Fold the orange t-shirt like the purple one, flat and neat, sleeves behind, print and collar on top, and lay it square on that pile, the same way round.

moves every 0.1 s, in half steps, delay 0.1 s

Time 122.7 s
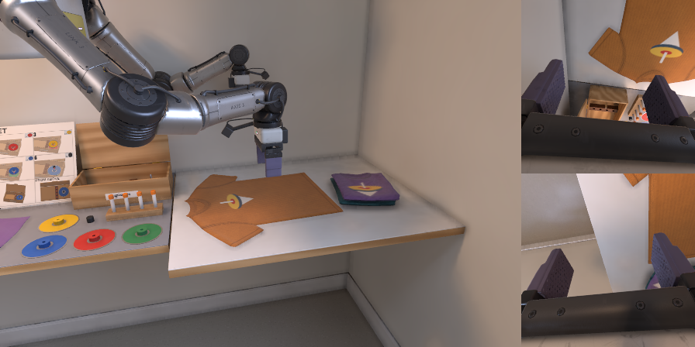C522 R503583454500600500480500598094e443532399 L480563579500600500520500402094e403545577

hold
B500500498
B500500493
B500500487
B500500480
B500500472
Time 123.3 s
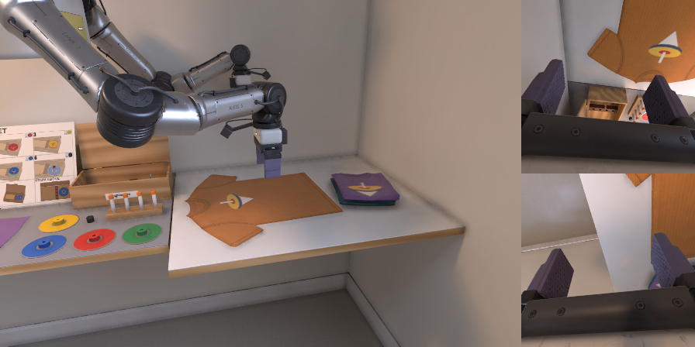C522 R502583452500600500482500598094e441532398 L482563577500600500518500402094e405545576

B500500465
B500500460
B500500454
B500500448
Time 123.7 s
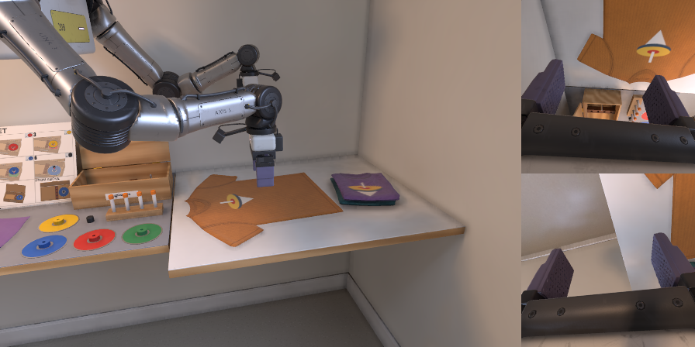C522 R498583438500600500491500600094e432532390 L490563564500600500509500400094e413545571

B500500442
B500500437
B500500432
B500500428
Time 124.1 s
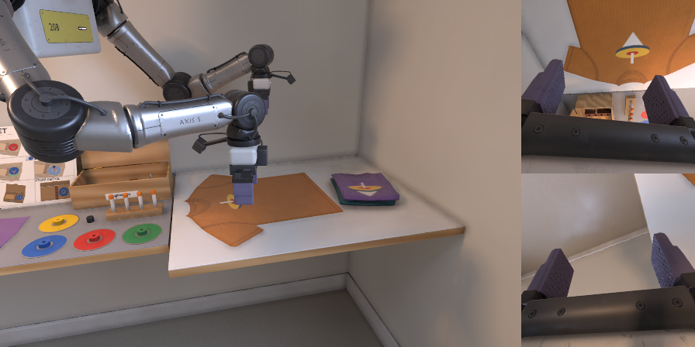C522 R488583415500600500508500600094e415532378 L501563541500600500492500400094e427545561

B500500424
B500500421
B500500418
B500500417
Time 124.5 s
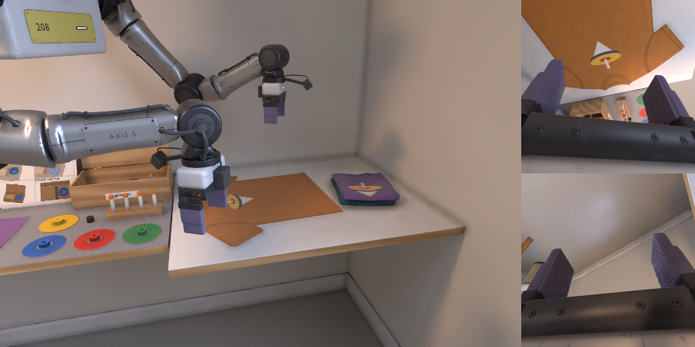C522 R470583387500600500530500595094e390532368 L510563508500600500470500404094e442545543

B500500415
B500500414
B500500413
B500500413
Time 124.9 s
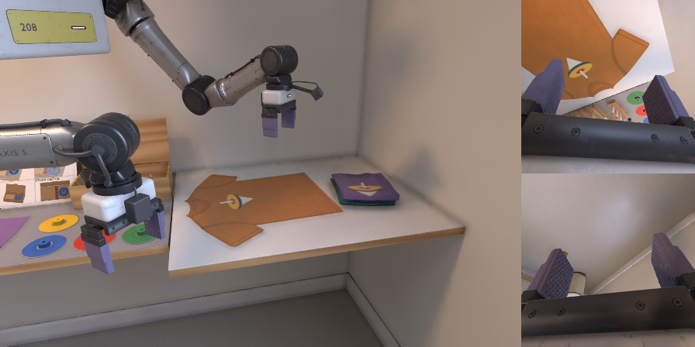C522 R442583362500600500552500585094e360532363 L511563469500600500448500415094e453545520

B500500414
B500500415
B500500416
B500500418
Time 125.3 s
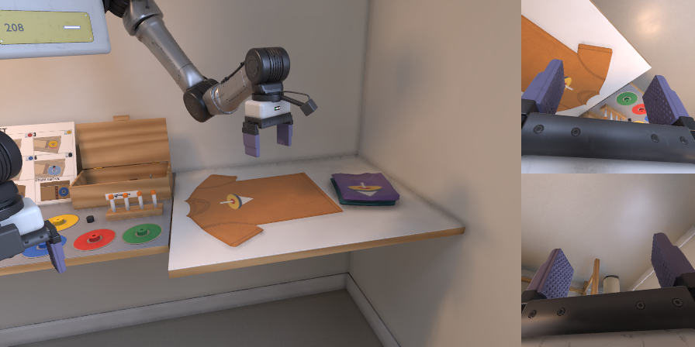C522 R408583344500600500572500569094e329532366 L502563430500600500428500431094e459545494

B500500422
B500500425
B500500428
B500500433
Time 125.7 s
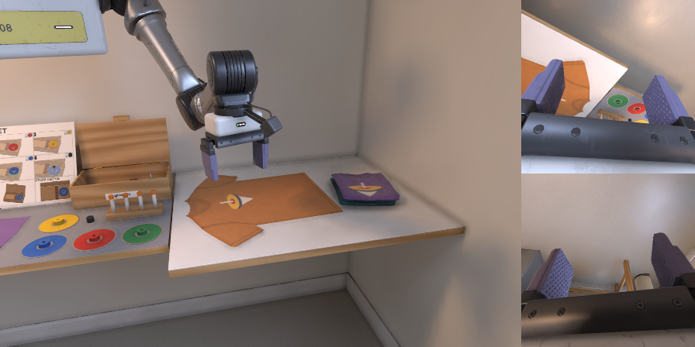C522 R374583336500600500586500550094e302532376 L485563398500600500414500450094e458545470

B500500438
B500500443
B500500449
B500500455
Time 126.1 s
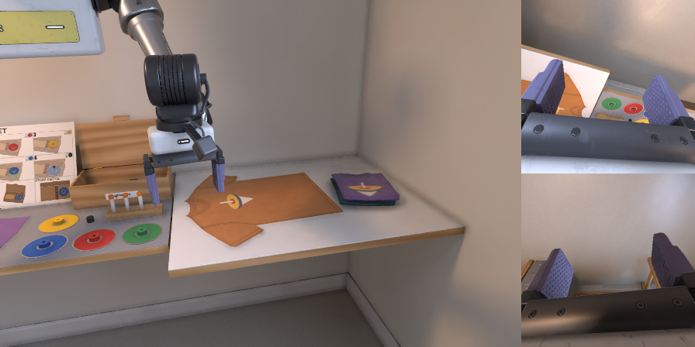C522 R345583336500600500594500533094e283532388 L466563375500600500406500467094e454545451

B500500461
B500500467
B500500473
B500500480
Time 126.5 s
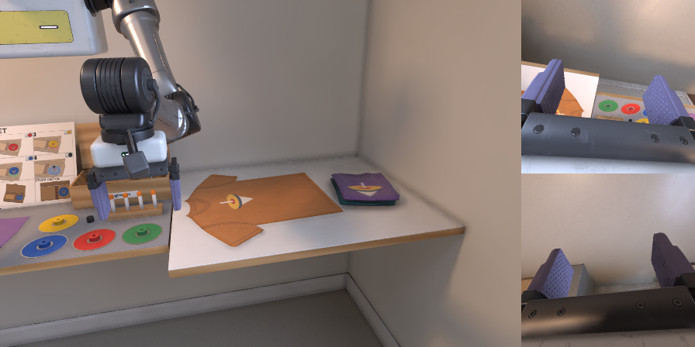C522 R328583338500600500598500522094e272532397 L452563363500600500402500478094e449545440

B500500487
B500500494
B500503498
B500510500
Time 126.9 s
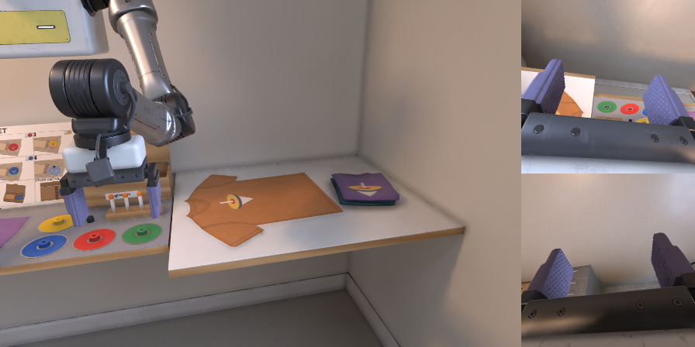C522 R321583339500600500598500518094e268532401 L447563359500600500402500482094e447545436

B499519500
B499529500
B499537500
B499544500
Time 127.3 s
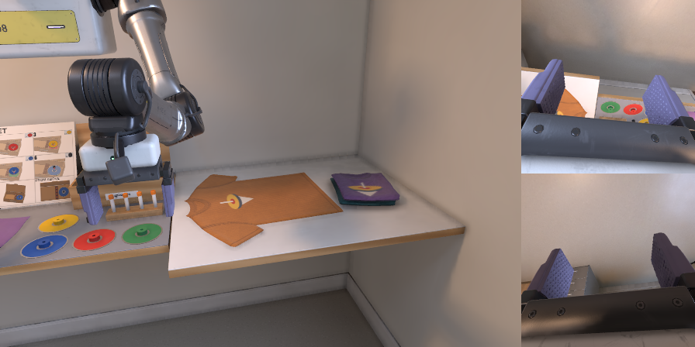C522 R328583341500600500598500518094e275532403 L453564361500600500402500482094e454545437

B499551499
B498557499
B498562499
B498566500
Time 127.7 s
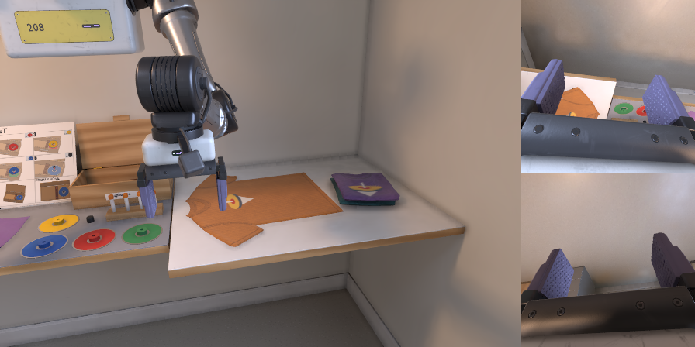C522 R349582345500600500598500517094e295532407 L474563364500600500402500483094e474545442

B498568499
B498571499
B498572499
B498572500
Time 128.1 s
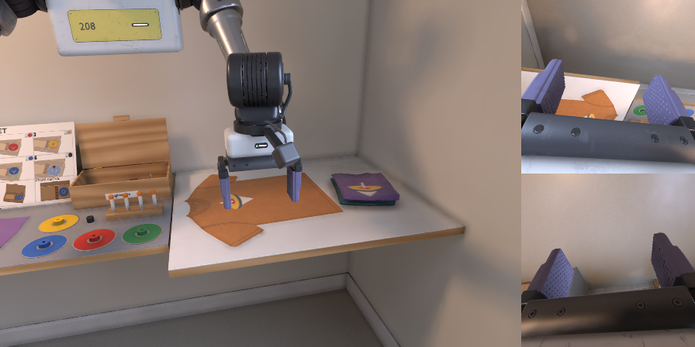C522 R377583351500600500599500517094e323532413 L502563370500600500402500483094e503545447

B498570500
B498567499
B498564499
B498560499
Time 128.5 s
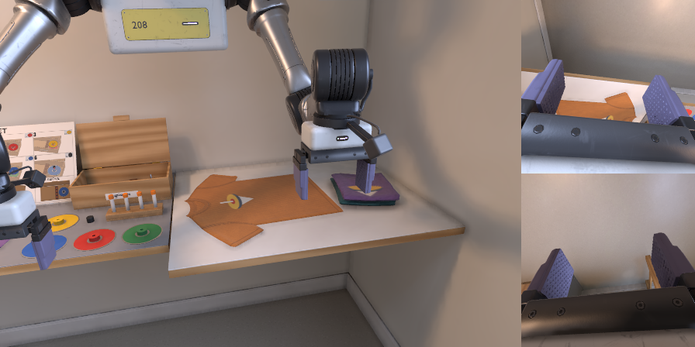C522 R406583357500600500599500517094e353532419 L531563376500600500401500483094e532545453

B498554500
B498547500
B498540500
B499532499
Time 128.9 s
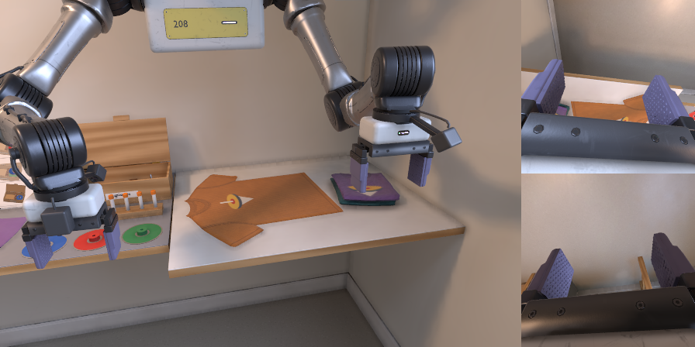C522 R429583362500600500599500517094e376532424 L554563381500600500401500483094e555545458

B500524499
B500516500
hold
hold
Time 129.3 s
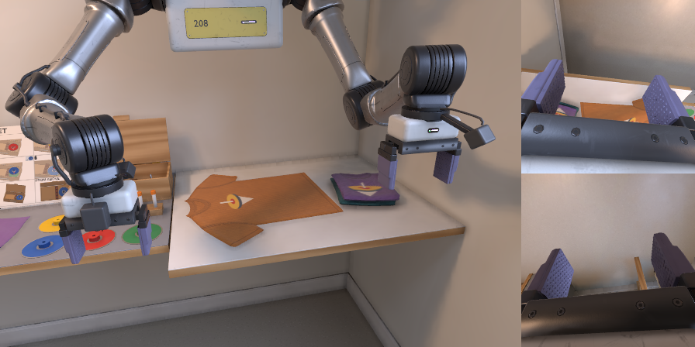C522 R439583364500600500599500517094e386532426 L565563383500600500401500483094e566545460

hold
hold
hold
hold
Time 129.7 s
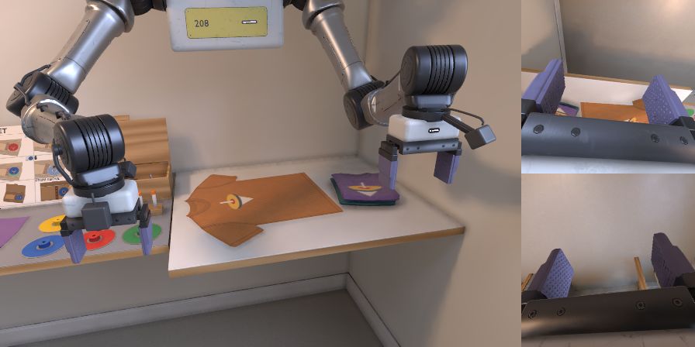C522 R439583364500600500599500517094e386532426 L565563383500600500401500483094e566545460

hold
R500496500 L500496500
R500486500e500486500 L500486500e500486500
R500468500e500468500 L500468500e500468500
R498454499e500456500 L501454498e500456500
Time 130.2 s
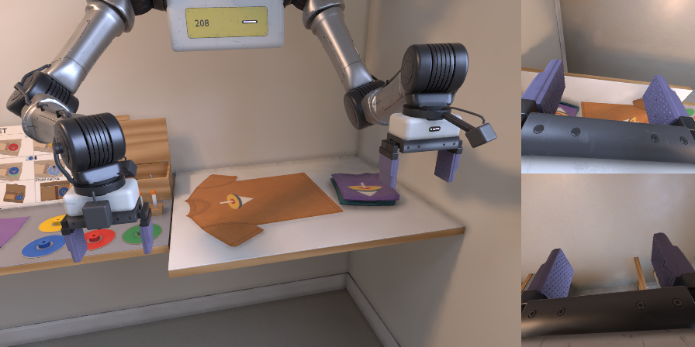C522 R439581364500600500599500517094e386531426 L565562383500600500401500483094e566544460

R500446500e498454499 L500446500e500454497
R500450500e498456499 L500450500e501456498
R500458500e500458500 L500456500e501458498
R500460500e500458500 L500460500e500458500
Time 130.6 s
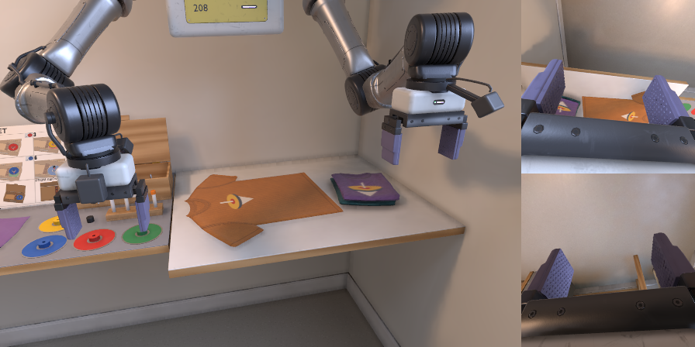C522 R439571364500600500599500517094e386522426 L565551383500600500401500483094e566534459

R500462500e500458500 L499462502e499458502
R500470500e502460501 L500472500e499460504
R500486500 L500486500
hold
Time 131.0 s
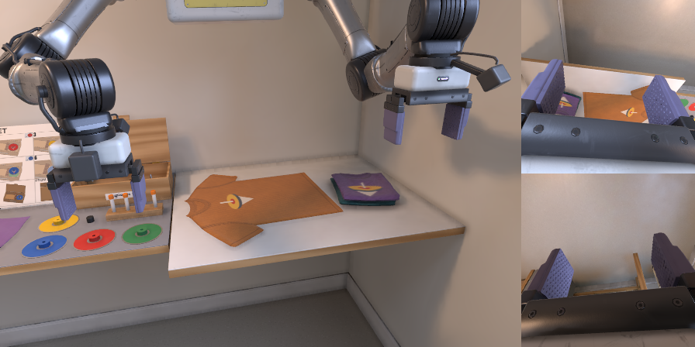C522 R439563364500600500599500517094e386513426 L565544383500600500401500483094e566526460

hold
hold
R500498500
R500500503500500500496 L500502503500500500496
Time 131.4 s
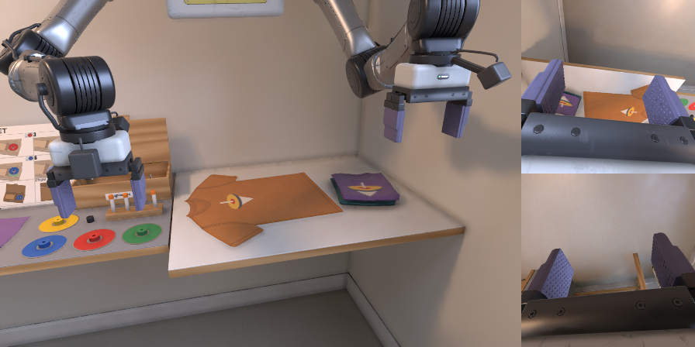C522 R439563364500600500599500517094e386512426 L565543383500600500401500483094e566525460

R502504515500504500500 L498506514500504500500
R506506527500508500492 L498512527500508500492
R507510538500510500500 L497518537500510500500
R509510542500512500488 L497520543500512500495
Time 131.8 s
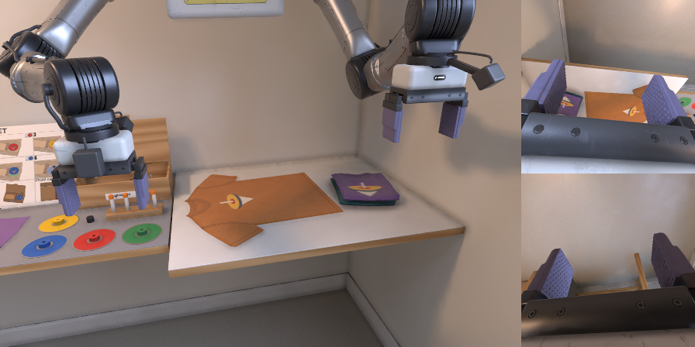C522 R440563367500600500599500514094e386513428 L565545386500600500401500486087e566526463

R509512548500514500500 L496522547500514500500
R512512550500514500496 L496524550500514500497
R511514555500514500500 L495524554500514500500e531510556
R513514559500516500496 L494526559500516500496e551500560
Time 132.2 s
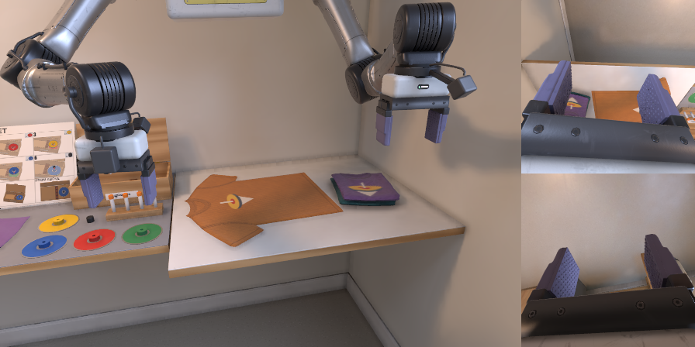C522 R442566377500600499600500504078e383517433 L564549395500600500400500495079e569531472

R511516563500518500500 L496528563500518500500e564492564
R512518566501518498496 L496530565502518501496e567486563
R512520569503520500500 L493532569502520501500e567480563
R513520570502520501496 L494532571502520501496e554482566
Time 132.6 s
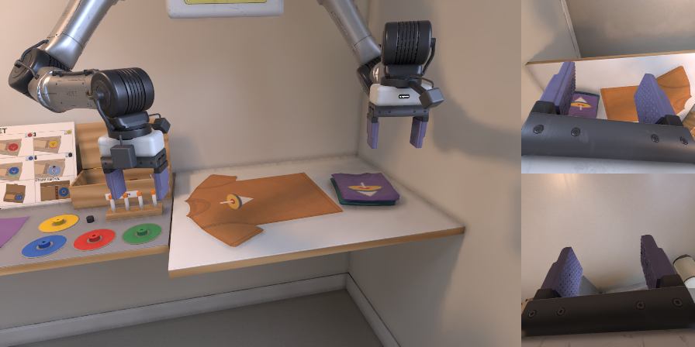C522 R445569390500600499600500492070e381522441 L563555408500600500400500508071e581530486

R512520574500520500500 L492534576500520500500
R510522577500522500496 L491536577500522500496
R508524579500522500500 L491538580502524501500
R511524579500522500496 L493536581502524501496
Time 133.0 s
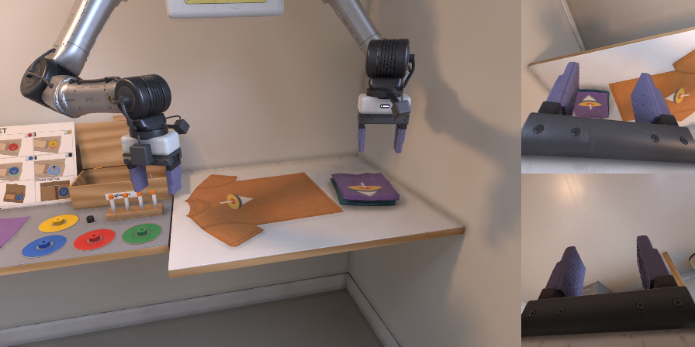C522 R447573405500600500597500476062e379527451 L561562424500600500403500523063e590527500

R510524583500524500500 L490538584500522500500
R507526583500524500496 L490538584500524500496
R506528585500524500500 L490540587500524500500
R506528585500524500496e493514560 L490540587500524500496
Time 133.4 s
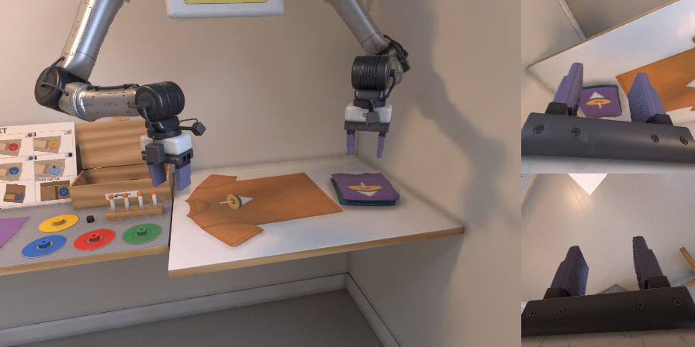C522 R449579423500600500592500460054e378532463 L559570442500600500408500540055e594524516

R505528586500524500500 L489540589500524500500
R500528585500524500500 L488540587500526500500
R499530587501526498500 L488540590500526500500
R496530587500526500500 L487540592502526501500
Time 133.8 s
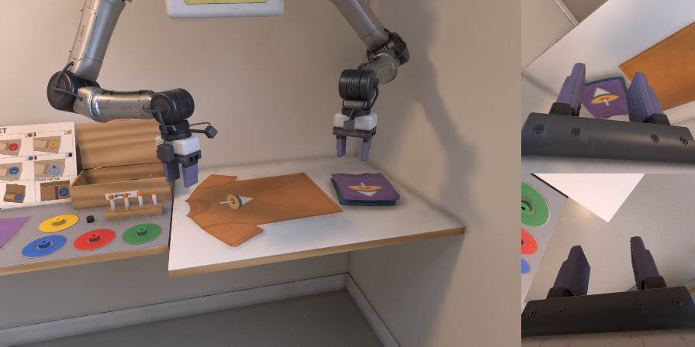C522 R450585441500600500583500444050e377534477 L557579460500600500417500556051e599518529

R493530587500526500500 L487540592502526501500
R495530585500524500500e491494569 L486540589500526500500
R492530586500524500500e490492566 L486540589500524500500
R489530583500526500500e491490569 L486540589500524500500
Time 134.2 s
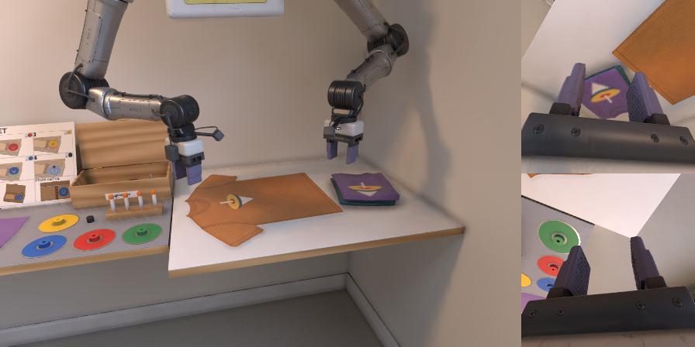C522 R449591459500600500571500429050e375534493 L555587480500600500429500571051e601511540

R489532583500526500500e492486570 L486540589500524500500
R487532582500524500500e495484567 L485538588500526500500
R487532582500524500500e495482564 L486538586500526500500
R487532579500524500500 L486538586500524500500
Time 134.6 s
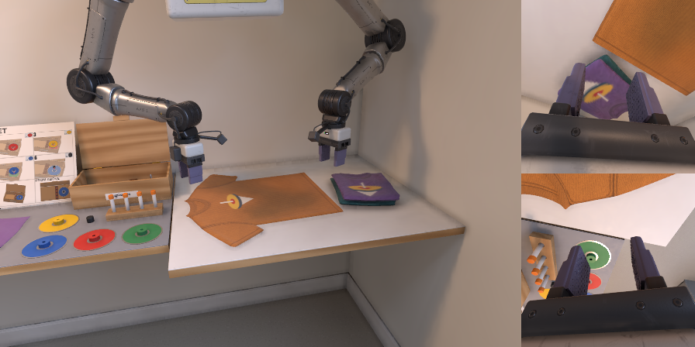C522 R447598477500600500557500418050e374532507 L552596498500600500444500583051e601507547

R487532576500524500500 L487538585500522500500
R487532576500524500500 L486536583500522500500
R488530575500522500500 L484534579500522500500
R488530575500522500500e503480548 L486534578500522500500
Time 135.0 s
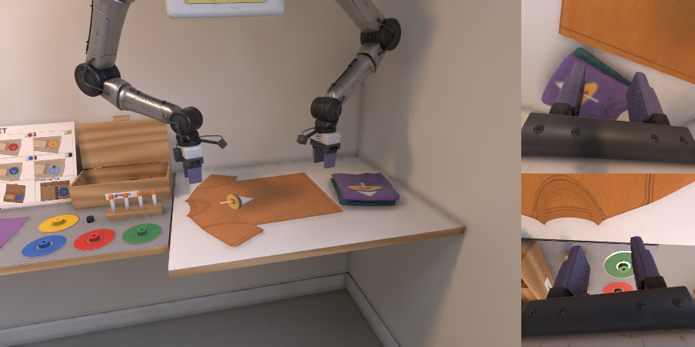C522 R444605493500600500541500409050e374528521 L549604516500600500459500591051e599505554

R486530570500520500500e503482542 L488532575500522500500
R488530566500518500500e504482541 L487530573500520500500
R489528565500512500500e505484536 L486530570500512500500
R489528562e506486529 L488530566
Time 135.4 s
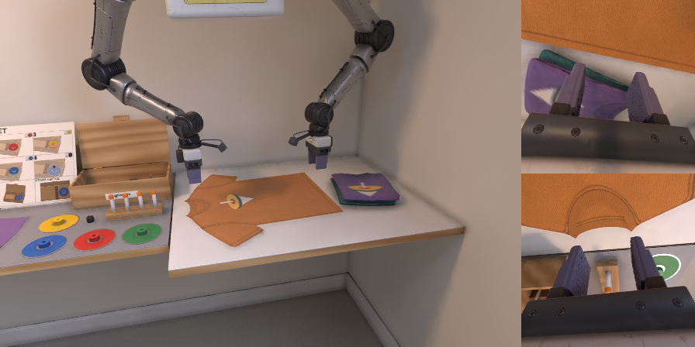C522 R442611508500600500527500404050e375524531 L546611533500600500474500596051e595505559

R488528559e506488524 L489528562
R490526555e506490521 L490526560
R489524552e507492519 L490524557
R491522547e507494517 L491522550
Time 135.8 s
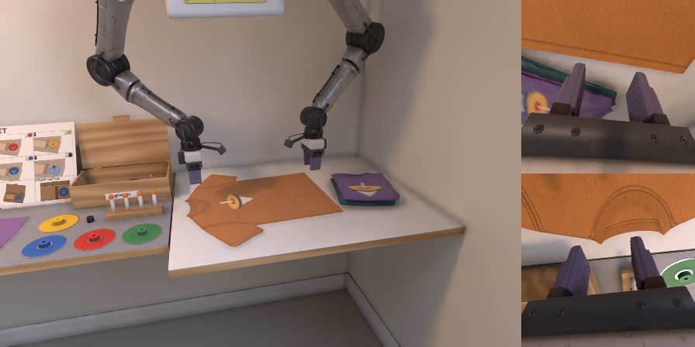C522 R439617521500600500525500403050e376521536 L544617546500600500475500597051e589505565

R492520543 L492520546
R493518542 L492518543
R493516536 L493516539
R493514529 L494514532
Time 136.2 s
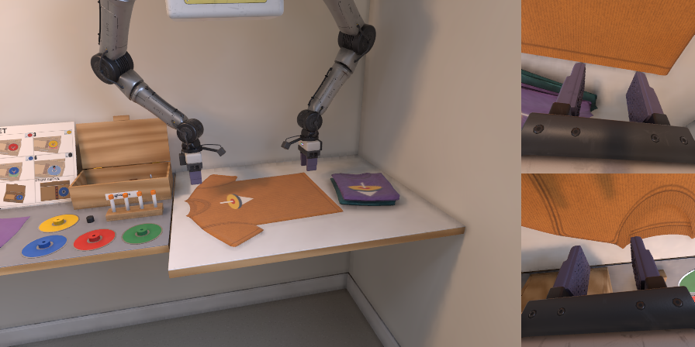C522 R438622530500600500525500403050e378520540 L542622556500600500475500597051e583506569

R496508517 L497508519
hold
hold
hold
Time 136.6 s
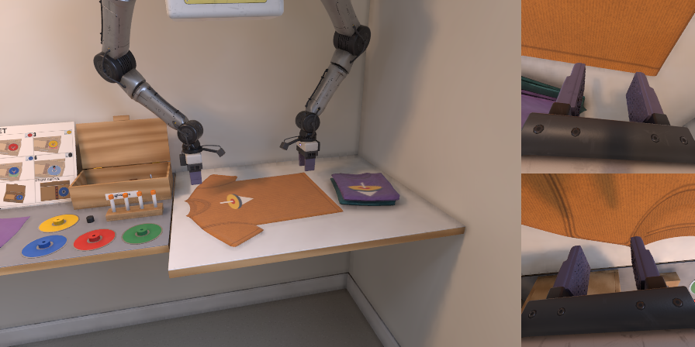C522 R437623535500600500525500403050e380519541 L541624561500600500475500597051e580506571

hold
R500514500e510502504 L498514499
R498528499e523506510 L498528499
R500540497500502500500 L498540499
R500544500 L500544500
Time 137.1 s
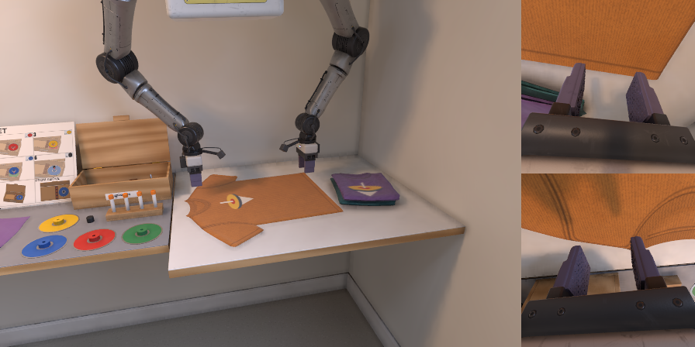C522 R437626534500600500525500403050e382520542 L541627561500600500475500597051e578508571

R500542497e531516498 L500540500503502500500
R500532500e532508506 L501532498
R502518501e520504507 L503518500500500500500
Re507500504
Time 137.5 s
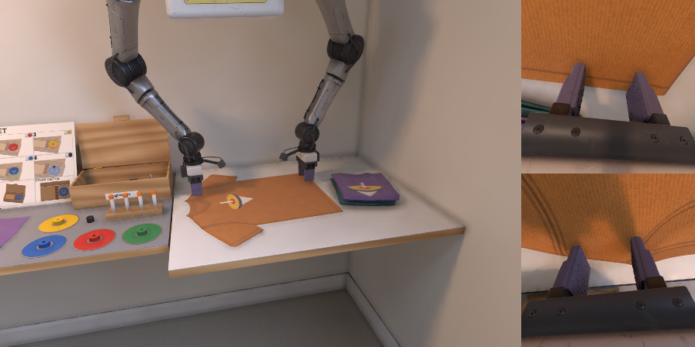C522 R437635534500600500524500403050e389523542 L541635561500600501476499597051e574514568

L499500502
hold
hold
R500502500 L500502500
hold
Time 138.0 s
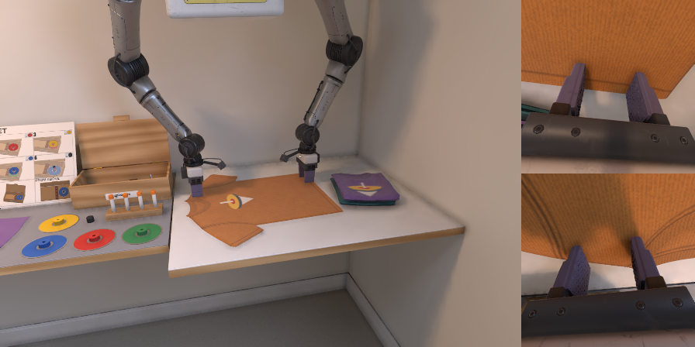C522 R437636534500600500524500403050e390523543 L541636561500600500476500597051e573515568

R500502500 L500502500
R500504500 L500502500
hold
R501504498 L500502500
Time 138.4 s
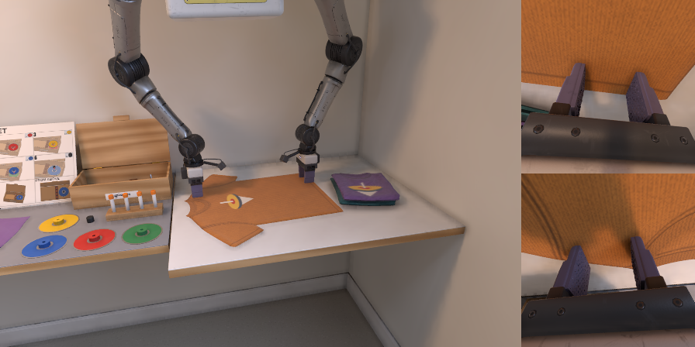C522 R437636535500600500524500403050e390523543 L541636561500600500476500597051e573515568

R500504500 L500502500
R500506500 L500502500
hold
hold
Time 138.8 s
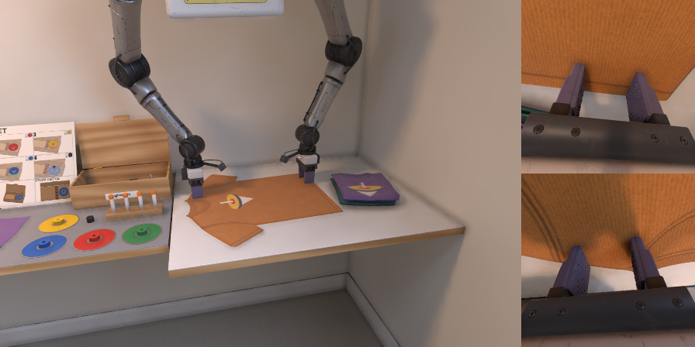C522 R437637534500600500524500403050e391524542 L541637561500600500476500597051e572515568

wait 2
L500502500
R500504500
L500502500
L500502500
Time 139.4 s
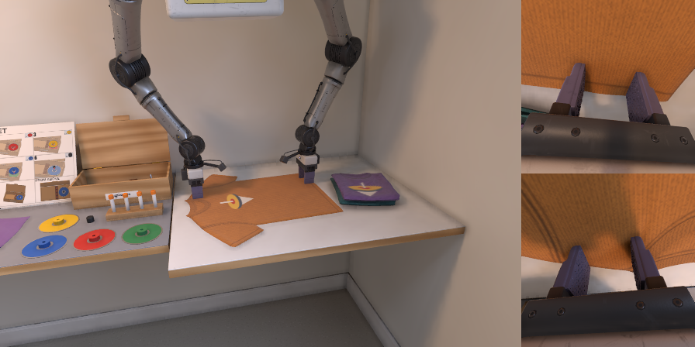C522 R437637534500600500524500403050e391524542 L541637561500600500476500597051e572515568

hold
L500502500
hold
L500502500
L500504500
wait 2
L500502500
hold
L500504500
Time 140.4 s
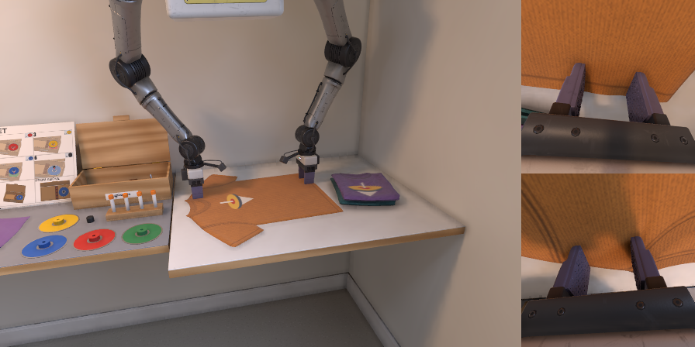C522 R437637534500600500524500403050e391524542 L541637561500600500476500597051e572516568

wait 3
R499502502500500500492 L500502500500500500492
hold
L500504500500500500492
R500504500
hold
R498502499
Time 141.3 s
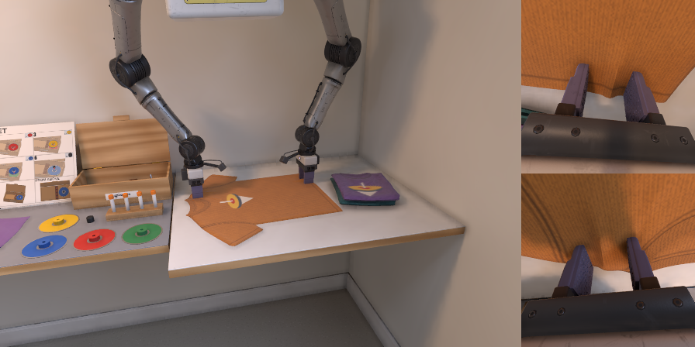C522 R437637534500600500524500403042e391524542 L541637561500600500476500597043e572516568

R498502499500500500503
R498504499
R498504499500500500497 L501502498500500500496
hold
hold
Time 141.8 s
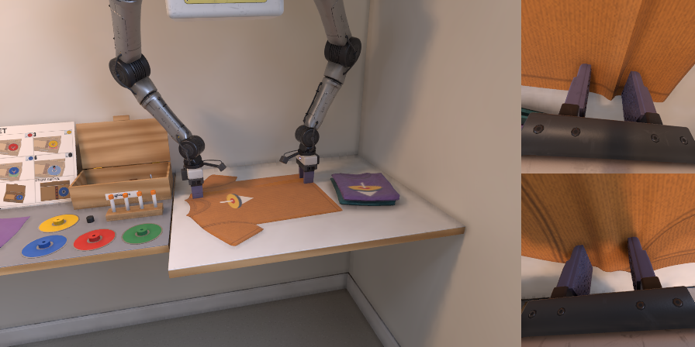C522 R437637534500600500524500403045e391524542 L541637561500600500476500597039e572516568

L501504498
hold
hold
R500504500500500500493 L500504500500500500494
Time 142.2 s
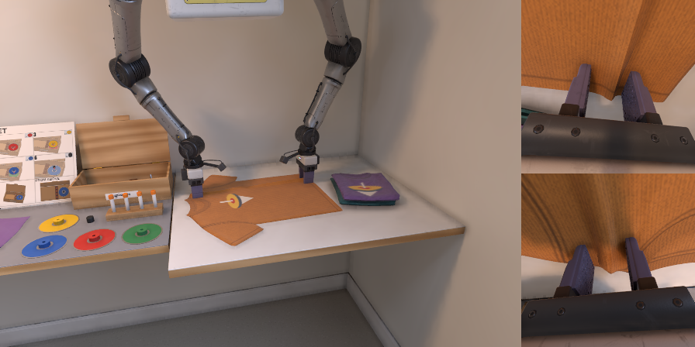C522 R437637534500600500524500403040e391524542 L541637561500600500476500597039e572516568

hold
hold
hold
R498502499
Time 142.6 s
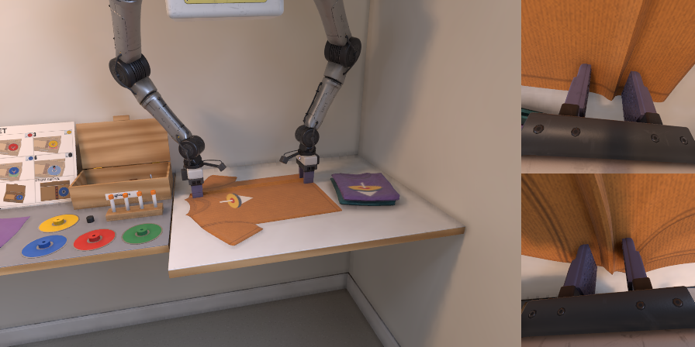C522 R437637534500600500524499403033e391524542 L541637561500600500476500597035e572516568

hold
R499504502502500501496 L500502497500500500495
hold
L501504498
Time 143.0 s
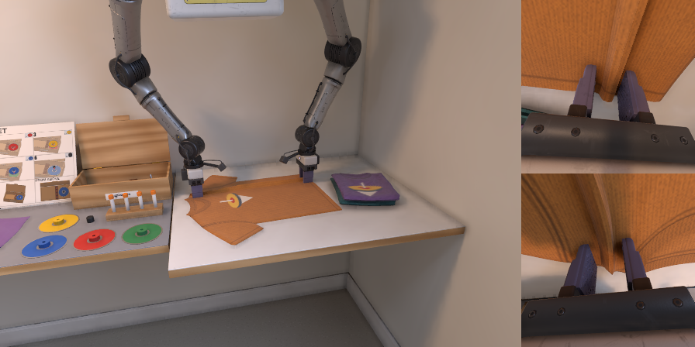C522 R437637534500600500524500403033e391524542 L541637561500600500476500597029e572516568

L500504500
R498504499
hold
R498504499500500500494 L500504500500500500495
hold
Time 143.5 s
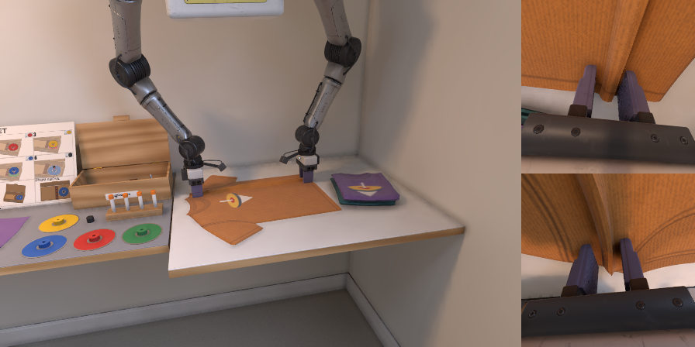C522 R437637534500600500524500403025e391524542 L541637561500600500476500597029e572516568

hold
hold
L500502500500500500490
hold
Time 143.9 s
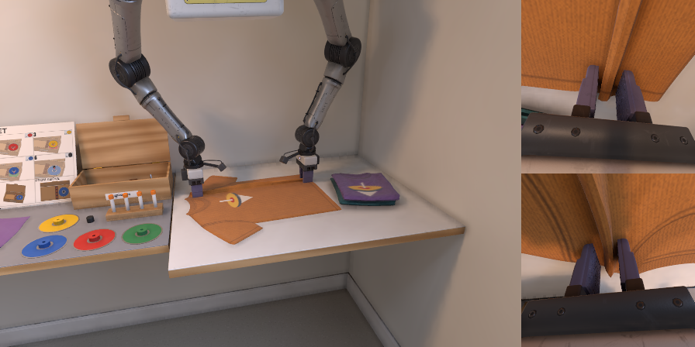C522 R437637534500600500524500403024e391524542 L541637561500600500476500597020e572516568

R499504502500500500495 L501504498500500500504
hold
R499504502502500501495
hold
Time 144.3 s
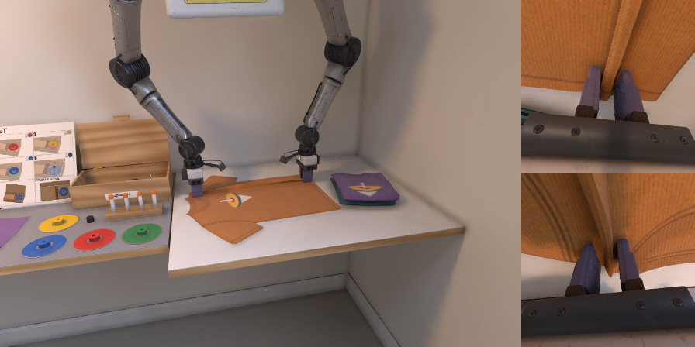C522 R437637534501600500524500403022e391524542 L541637561500600500476500597020e572516568

hold
R498504499500500500500
R498502499500500500494 L501502498500500500492
hold
R499504502 L500504500
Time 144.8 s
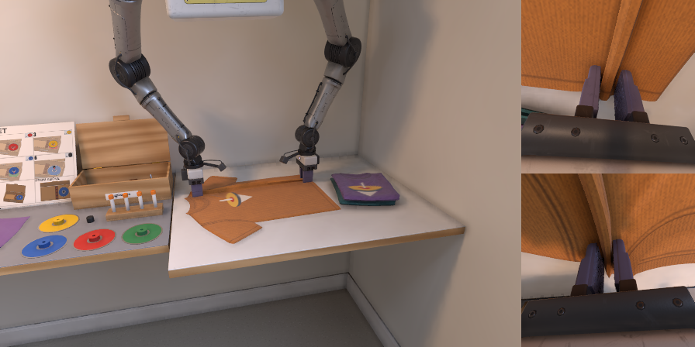C522 R437637534500600500524500403013e391524542 L541637561500600500476500597020e572516568

hold
hold
hold
R499502502500500500493 L501504498500500500494
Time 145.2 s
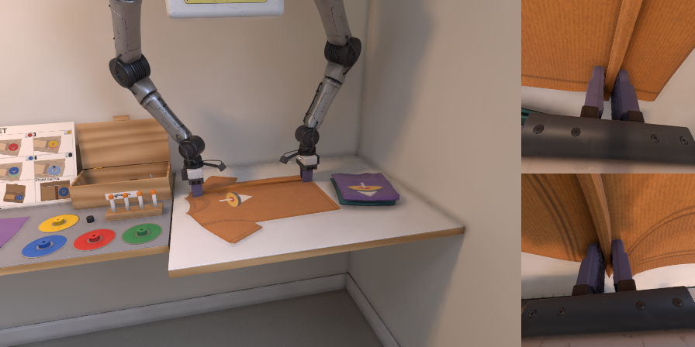C522 R437637534500600500524500403013e391524542 L541637561500600500476500597013e572516568

R497502500500500500493 L501504498500500500494
R497504500500500500493
L500502497
hold
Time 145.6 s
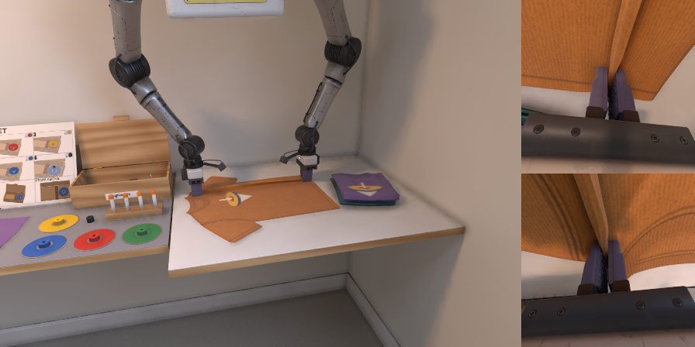C522 R437637534501600500524500403006e390524542 L541637561500600500476500597007e572516567

R498502499 L500504500
hold
R498504499502500501490
hold
hold
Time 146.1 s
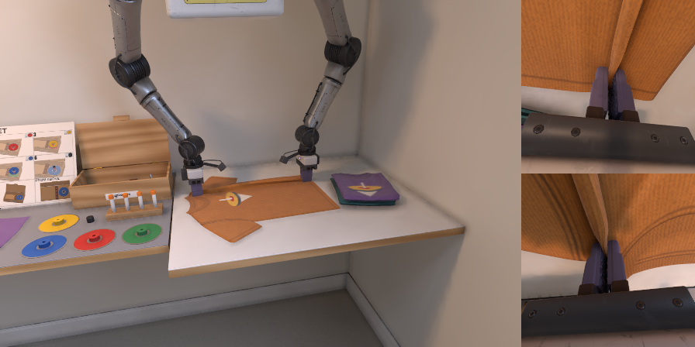C522 R437637534500600500524500403005e390524542 L541637561500600500476500597006e572516568

hold
R500502500
hold
hold
hold
hold
hold
hold
hold
hold
hold
hold
hold
hold
R498504499
hold
R498502499
hold
hold
hold
hold
hold
R498504499
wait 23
R498494499499500502500 L501496496
R498484496 L501486493500498503500
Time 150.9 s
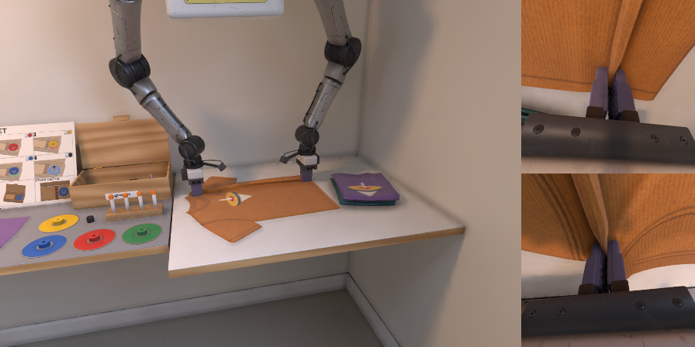C522 R437637534500600500524500403005e391524542 L541637561500600500476500597006e572516568

R499478492 L504478493
R502474489 L505474491
R503472487 L503472487
R502470486 L503470484
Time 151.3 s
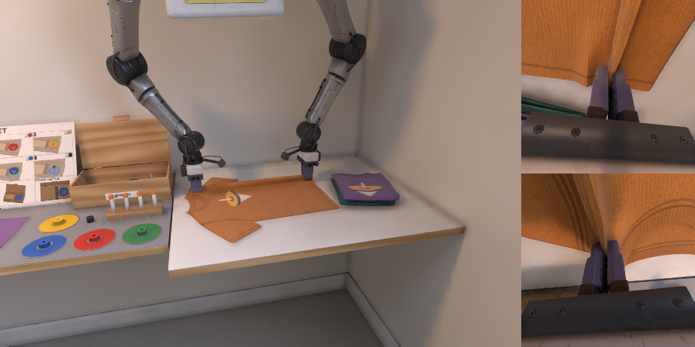C522 R437632533500600500524500403004e388522544 L542632559499600500475500597006e576513568

R503468479 L504468480
R504466474e478492494 L507466477
R507466471e480496493 L508466473
R508466470 L509466468
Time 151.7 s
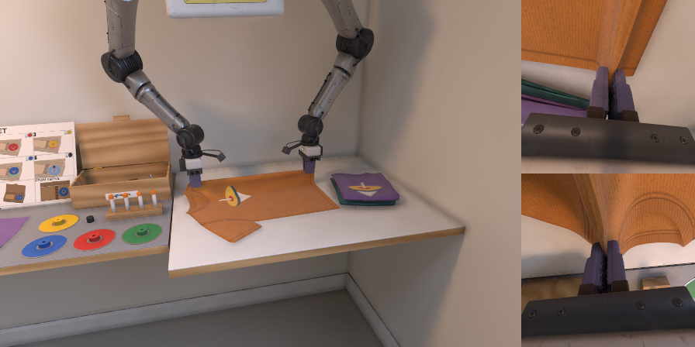C522 R438625528500600500524500403004e384520544 L543625555499600500475499597006e582509567

R509464468 L509464465
R509462465 L509462465
R507462464 L509462465
R509462465 L509462465
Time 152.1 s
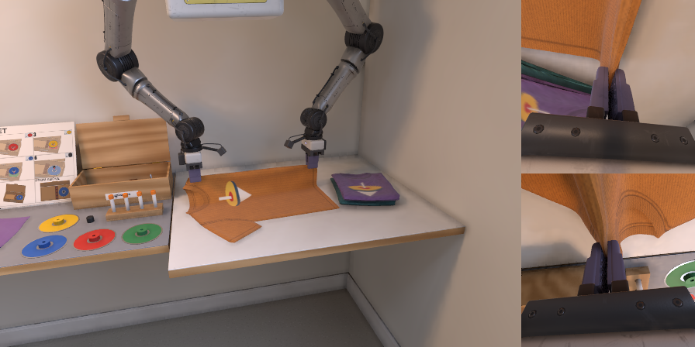C522 R439617521500600500524500403004e381519543 L544617547499600500475499597006e589505565

R509462465e488500489 L510462467
R509462465 L510462467
R508462467 L508464467
R509464468 L508464467
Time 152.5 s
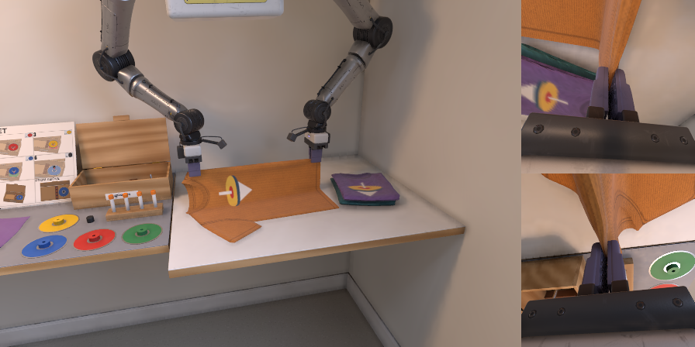C522 R441609513500600500524500403004e379518542 L546609540499600500475499597006e595501562

R509464468 L509464468
R508464467 L509464468
R508466470 L508466470
R507468471e495506488 L507468471
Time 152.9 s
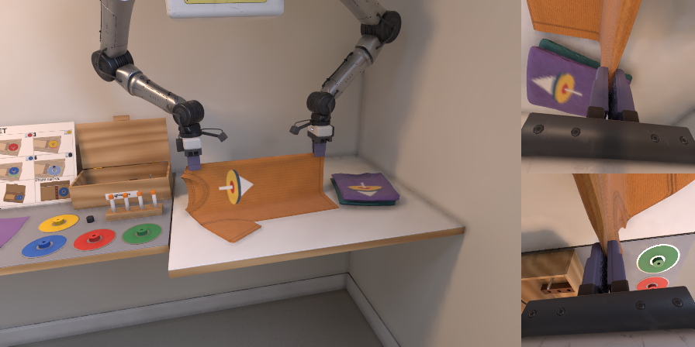C522 R443601507500600500524500403004e378519541 L548601533499600500475499597006e600498559

R508470473 L508470473
R507472474 L507472474
R506476478 L506476478
R504478480 L506478481
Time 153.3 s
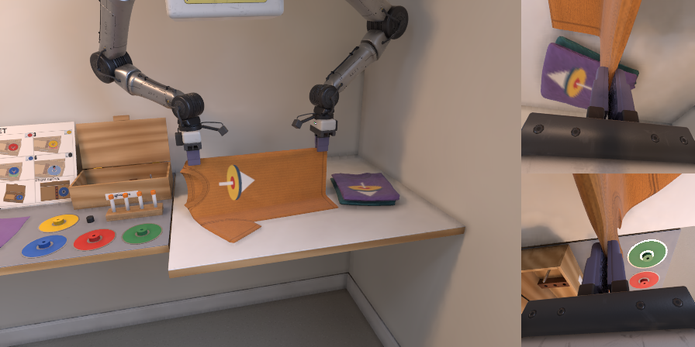C522 R444594501500600500524500403004e378520539 L550595528499600500475500597006e604495556

R504482483 L504482483
R505486486 L505484486
R502490491
hold
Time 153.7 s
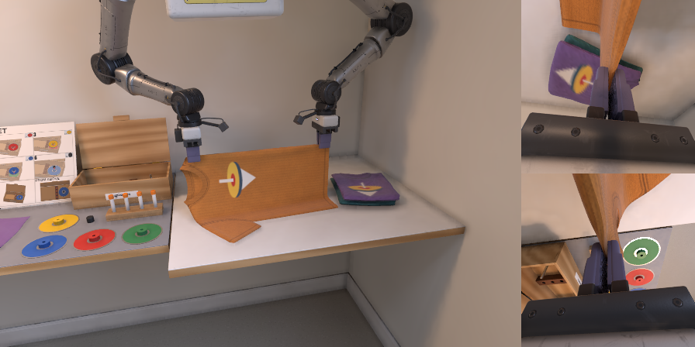C522 R445591498500600500524500403004e378521538 L550591524499600500475499597006e607493553

L500500500
hold
hold
hold
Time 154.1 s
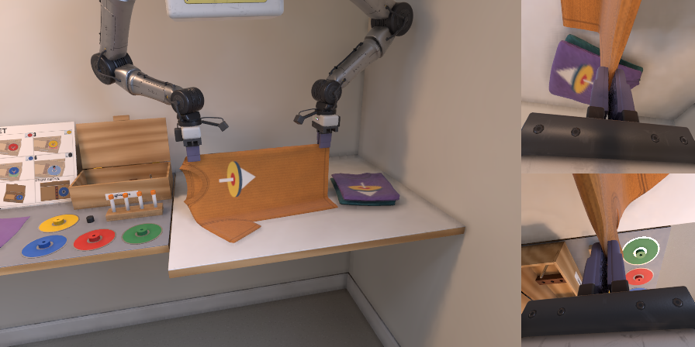C522 R445591498500600500524500403004e378521538 L550591524499600500475499597006e607493553

hold
hold
hold
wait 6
R500508503498498499500 L499506502497500497500
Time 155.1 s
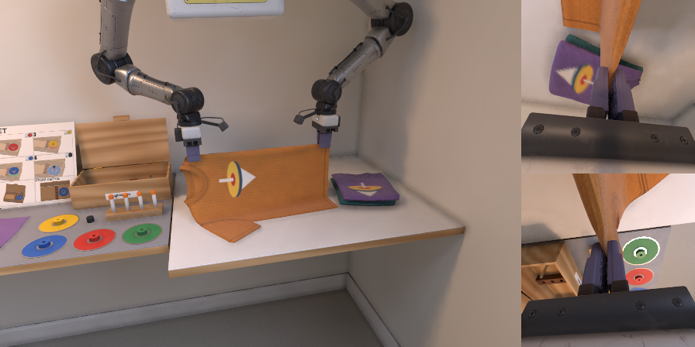C522 R445591498500600500524500403004e378521538 L550591524499600500475500597006e607493553

R499516504497498497500 L499512504495500496500
R498520509496498499500 L498516509495500496500
R498518509494500498500 L499518510496500499500
R498518511494500498500 L498520511494500498500
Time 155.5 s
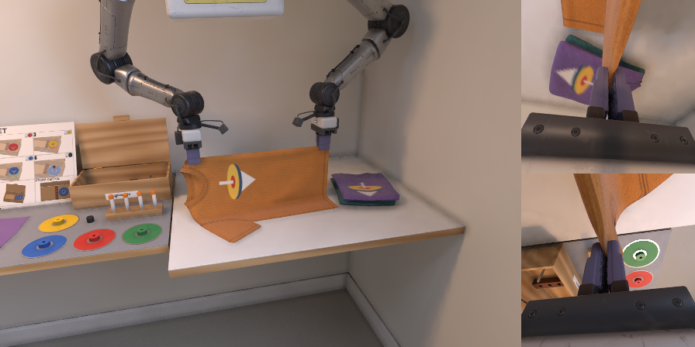C522 R445594499501600497525497403004e378520538 L550594525501600497475503597006e605494555

R497518513493500499500e492494503 L497520513493500499500
R496518517491500498500 L493516518491500498500
R493516520490500496500 L497514521490500496500
R492516525490500496500 L493516526490500496500
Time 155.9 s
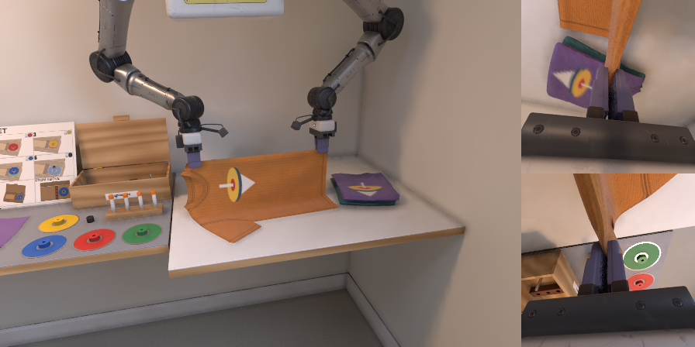C522 R444598502502600492525491404004e377519540 L549597529503600492475509597006e602496558

R495516524489500498500 L495518524490500496500
R495518524489500498500 L494518522489500498500
R494520522490500496500 L494520522489500498500
R493522520490500496500 L494522522490500496500
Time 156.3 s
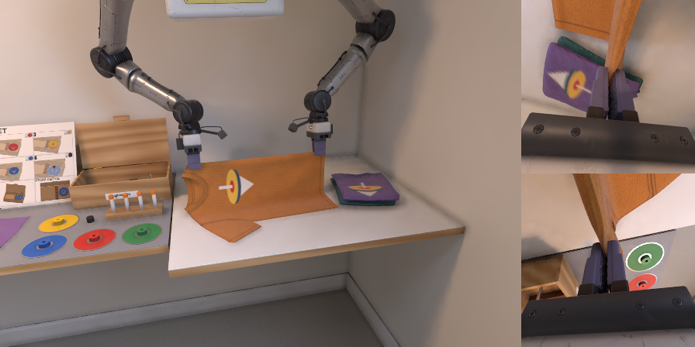C522 R443602507504599484525483405004e376516543 L548601534504599484476517596006e597496564

R494524519489500498500 L494524519490500496500
R496524520487500497500 L496524520487500497500
R497526519487500497500e506496511 L497526519487500497500
R494526519489500498500e508498509 L496526520489500498500
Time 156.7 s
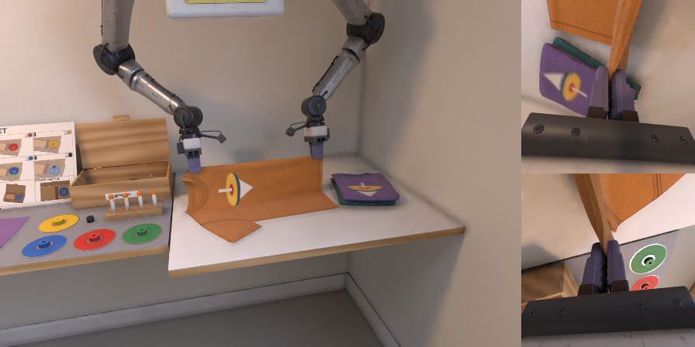C522 R442607511506597475524475406004e378514547 L547607538507597475476526594005e591497570

R494526516490500496500 L495526514489500498500
R496526517490500496500 L494526519488500495500
R494526519487500497500 L496526520488500495500
R496526517487500497500 L497526519489498498500
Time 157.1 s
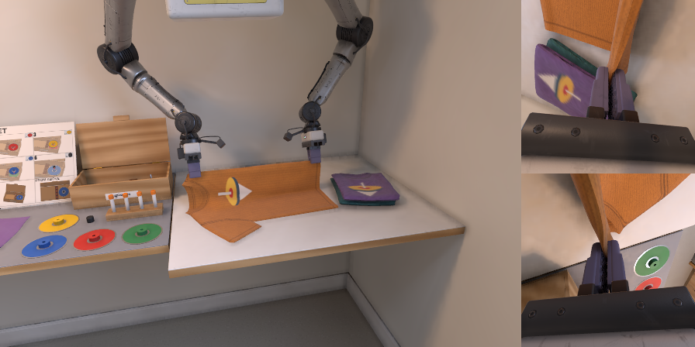C522 R441613515509594468524466409004e380513549 L546612542509594467477534591005e583500575

R496526517489500498500 L497526516489500498500
R497526513489502498500e534496522 L494526516490500496500
R498524511487502497500e576478556 L496524517490500496500
R502518504488500495500e625462579 L496522517490500496500
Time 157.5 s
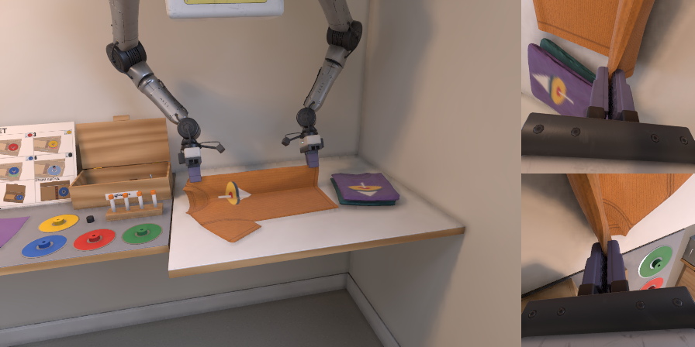C522 R440618518510591459523458412004e386513553 L545618545511591460478542588005e575502578

R498510514e641456575 L498518517491500498500
R494504516500500503500e595470543 L496510510
Re535488515 L499504504498500499500
R497500500 L498500499
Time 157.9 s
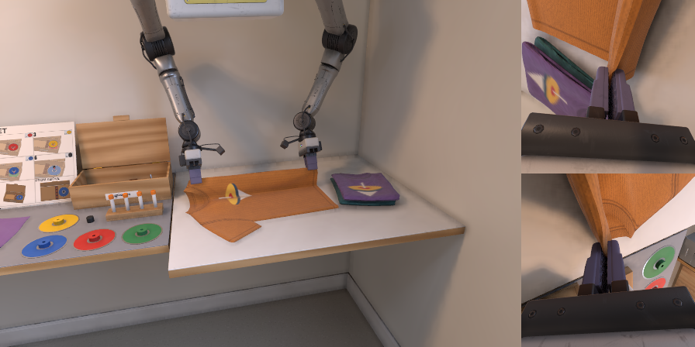C522 R440620521511589456523455414004e410506566 L545621548512589455478546586005e571505578

hold
hold
R500498497
hold
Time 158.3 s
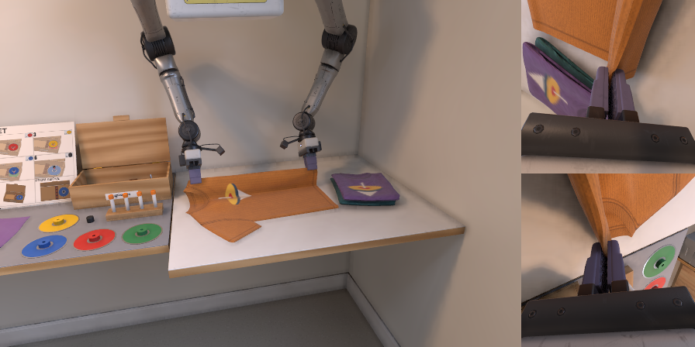C522 R440620521511589456523455414004e410505566 L544621548512588455478547586005e570505578

hold
hold
R498502506503500500500 L499500507499500502500
R497502513508500499500e506494505 L498502514
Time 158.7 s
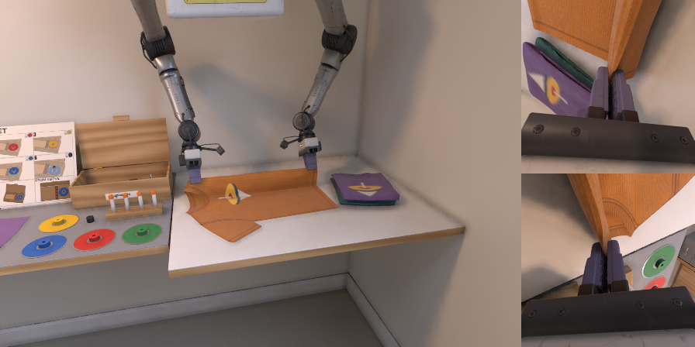C522 R440620521511589457523455413004e410505566 L544621548512588455478547586005e570505578

R494504519511500502500 L496504520
R494504519511500502500 L493506520498500499500
R493506520511500502500 L493506520
R494508522513500503500 L494508522
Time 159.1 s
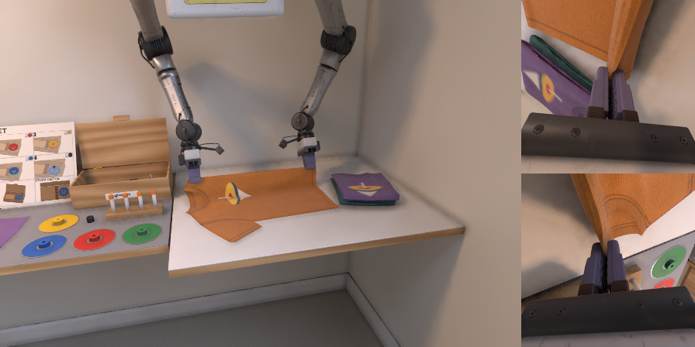C522 R438621524510593464523462410004e408505566 L543622552512588454478548585005e570506578

R496510523512500505500 L496508523
R493512523510500504500 L494510522
R493514523509500502500 L494514522
R493516520509500502500 L496518520
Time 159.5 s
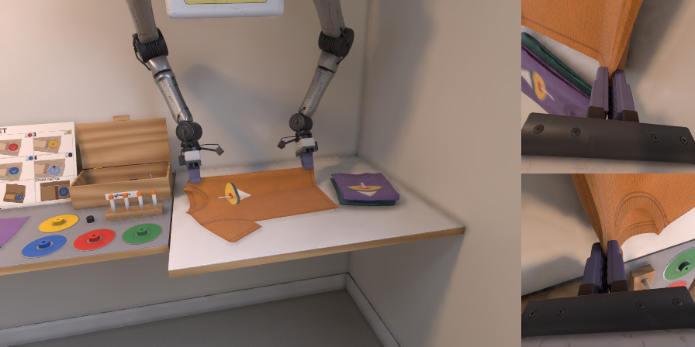C522 R437623529507596471524470407004e404506565 L542624557512588454478548585005e568507578

R496518520509500502500 L496520520
R496522520507500501500 L496520520
R496524520507500501500 L496520520
R496522520 L496522520
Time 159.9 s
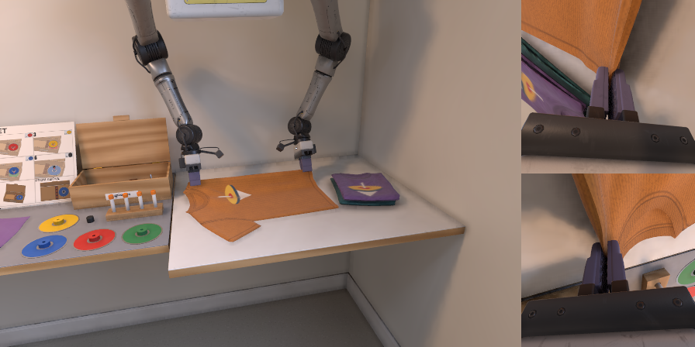C522 R436628533506597476524476406004e404508563 L541628561512588454478548585005e565511576

R494520519504500501500 L496522517
R496520517 L497518516
R495520514 L495516514
R495518514502500501500 L497516513
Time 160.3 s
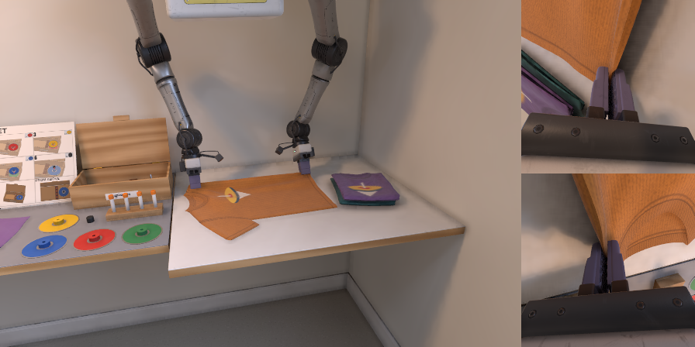C522 R435632537506598479524478405004e406511562 L540632564512588454478548585005e561515574

R495516514e521506497 L497514513500500500500
R496514510503500500500e524504500 L496514510
R499510507e518502500
R500504503502500501500e506502500
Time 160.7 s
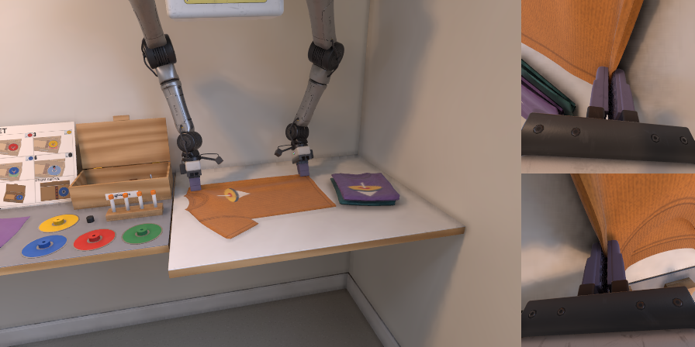C522 R434635540506598480524479405004e412512562 L540635567512588453478548585006e558518572

hold
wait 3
R500500500500500500513 L500500500500500500510
hold
hold
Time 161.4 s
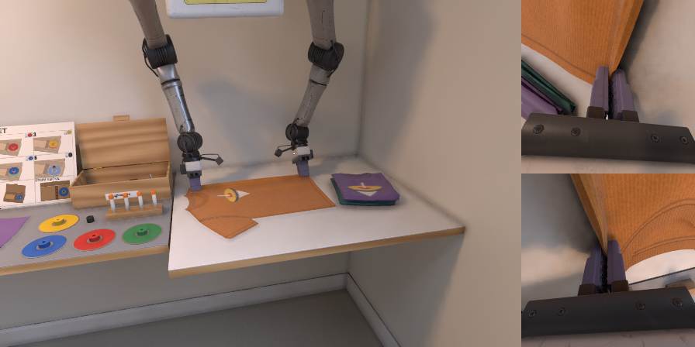C522 R435635540505598480524480405004e412512562 L540635567512588454478548585006e558518572

hold
hold
hold
hold
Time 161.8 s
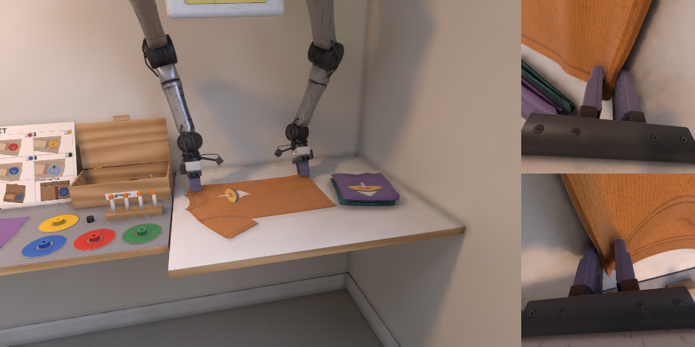C522 R434635540505598480524480405017e412512562 L540635567512588454478548585016e558518572

hold
R498498509503502500500 L498498509502500501500
R496494517504502501500 L496494517506500502500
R494490522506500502500 L496490523511500502500
R497486519509500502500 L496484520513500503500
R495480514510500504500 L495478514516500503500
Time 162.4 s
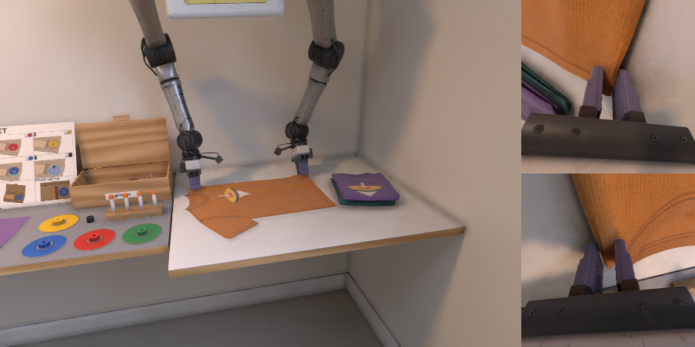C522 R434634543504598483524483404017e411511562 L539634570511590457478544587016e559516574

R497472513511500502508 L496474510520500504510
R500468506511500502500 L500470503522500506500
R504466493511500502518 L504466493523500507520
R504468483510500504500 L506468481523500507500
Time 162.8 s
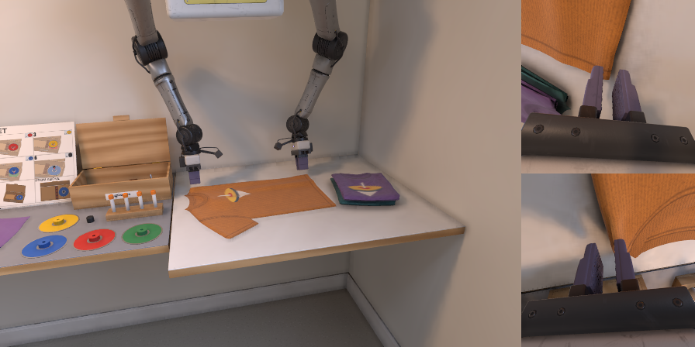C522 R433629545502600491524491403017e402508563 L539629572508595470476531592016e563508579

R507472477509500502525e467498490 L505472476522500506527
R508480473e474504488 L505480473519500506500
R509488471503500500518e484508488 L505488473514500505520
R509492471504500501500 L508494470513500503500
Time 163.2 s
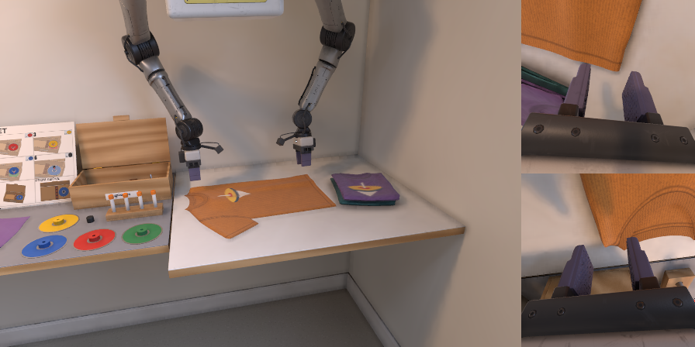C522 R435623541501600497524497403045e395507561 L539623568504599486475515596044e570502580

R509492468 L509494468511500502500
R509494463 L509494465510500504500
R510496464 L509494465510502504500
R510496464502500501500 L510496464
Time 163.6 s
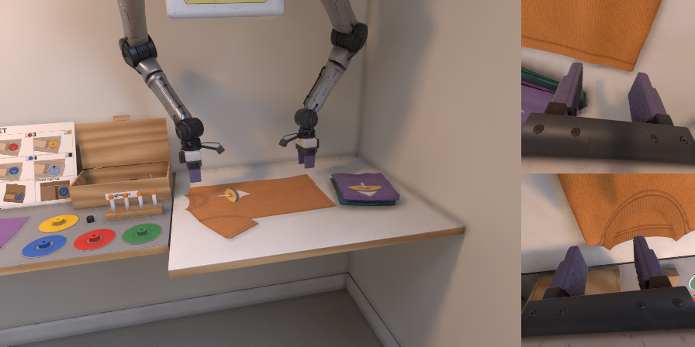C522 R437621534501600499524499403056e394510559 L541621561501600494475506597056e579504574

R510498464 L510498461504500501500
R510498464 L509498465504498501500
R509498465e494518482 L510500464504500501500
R509500468e493516481 L508500470
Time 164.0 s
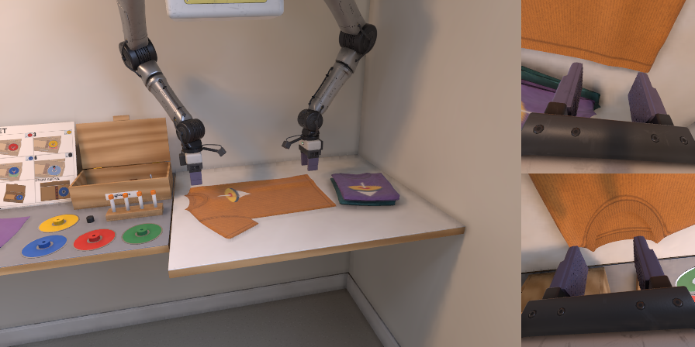C522 R439621526500600500524500403056e394513557 L543621553501600499475502597056e585506568

R507500474e499514486 L507500471
R502500486e501506493
R500500494e500502497 L502500494
hold
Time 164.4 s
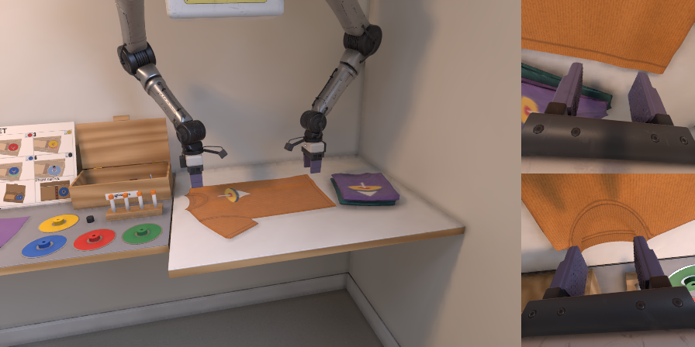C522 R440620521500600500524500403056e394515554 L545621548500600500476500597056e588507564

hold
R503500500
R506500500 L504500501 B500498500
R511500502 L511500502 B500495500
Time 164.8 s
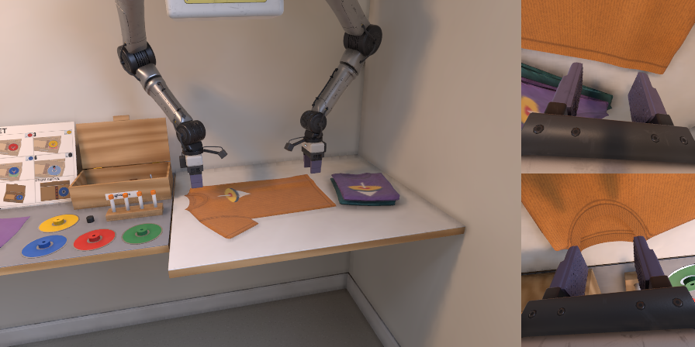C522 R440620521500600500524500403056e394515554 L545621547500600500475500597056e588507564

R516500503 L516500503 B500491500
R522500506 L520500504 B500488500
R524500505 L524500505 B500487500
R524500505 L524500505 B501487500
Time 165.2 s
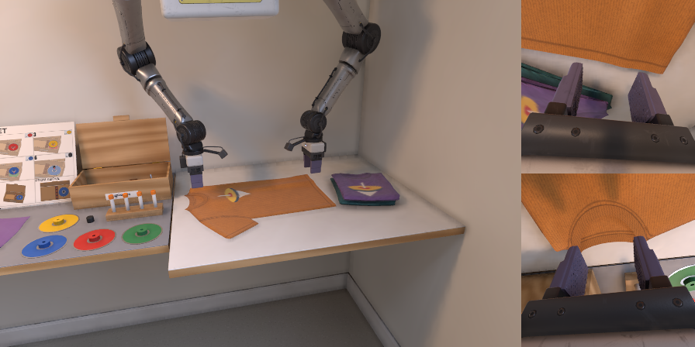C522 R440620521500600500524500403056e393516554 L544621548500600500475500597056e586506563

R524500505 L526500507 B501487500
R521500503 L523500504 B500488500
R516500506 L516500506 B500491500
R513500503 L511500502 B500495500
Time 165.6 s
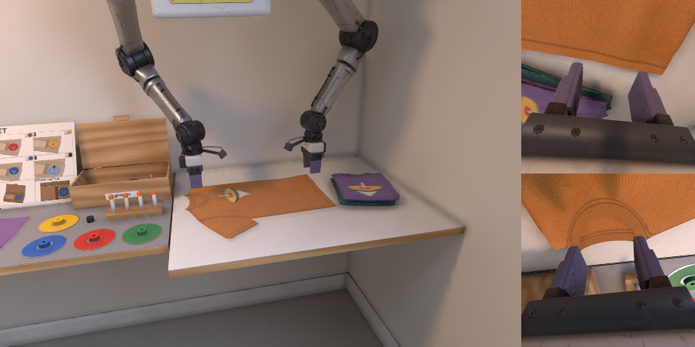C522 R440620521500600500524500403056e392516554 L544621548500600500475500597056e583504562

hold
L502500501
hold
hold
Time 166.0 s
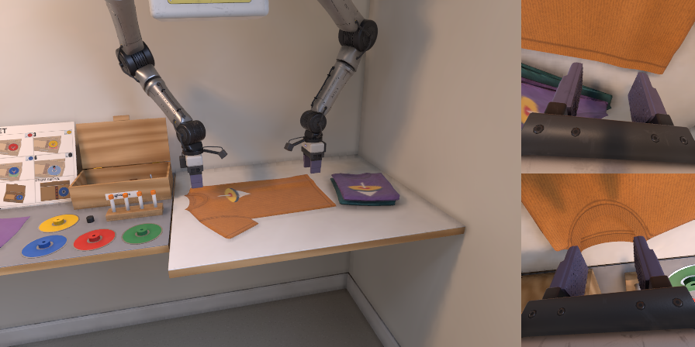C522 R440621521500600500524500403056e392516554 L545621548500600500475500597056e582503561

hold
R501500496500484500494 L501500496500500500494
R502500491500468500500 L502500491
R503500487500462500500 L502500489
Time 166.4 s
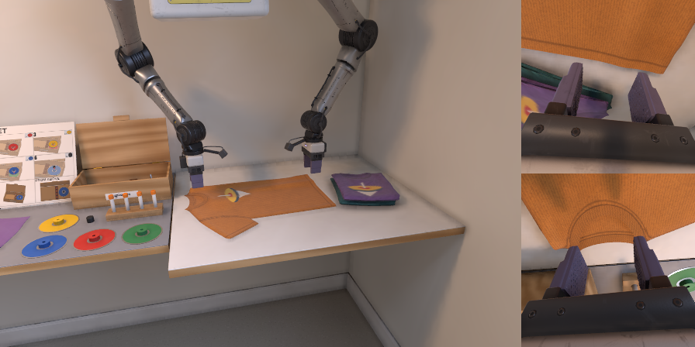C522 R440620521500600500531500405056e392517553 L545621547500600500475500597056e583503561

R503500487500462500500 L502500489
R502500489500462500500 L502500489
R503500487501460498500e474520466 L502500489
R504502490503460500500e475520465 L502500489
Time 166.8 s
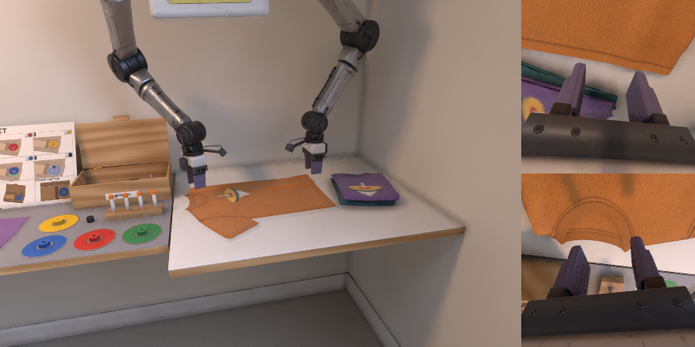C522 R441620518500600500557500418050e387520548 L545621545500600500475500597050e583504560

R503502487500462500500e479518466 L502502489
R504500490500462500500e482516469 L503502487
R503500487500462500500e482516469 L503502487
R502502486500462500500 L503500487
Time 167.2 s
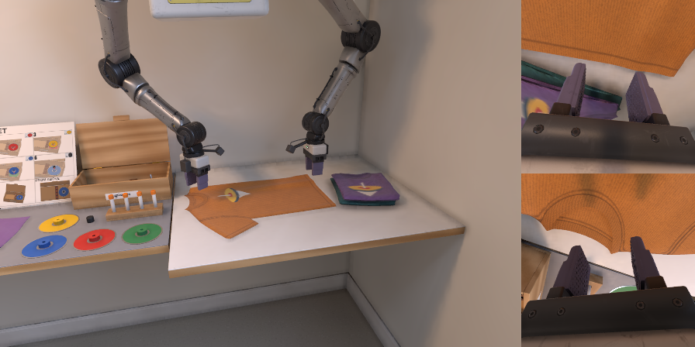C522 R442621516500600500578500437050e382524541 L546621542500600500475500597050e584504558

R503502487500462500500 L502500489
R502500489500462500500 L502502489
R503500487500462500500 L503502487
R503502487500462500500 L505502486
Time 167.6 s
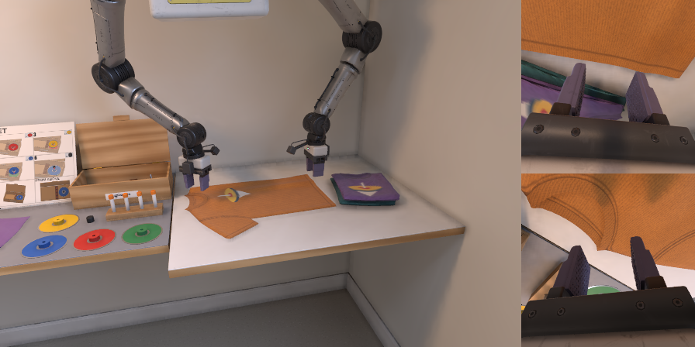C522 R442621513500600500592500461050e379527535 L546621540500600500475500597050e585505557

R505502488500462500500 L503502487
R505502488500460500500 L502502489
R503502487500462500500e487514460 L502502489
R502502486500462500500 L503502487
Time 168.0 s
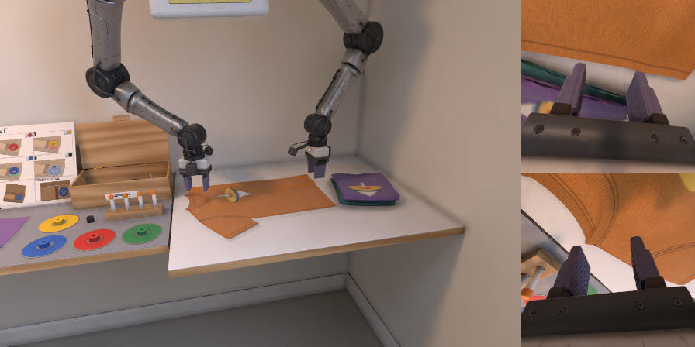C522 R443621510500600499599500490050e377530528 L547622537500600500475500597050e585505555

R502502489500462500500 L503502487
R504502490503462500500 L502502489
R504502490503462500500 L502502489
R503502487500460500500 L503504487
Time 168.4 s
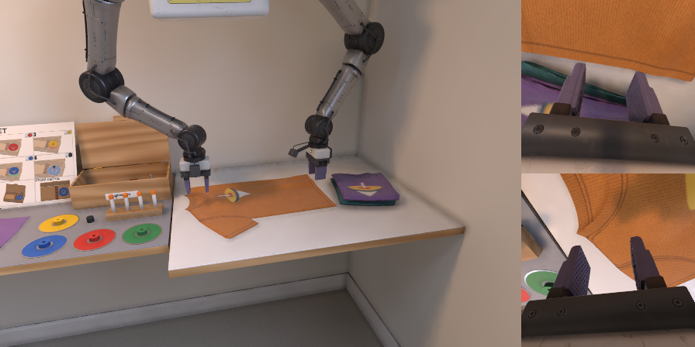C522 R444622508500600500598500518050e375532521 L547622534500600500475500597050e586506554

R501502490500462500500 L502504489
R501502490500462500500 L501504490
R502502489500462500500 L501502490
R504502490500462500500 L504502490
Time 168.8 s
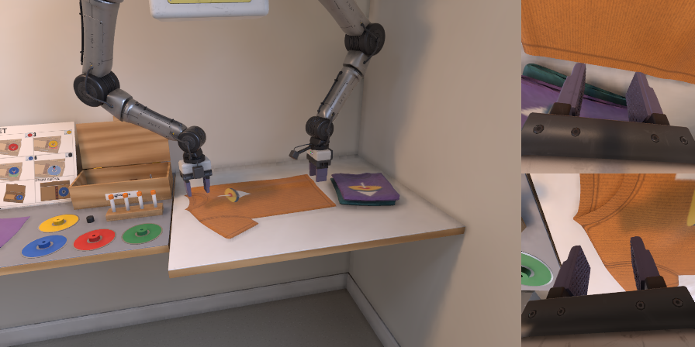C522 R444622505500600500589500545050e374534514 L548623532500600500475500597050e586507552

R504502490500462500500 L504504490
R502504491500462500500e496508462 L504504490
R501504493500462500500 L501504490
R501506490500462500500 L502504491
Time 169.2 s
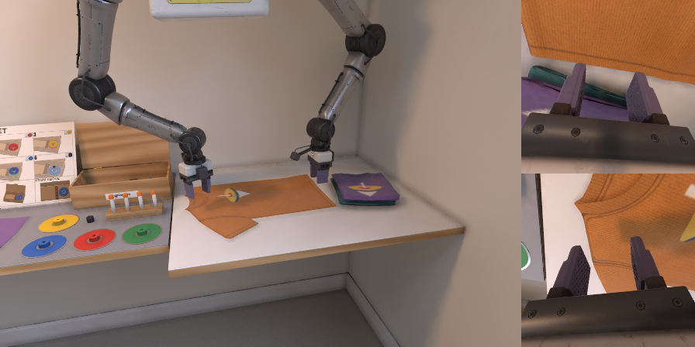C522 R445623503500600500573500568050e374536507 L548623530500600500475500597050e586508551

R501506493500460500500 L501506493
R502508491500462500500 L502506491
R502508494500462500500 L502506491
R502508494500462500500 L501508493
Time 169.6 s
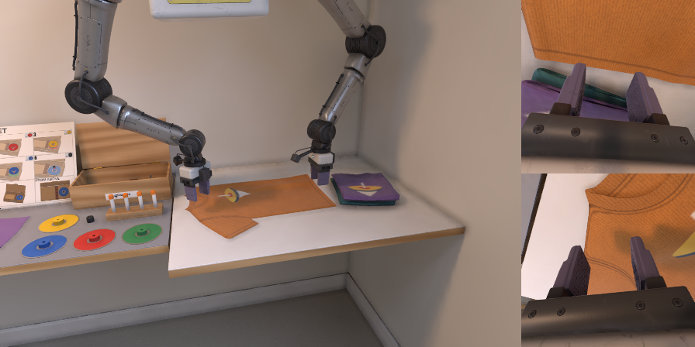C522 R445624502500600500551500586050e374537500 L549625528500600500475500597050e586509550

R501510493500462500500 L501508493
R501510493500462500500 L501510493500502500500
R502510494501462498500 L502510491
R501510496503462500500 L501510493
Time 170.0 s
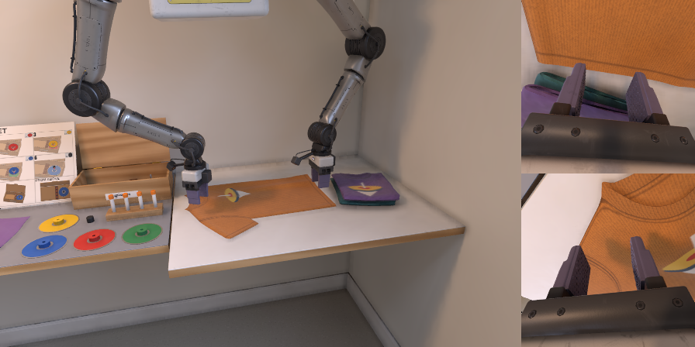C522 R445626500500600499525501597050e375538494 L549627526500600500476500597050e586510549

R500512494502462501500e510504464 L501508496
R502510494500462500500 L501508496
R502510494500462500500 L501510496
R500510497500462500500 L500510494
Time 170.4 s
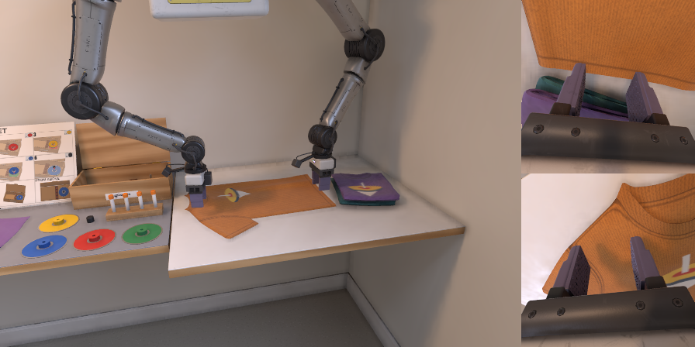C522 R445628499500600500497500600050e377539488 L549628525500600500476500597050e585512548

R500508497500464500500 L501508496
R501506498500476500500
R501502498
L500500500
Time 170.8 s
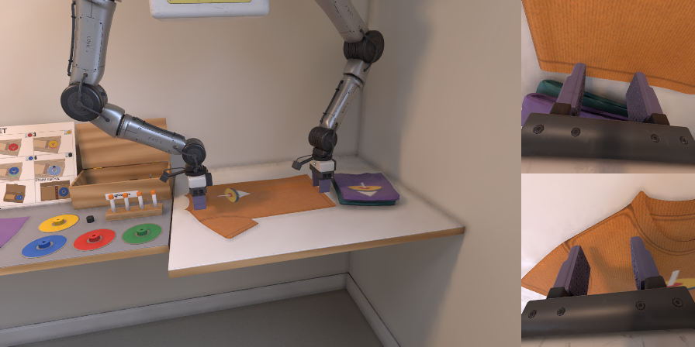C522 R446630499500600500475500597050e379540483 L549630524500600500476500597050e584513547

hold
hold
R500508500 L500508500
R497516500 L500516500
R497522500 L497522500
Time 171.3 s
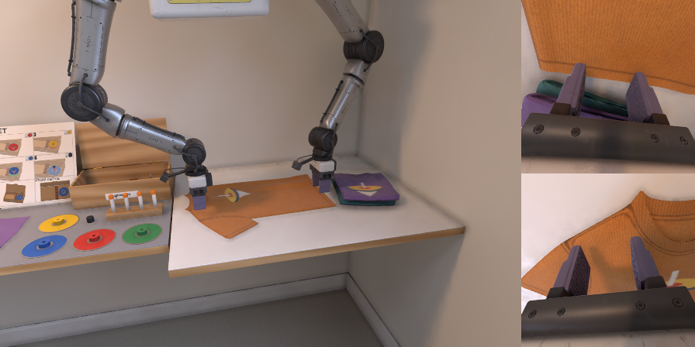C522 R446631499500600500476500597050e379540483 L550630524500600500476500597050e584513547

R498524499500502500500 L497524500
R500522500 L498522499502498501500
R500518500 L500518497
R500510500 L500510500501500498500
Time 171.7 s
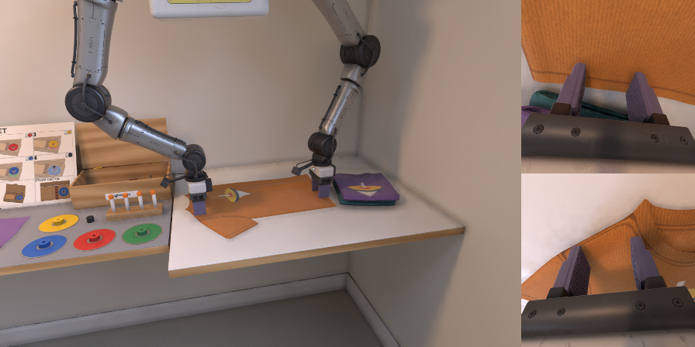C522 R445635499500600500476500597050e381541484 L549635524500600500476500597050e581517545

hold
hold
hold
R498502499 L500502500
hold
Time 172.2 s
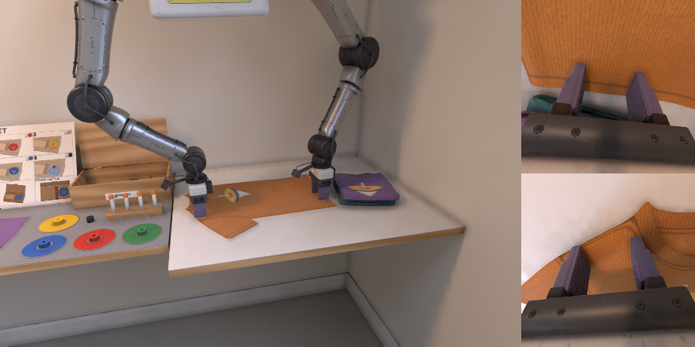C522 R445637499500600500477500597050e382541484 L549637524500600501476499597050e580518545

R500502500
R502502501 L500502500
hold
R500502500 L500502500
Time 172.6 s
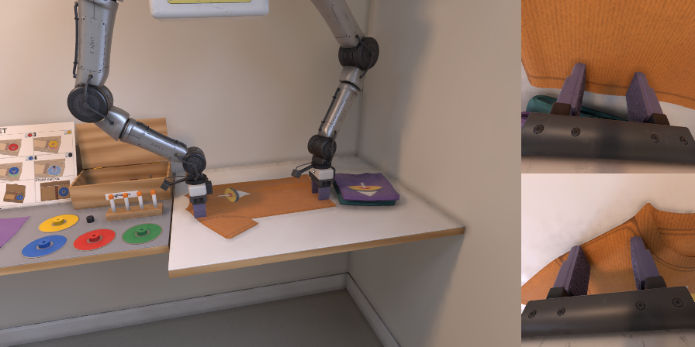C522 R445637499500600500476500597050e382541484 L549637524500600501476499597050e580518545

L500502500
R500504500
L500502500
hold
R500502500
L500504500
R500504500
L500502500
hold
R500502500
hold
hold
hold
R500504500
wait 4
R500504500500500500490 L500504500500500500490
R500504500500500500490 L500504500500500500490
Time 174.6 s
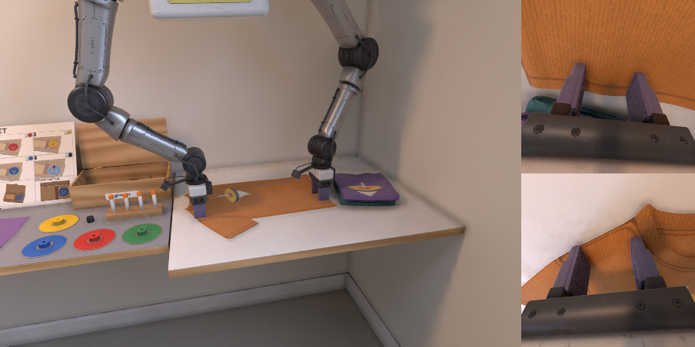C522 R445637499500600500477500597050e382541484 L549637524500600501476500597050e580518545

R500504500500500500490 L500502500500500500490
hold
L500504500502500501503
R498502499500500500503
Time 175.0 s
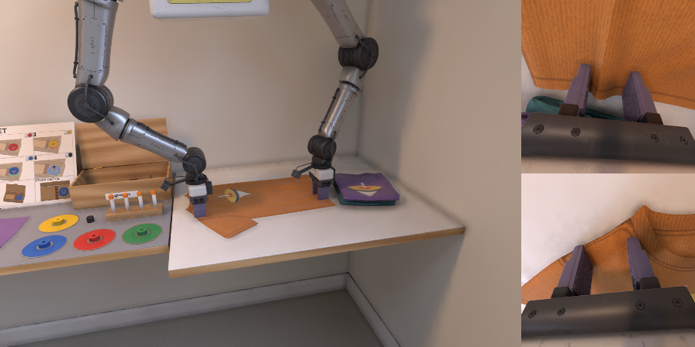C522 R445637499500600500477500597040e382541484 L549637524500600500476500597040e579518545

R498502499500500500494 L500502500500500500494
R498504499 L500504500500500500490
L500504500500500500490
L500504500500500500490
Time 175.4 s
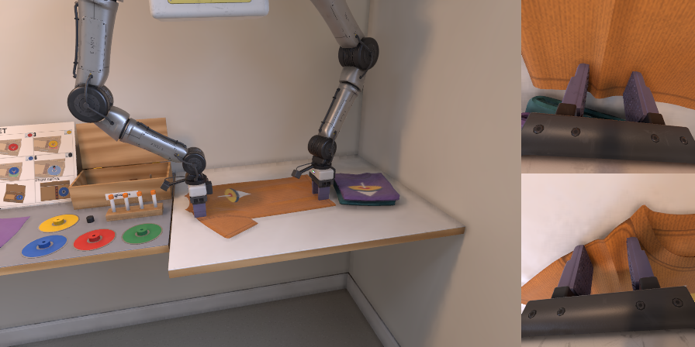C522 R445637499500600500477500597038e382541484 L549637524500600501476499597043e580518545

L498504499500500500490
hold
R498504499500500500491 L499504502500500500494
hold
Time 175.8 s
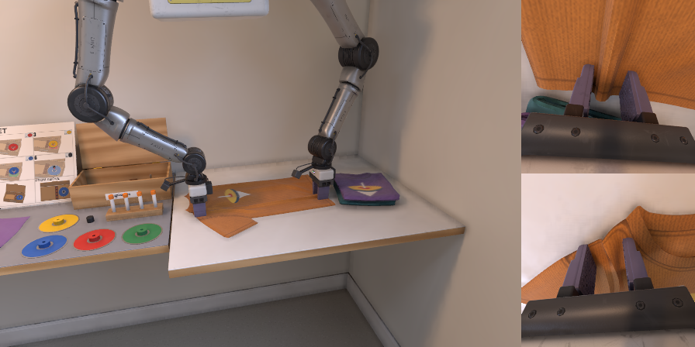C522 R445637499500600500477500597035e382541484 L549637524500600501476500597033e580518545

R497504500499500502503
L498504499
R497504500500500500494 L498504499500500500491
hold
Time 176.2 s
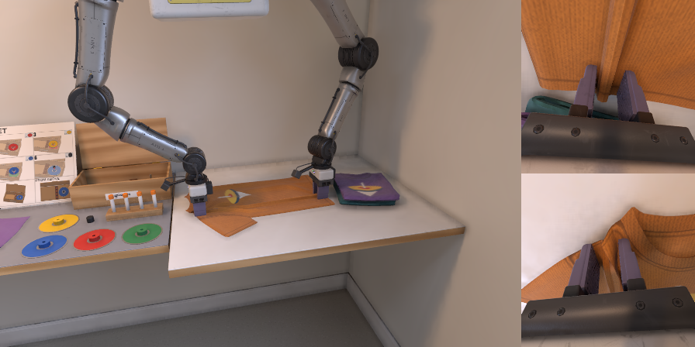C522 R445637499500600500477500597026e382541484 L549637524500600500476500597028e579518545

R498504499500500500490
R498504499499500502490 L500504500502500501503
R498504499499500502490
hold
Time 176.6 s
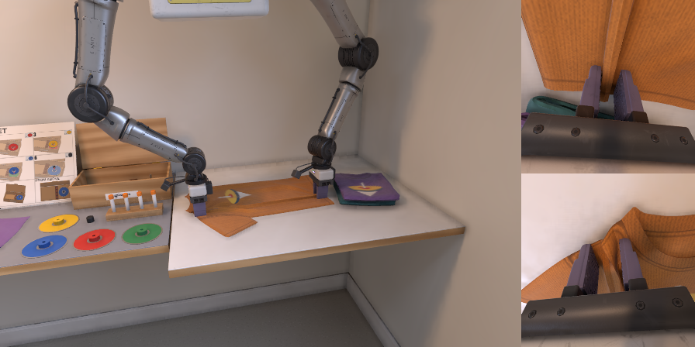C522 R445637499500600500477500597023e382541484 L549637524500600501476499597019e580518545

hold
hold
R498504499500500500493 L499504502500500500490
L500504500500500500490
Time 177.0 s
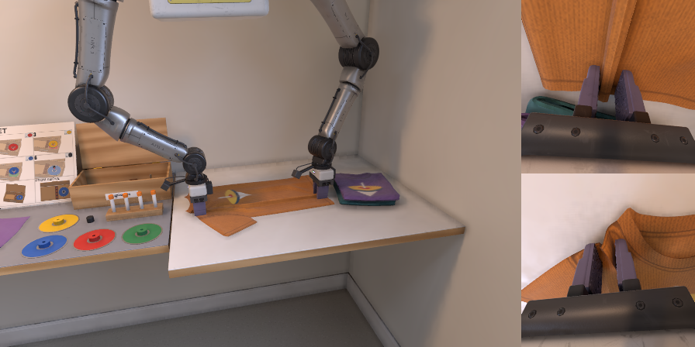C522 R445637499500600500477500597020e382541484 L549637524500600501476499597022e580518544

L500504500500500500490
hold
R497506500
hold
R497504500500500500493 L499502502500500500494
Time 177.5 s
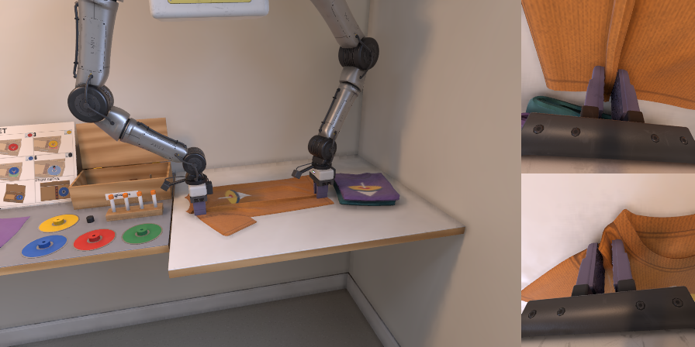C522 R445637499501600500477500597013e382541484 L549637524500600501476499597013e580518545

R498504499500500500493 L499502502500500500494
L499504502500500500494
R497506497 L500504500500500500495
hold
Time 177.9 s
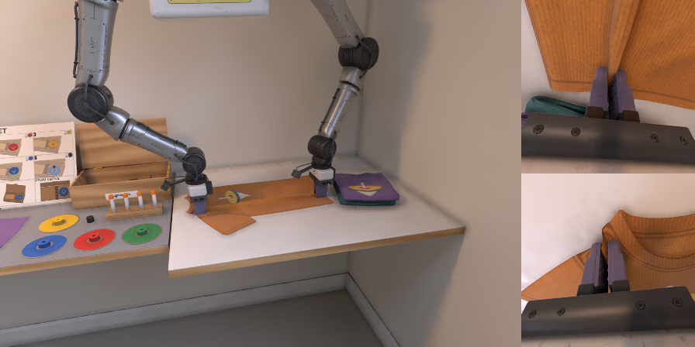C522 R445637499501600500477500597006e382541484 L549637525500600501476499597007e580518545

R497504497499500502490
hold
hold
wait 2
R497506497 L498504499500500500490
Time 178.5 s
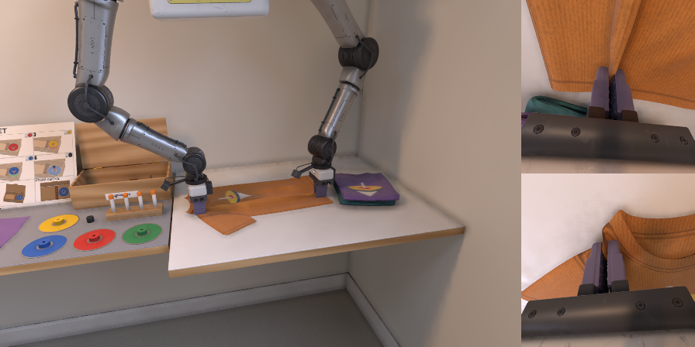C522 R445637499501600500477500597005e382541484 L549637524500600501476499597005e580518545

hold
hold
hold
R497504497
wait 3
R496496499500498503500 L500496500499500502500
R494488500 L500488500
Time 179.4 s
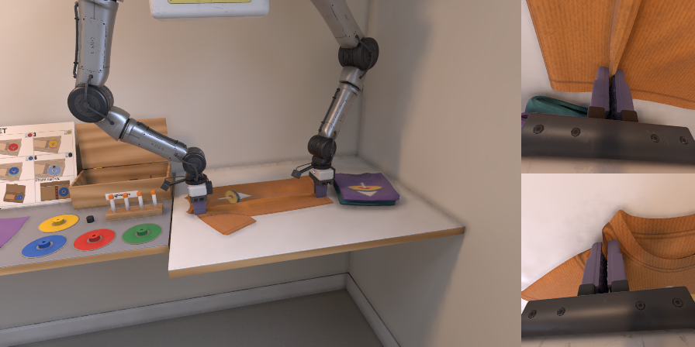C522 R445637499501600500477500597005e382541484 L549637525500600501476499597004e580518545

R495480503 L500480503
R495476506 L499476507
R496474507 L498474511
R496472510 L498472511
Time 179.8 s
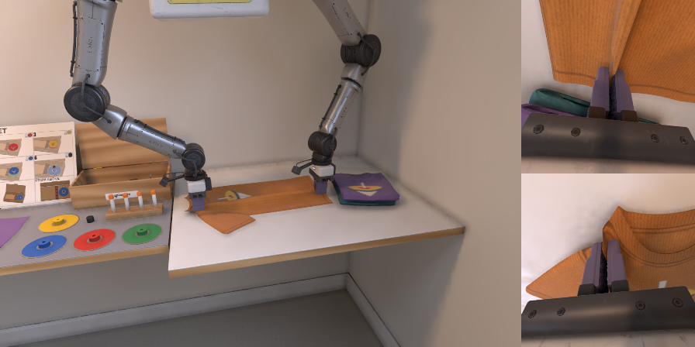C522 R444633499499600500476500597005e379540484 L549633525500600500476500597004e582515546

R495470514 L498470514
R493470520 L496470520
R493468526 L493468526
R493468529 L493468529
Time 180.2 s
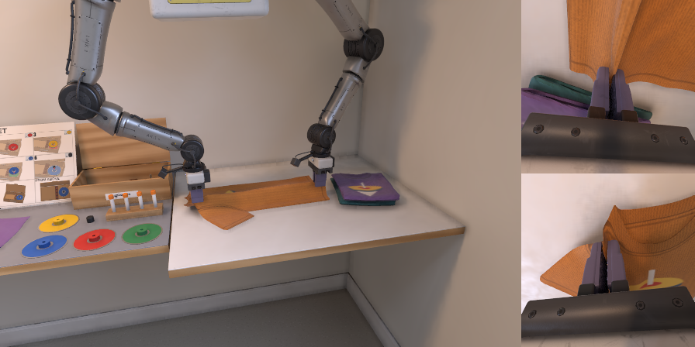C522 R443627502499600500476500597005e376539486 L548627528500600500476500597004e585511549

R492468530 L492468533
R491466532 L492466533
R491466535 L492466533
R492466533 L491466532
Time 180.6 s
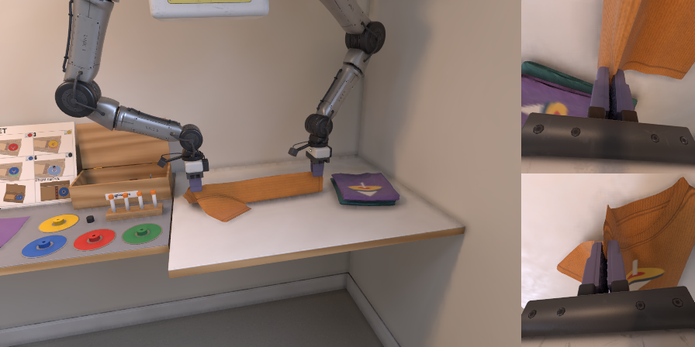C522 R442620509499600500476500597005e372537489 L547620535500600500476500597004e587505554

R491466535 L492466533
R491466535 L491466535
R490468536e487494512 L490466536
R490468536 L490468536
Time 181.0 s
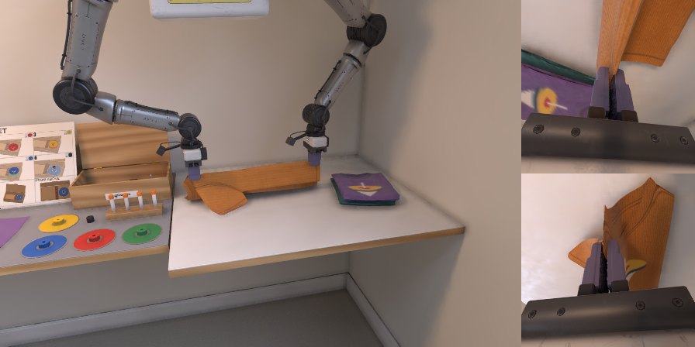C522 R440612516500600500476500597005e368535493 L545612542500600500476500597004e588499558

R491468535 L493468536
R493468536 L493468536
R491468535 L491468535
R491470535 L490470533e506476511
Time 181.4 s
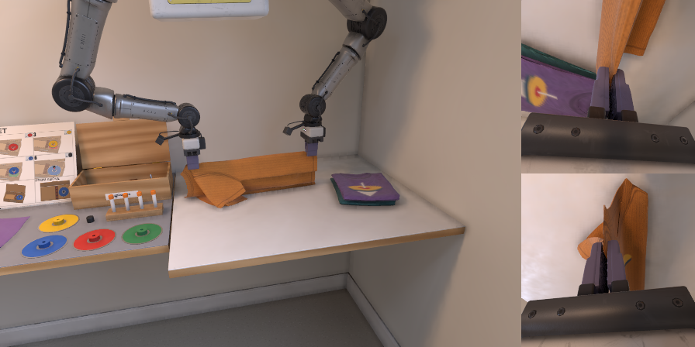C522 R438605524499600500476500597005e366534497 L543605550500600500476500597004e589493562

R490470533 L492472533e511482499
R492472530 L492472533e515484492
R492474530 L492472530e516486490
R493474529 L493474529e515490489
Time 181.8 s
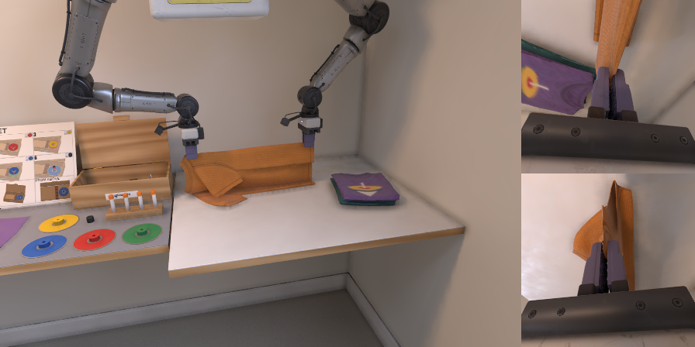C522 R436599531499600500476500597005e363532501 L541599557500600500476500597004e591488563

R493476529 L495476527e513492488
R493478526 L493480526e511496488
R493482523 L493482523e508496491
R496484520 L494484522e507496495
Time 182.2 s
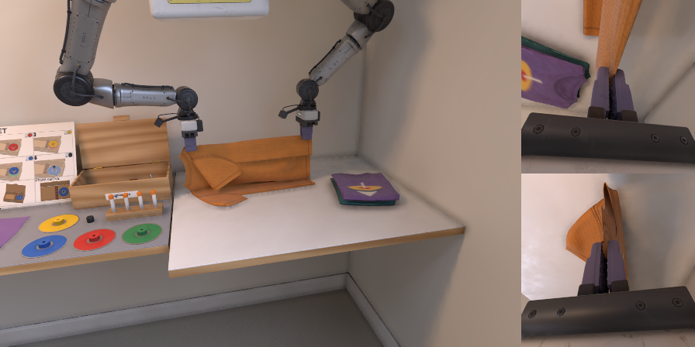C522 R435594537499600500476500597005e362531504 L540594563500600500476500597004e594487561

R496486520 L497486519e505496497
R497488516 L497488516e504498495
R496492507 L498492509e503498497
R497498503
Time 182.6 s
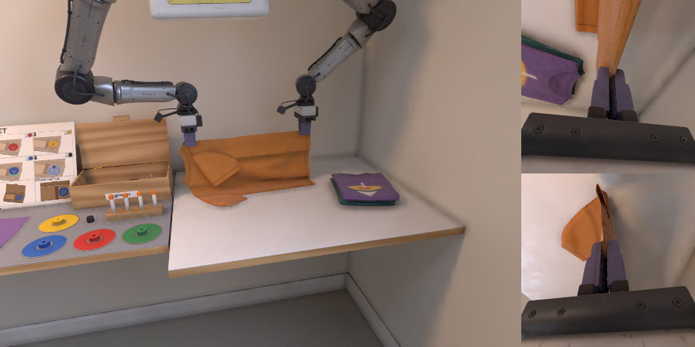C522 R434591541499600500476500597005e361530507 L539591567500600500476500597004e596486560

hold
hold
hold
hold
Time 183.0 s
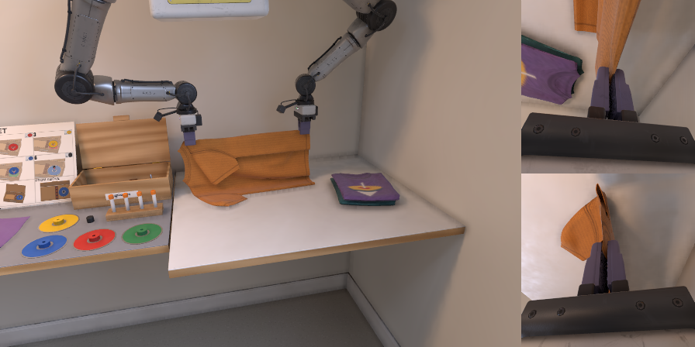C522 R434590541499600500476500597005e361530507 L539590567500600500476500597004e596486560

hold
hold
hold
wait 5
R503510500 L501510498
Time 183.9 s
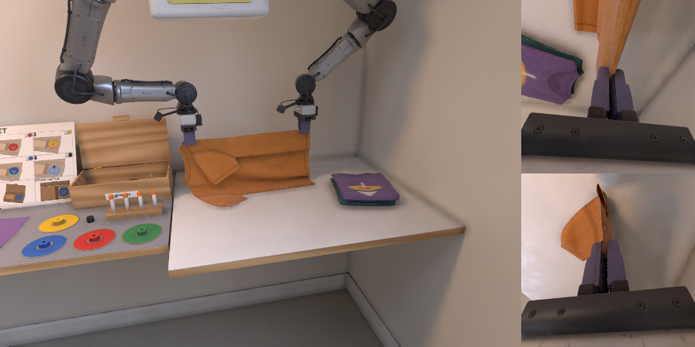C522 R434591541499600500476500597005e361530507 L539590567500600500476500597004e596486560

R503520500503500500500 L501520498
R503524497506500500500 L501524496504500501500
R504522493506500500500 L502522494507500501500
R505520486509500502500 L505520486509500502500
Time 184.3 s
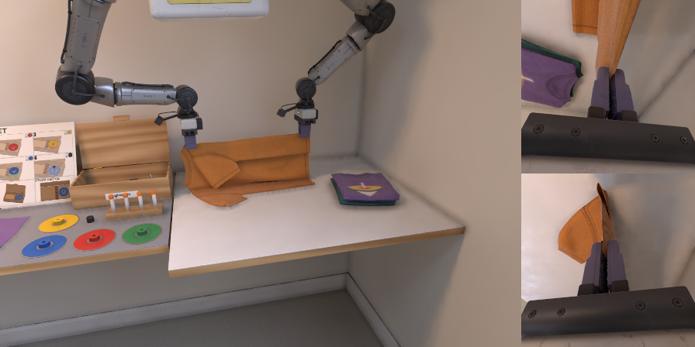C522 R434594541500600503476497597005e362530506 L539594566499600502476498597004e595488559

R506518478513500503500 L506518481513500503500
R507518474513500503500 L507518474513500503500
R507520474513500503500 L505520473513500503500
R505522476513498503500 L505522476514500505500
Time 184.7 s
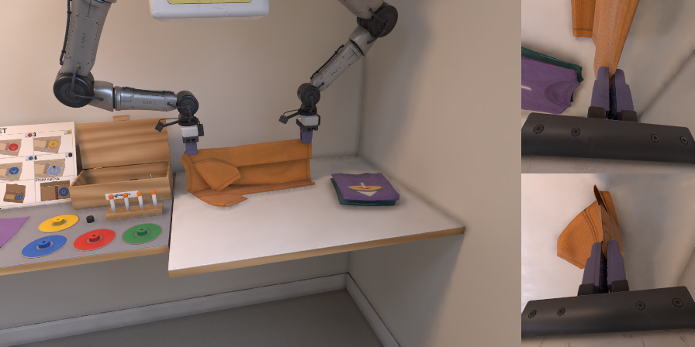C522 R436599536497599511476489596005e363532502 L540598562497599510476489597004e596491556

R505524476513500503500 L508524475514500505500
R505526476513500503500 L507526477513500503500
R507528477513500503500 L506528478514500502500
R505528476513500503500 L504528477513500503500
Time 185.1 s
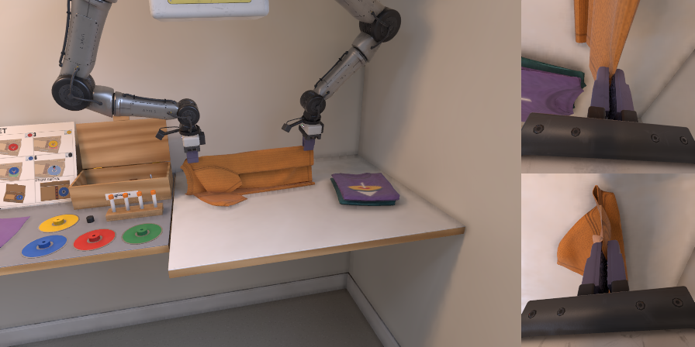C522 R437604531495598520476479595005e365534497 L541604557495598520476479595004e596495550

R504528477513500503500 L507528477513500503500
R507526477513500503500 L507526477513500503500
R506526478513500503500e516508472 L505526476511500502500
R505526476511500502500e516508472 L507526477511500502500
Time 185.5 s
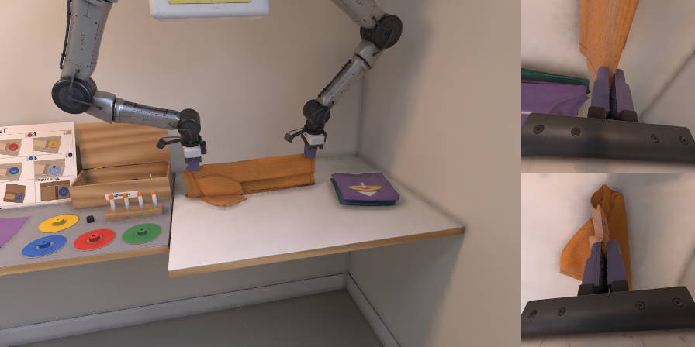C522 R438610526493595529477470592005e368535493 L543610552493595529477470593004e596501545

R504526477511500502500 L506526478510500504500
R504524480510500504500 L506524478509500502500
R507522480509500502500 L504522480509500502500
R506520481507500501500 L504520483509500502500
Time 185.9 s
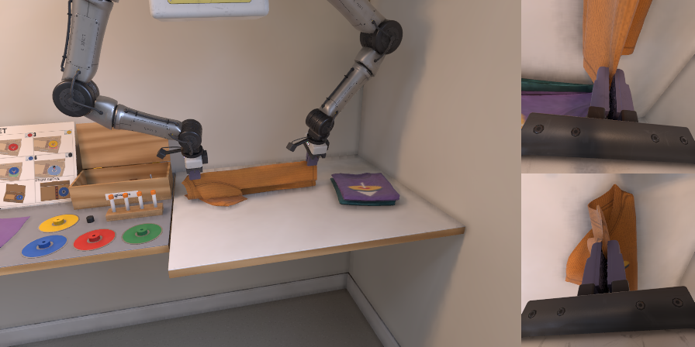C522 R439615522491593536477463590005e371537488 L544615547491593536477463590004e595505540

R503520481507500501500 L504520483509500502500
R503518484506500502500 L504518483507500501500
R505514486506500502500 L503516484504500501500
R504508493 L504508493504500501500
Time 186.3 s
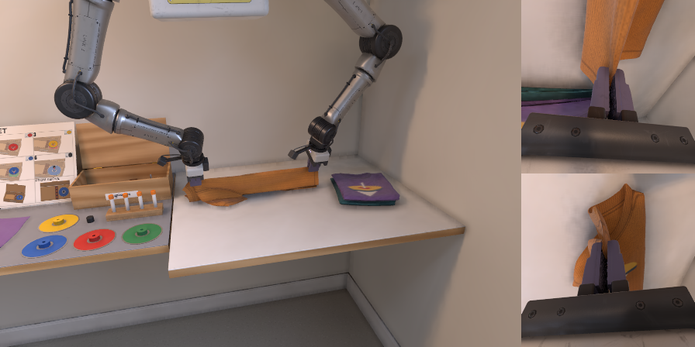C522 R440619518490591541478458588005e374538485 L545619544490591541478458588004e594509536

hold
L500500500
hold
R498500499
hold
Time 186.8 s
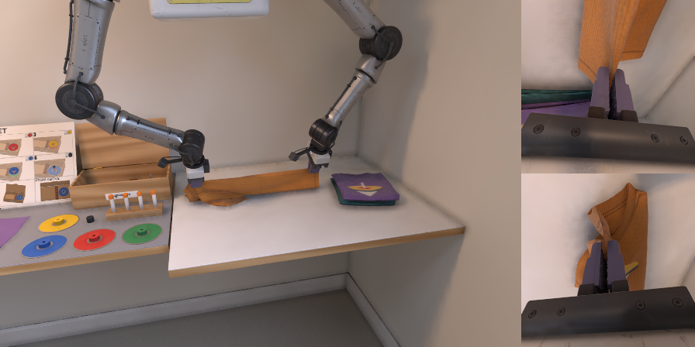C522 R440620517490590542478457588005e375539484 L545620543489590542478457587004e593510534

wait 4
R501506496502500501500 L501504496
R502510491504502501500 L502510491502502501500
R502510486 L503512487
R502510486504500501500 L503510484504500501500
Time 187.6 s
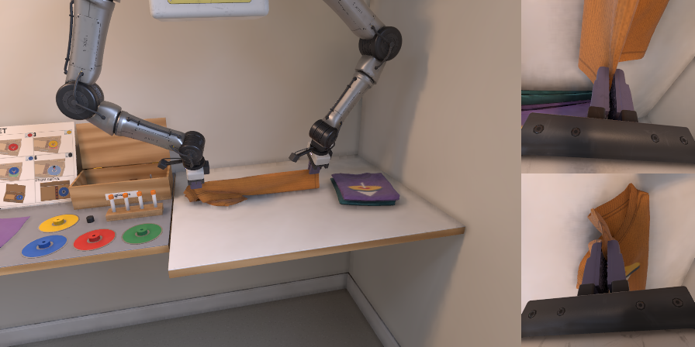C522 R441621516490590543478456587005e376539484 L545621542489590542478456587004e593511534

R503510484 L504508483
R506508481504500501500 L506508481504500501500
R506508478504500501500 L506508481504500501500
R505508476 L506508478
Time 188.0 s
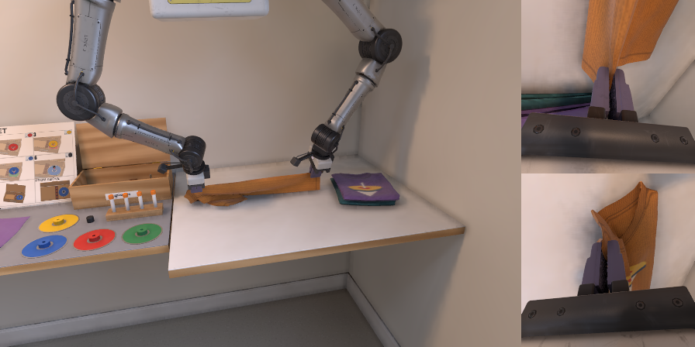C522 R441623513489589545479454586005e377539481 L546623539489589545479454586004e592512531

R507508477502500501500 L507508477503500500500
R504510480 L506512478
R504514480 L504514480
R504516480 L504516480
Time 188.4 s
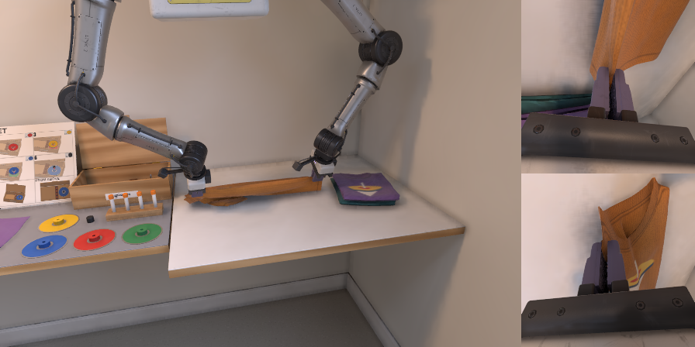C522 R442625508488588546479452585005e380540479 L547625534488588547479452585004e592514528

R506518478 L506518478
R506518478 L507518480
R504518483 L504518483
R504518483 L504516483
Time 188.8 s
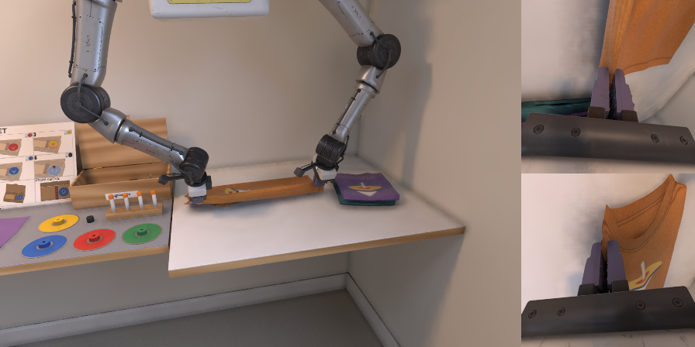C522 R443629504488588547479452585005e382541477 L548629530488588547479452585004e590517526

R504516483 L504516483
R504516483 L504516483
R503514484 L505516486
R503514487 L505514486
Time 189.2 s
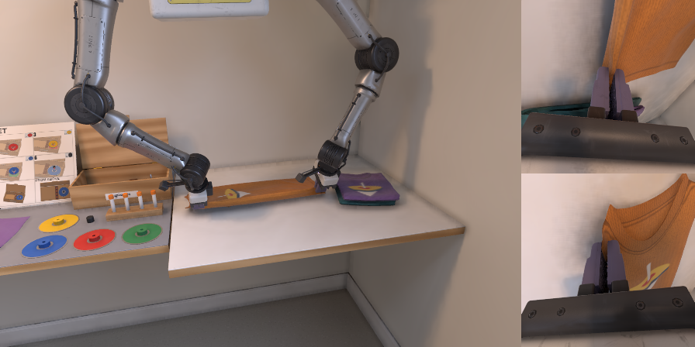C522 R444632500488588547479452585005e385541476 L549632526488588547479452585004e588519524

R503514487 L503512487
R504510490 L502510489
R501506493 L502506494
hold
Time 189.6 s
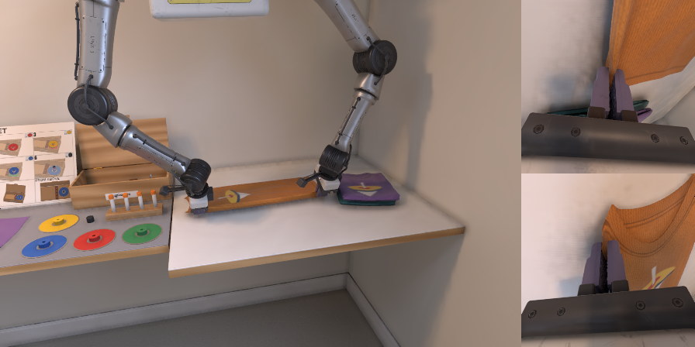C522 R445635497488588547479452585005e388542475 L550635524488588547479452585004e586521522

hold
hold
R499500502500500500510 L500500500500500500511
hold
hold
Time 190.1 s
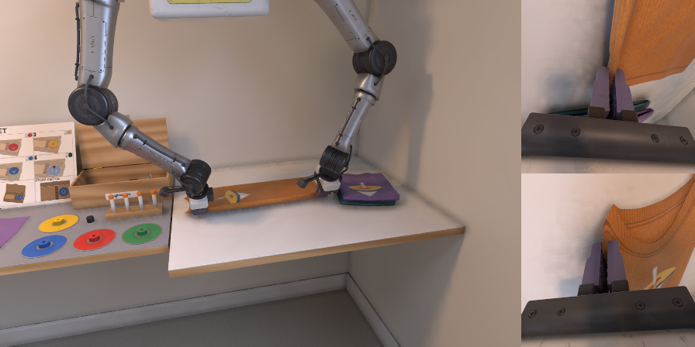C522 R445635497488588546479452585005e388542475 L550635523488588547479452585004e586521522

hold
hold
hold
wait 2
R504496493497500497500 L502496491496500499500
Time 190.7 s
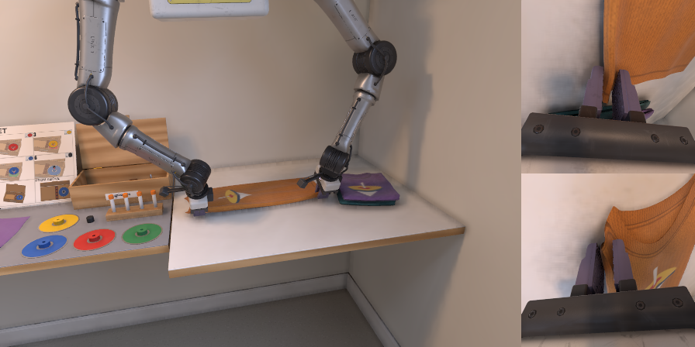C522 R445635497488588546479452585015e388542475 L550635523488588547479452585015e586521522

R506490484494500498500 L503492484491500498500
R507484480490500496500 L506486481489500498500
R507480480487500497500 L504482483487500497500
R504476483484500497500 L504476483484500497500
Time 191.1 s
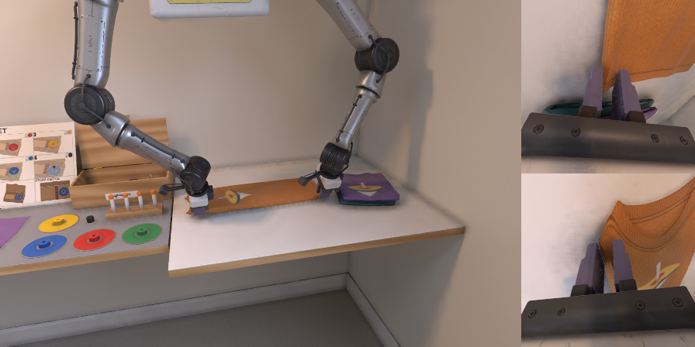C522 R446633494490590542478457588015e386541474 L551633520490591541478458588015e588520522

R504472483483498496510 L503470484483500496510
R505468486481498494500 L503466484481500494500
R505466486480500496520 L502464483480500496520
R505462486480500496500 L500464484480500496500
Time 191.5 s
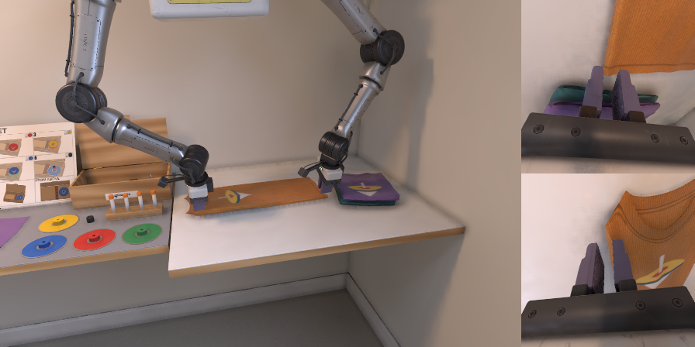C522 R447627491493595529476470592017e381540473 L551626517493596529477470593015e592514526

R507460485480500496524 L498462485480500496526
R507460485481500494500 L496460483481500494500
R507462485483500496517e484494494 L496460480483500496519
R507464482484500497500 L496464478484500497500
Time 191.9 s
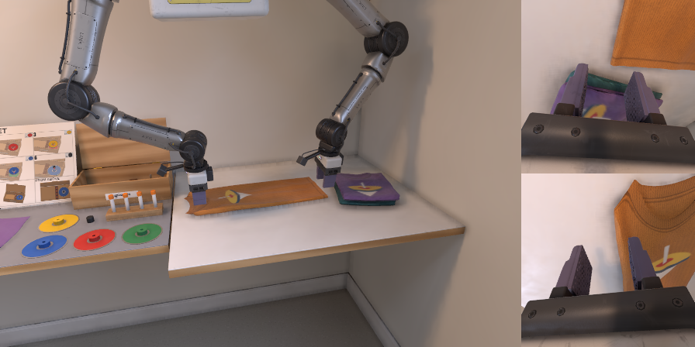C522 R448618487497599516476484596050e377538474 L551618513497599515476485596049e596509530

R513466479487500497512 L495466475487500497512
R511468478490500496500 L493468475490500496500
R511470475491500498505 L491470471491500498505
R511472472491500498500 L491472468491500498500
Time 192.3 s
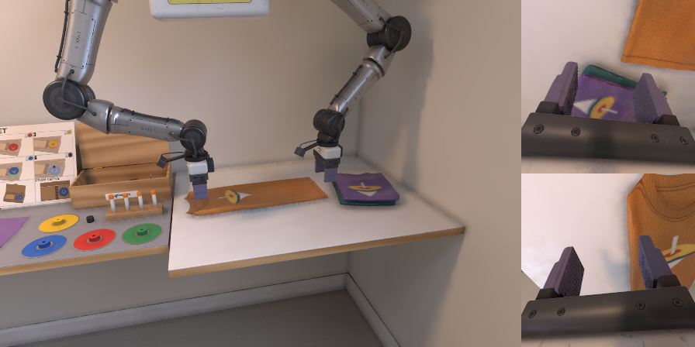C522 R450611483499600506476493597070e375537472 L549611508499600506476494597070e598505532

R515474473493500499500 L492474467493500499500
R512476474496500499500 L491478468493500499500
R514480475496500499500 L489480470
R510484477 L490484472
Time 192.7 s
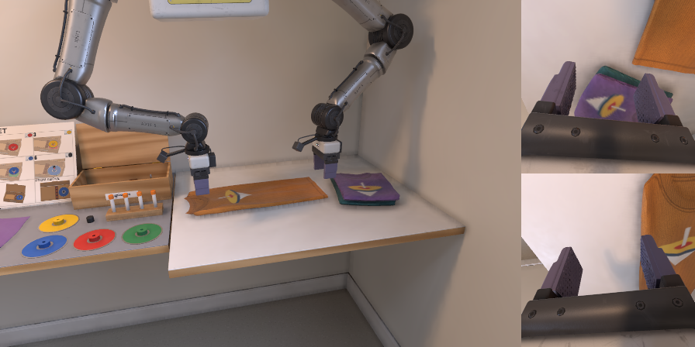C522 R453605477500600502476498597070e375537470 L548605501500600501476499597070e599504531

R510486479497500500500 L491486477498500499500
L495492485
hold
R500500503
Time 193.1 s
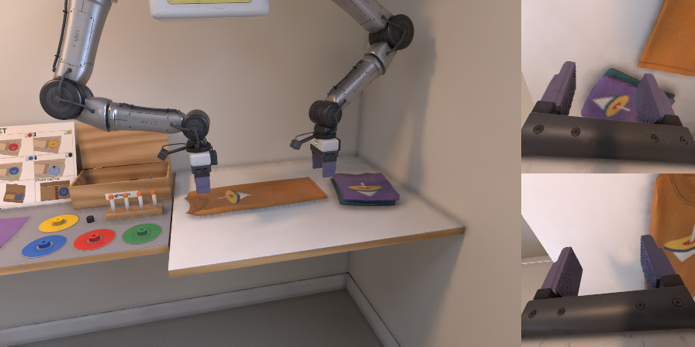C522 R455603474500600500476500597070e376537468 L546603497500600500476500597070e599504530

hold
L499500502
R499502510501508498500 L492502503500508500500
R500504521501518498500 L483504504500518503500
R501506530500522500500 L476506506500522503500
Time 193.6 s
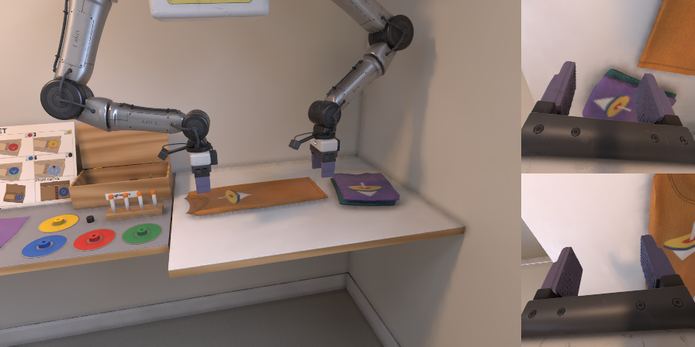C522 R455603475500600501480499598070e376537469 L545603497500600500480500598070e599505530

R502508531497524500500 L475508507500524500500
R501508535498528499500 L472508508500526500500
R500508540500528500500 L469508508500528500500
R500508543500530500500 L468508509500530500500
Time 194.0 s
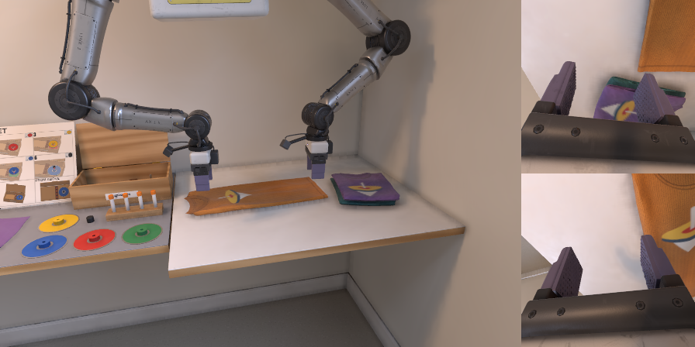C522 R455605483501600500498500600070e376538477 L539605499499600500498500600070e597508529

R500510545500532500500 L465510509500532500500
R499510547500532500500 L462510510500532500500
R501510548500532500500 L462510510500534500500
R502510549500534500500e503500548 L461510511500534500500
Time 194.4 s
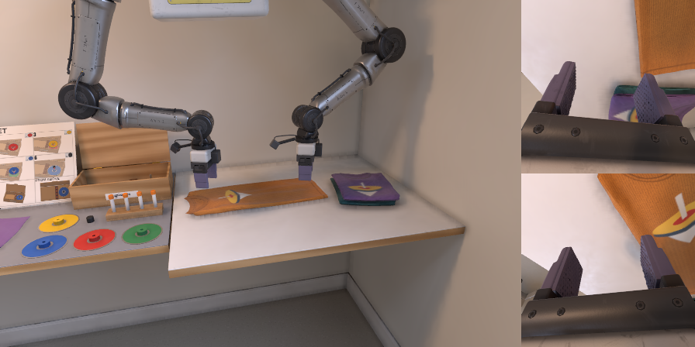C522 R455607492500600500521500598070e376539487 L532607501499600500522500598070e594512527

R501512551500536500500e505498549 L461512511500534500500
R499512552500536500500e505496552 L460512510500536500500
R501510554500536500500 L458510511500536500500
R501510551500536500500 L458510511500536500500
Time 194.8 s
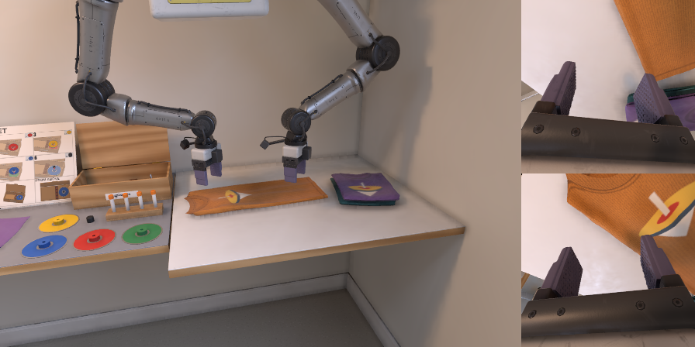C522 R455609503500600500546500589070e377539498 L523609503499600500546500589070e589518525

R501510554500536500500 L460512510500536500500
R499512552500536500500 L460512510500536500500
R501510551500536500500 L458510511500534500500
R501510551500534500500 L460510510500534500500
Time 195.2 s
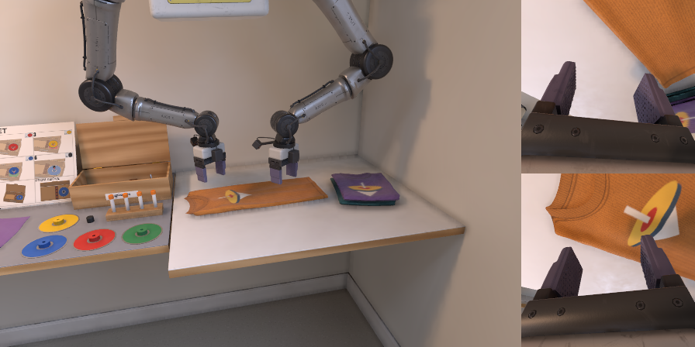C522 R455612514500600500568500573070e379537510 L515612505500600500568500573070e584523523

R499510550500534500500 L462510510500534500500
R501510548500532500500 L464510511500534500500
R502510547500532500500e510490538 L465510509500532500500
R500508543500530500500 L467510508500530500500
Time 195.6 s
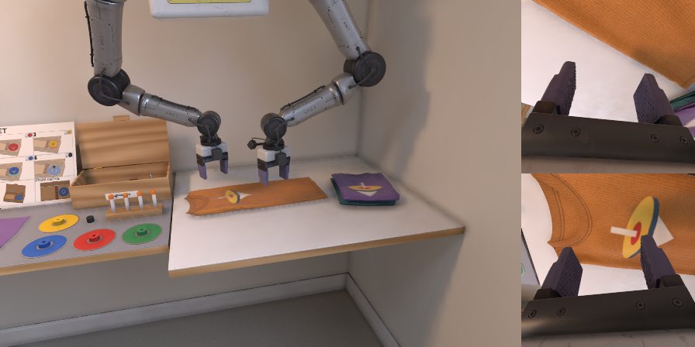C522 R456614525500600500584500554070e381535520 L507614508500600500584500554070e578528520

R500508540500530500500 L467508508500528500500
R501508538500528500500 L471508509500526500500
R500508534500524500500 L475508507500526500500
R499506528500522500500 L478506504500524500500e482512479
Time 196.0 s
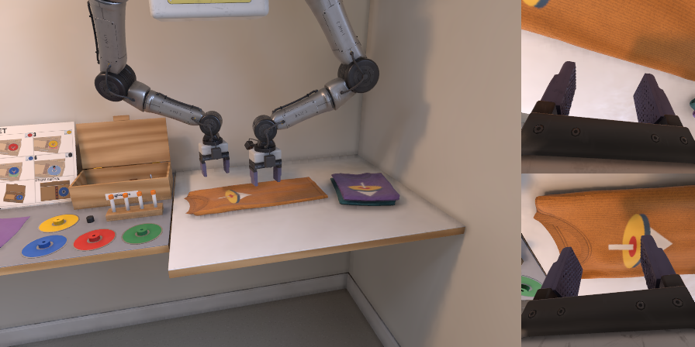C522 R456616533500600500594500535070e383532528 L500616509500600500593500536070e573532517

R500504524500520500500 L479504506500520500500
R501502514500512500500 L487502502500512500500
R500500506
hold
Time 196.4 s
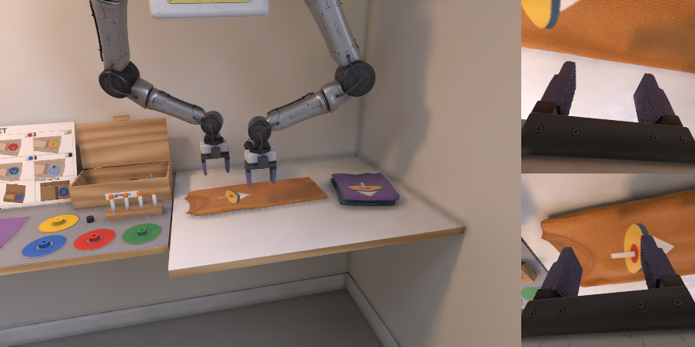C522 R456616537500600500597500524070e385530533 L497617510500600500597500524070e570534513

hold
hold
L497500500 B500501500
L494500500 B500503500
L492500501 B500504500
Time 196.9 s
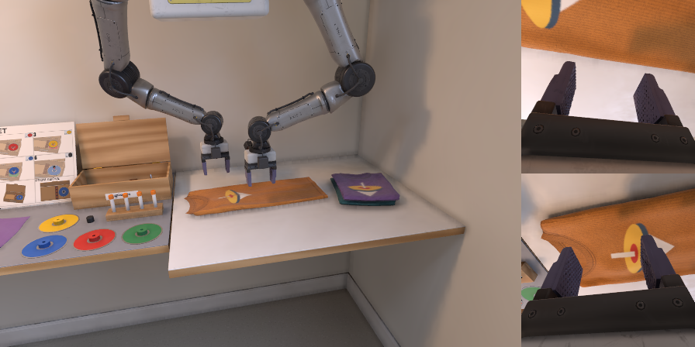C522 R456616537500600500597500524070e385530533 L497617510500600500597500524070e570534513

L489500498 B500506500
L483500496 B500508500
L481500494 B500510500
L480500496 B499511500
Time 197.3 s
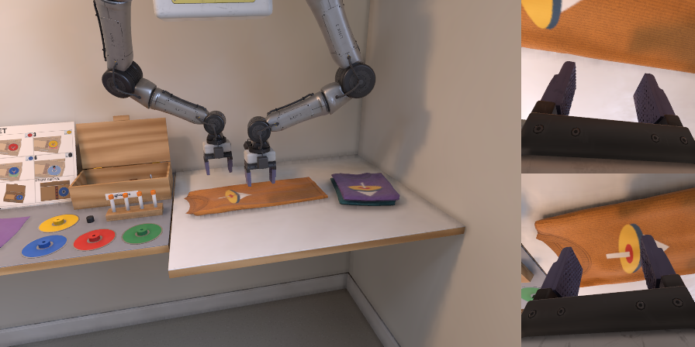C522 R459616538500600500597500524070e387530533 L496617510500600500597500524070e570535514

L476500495 B499512500
L471500496 B500513500
L473500492 B500514500
L471500493 B499515500
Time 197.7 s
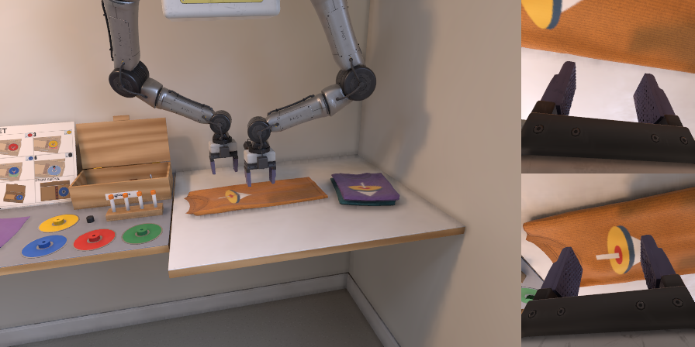C522 R464616539500600500597500525070e392530534 L496617510500600500597500524070e571537514

L467500495 B499516500
L466500494 B500517499
L467500492 B500517499
L467498492 B499517500
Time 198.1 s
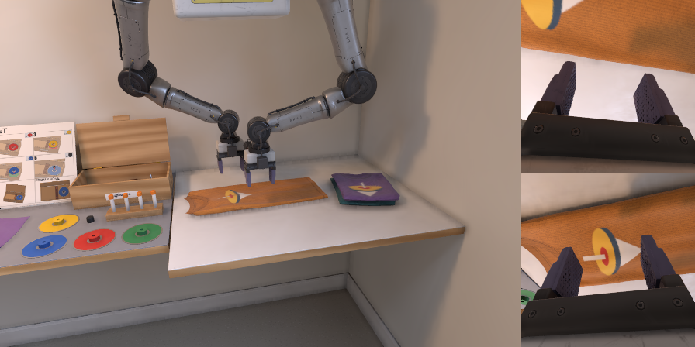C522 R471616540500600500597500524070e399530535 L496617510500600500597500524070e572539514

L466498494 B499516500
L467500492 B500516500
L468502491 B500516500
L470500492 B499515500
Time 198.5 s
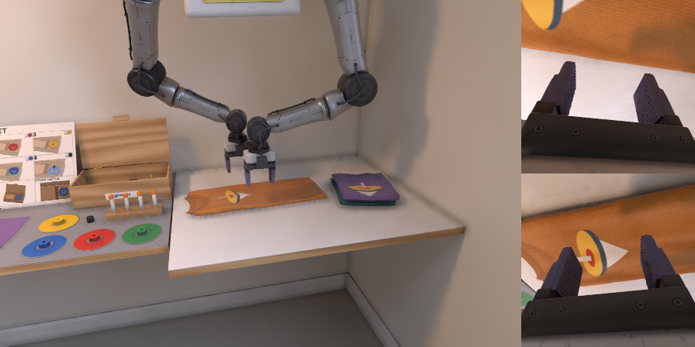C522 R478616541500600500597500524070e406530537 L496617510500600500597500524070e572541514

L473500495 B499514500
L473498495 B500513500
L477500493 B500512500
L480500496 B499510500
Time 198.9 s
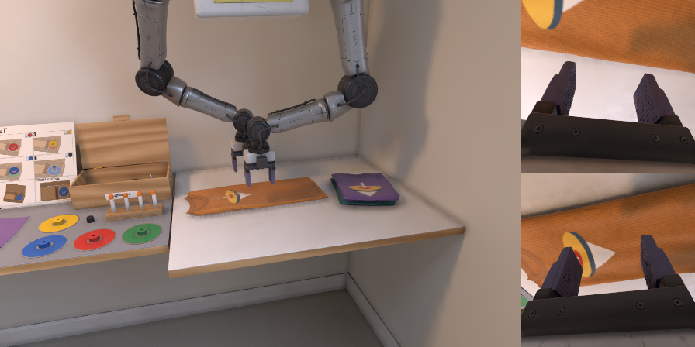C522 R484616543500600500597500524070e412530538 L496617510500600500597500524070e573543515

L483500498 B499509500
L484498497 B500507500
L490500496 B500505500
L493500499 B500504500
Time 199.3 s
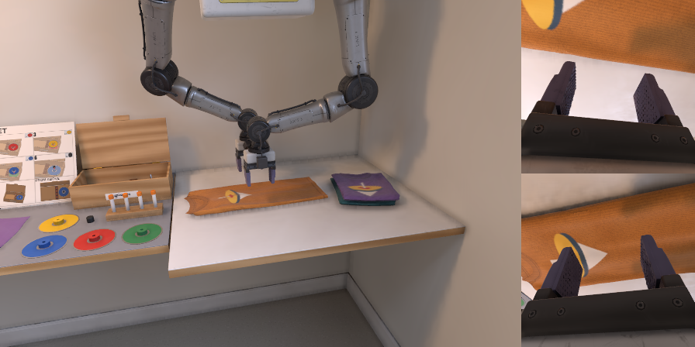C522 R487616543500600500597500524070e415530539 L496617510500600500597500524070e573543515

L496500502
hold
L498500499
hold
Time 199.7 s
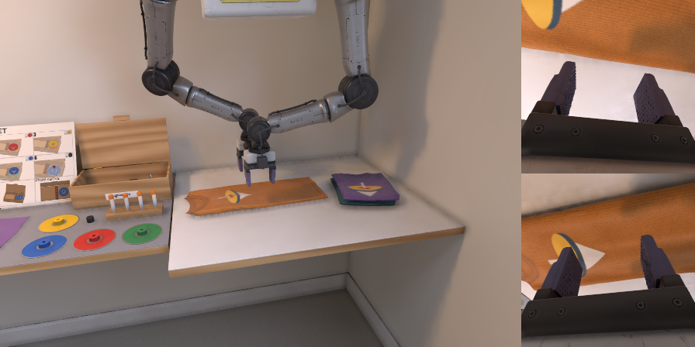C522 R488616544500600500597500524070e417530539 L496617510500600500597500524070e573544515

hold
hold
R500502500 L500502500
R500510500 L500510500
R500520500 L500520500
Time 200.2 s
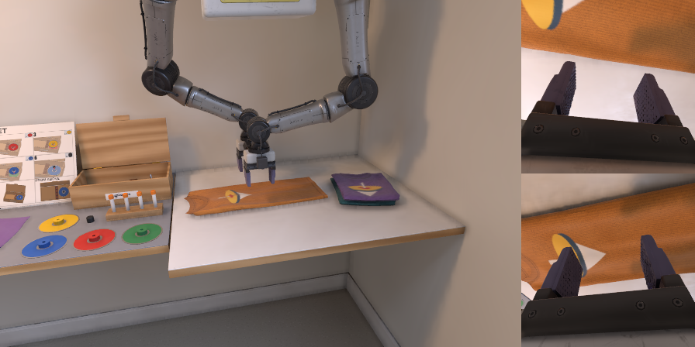C522 R488617544500600500597500524070e416530539 L496617510500600500597500524070e573544515

R500532500 L500530500
R503538500 L503538500
R503542500 L503544500
R500544500 L501544498
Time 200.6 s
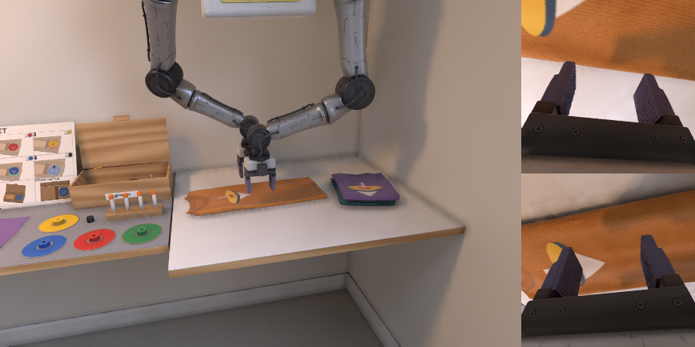C522 R488624544500600500597500524070e420532538 L496624510500600500597500524070e571544515

R500544500 L501542498
R500540500 L501540498
R503534500 L503534500
R501526498 L500526500
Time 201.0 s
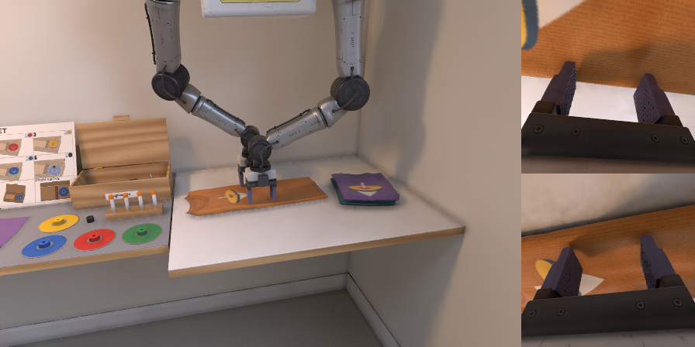C522 R488633544500600500597500524070e425534536 L497633510500600500597500524070e567545515

R500514500 L501514498
hold
R499502502
hold
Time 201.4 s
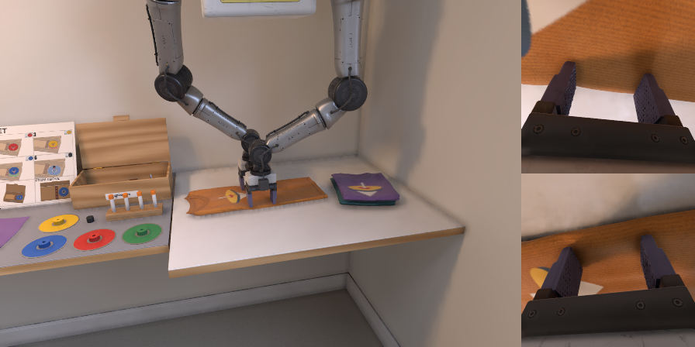C522 R488635544500600500597500524070e428535535 L497636510500600500597500524070e565545514

L500500500
L500502500
R500504500
L500502500
L500502500
R498502499 L500502500
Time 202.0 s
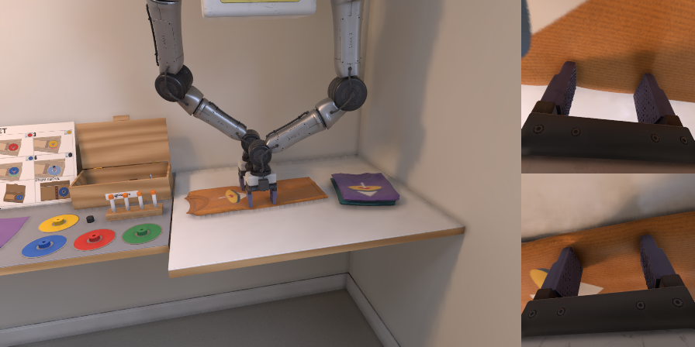C522 R488636544500600500597500524070e428535535 L497636510500600500597500524070e565545514

L500502500
R500504500 L500502500
L500504500
hold
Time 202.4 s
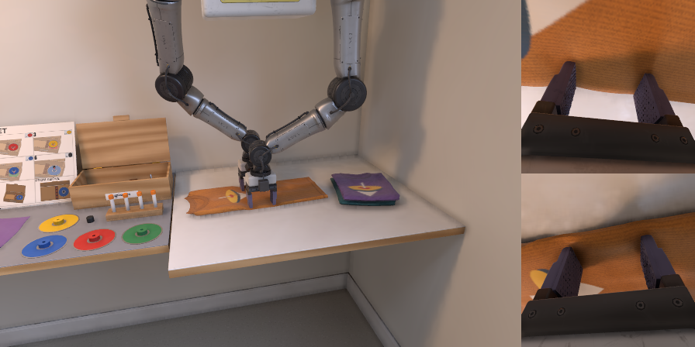C522 R488636544500600500597500524070e428535535 L497636510500600500597500524070e564545514

R498502499
L500502500
R500504500
hold
L500504500
hold
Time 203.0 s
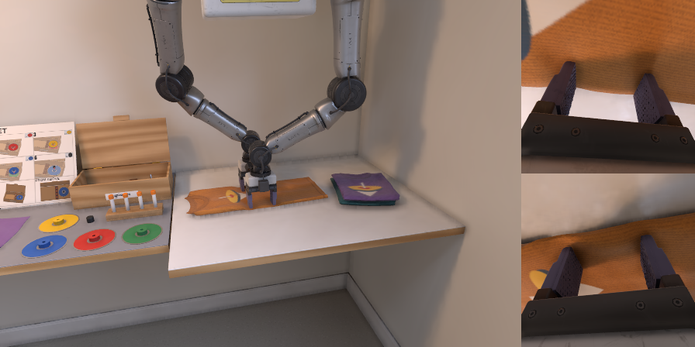C522 R488637544500600500597500524070e429535535 L497637510500600500597500524070e564545514

L500502500
R500504500
hold
L500504500
hold
hold
R498502499500500500490 L500504500500500500490
R498504499500500500490 L500504500500500500490
R500504500500500500490 L500502500500500500490
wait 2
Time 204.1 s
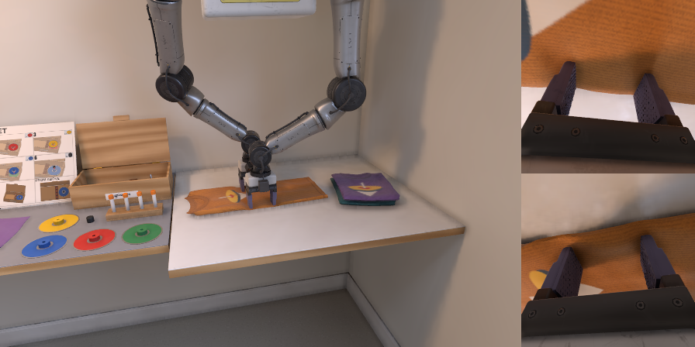C522 R488637544500600500597500524070e429535535 L497637510500600500597500524067e564545514

hold
R498504499500500500490 L500504500500500500490
R498504499500500500490 L500504500500500500490
R498504499500500500490 L501504498500500500490
R500504500500500500495
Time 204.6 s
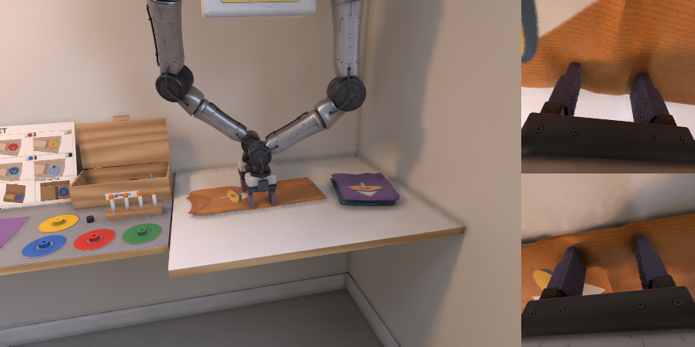C522 R488637544500600500597500524057e429535535 L496637510500600500597500524060e564545514

R500504500500500500503 L503504500500500500490
L502504501500500500503
R498504499500500500490 L500504500500500500493
R498504499500500500490
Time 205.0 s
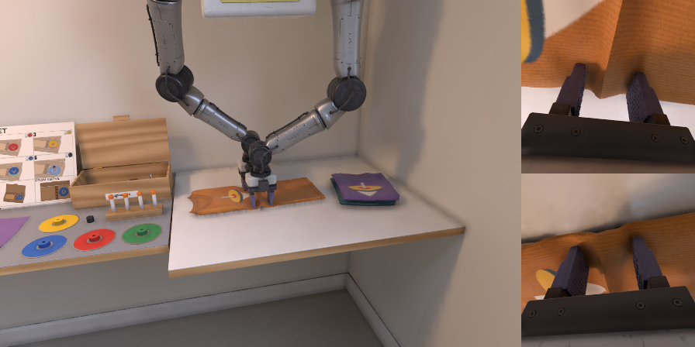C522 R488637544500600500597500524053e429535535 L497637510500600500597500524051e564545514

R498504499500500500490 L501504498500500500490
L503504500500500500490
L503504500498500499490
hold
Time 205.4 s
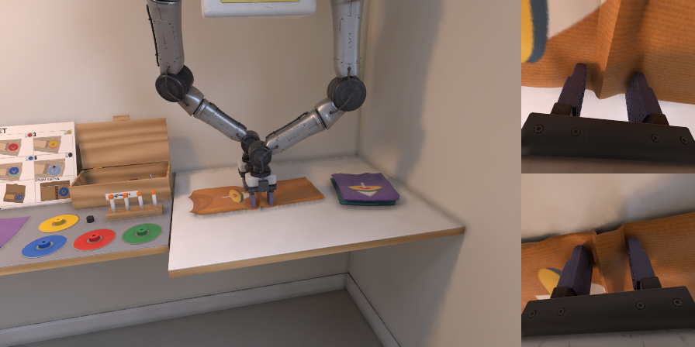C522 R488637544500600500597500524044e428535535 L497637510500600500597500524044e564545514

R500504500500500500490 L500504500500500500490
R500504500500500500490
R498504499500500500490 L501504498500500500503
R498504499500500500496
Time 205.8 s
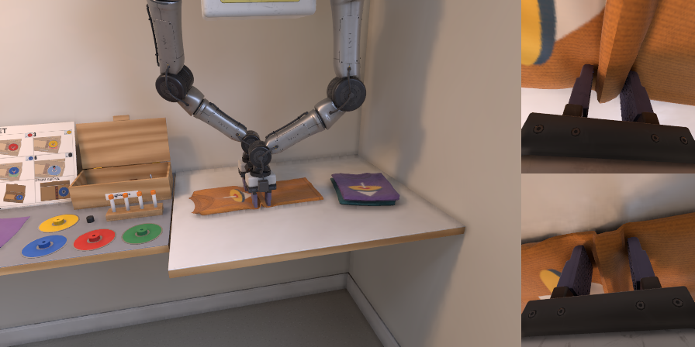C522 R488637544500600500597500524041e429535535 L496637510500600500597500524034e564545514

R498504499500500500493 L501504498500500500493
hold
R500504500500500500490 L501504498500500500490
R500504500500500500490 L501504498500500500490
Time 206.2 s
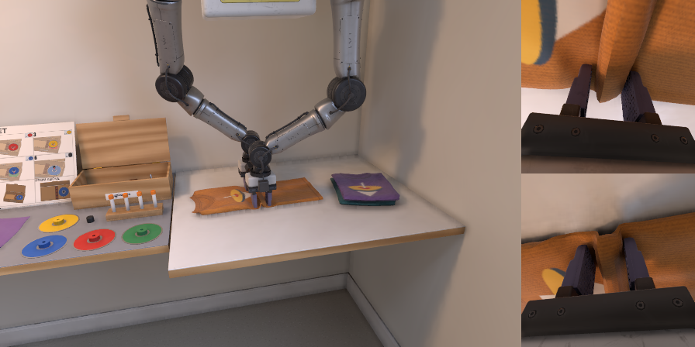C522 R488637544500600500597500524036e428535535 L496637510500600500597500524038e564545514

R498504499500500500490
hold
R500504500500500500492 L503504500498500499490
L503504500498500499490
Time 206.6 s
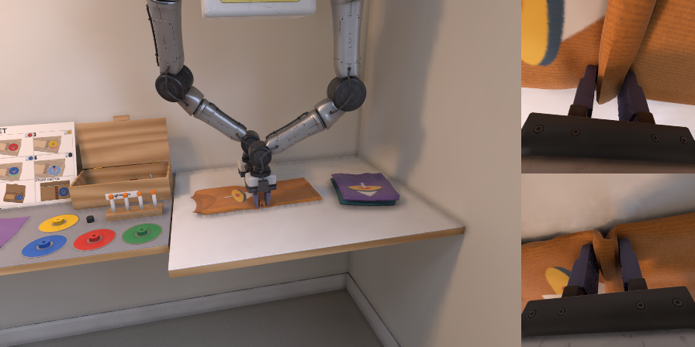C522 R488637544500600500597500525027e428535535 L496637510500600501597500524028e564545514

L502504501500500500490
hold
L503504500500500500496
L501506498500502500503
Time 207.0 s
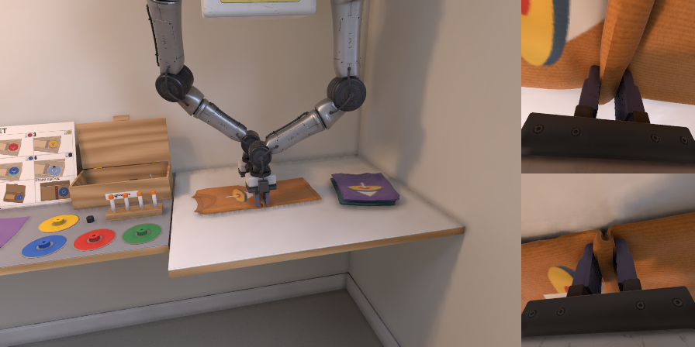C522 R488637544500600500597500525020e428535535 L496637510500600500597500524020e564545514

R498504499500502500492 L501504498500502500493
hold
L503506500498500499490
hold
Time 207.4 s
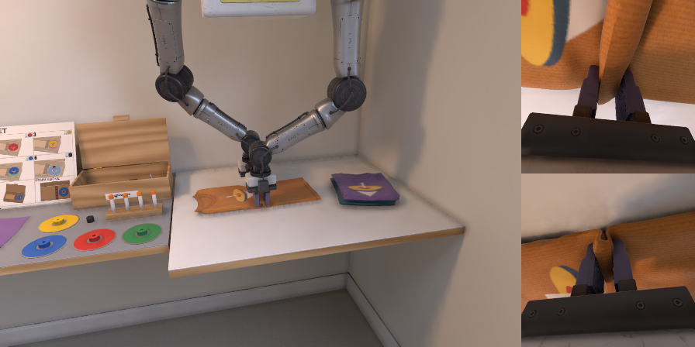C522 R488637544500600500597500524014e428535535 L496637510500600500597500523020e564545514

R500506500499500502493 L500504500500500500493
R500506500499500502493 L501504498500500500493
R500504500500500500495 L503504500500500500493
R498504499500500500495 L503506500500500500495
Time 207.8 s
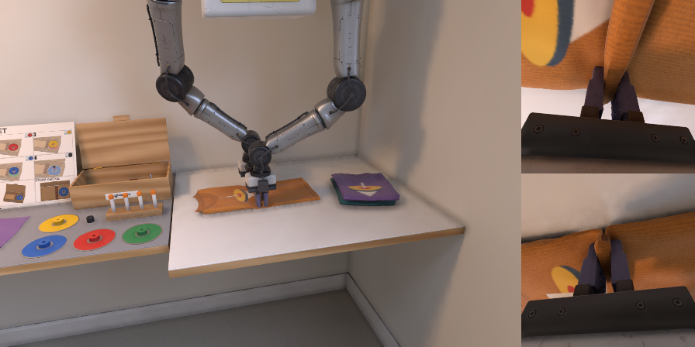C522 R488637544499600500597501524011e429535535 L496637510500600500597500524010e564545514

R501504498500500500495 L503504500500500500495
R500504500500500500495
hold
L501506498
R500506500
hold
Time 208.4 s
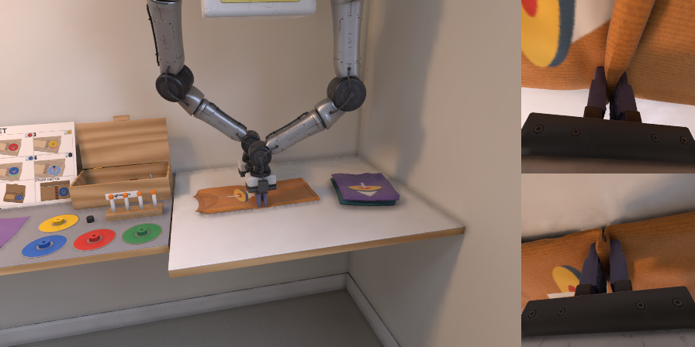C522 R488637544499600500597500524009e429535535 L496637510500600500597500524009e564545514

hold
R498498499 L501496498
R498490499500500497500 L500488497498498499500
R496482499 L497482497
R493476499 L494478498
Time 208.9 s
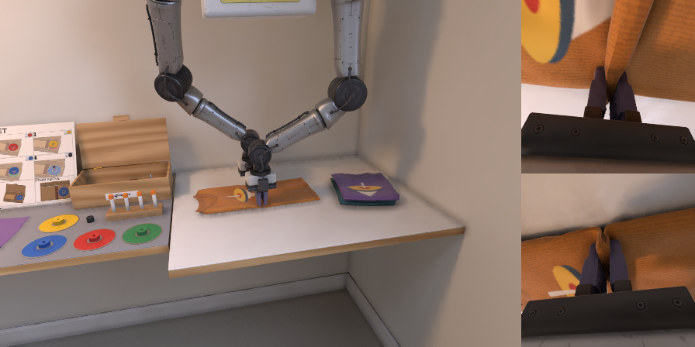C522 R488635543501600500597499524008e427535535 L496635509500600500597500524009e565545514

R490474499 L491476498
R489476498 L490474496
R484474497 L484474497
R480474496 L480472496
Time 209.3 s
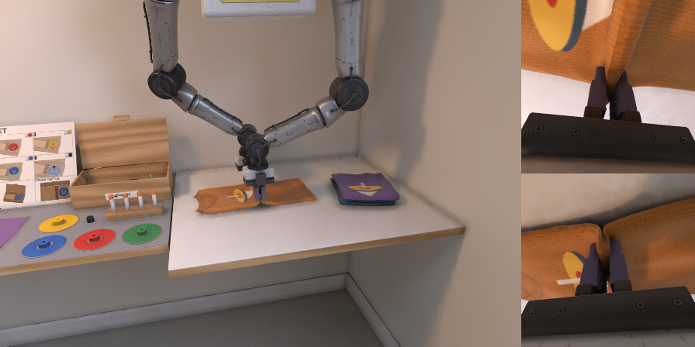C522 R486630543501600500597499524008e422533537 L494630509500600500597500524009e566545514

R476472495 L474472493
R473472492 L470472492
R470470492 L467470492
R464470493 L465470491
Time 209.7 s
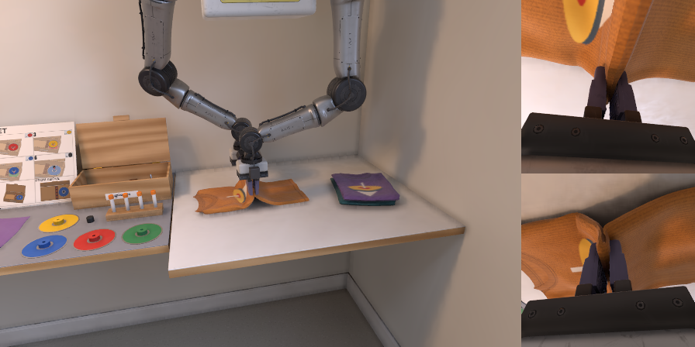C522 R480624542501600500597499524008e415530538 L489624508500600500597500524009e564545514

R463470491e453484493 L463470491
R461472490e453484491 L461470490
R461470490e454482492 L461468490
R463468491 L463468491
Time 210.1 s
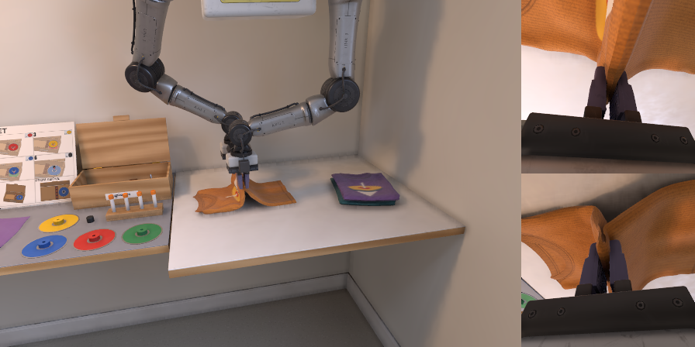C522 R472617540501600500597499524008e405527537 L481617506500600500597500524009e559545513

R467466492 L465466491
R470466492 L468466491
R476464495 L475464492
R481464494 L481462494
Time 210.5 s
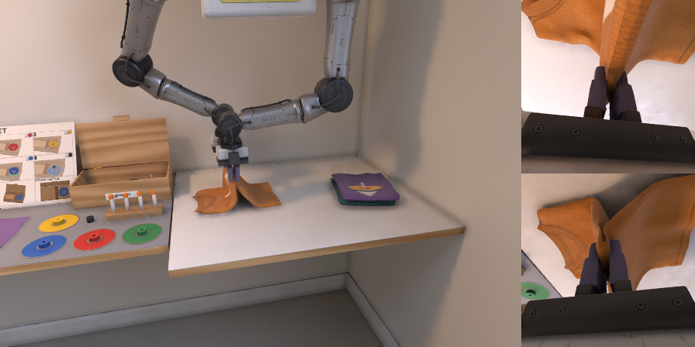C522 R465610538501600500597499524008e396522536 L474610504500600500597500524009e554545511

R488462495 L487460497
R493460496 L491460498
R494458498 L494458498
R494458498 L497458497
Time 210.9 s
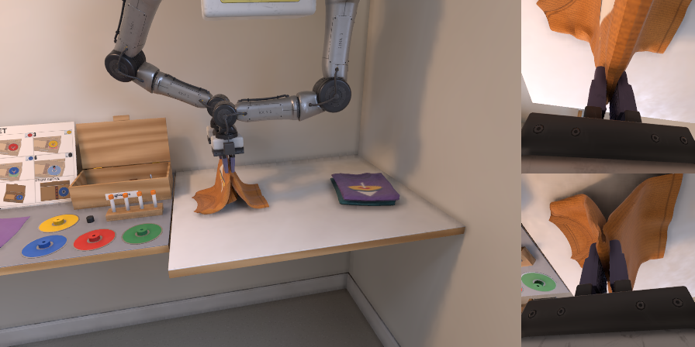C522 R463601537501600500597499524008e390518537 L471601503500600500597500524009e552545511

R494458498e483488498 L497458497
R497460497e484488497 L496460499
R497460497e486488501 L495460496
R498460499e489486504 L497460497
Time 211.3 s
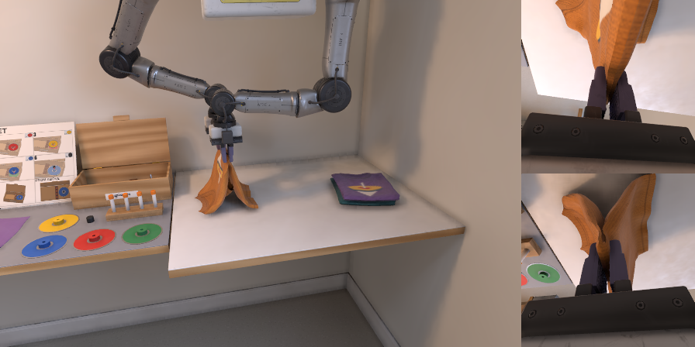C522 R462592537501600500597499524008e386515537 L471592503500600500597500524009e552545510

R498460499 L498462499
R498462499 L498462499
R497466500 L497464497
R498468499 L498466499
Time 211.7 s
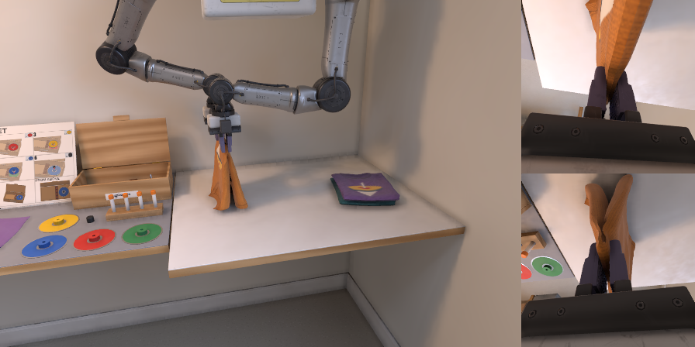C522 R461584536501600500597499524008e384512538 L470584502500600500597500524009e551545510

R498470499 L498470499
R500472500 L500474500
R500476500 L498476499
R501480498 L498480499
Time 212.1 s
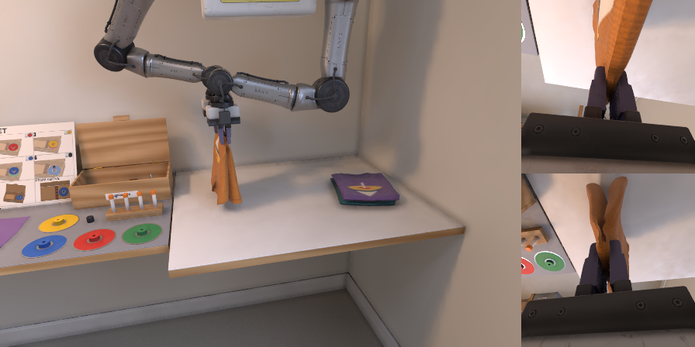C522 R461578536501600500597499524008e382510539 L470578502500600500597500524009e550545509

R498488499 L501488498
hold
R500500500 L500500500
hold
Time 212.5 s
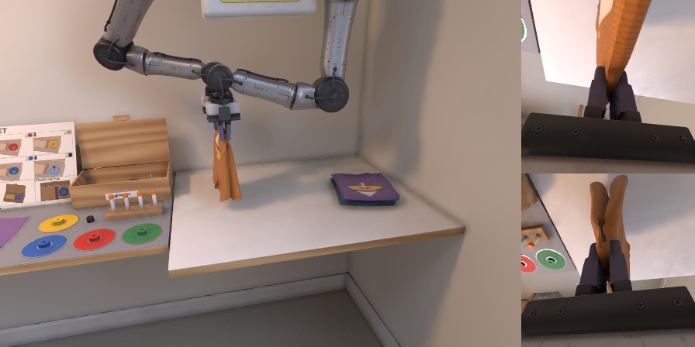C522 R461575536501600500597499524008e382509539 L470576502500600500597500524009e550545509

hold
hold
hold
hold
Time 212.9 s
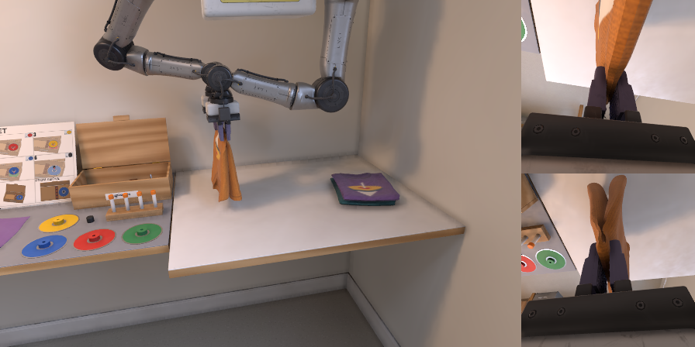C522 R461576536501600500597499524008e382509539 L470576502500600500597500524009e550545509

hold
hold
hold
hold
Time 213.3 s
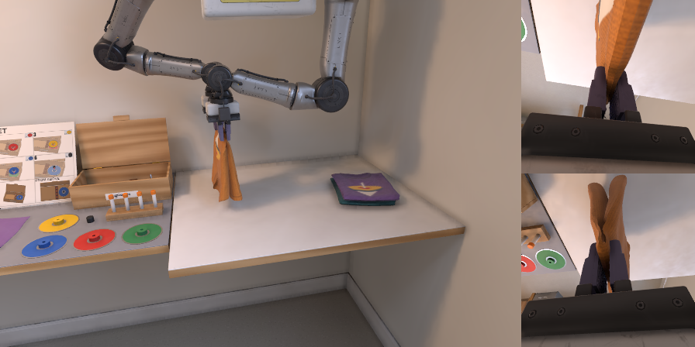C522 R461576536501600500597499524008e382509539 L470576502500600500597500524009e550545509

hold
R504496490500494500500 L505496491500498500500
R504494480499490502500 L511492481502494501500
R507496471499490502500 L518494473502490501500
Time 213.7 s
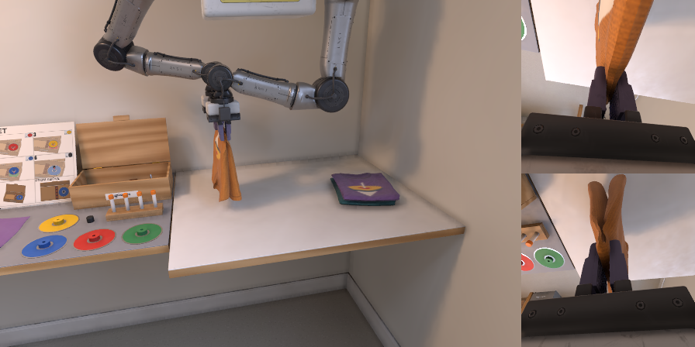C522 R462575535501600500596499527008e382509539 L471575501500600500597500525009e550545509

R508498470500488500500 L521498473500488500500
R508498467500488500500e504522474 L522498472498488499500
R507498464500486500500 L523498470500486500500
R507498461500486500500 L525498469500484500500
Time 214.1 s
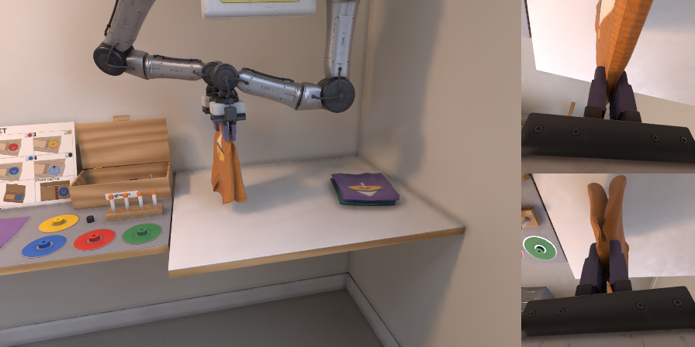C522 R463575528500600500594500534008e383513535 L475574495500600500594500534009e553545507

R509496460500484500500 L528498468500484500500
R510496458500482500500 L529496467500484500500
R511498457500482500500 L529496467500482500500
R510498455500482500500 L529498467500480500500
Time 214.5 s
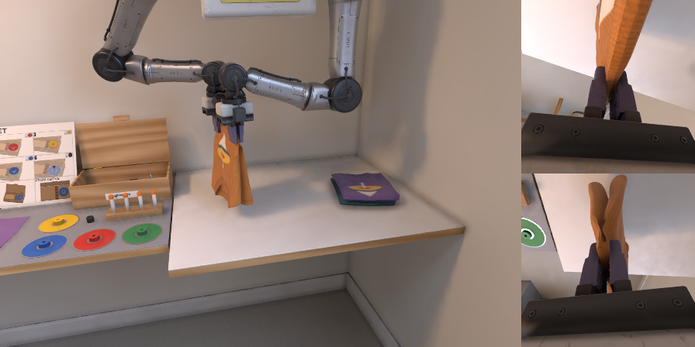C522 R465574519500600500589500546008e384517530 L481574488500600500590500545009e558545507

R510496455500480500500 L532498467498480499500
R509496453500480500500 L532496467498480499500
R512496450500478500500 L533496465500478500500
R512496450500478500500 L533496468500476500500
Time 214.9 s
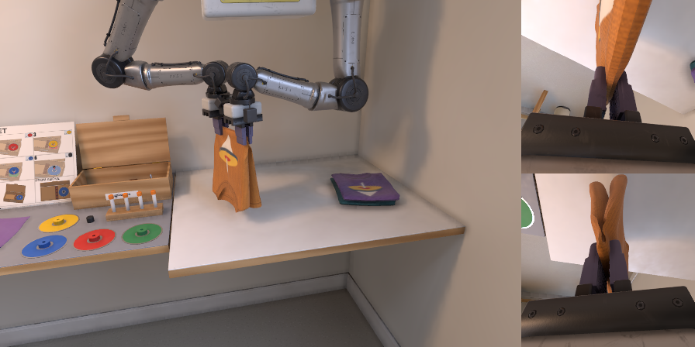C522 R467573510500600500582500558008e386522523 L487573481500600500582500557009e562545506

R514496451500476500500 L535496469500476500500
R514496451500476500500e513522448 L536496471500476500500e516498512
R513496448500474500500 L535496469500474500500
R513496448500472500500 L535496472500474500500
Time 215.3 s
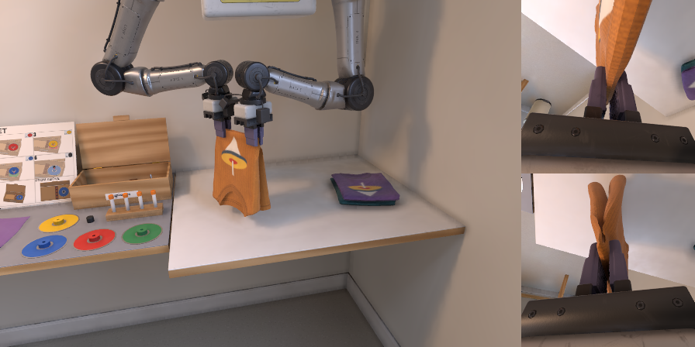C522 R470572499500600500570500571008e388527513 L495572474500600500570500571009e566544507

R514496451500472500500 L535496475498472499500
R515496449500472500500 L535496478498472499500
R515496449500472500500 L534496479500470500500
R516496448500470500500 L536496481500470500500
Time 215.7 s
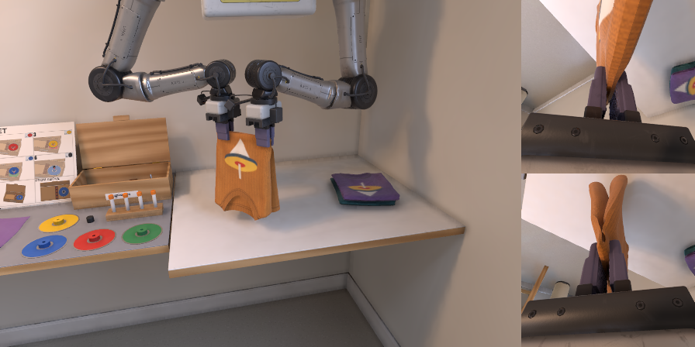C522 R473571488500600500554500584008e391530502 L502571469500600500555500584009e570544510

R519494448500470500500 L536496481500470500500
R519494448500470500500 L534494482500468500500
R519494448500468500500 L533494484500468500500
R520494446500468500500 L533494486500468500500
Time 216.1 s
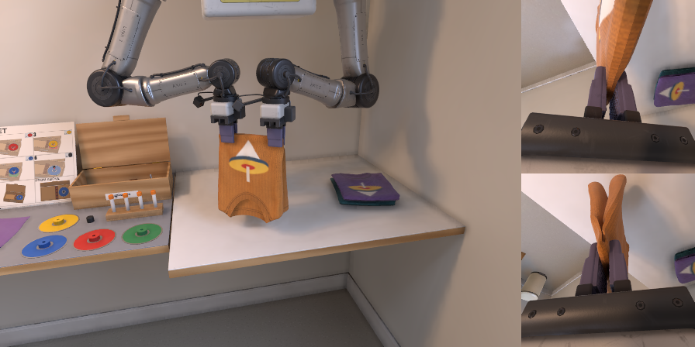C522 R476570477500600500534500594008e395533491 L509570465500600500534500594009e572544513

R522494445500468500500 L532494485500466500500
R523494446500466500500 L530496487501466498500
R523496449500466500500 L528496490501466498500
R526494449498466499500 L526494491500466500500
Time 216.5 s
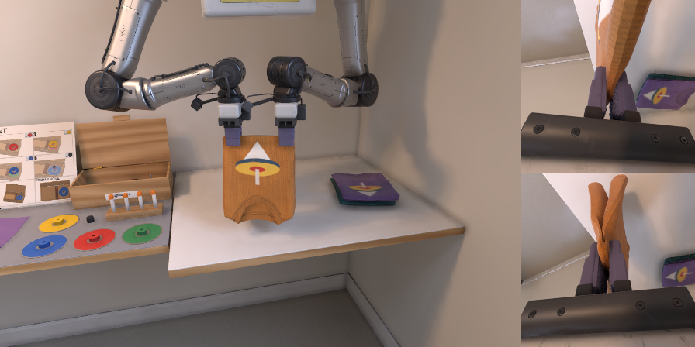C522 R481569466500600500510500600008e400534479 L516569462500600500510500599009e573544516

R526494449498466499500 L526494491498466499500e490502523
R528494450500464500500 L523494491498466499500
R528494450500464500500 L522494493500466500500
R529494451500466500500 L522494493500464500500
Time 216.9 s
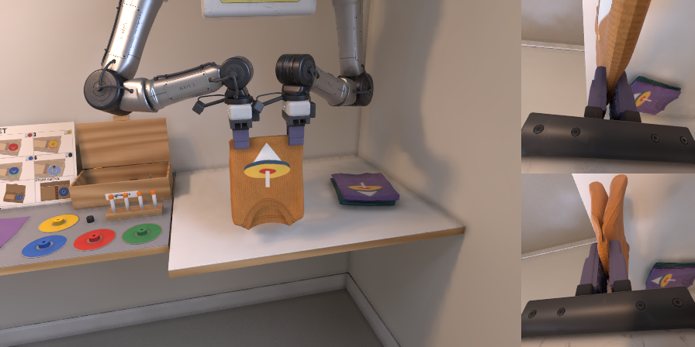C522 R487568455500600500484500599008e405533466 L521568460500600500485500599008e571544520

R529494454500466500500 L519494493500464500500
R531494455500466500500 L517494496500466500500
R532494457500466500500 L517494496500466500500
R533494459500466500500 L514496496500466500500
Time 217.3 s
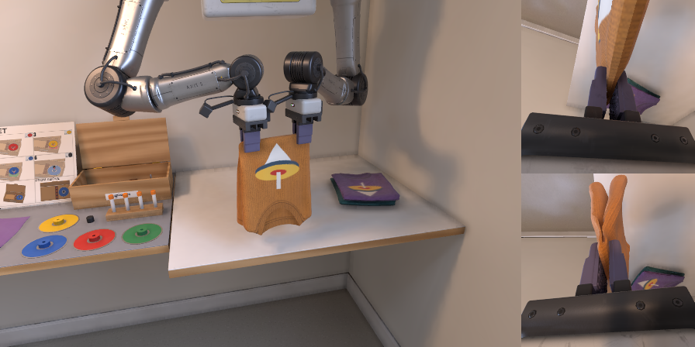C522 R493567445500600500460500592008e412531455 L525567459500600500460500592008e569544524

R533494462500466500500 L511496496500466500500
R533494462500468500500 L510494498500468500500
R534494464498468499500 L511494496500468500500
R533494468498468499500 L508494497500468500500
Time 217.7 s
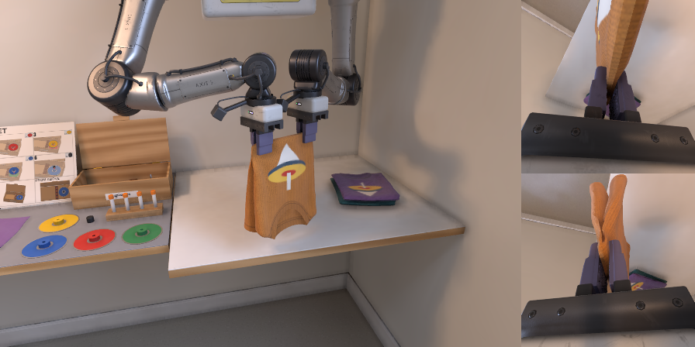C522 R500566437500600500439500579008e418528446 L528566458500600500440500580008e565544527

R531494471500468500500 L505494497500468500500
R532494472500470500500 L505494497498470499500
R534494474500472500500 L505496497498472499500
R531496477500474500500 L504496498500472500500
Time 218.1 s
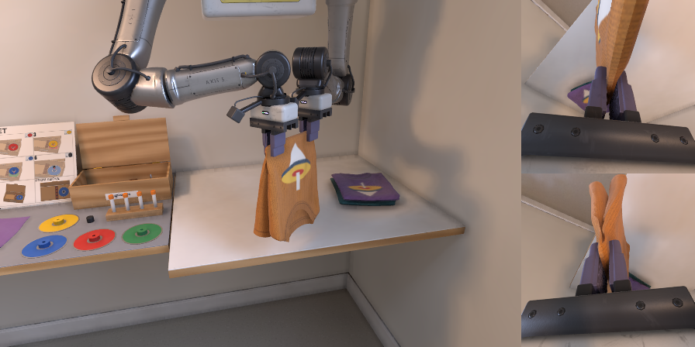C522 R507565430500600500423500563007e425525439 L529565457500600500423500564008e560544529

R528496480500474500500 L503496497500474500500
R527496481500474500500 L503496497500476500500
R527496484501476498500 L503496497500476500500
R523496486501478498500 L501496498500478500500
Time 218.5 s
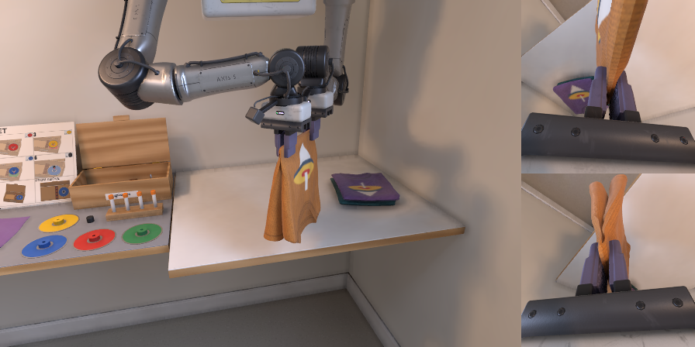C522 R513564426500600500412500547007e431522434 L530564457500600500413500549008e555544530

R522496487498482499500 L500498497500480500500
R515496492500488500500
R505498497500496500500 L500498500
hold
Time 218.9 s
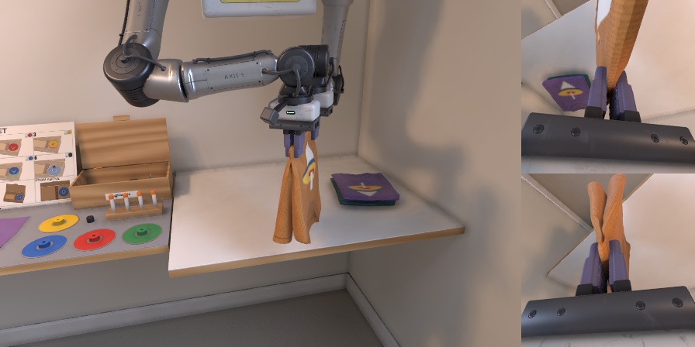C522 R517563424500600501407500537007e435520431 L530563456500600500408500538008e551544531

hold
hold
hold
hold
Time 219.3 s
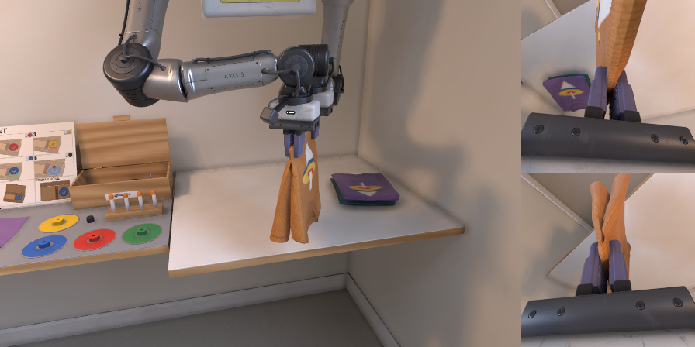C522 R517563424500600500407500538007e435520431 L530563456500600500408500539008e551544531

hold
L500500500500498500500
hold
hold
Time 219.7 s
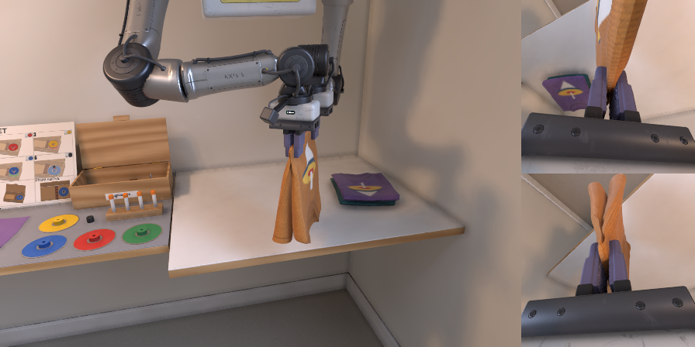C522 R517563424500600500407500538007e435520431 L530563456500600500408500538008e551544531

hold
hold
hold
hold
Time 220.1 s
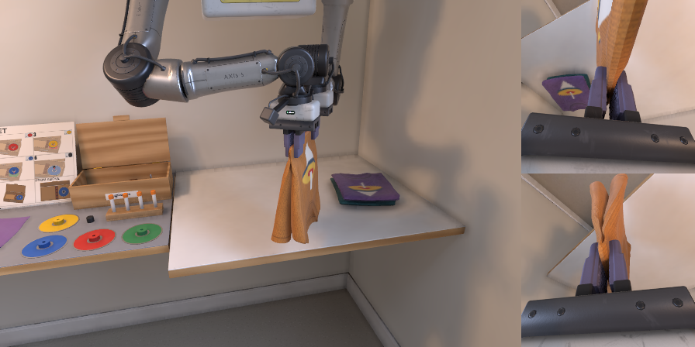C522 R517563424500600500407500538007e435520431 L530563456500600500408500538008e551544531

hold
hold
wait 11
B500500504
B500500510
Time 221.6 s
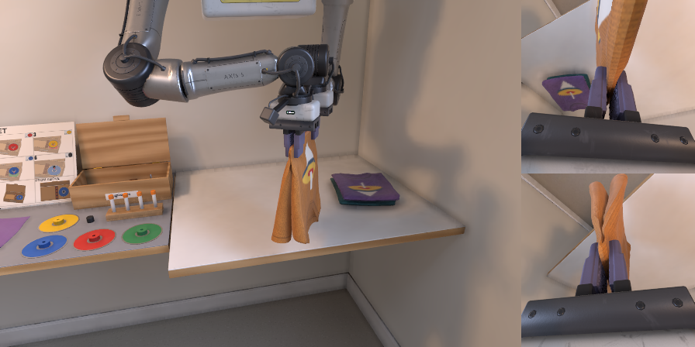C522 R517563424500600500407500538007e435520431 L530563456500600500408500538008e551544531

B500500518
B500500525
B500500532
R500500500 B500500539
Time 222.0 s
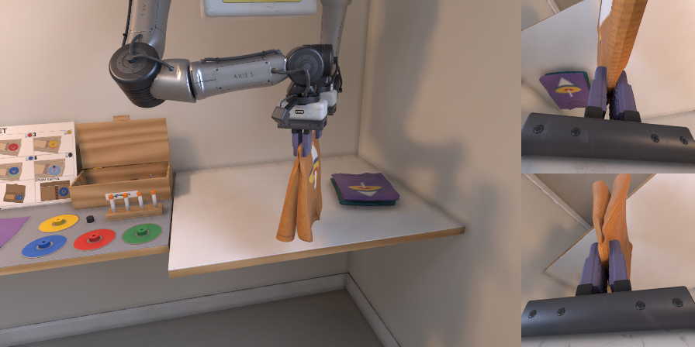C522 R522563425500600500405500532007e439520428 L533563458500600500405500533008e550544533

B500500546
B500500552
B500500557
B500500562
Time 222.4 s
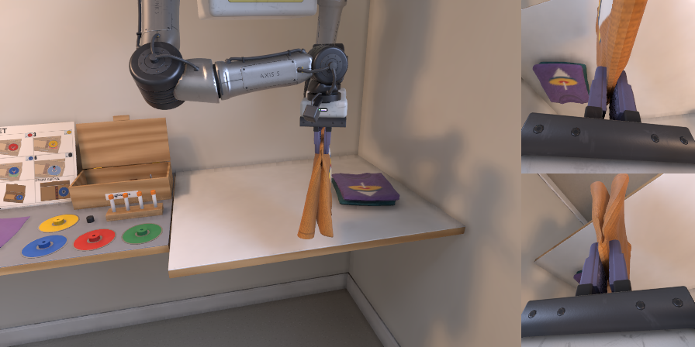C522 R534563429500600500402500519007e451520421 L541563464500600500402500519008e548544540

B500500567
B500500573
B500500576
B500500580
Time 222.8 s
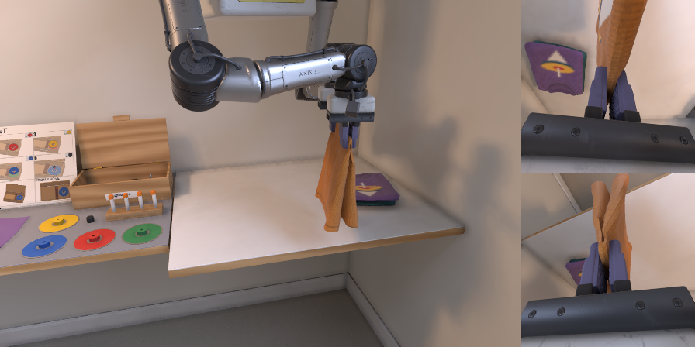C522 R551563439500600500400500498007e470520414 L550563474500600500400500499008e542544550

B500500582
B500500584
B500500585
B500500586
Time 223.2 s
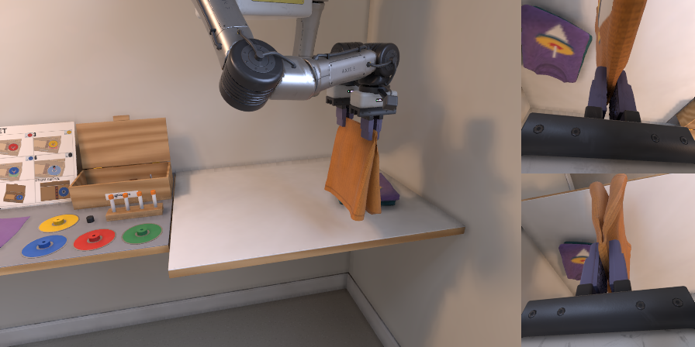C522 R568563454500600500403500474007e495520411 L558563488500600500403500475008e532544559

B500500586
B500500585
B500500584
B500500583
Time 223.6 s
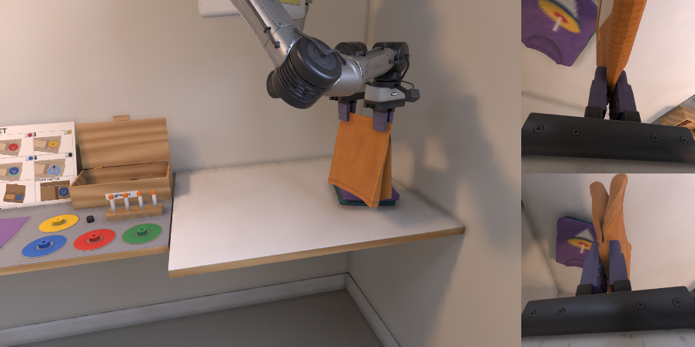C522 R580563474500600500413500451007e521520413 L563563504500600500413500451008e519544566

B500500581
B500500577
B500500573
B500500569
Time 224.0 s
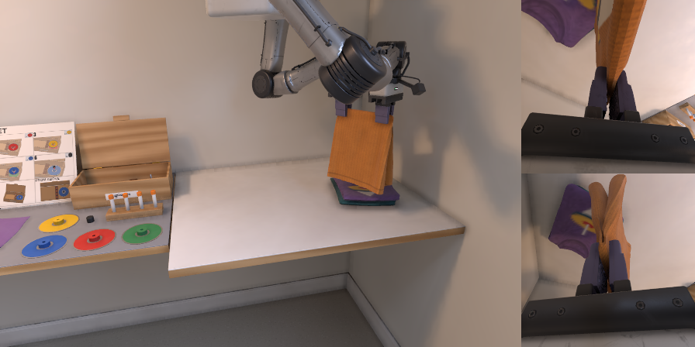C522 R588563494500600500427500432007e544520422 L564563520500600500427500432008e507544570

B500500564
B500500559
B500500554
B500500548
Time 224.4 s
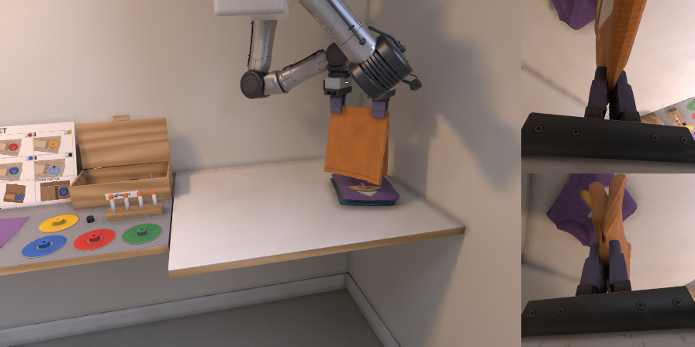C522 R590563511500600500441500420007e561520433 L561563532500600500440500420008e496544571

B500500541
B500500534
B500500527
B500500519
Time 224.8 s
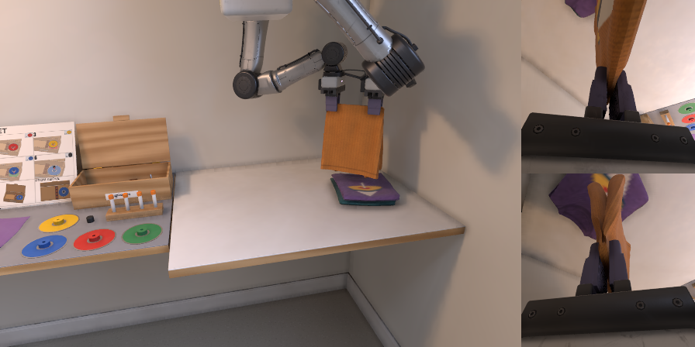C522 R590563522500600500450500413007e571520441 L559563539500600500450500413008e489544570

B500500512
hold
hold
hold
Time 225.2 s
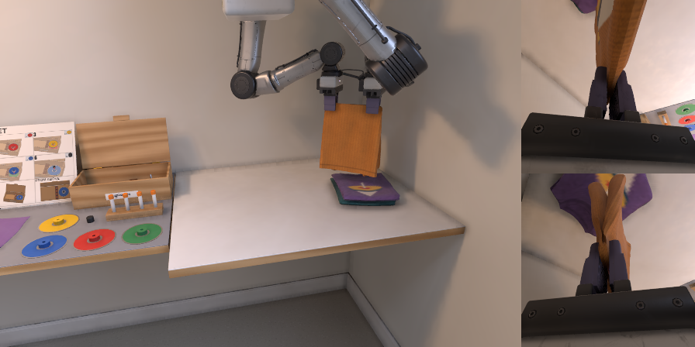C522 R589563525500600500453500412007e574520444 L558563541500600500453500412008e486544570

hold
hold
hold
hold
hold
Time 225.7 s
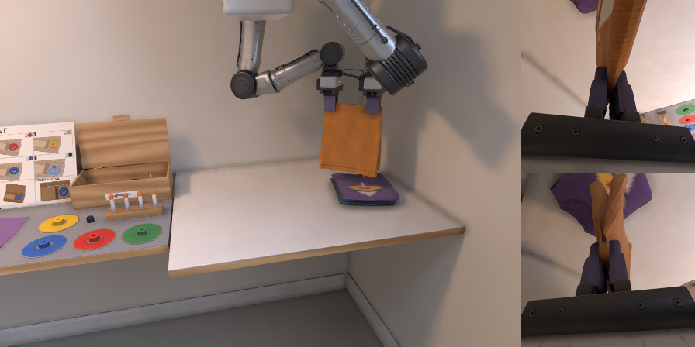C522 R589563525500600500453500412007e574520444 L558563541500600500453500412008e486544570

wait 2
R503500505498496499500 L502500501500496500500
R506500511500492497500 L502500504498492499500
R510498516498490496500 L503500505500490497500
R510500519498488496500 L503500505498488496500
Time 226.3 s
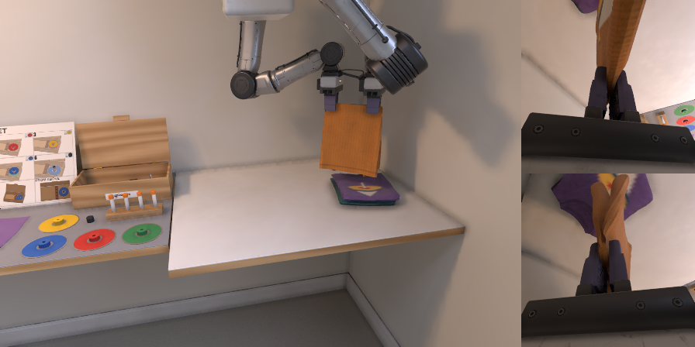C522 R590563526501600500455500411007e574520445 L559563541501600500455500411008e486543570

R512500523498486496500 L506500508498484496500
R513500527498484496500 L505500510498482496500
R515498532498482496500 L506500511498482496500
R515500534498480496500 L508500512498482496500
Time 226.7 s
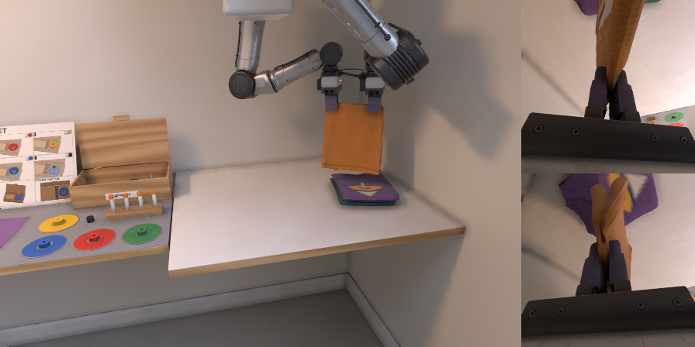C522 R592563530504600499464500407007e577518450 L560563543504600499465500406008e484543568

R515500537500480494500 L509500514500480494500
R515500537500480494500 L510500516500480494500
R514500539500482494500 L510500516498482493500
R517500541498482493500 L510502519498482493500
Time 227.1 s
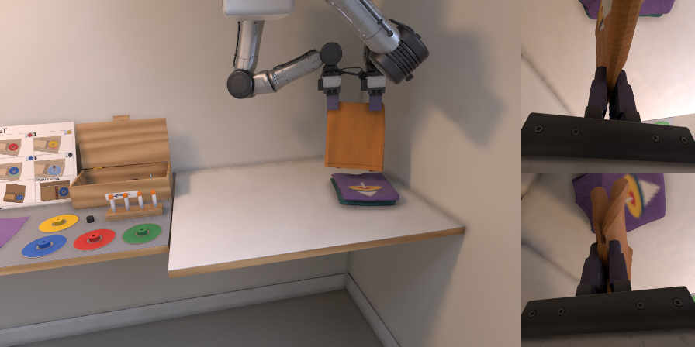C522 R596564538507600498478500403007e580515458 L561563546507600499478500402008e483543566

R516502540498482493500 L511502520500482494500
R513502540500484494500 L510502522500484494500
R513500540501486493500 L512500523500486494500
R511502539501488493500 L510502525500488494500
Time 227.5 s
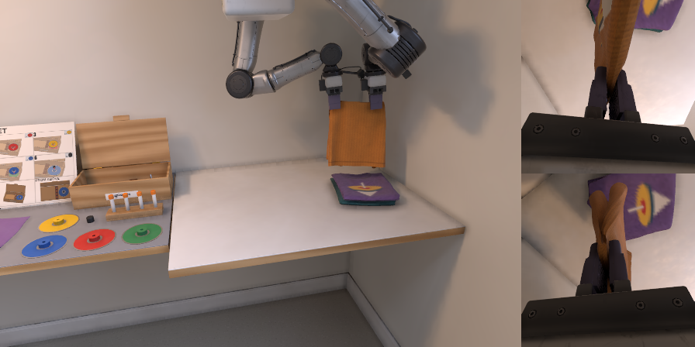C522 R599564546512599498490500400007e581513467 L564564550512599499490500400008e482542566

R511502536500490494500 L510502525500490494500
R511502536500492494500 L510502525501492493500
R509502535500492494500 L512502526501494493500
R511502530500494494500 L509502526500494494500
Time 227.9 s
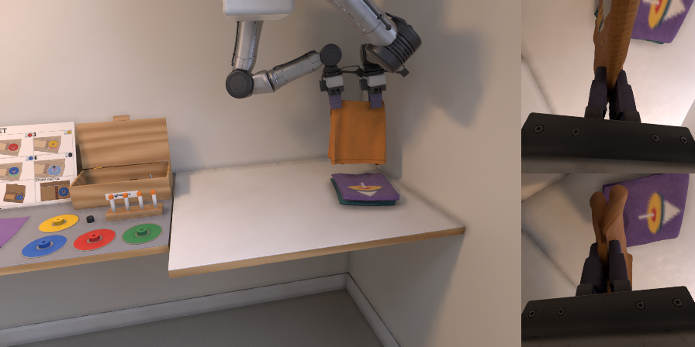C522 R601564555516599499497500400007e582511474 L566564555516599500498500400008e481542567

R509504529501496496500 L507504525500496494500
R506506527501498496500 L507506525
R504514522501500496500 L506514524500500497500
R506520521501500496500 L506520521498500496500
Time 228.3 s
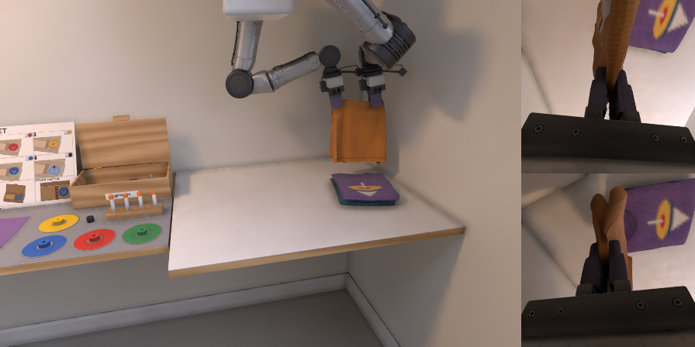C522 R603565561519598500500500400007e581509481 L568565561520598500500500400008e481542570

R504526520501500496500 L503524518
R504524517 L501524517501500496500
R502520513500500497500 L501522514
R502516510 L502516510
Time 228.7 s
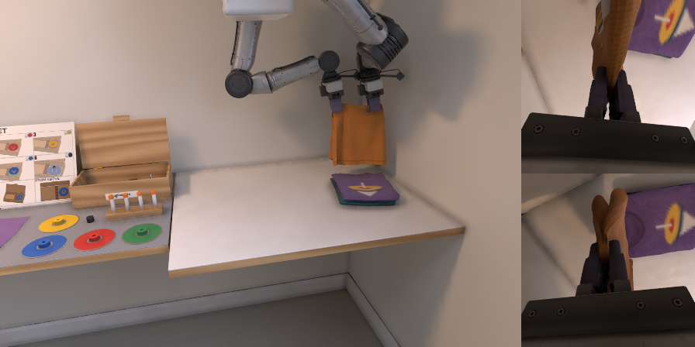C522 R604570565522598500500500400007e578510486 L569570565522598500500500400008e479542573

L502506504
hold
hold
L500500500
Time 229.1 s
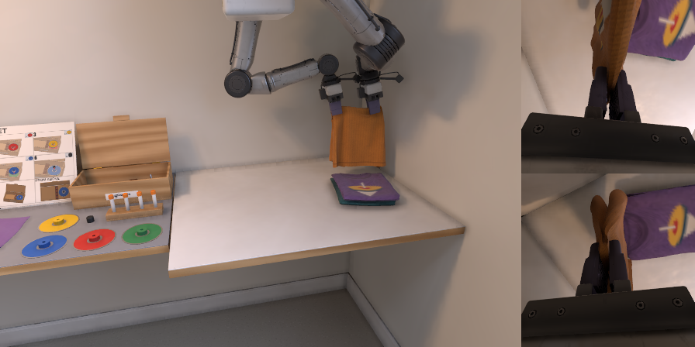C522 R604572566523597500500500400007e577510488 L569572566523597500500500400008e479542574

hold
hold
hold
hold
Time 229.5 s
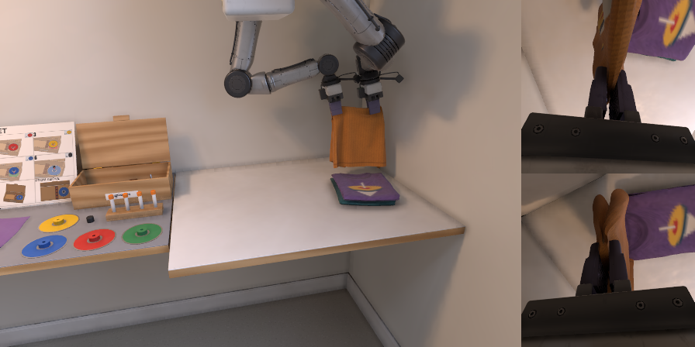C522 R604572566522597500500500400007e577510488 L569572566523597500500500400008e479542574

hold
hold
hold
R498508499 L497506500500498503500
R498514499500498503500 L496514499
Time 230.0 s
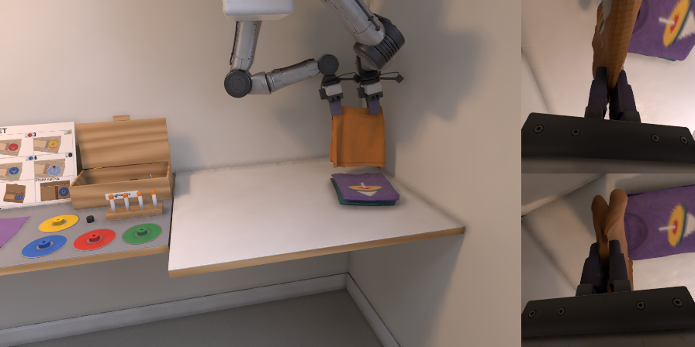C522 R604572566522597500500500400007e577510488 L569572566523597500500500400008e479542574

R496518499502498504500 L494518498502498504500
R496518499503500505500 L494518498502500504500
R495518496502500504500 L497516497503500505500
R497516497502500504500 L497514497503500505500
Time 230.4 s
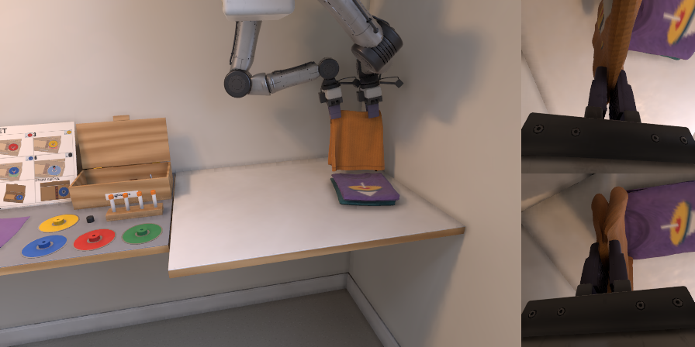C522 R603576566519598501500501400007e576511488 L568576566519598501500501400008e478542573

R497512495505498504500 L497510495
R497508492505498504500 L495508493505500504500
R499506486505500504500 L498508487505500504500
R500504484505500504500 L500504482505498504500
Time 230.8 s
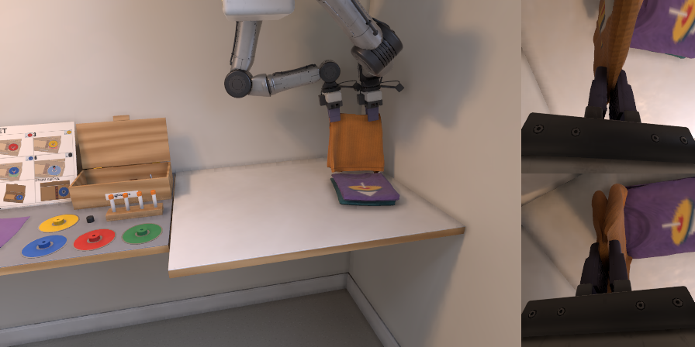C522 R603578564517599504501504400007e576513486 L567578564516599504500504400008e479542572

R501504477506500502500 L500504476506498502500
R502504473506500502500 L502504473506500502500
R504504471506500502500 L502504473506500502500
R504504474506498502500 L504502474506500502500
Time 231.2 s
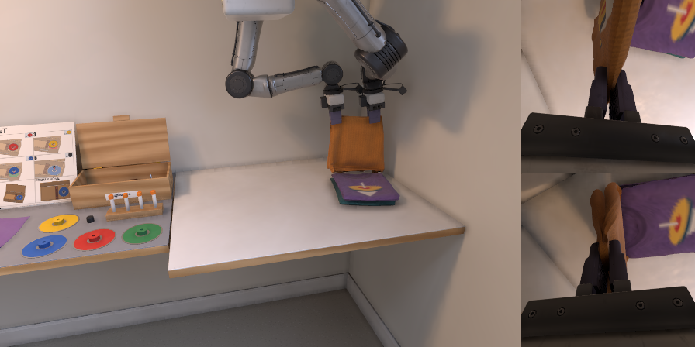C522 R603579559514599508500508400007e576515480 L568579559514599508500508400008e481542569

R501506477505498504500 L503504476506500502500
R500508479505500504500 L501506477505498504500
R500508482505500504500 L499508480505498504500
R501508480505500504500 L500510482
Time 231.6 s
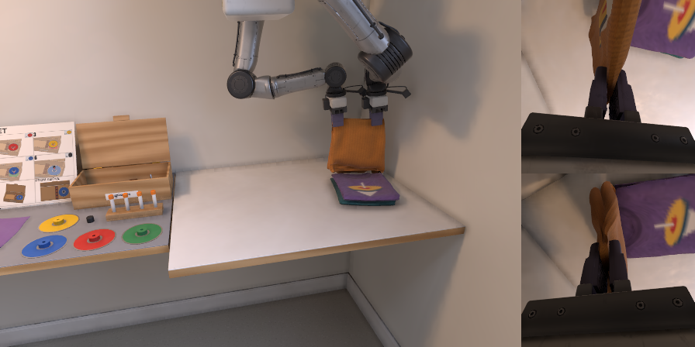C522 R603581554512599511500511401007e577516473 L568580554512599512501512401008e483542565

R502508483506498502500 L502510483503500503500
R502510483504498501500 L502508483505500504500
R502510483503500503500 L502508483
R502508486503500503500 L502508486504500501500
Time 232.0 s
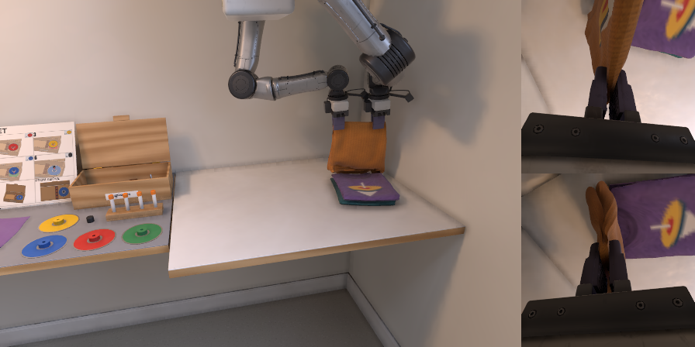C522 R603583551510598514501514401007e577517468 L568583550509598515500515401008e484543563

R502508486503500503500 L501508487504500501500
R501506487503500503500 L501508487
R500504494 L501504493502498501500
hold
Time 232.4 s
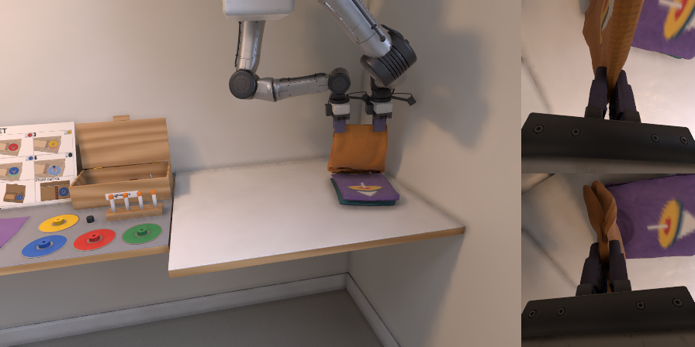C522 R604584548508598516500517401007e576518465 L568584548509598517500517401008e485542561

hold
hold
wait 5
R501504493502498501500 L500506494502500501500
R502510486503498503500 L499512486
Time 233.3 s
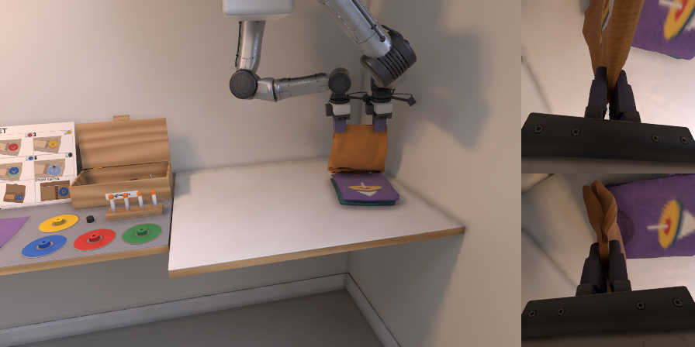C522 R604584548508598517500517401007e576518465 L568584548508598517501517401008e486542560

R503516479503498503500 L500516479502500504500
R500516479505500504500 L500516479503500505500
R500518479505500504500 L500516479503500505500
R500520476505498504500 L501518477502500504500
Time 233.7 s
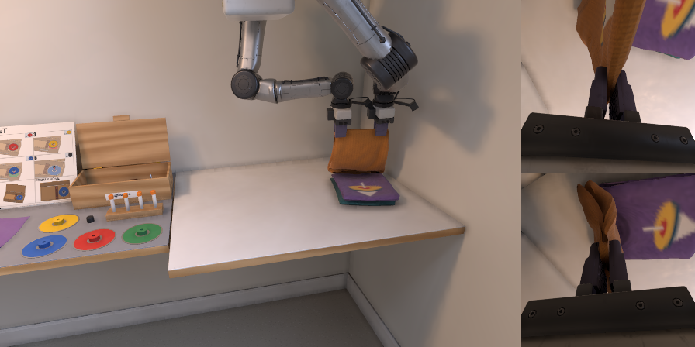C522 R604587544505598519500519402007e576519461 L568588544505598519500519402008e487542558

R501520474505498504500 L501520477503500503500
R503520476 L503522476505498504500
R503522476503500503500 L501522474
R501522477503500503500 L501522474503500503500e516502500
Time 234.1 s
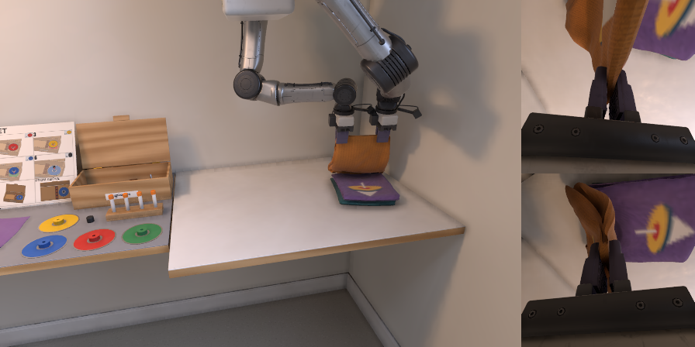C522 R604592539503598521501521402007e574521457 L569592539502598521500521402008e490542555

R500522476503498503500 L498522477503500503500e519506514
R501522477503498503500 L501522480503498503500e519504509
R501522480503500503500 L500520479
R501520480503500503500 L500520479502500501500
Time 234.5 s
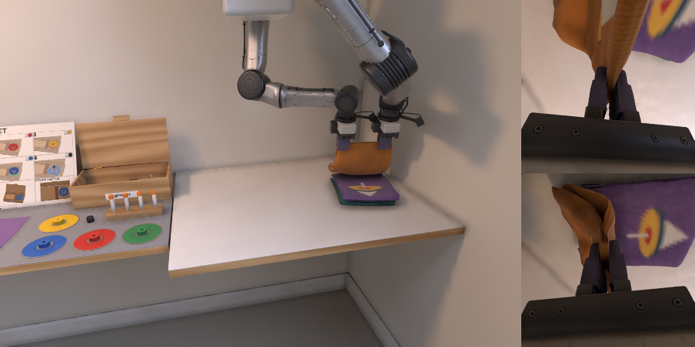C522 R604597534501597523501523403007e573522454 L569597534500597523500523403008e493543555

R499516483 L499518483
R500514484 L502514486503500500500
R501510493 L501508493
hold
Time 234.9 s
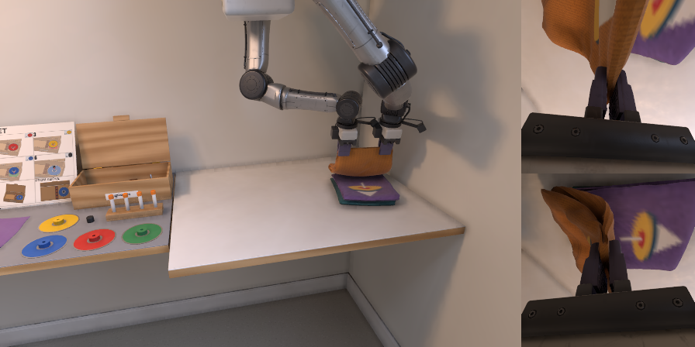C522 R604600530500597524501524403007e572523452 L569600530500597525500525403008e495543553

hold
R500498500
hold
hold
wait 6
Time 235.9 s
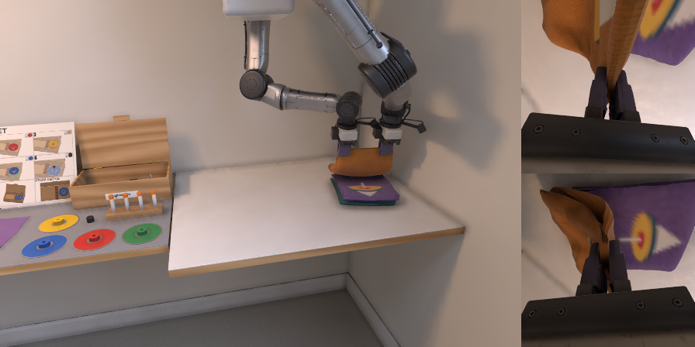C522 R604600530500597524501524403007e572523451 L569600530500597525500525403008e496543553

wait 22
Le505502507
Le516508533
Le531512559
L502500501e540512570
Le544508568
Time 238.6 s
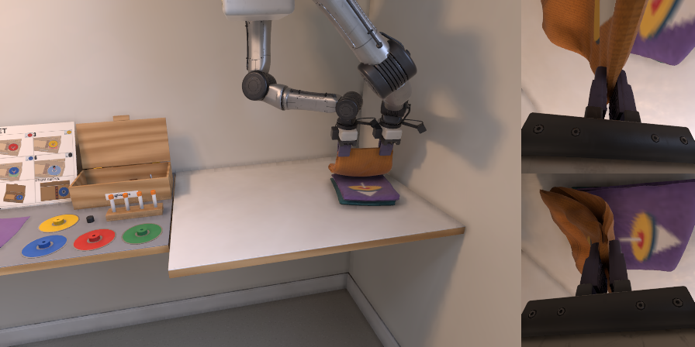C522 R604600530500597524501524403007e571523451 L569600530500597525500525403008e499544559

Le549504566
Le552500562
R501500496503500500500 L500500497e541498541
R501500487 L501502487502500501500e523498510
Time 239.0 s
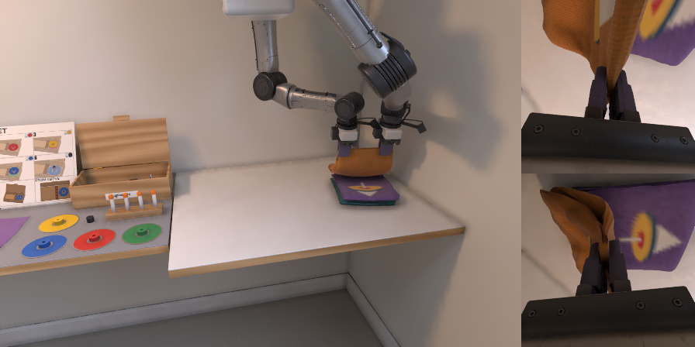C522 R604600530500597524501524403007e571523451 L569600530500597525500525403008e509545573

R500502479503502500500 L500502479
R500502479 L501502477502500501500
R501502480504500501500 L501502477
R501504477 L501504477503500500500
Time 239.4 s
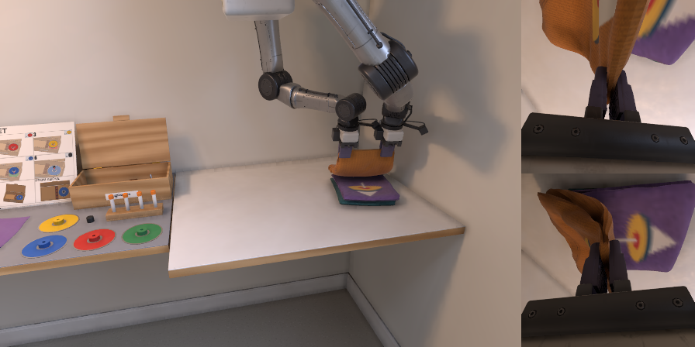C522 R604601527501597526500526403007e571523448 L569601527500597526500526403008e512545573

R501506474504500501500 L501506477504500501500
R501508474 L501506474504500501500
R501508477503498500500 L503508476
R501510477503498500500 L501508477503498500500
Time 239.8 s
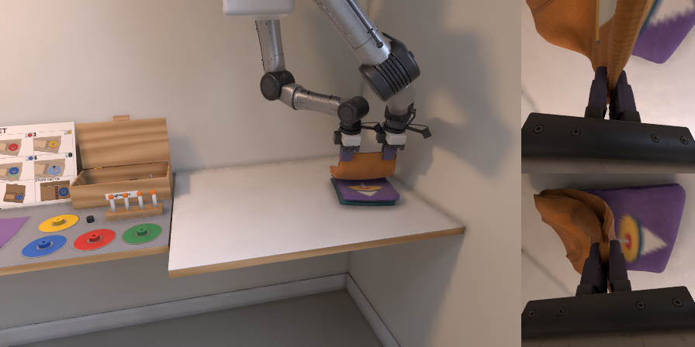C522 R604602522500596529500529404007e570523443 L569602522499596528500528404008e514544568

R500510479504500501500 L500510479503498500500
R500512479 L500512479503500500500
R501516480504500498500 L500516482504500498500
R503518481504500498500 L500518482504500498500
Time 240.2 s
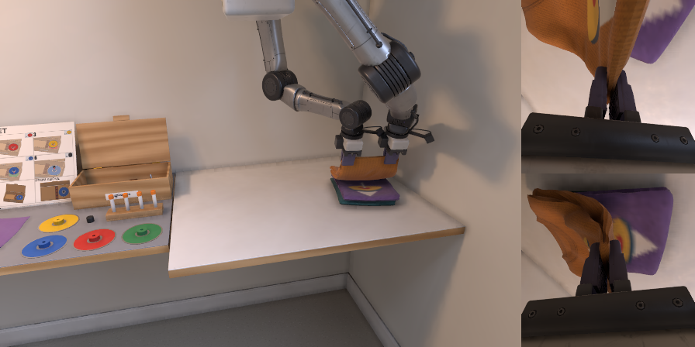C522 R605604517499595531500531405007e569523440 L569604517499595530500530405008e516544563

R500518482 L499520480503500500500
R502520483503500500500 L502520483
R499520486 L502520486502500501500
R499520486503500500500 L501520487504500501500e519494487
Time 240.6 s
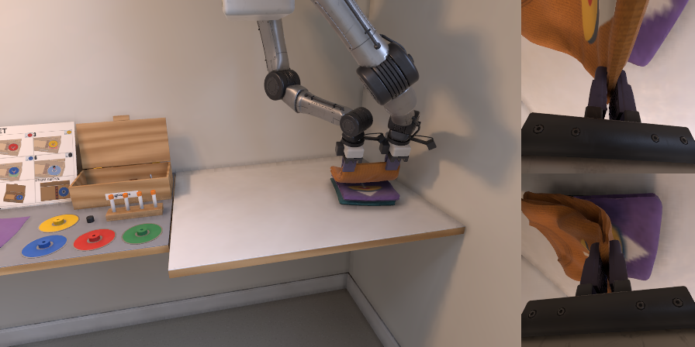C522 R605608514500594533500533406007e567524438 L569608513500595532500532405008e518543558

R499518489 L499518489e519494490
R501518490503500500500 L499516492
R501512496 L500512494
R500506497
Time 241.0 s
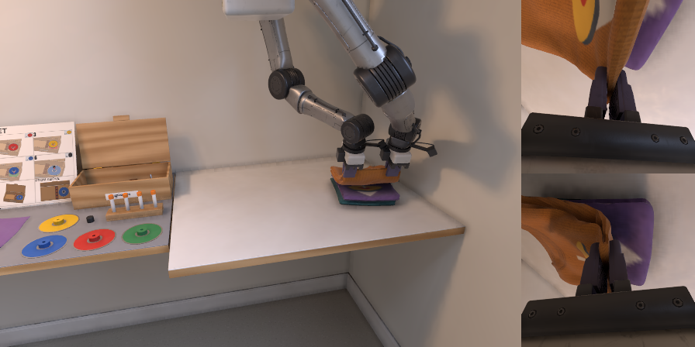C522 R605612511500594534500534406007e566525438 L569612511499594534500534406008e521541555

L500502500
hold
hold
hold
hold
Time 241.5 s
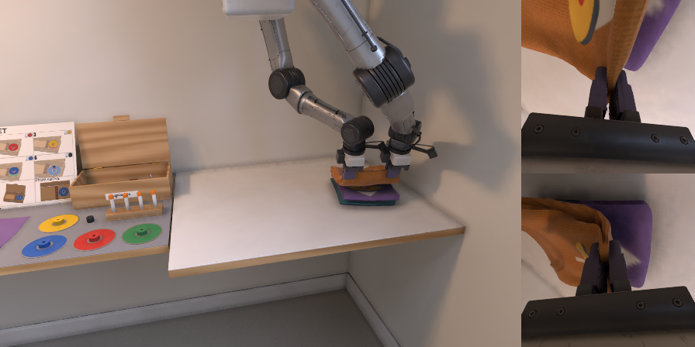C522 R605613511500594535500535406007e565526438 L569613511499594534500534406008e521541555

L500498500
R500498500e504504495 Le500510503
Re505510488 Le498520506
Re506518484 Le495528506
Re506520481 Le493532508
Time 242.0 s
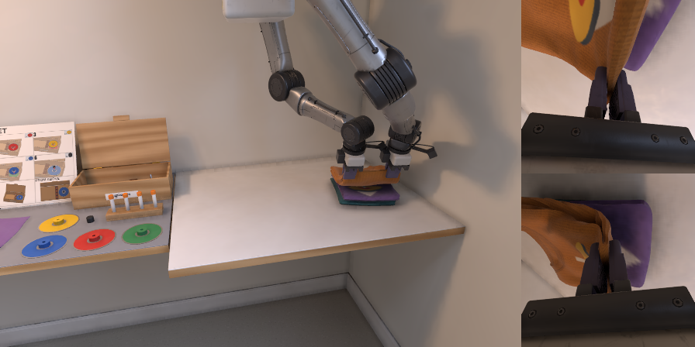C522 R605613511500594535500535406007e566527437 L569613511499594534500534406008e521543555

Re506524481 L500498500e495538509
Re507526480 Le495540509
Re507528480 Le495542506
Re509528481 Le496542505
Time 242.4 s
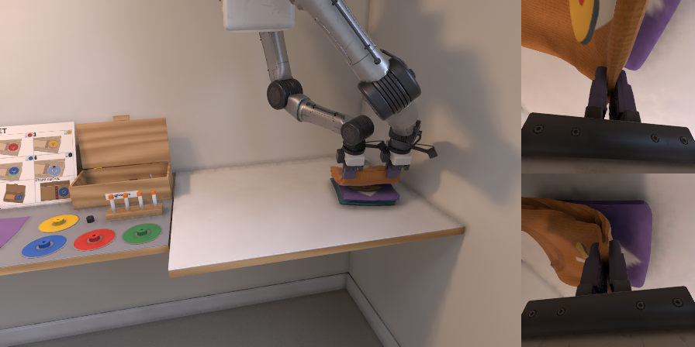C522 R605613511500594535500535406007e567531433 L569613511499594533500533406008e520551557

Re509528481 Le498542506
Re507528482 Le499542504
Re507528485 L500502500e500540503
Re506524487 Le500534503
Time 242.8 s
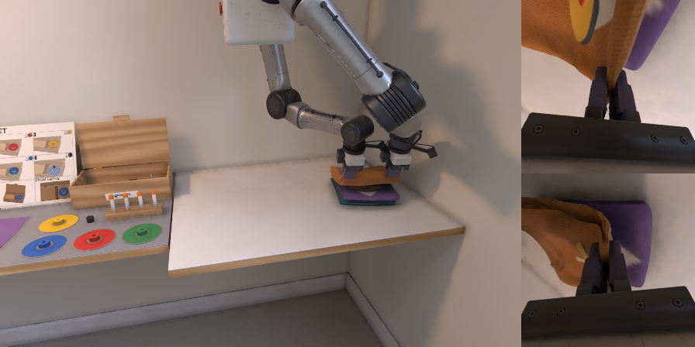C522 R605613511500594535500535406007e568537429 L569613511499594533500534406008e519560559

R500502500e505518491 Le500526500
Re504514495 Le500518500
L500502500
hold
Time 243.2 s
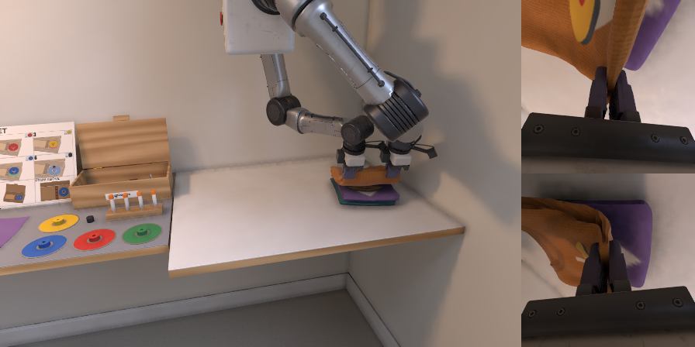C522 R605613511500594535500535406007e569541426 L569613511499594534500534406008e519566559

hold
hold
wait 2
Le516502512
L501500498e543500530
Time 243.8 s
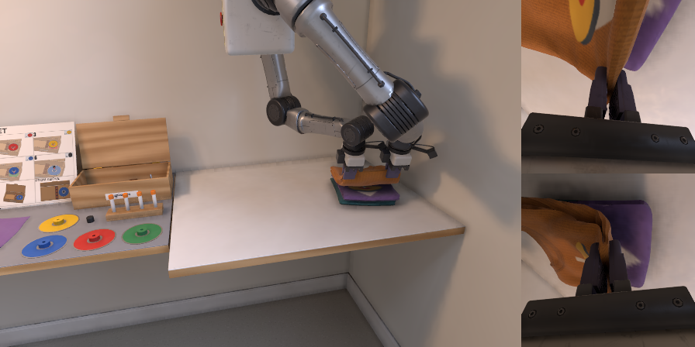C522 R605613511500594535500535406007e569542426 L569613511499594534500534406008e519566559

Le562492541
Le570486542
Le571480538
Le572476533
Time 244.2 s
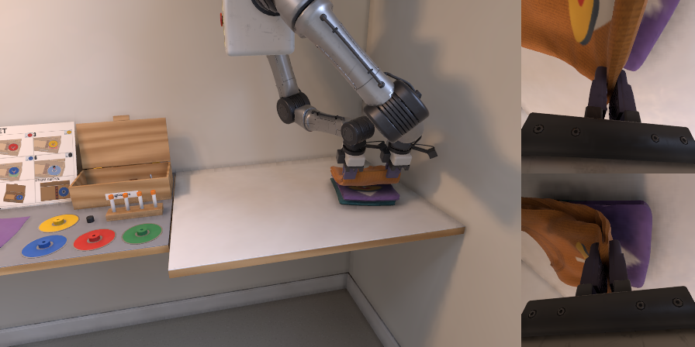C522 R605613511500594535500535406007e569542426 L570613511500594534500534406008e530565566

Le573472529
L500500500e572468523
Le572462518
Le572458512
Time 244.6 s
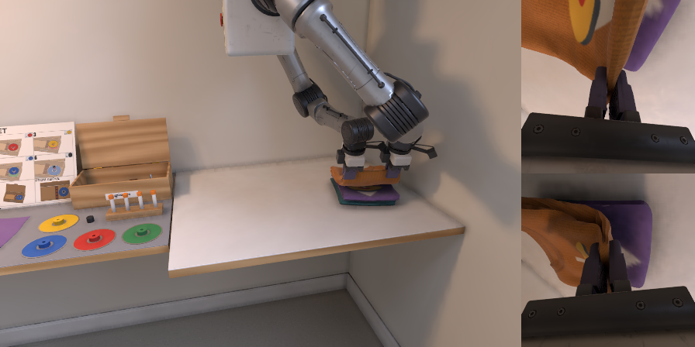C522 R605613511500594535500535406007e569542426 L569613511500594534500534406008e545559572

L500500500e571454506
L500502500502500501500e562458499
R500504497500500503500 L500504497e540472490
R500510494503500503500 L501506493504500501500e517486483
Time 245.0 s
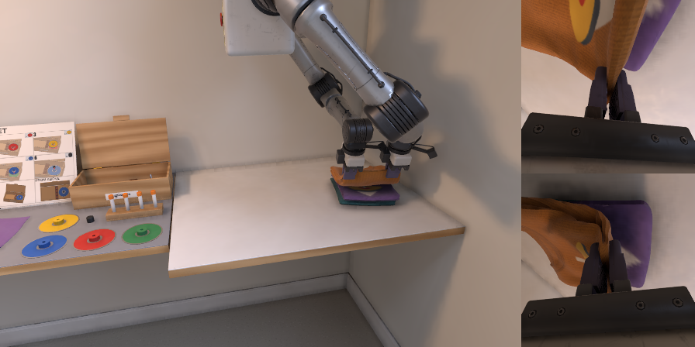C522 R605613511500594535500535406007e569542426 L570613511500594534500534406008e560550573

R501514493504498501500 L499510492506500500500e503496479
R501516490506498500500 L499514489506500500500
R501516490506500500500 L499518489506500500500
R499518489506500500500 L499518489506500500500
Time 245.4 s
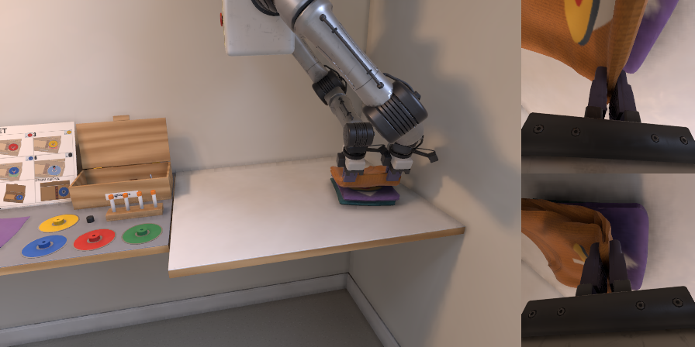C522 R605616509499593537500537407007e569542426 L570616509500593538500538407008e562548569

R499520489507500498500 L501518490506500500500
R499520492507500498500 L501520490506500500500
R501520493506500500500 L499520492506500500500
R501520493507500501500 L499520492506500500500
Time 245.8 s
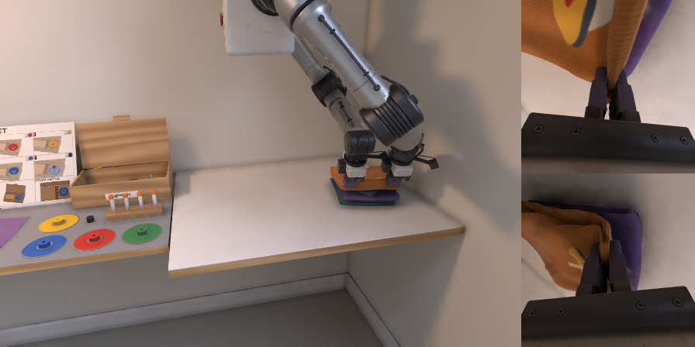C522 R605620507500591541501541409007e566544424 L570620507500591541500541409008e560549564

R500518494507500501500 L500518494506500500500
R499516492506500500500 L500516494506500500500
R501514496 L501514496
R500512497503500500500 L500510497503500500500
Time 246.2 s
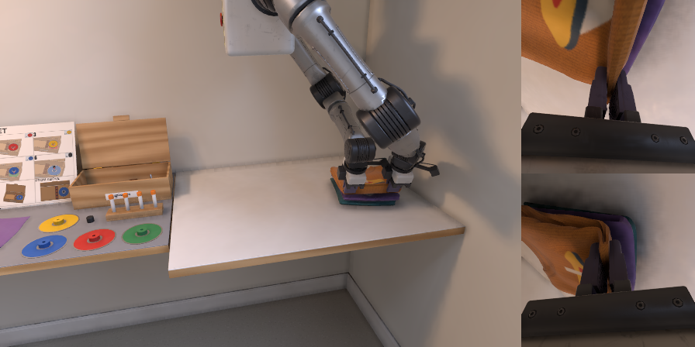C522 R605624506499589545500545411007e565545424 L570623506500589545500545411008e558550559

L498506499
hold
hold
hold
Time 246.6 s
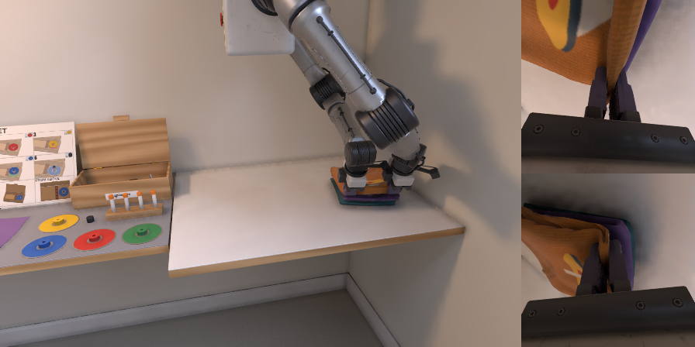C522 R605625506500588547500547412008e564545424 L570625505500588547500547412008e557550557

R497500497 L499498502
R497496497497500500514 L499494502499500502514
hold
hold
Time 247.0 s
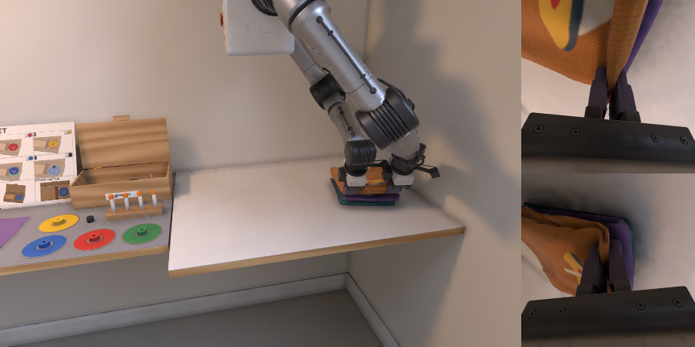C522 R605624505500589546500546411007e564545424 L570624505500589546500546411008e558550558

hold
hold
hold
hold
hold
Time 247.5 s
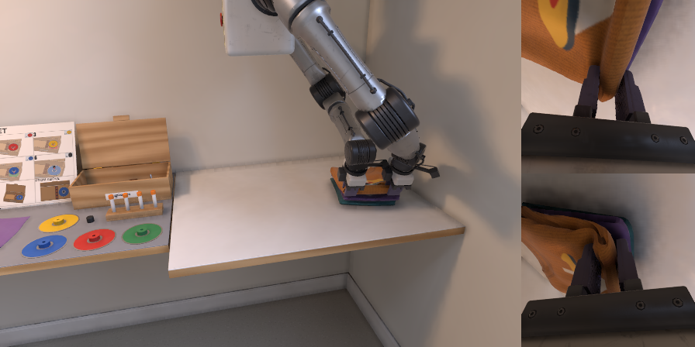C522 R605624505500589546500546411022e564545424 L570624505500589546500546411022e558550558

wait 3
R500498494497500500500 L501498493498500499500
R501494487494500500500 L499494486496500499500
R501492480492500501500 L499492480492500501500
R500490479490500499500 L501490480490500499500
R500486479489500501500 L501486480487500499500
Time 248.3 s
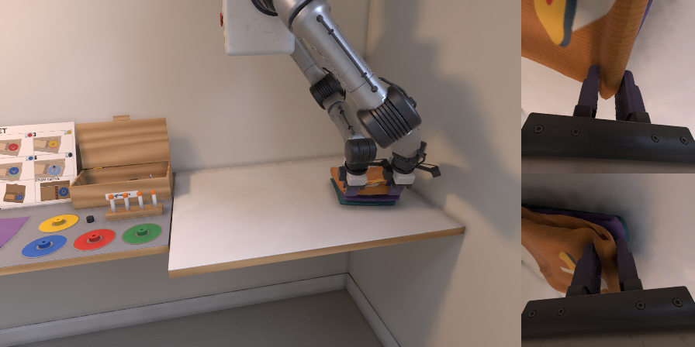C522 R605623503500591542500542409022e565544423 L569623503500590543500543410022e558550557

R500484479486500501500 L500482479486500501500
R500480482484500500500 L500480482484500500500e511494515
R500476484484500500500 L500478484484500500500
R501474487483500501500 L501474490484498500500
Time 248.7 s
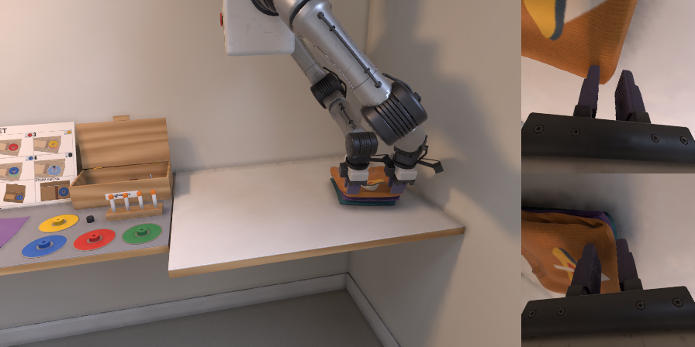C522 R605620499500594533500533406022e566541420 L569619498500594534500534406022e559549559

R499472492483500501508 L501472493484498500508
R500470497484500500500 L500472494484500500500
R500470497484500500519 L500470494484500500518
R501470496484500500500 L500470494484500500500
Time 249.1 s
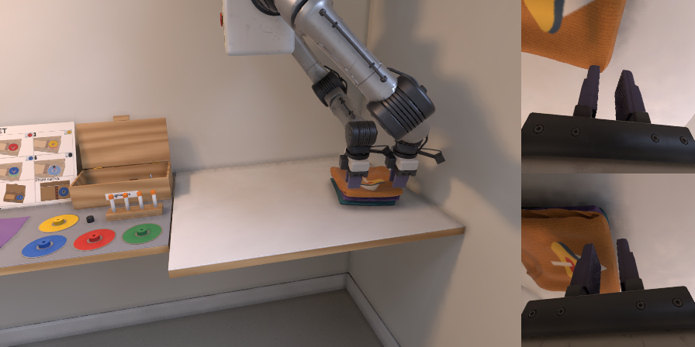C522 R605614496500598522500522402028e569538419 L570614497500597523501523403022e561549565

R501468496486500501514 L500470497486500501521
R500468497486500501500 L500468497486500501500
R498470499487500499511 L501468498487500499513
R500470500489500501500 L501470498489500501500
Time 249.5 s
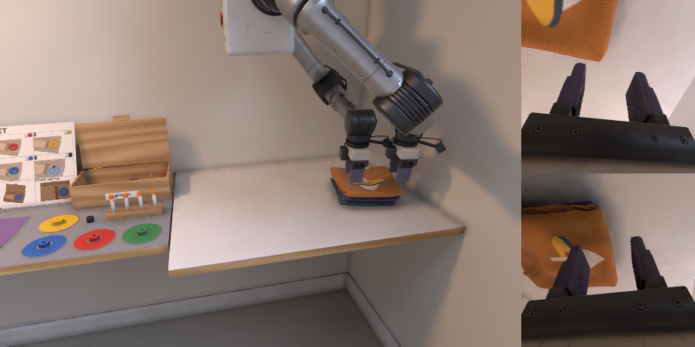C522 R605607495500599511500511401051e572536420 L569607496500599512501512401050e562548571

R500470497489500501511 L501472498489500501512
R501472498490500499500 L500472497490500499500e510492516
R500474500492500501500 L500472500493500499500
R500476500494500500500 L500476500494500500500
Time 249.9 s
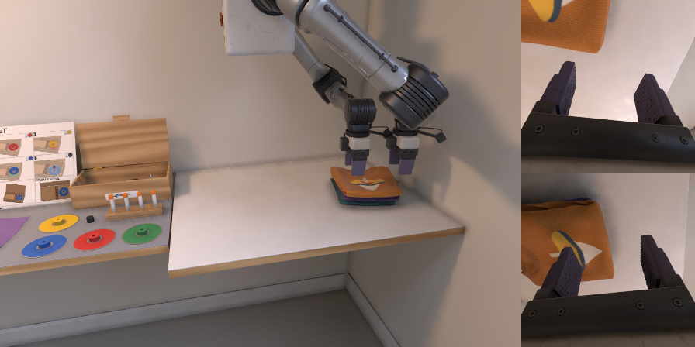C522 R605601495500600503500503400070e575533420 L570600495500600504501504400071e563547575

R500480500494500500500 L500482500494500500500
R498490499 L498490499
R500496500 L500496500
hold
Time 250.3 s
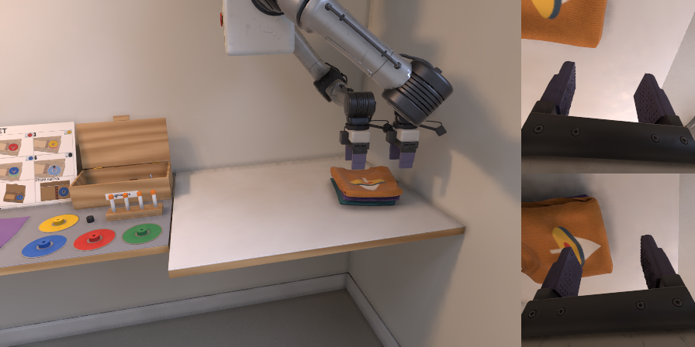C522 R605597495500600500500500400070e577532421 L570597495500600500501500400071e564546577

hold
R498492499500498500524 L497492497500502500524
R495482496501498498500 L494484495
R492474493 L491474492
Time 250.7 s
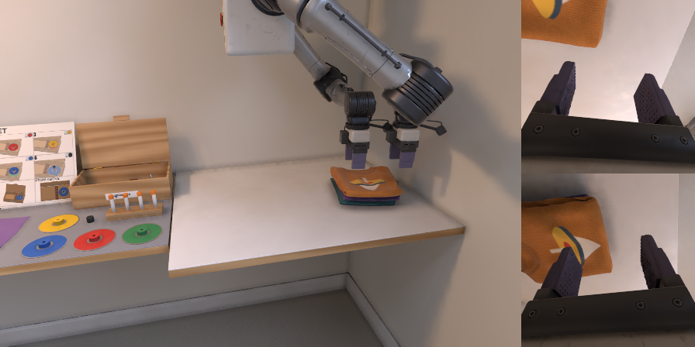C522 R604596495499600499500499400070e577531421 L569596495500600500500500400071e564546577

R489470491 L489470491
R489466491 L488466489
R489466491 L491468489
R490472494 L491472492
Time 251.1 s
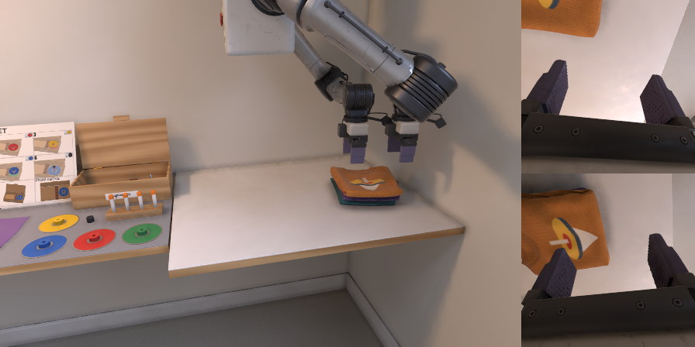C522 R603590493500600500501500400091e577529417 L567590493500600500500500400092e565546575

R492480493 L493478496
R495488496 L495488496
hold
hold
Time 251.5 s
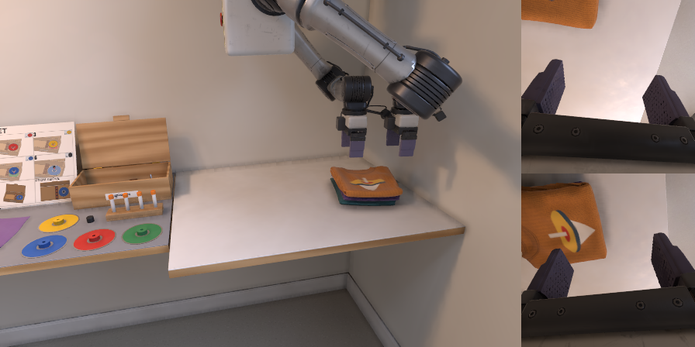C522 R601585492500600500501500400094e577527415 L566585492500600500500500400094e566545573

hold
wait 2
R500496500 L500496500
R500486500e502486501 L500484500e504482501
R501468498e502468501 L500468500e504464501
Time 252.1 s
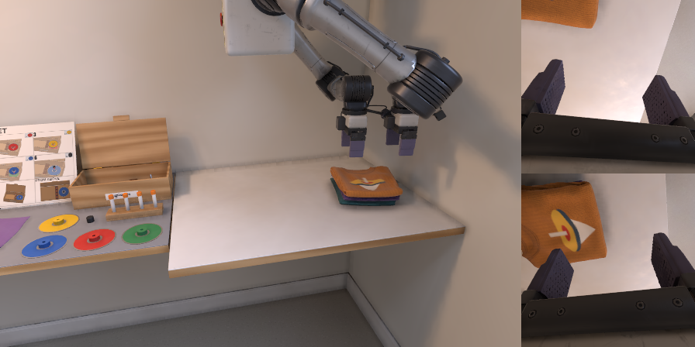C522 R601584492500600500501500400094e577527415 L566584492500600500500500400094e566545573

R503454500e502456501 L500454500e502454501
R500446500e503452500 L500446500e502454501
R499448502e503454500 L500448500e502456501
R500456500e500458500 L501456498e500458500
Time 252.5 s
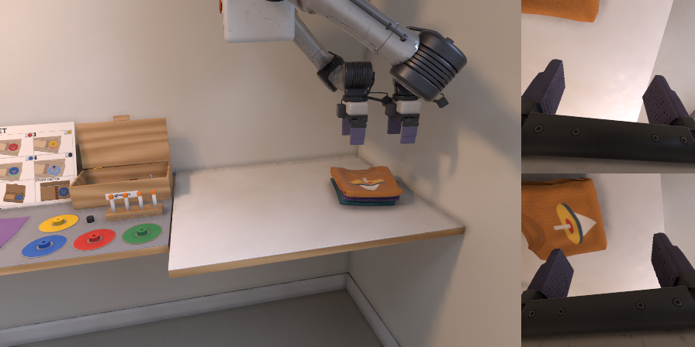C522 R601574492500600500501500400094e577519415 L566574492500600500500500400094e566537573

R500460500e500460500 L500460500e500458500
R500460500e500460500 L500460500e499458502
R500462500e499460502 L500462500e499458502
R500470500e497462503 L500470500e496460502
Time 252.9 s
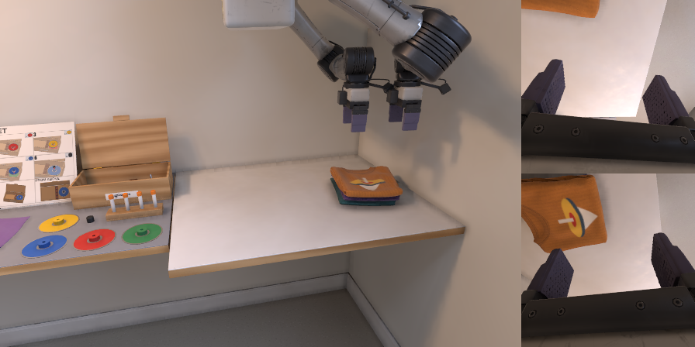C522 R601565492500600500501500400094e577510415 L566565492500600500500500400094e567528573

Re499476502 Le496476502
hold
hold
hold
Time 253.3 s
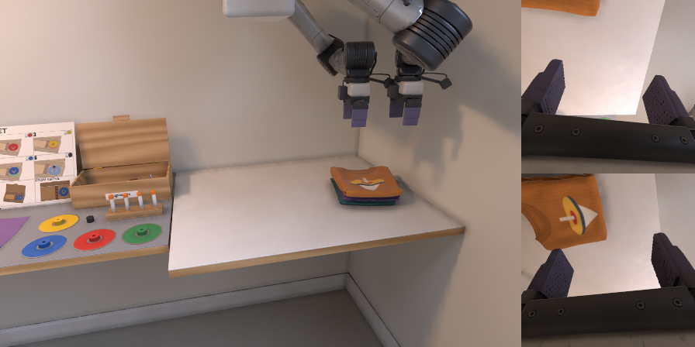C522 R601563492500600500501500400094e577505415 L566563492500600500500500400094e566522573

hold
L500498500
hold
hold
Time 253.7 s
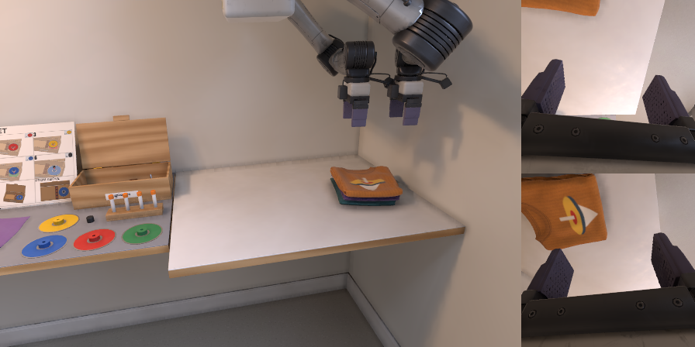C522 R601563492500600500501500400094e577505415 L566563492500600500500500400094e566522573

hold
hold
hold
hold
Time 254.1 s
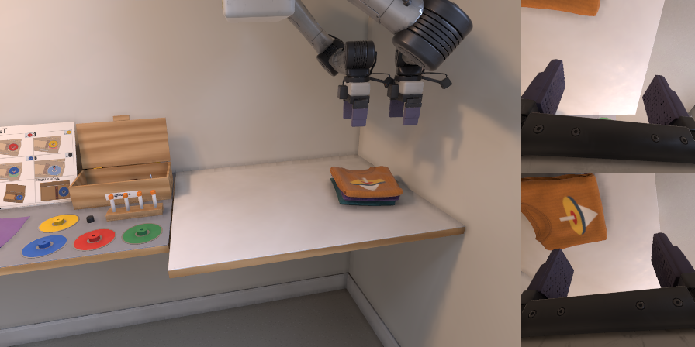C522 R601563492500600500501500400094e577505415 L566563492500600500500500400094e566522573

done
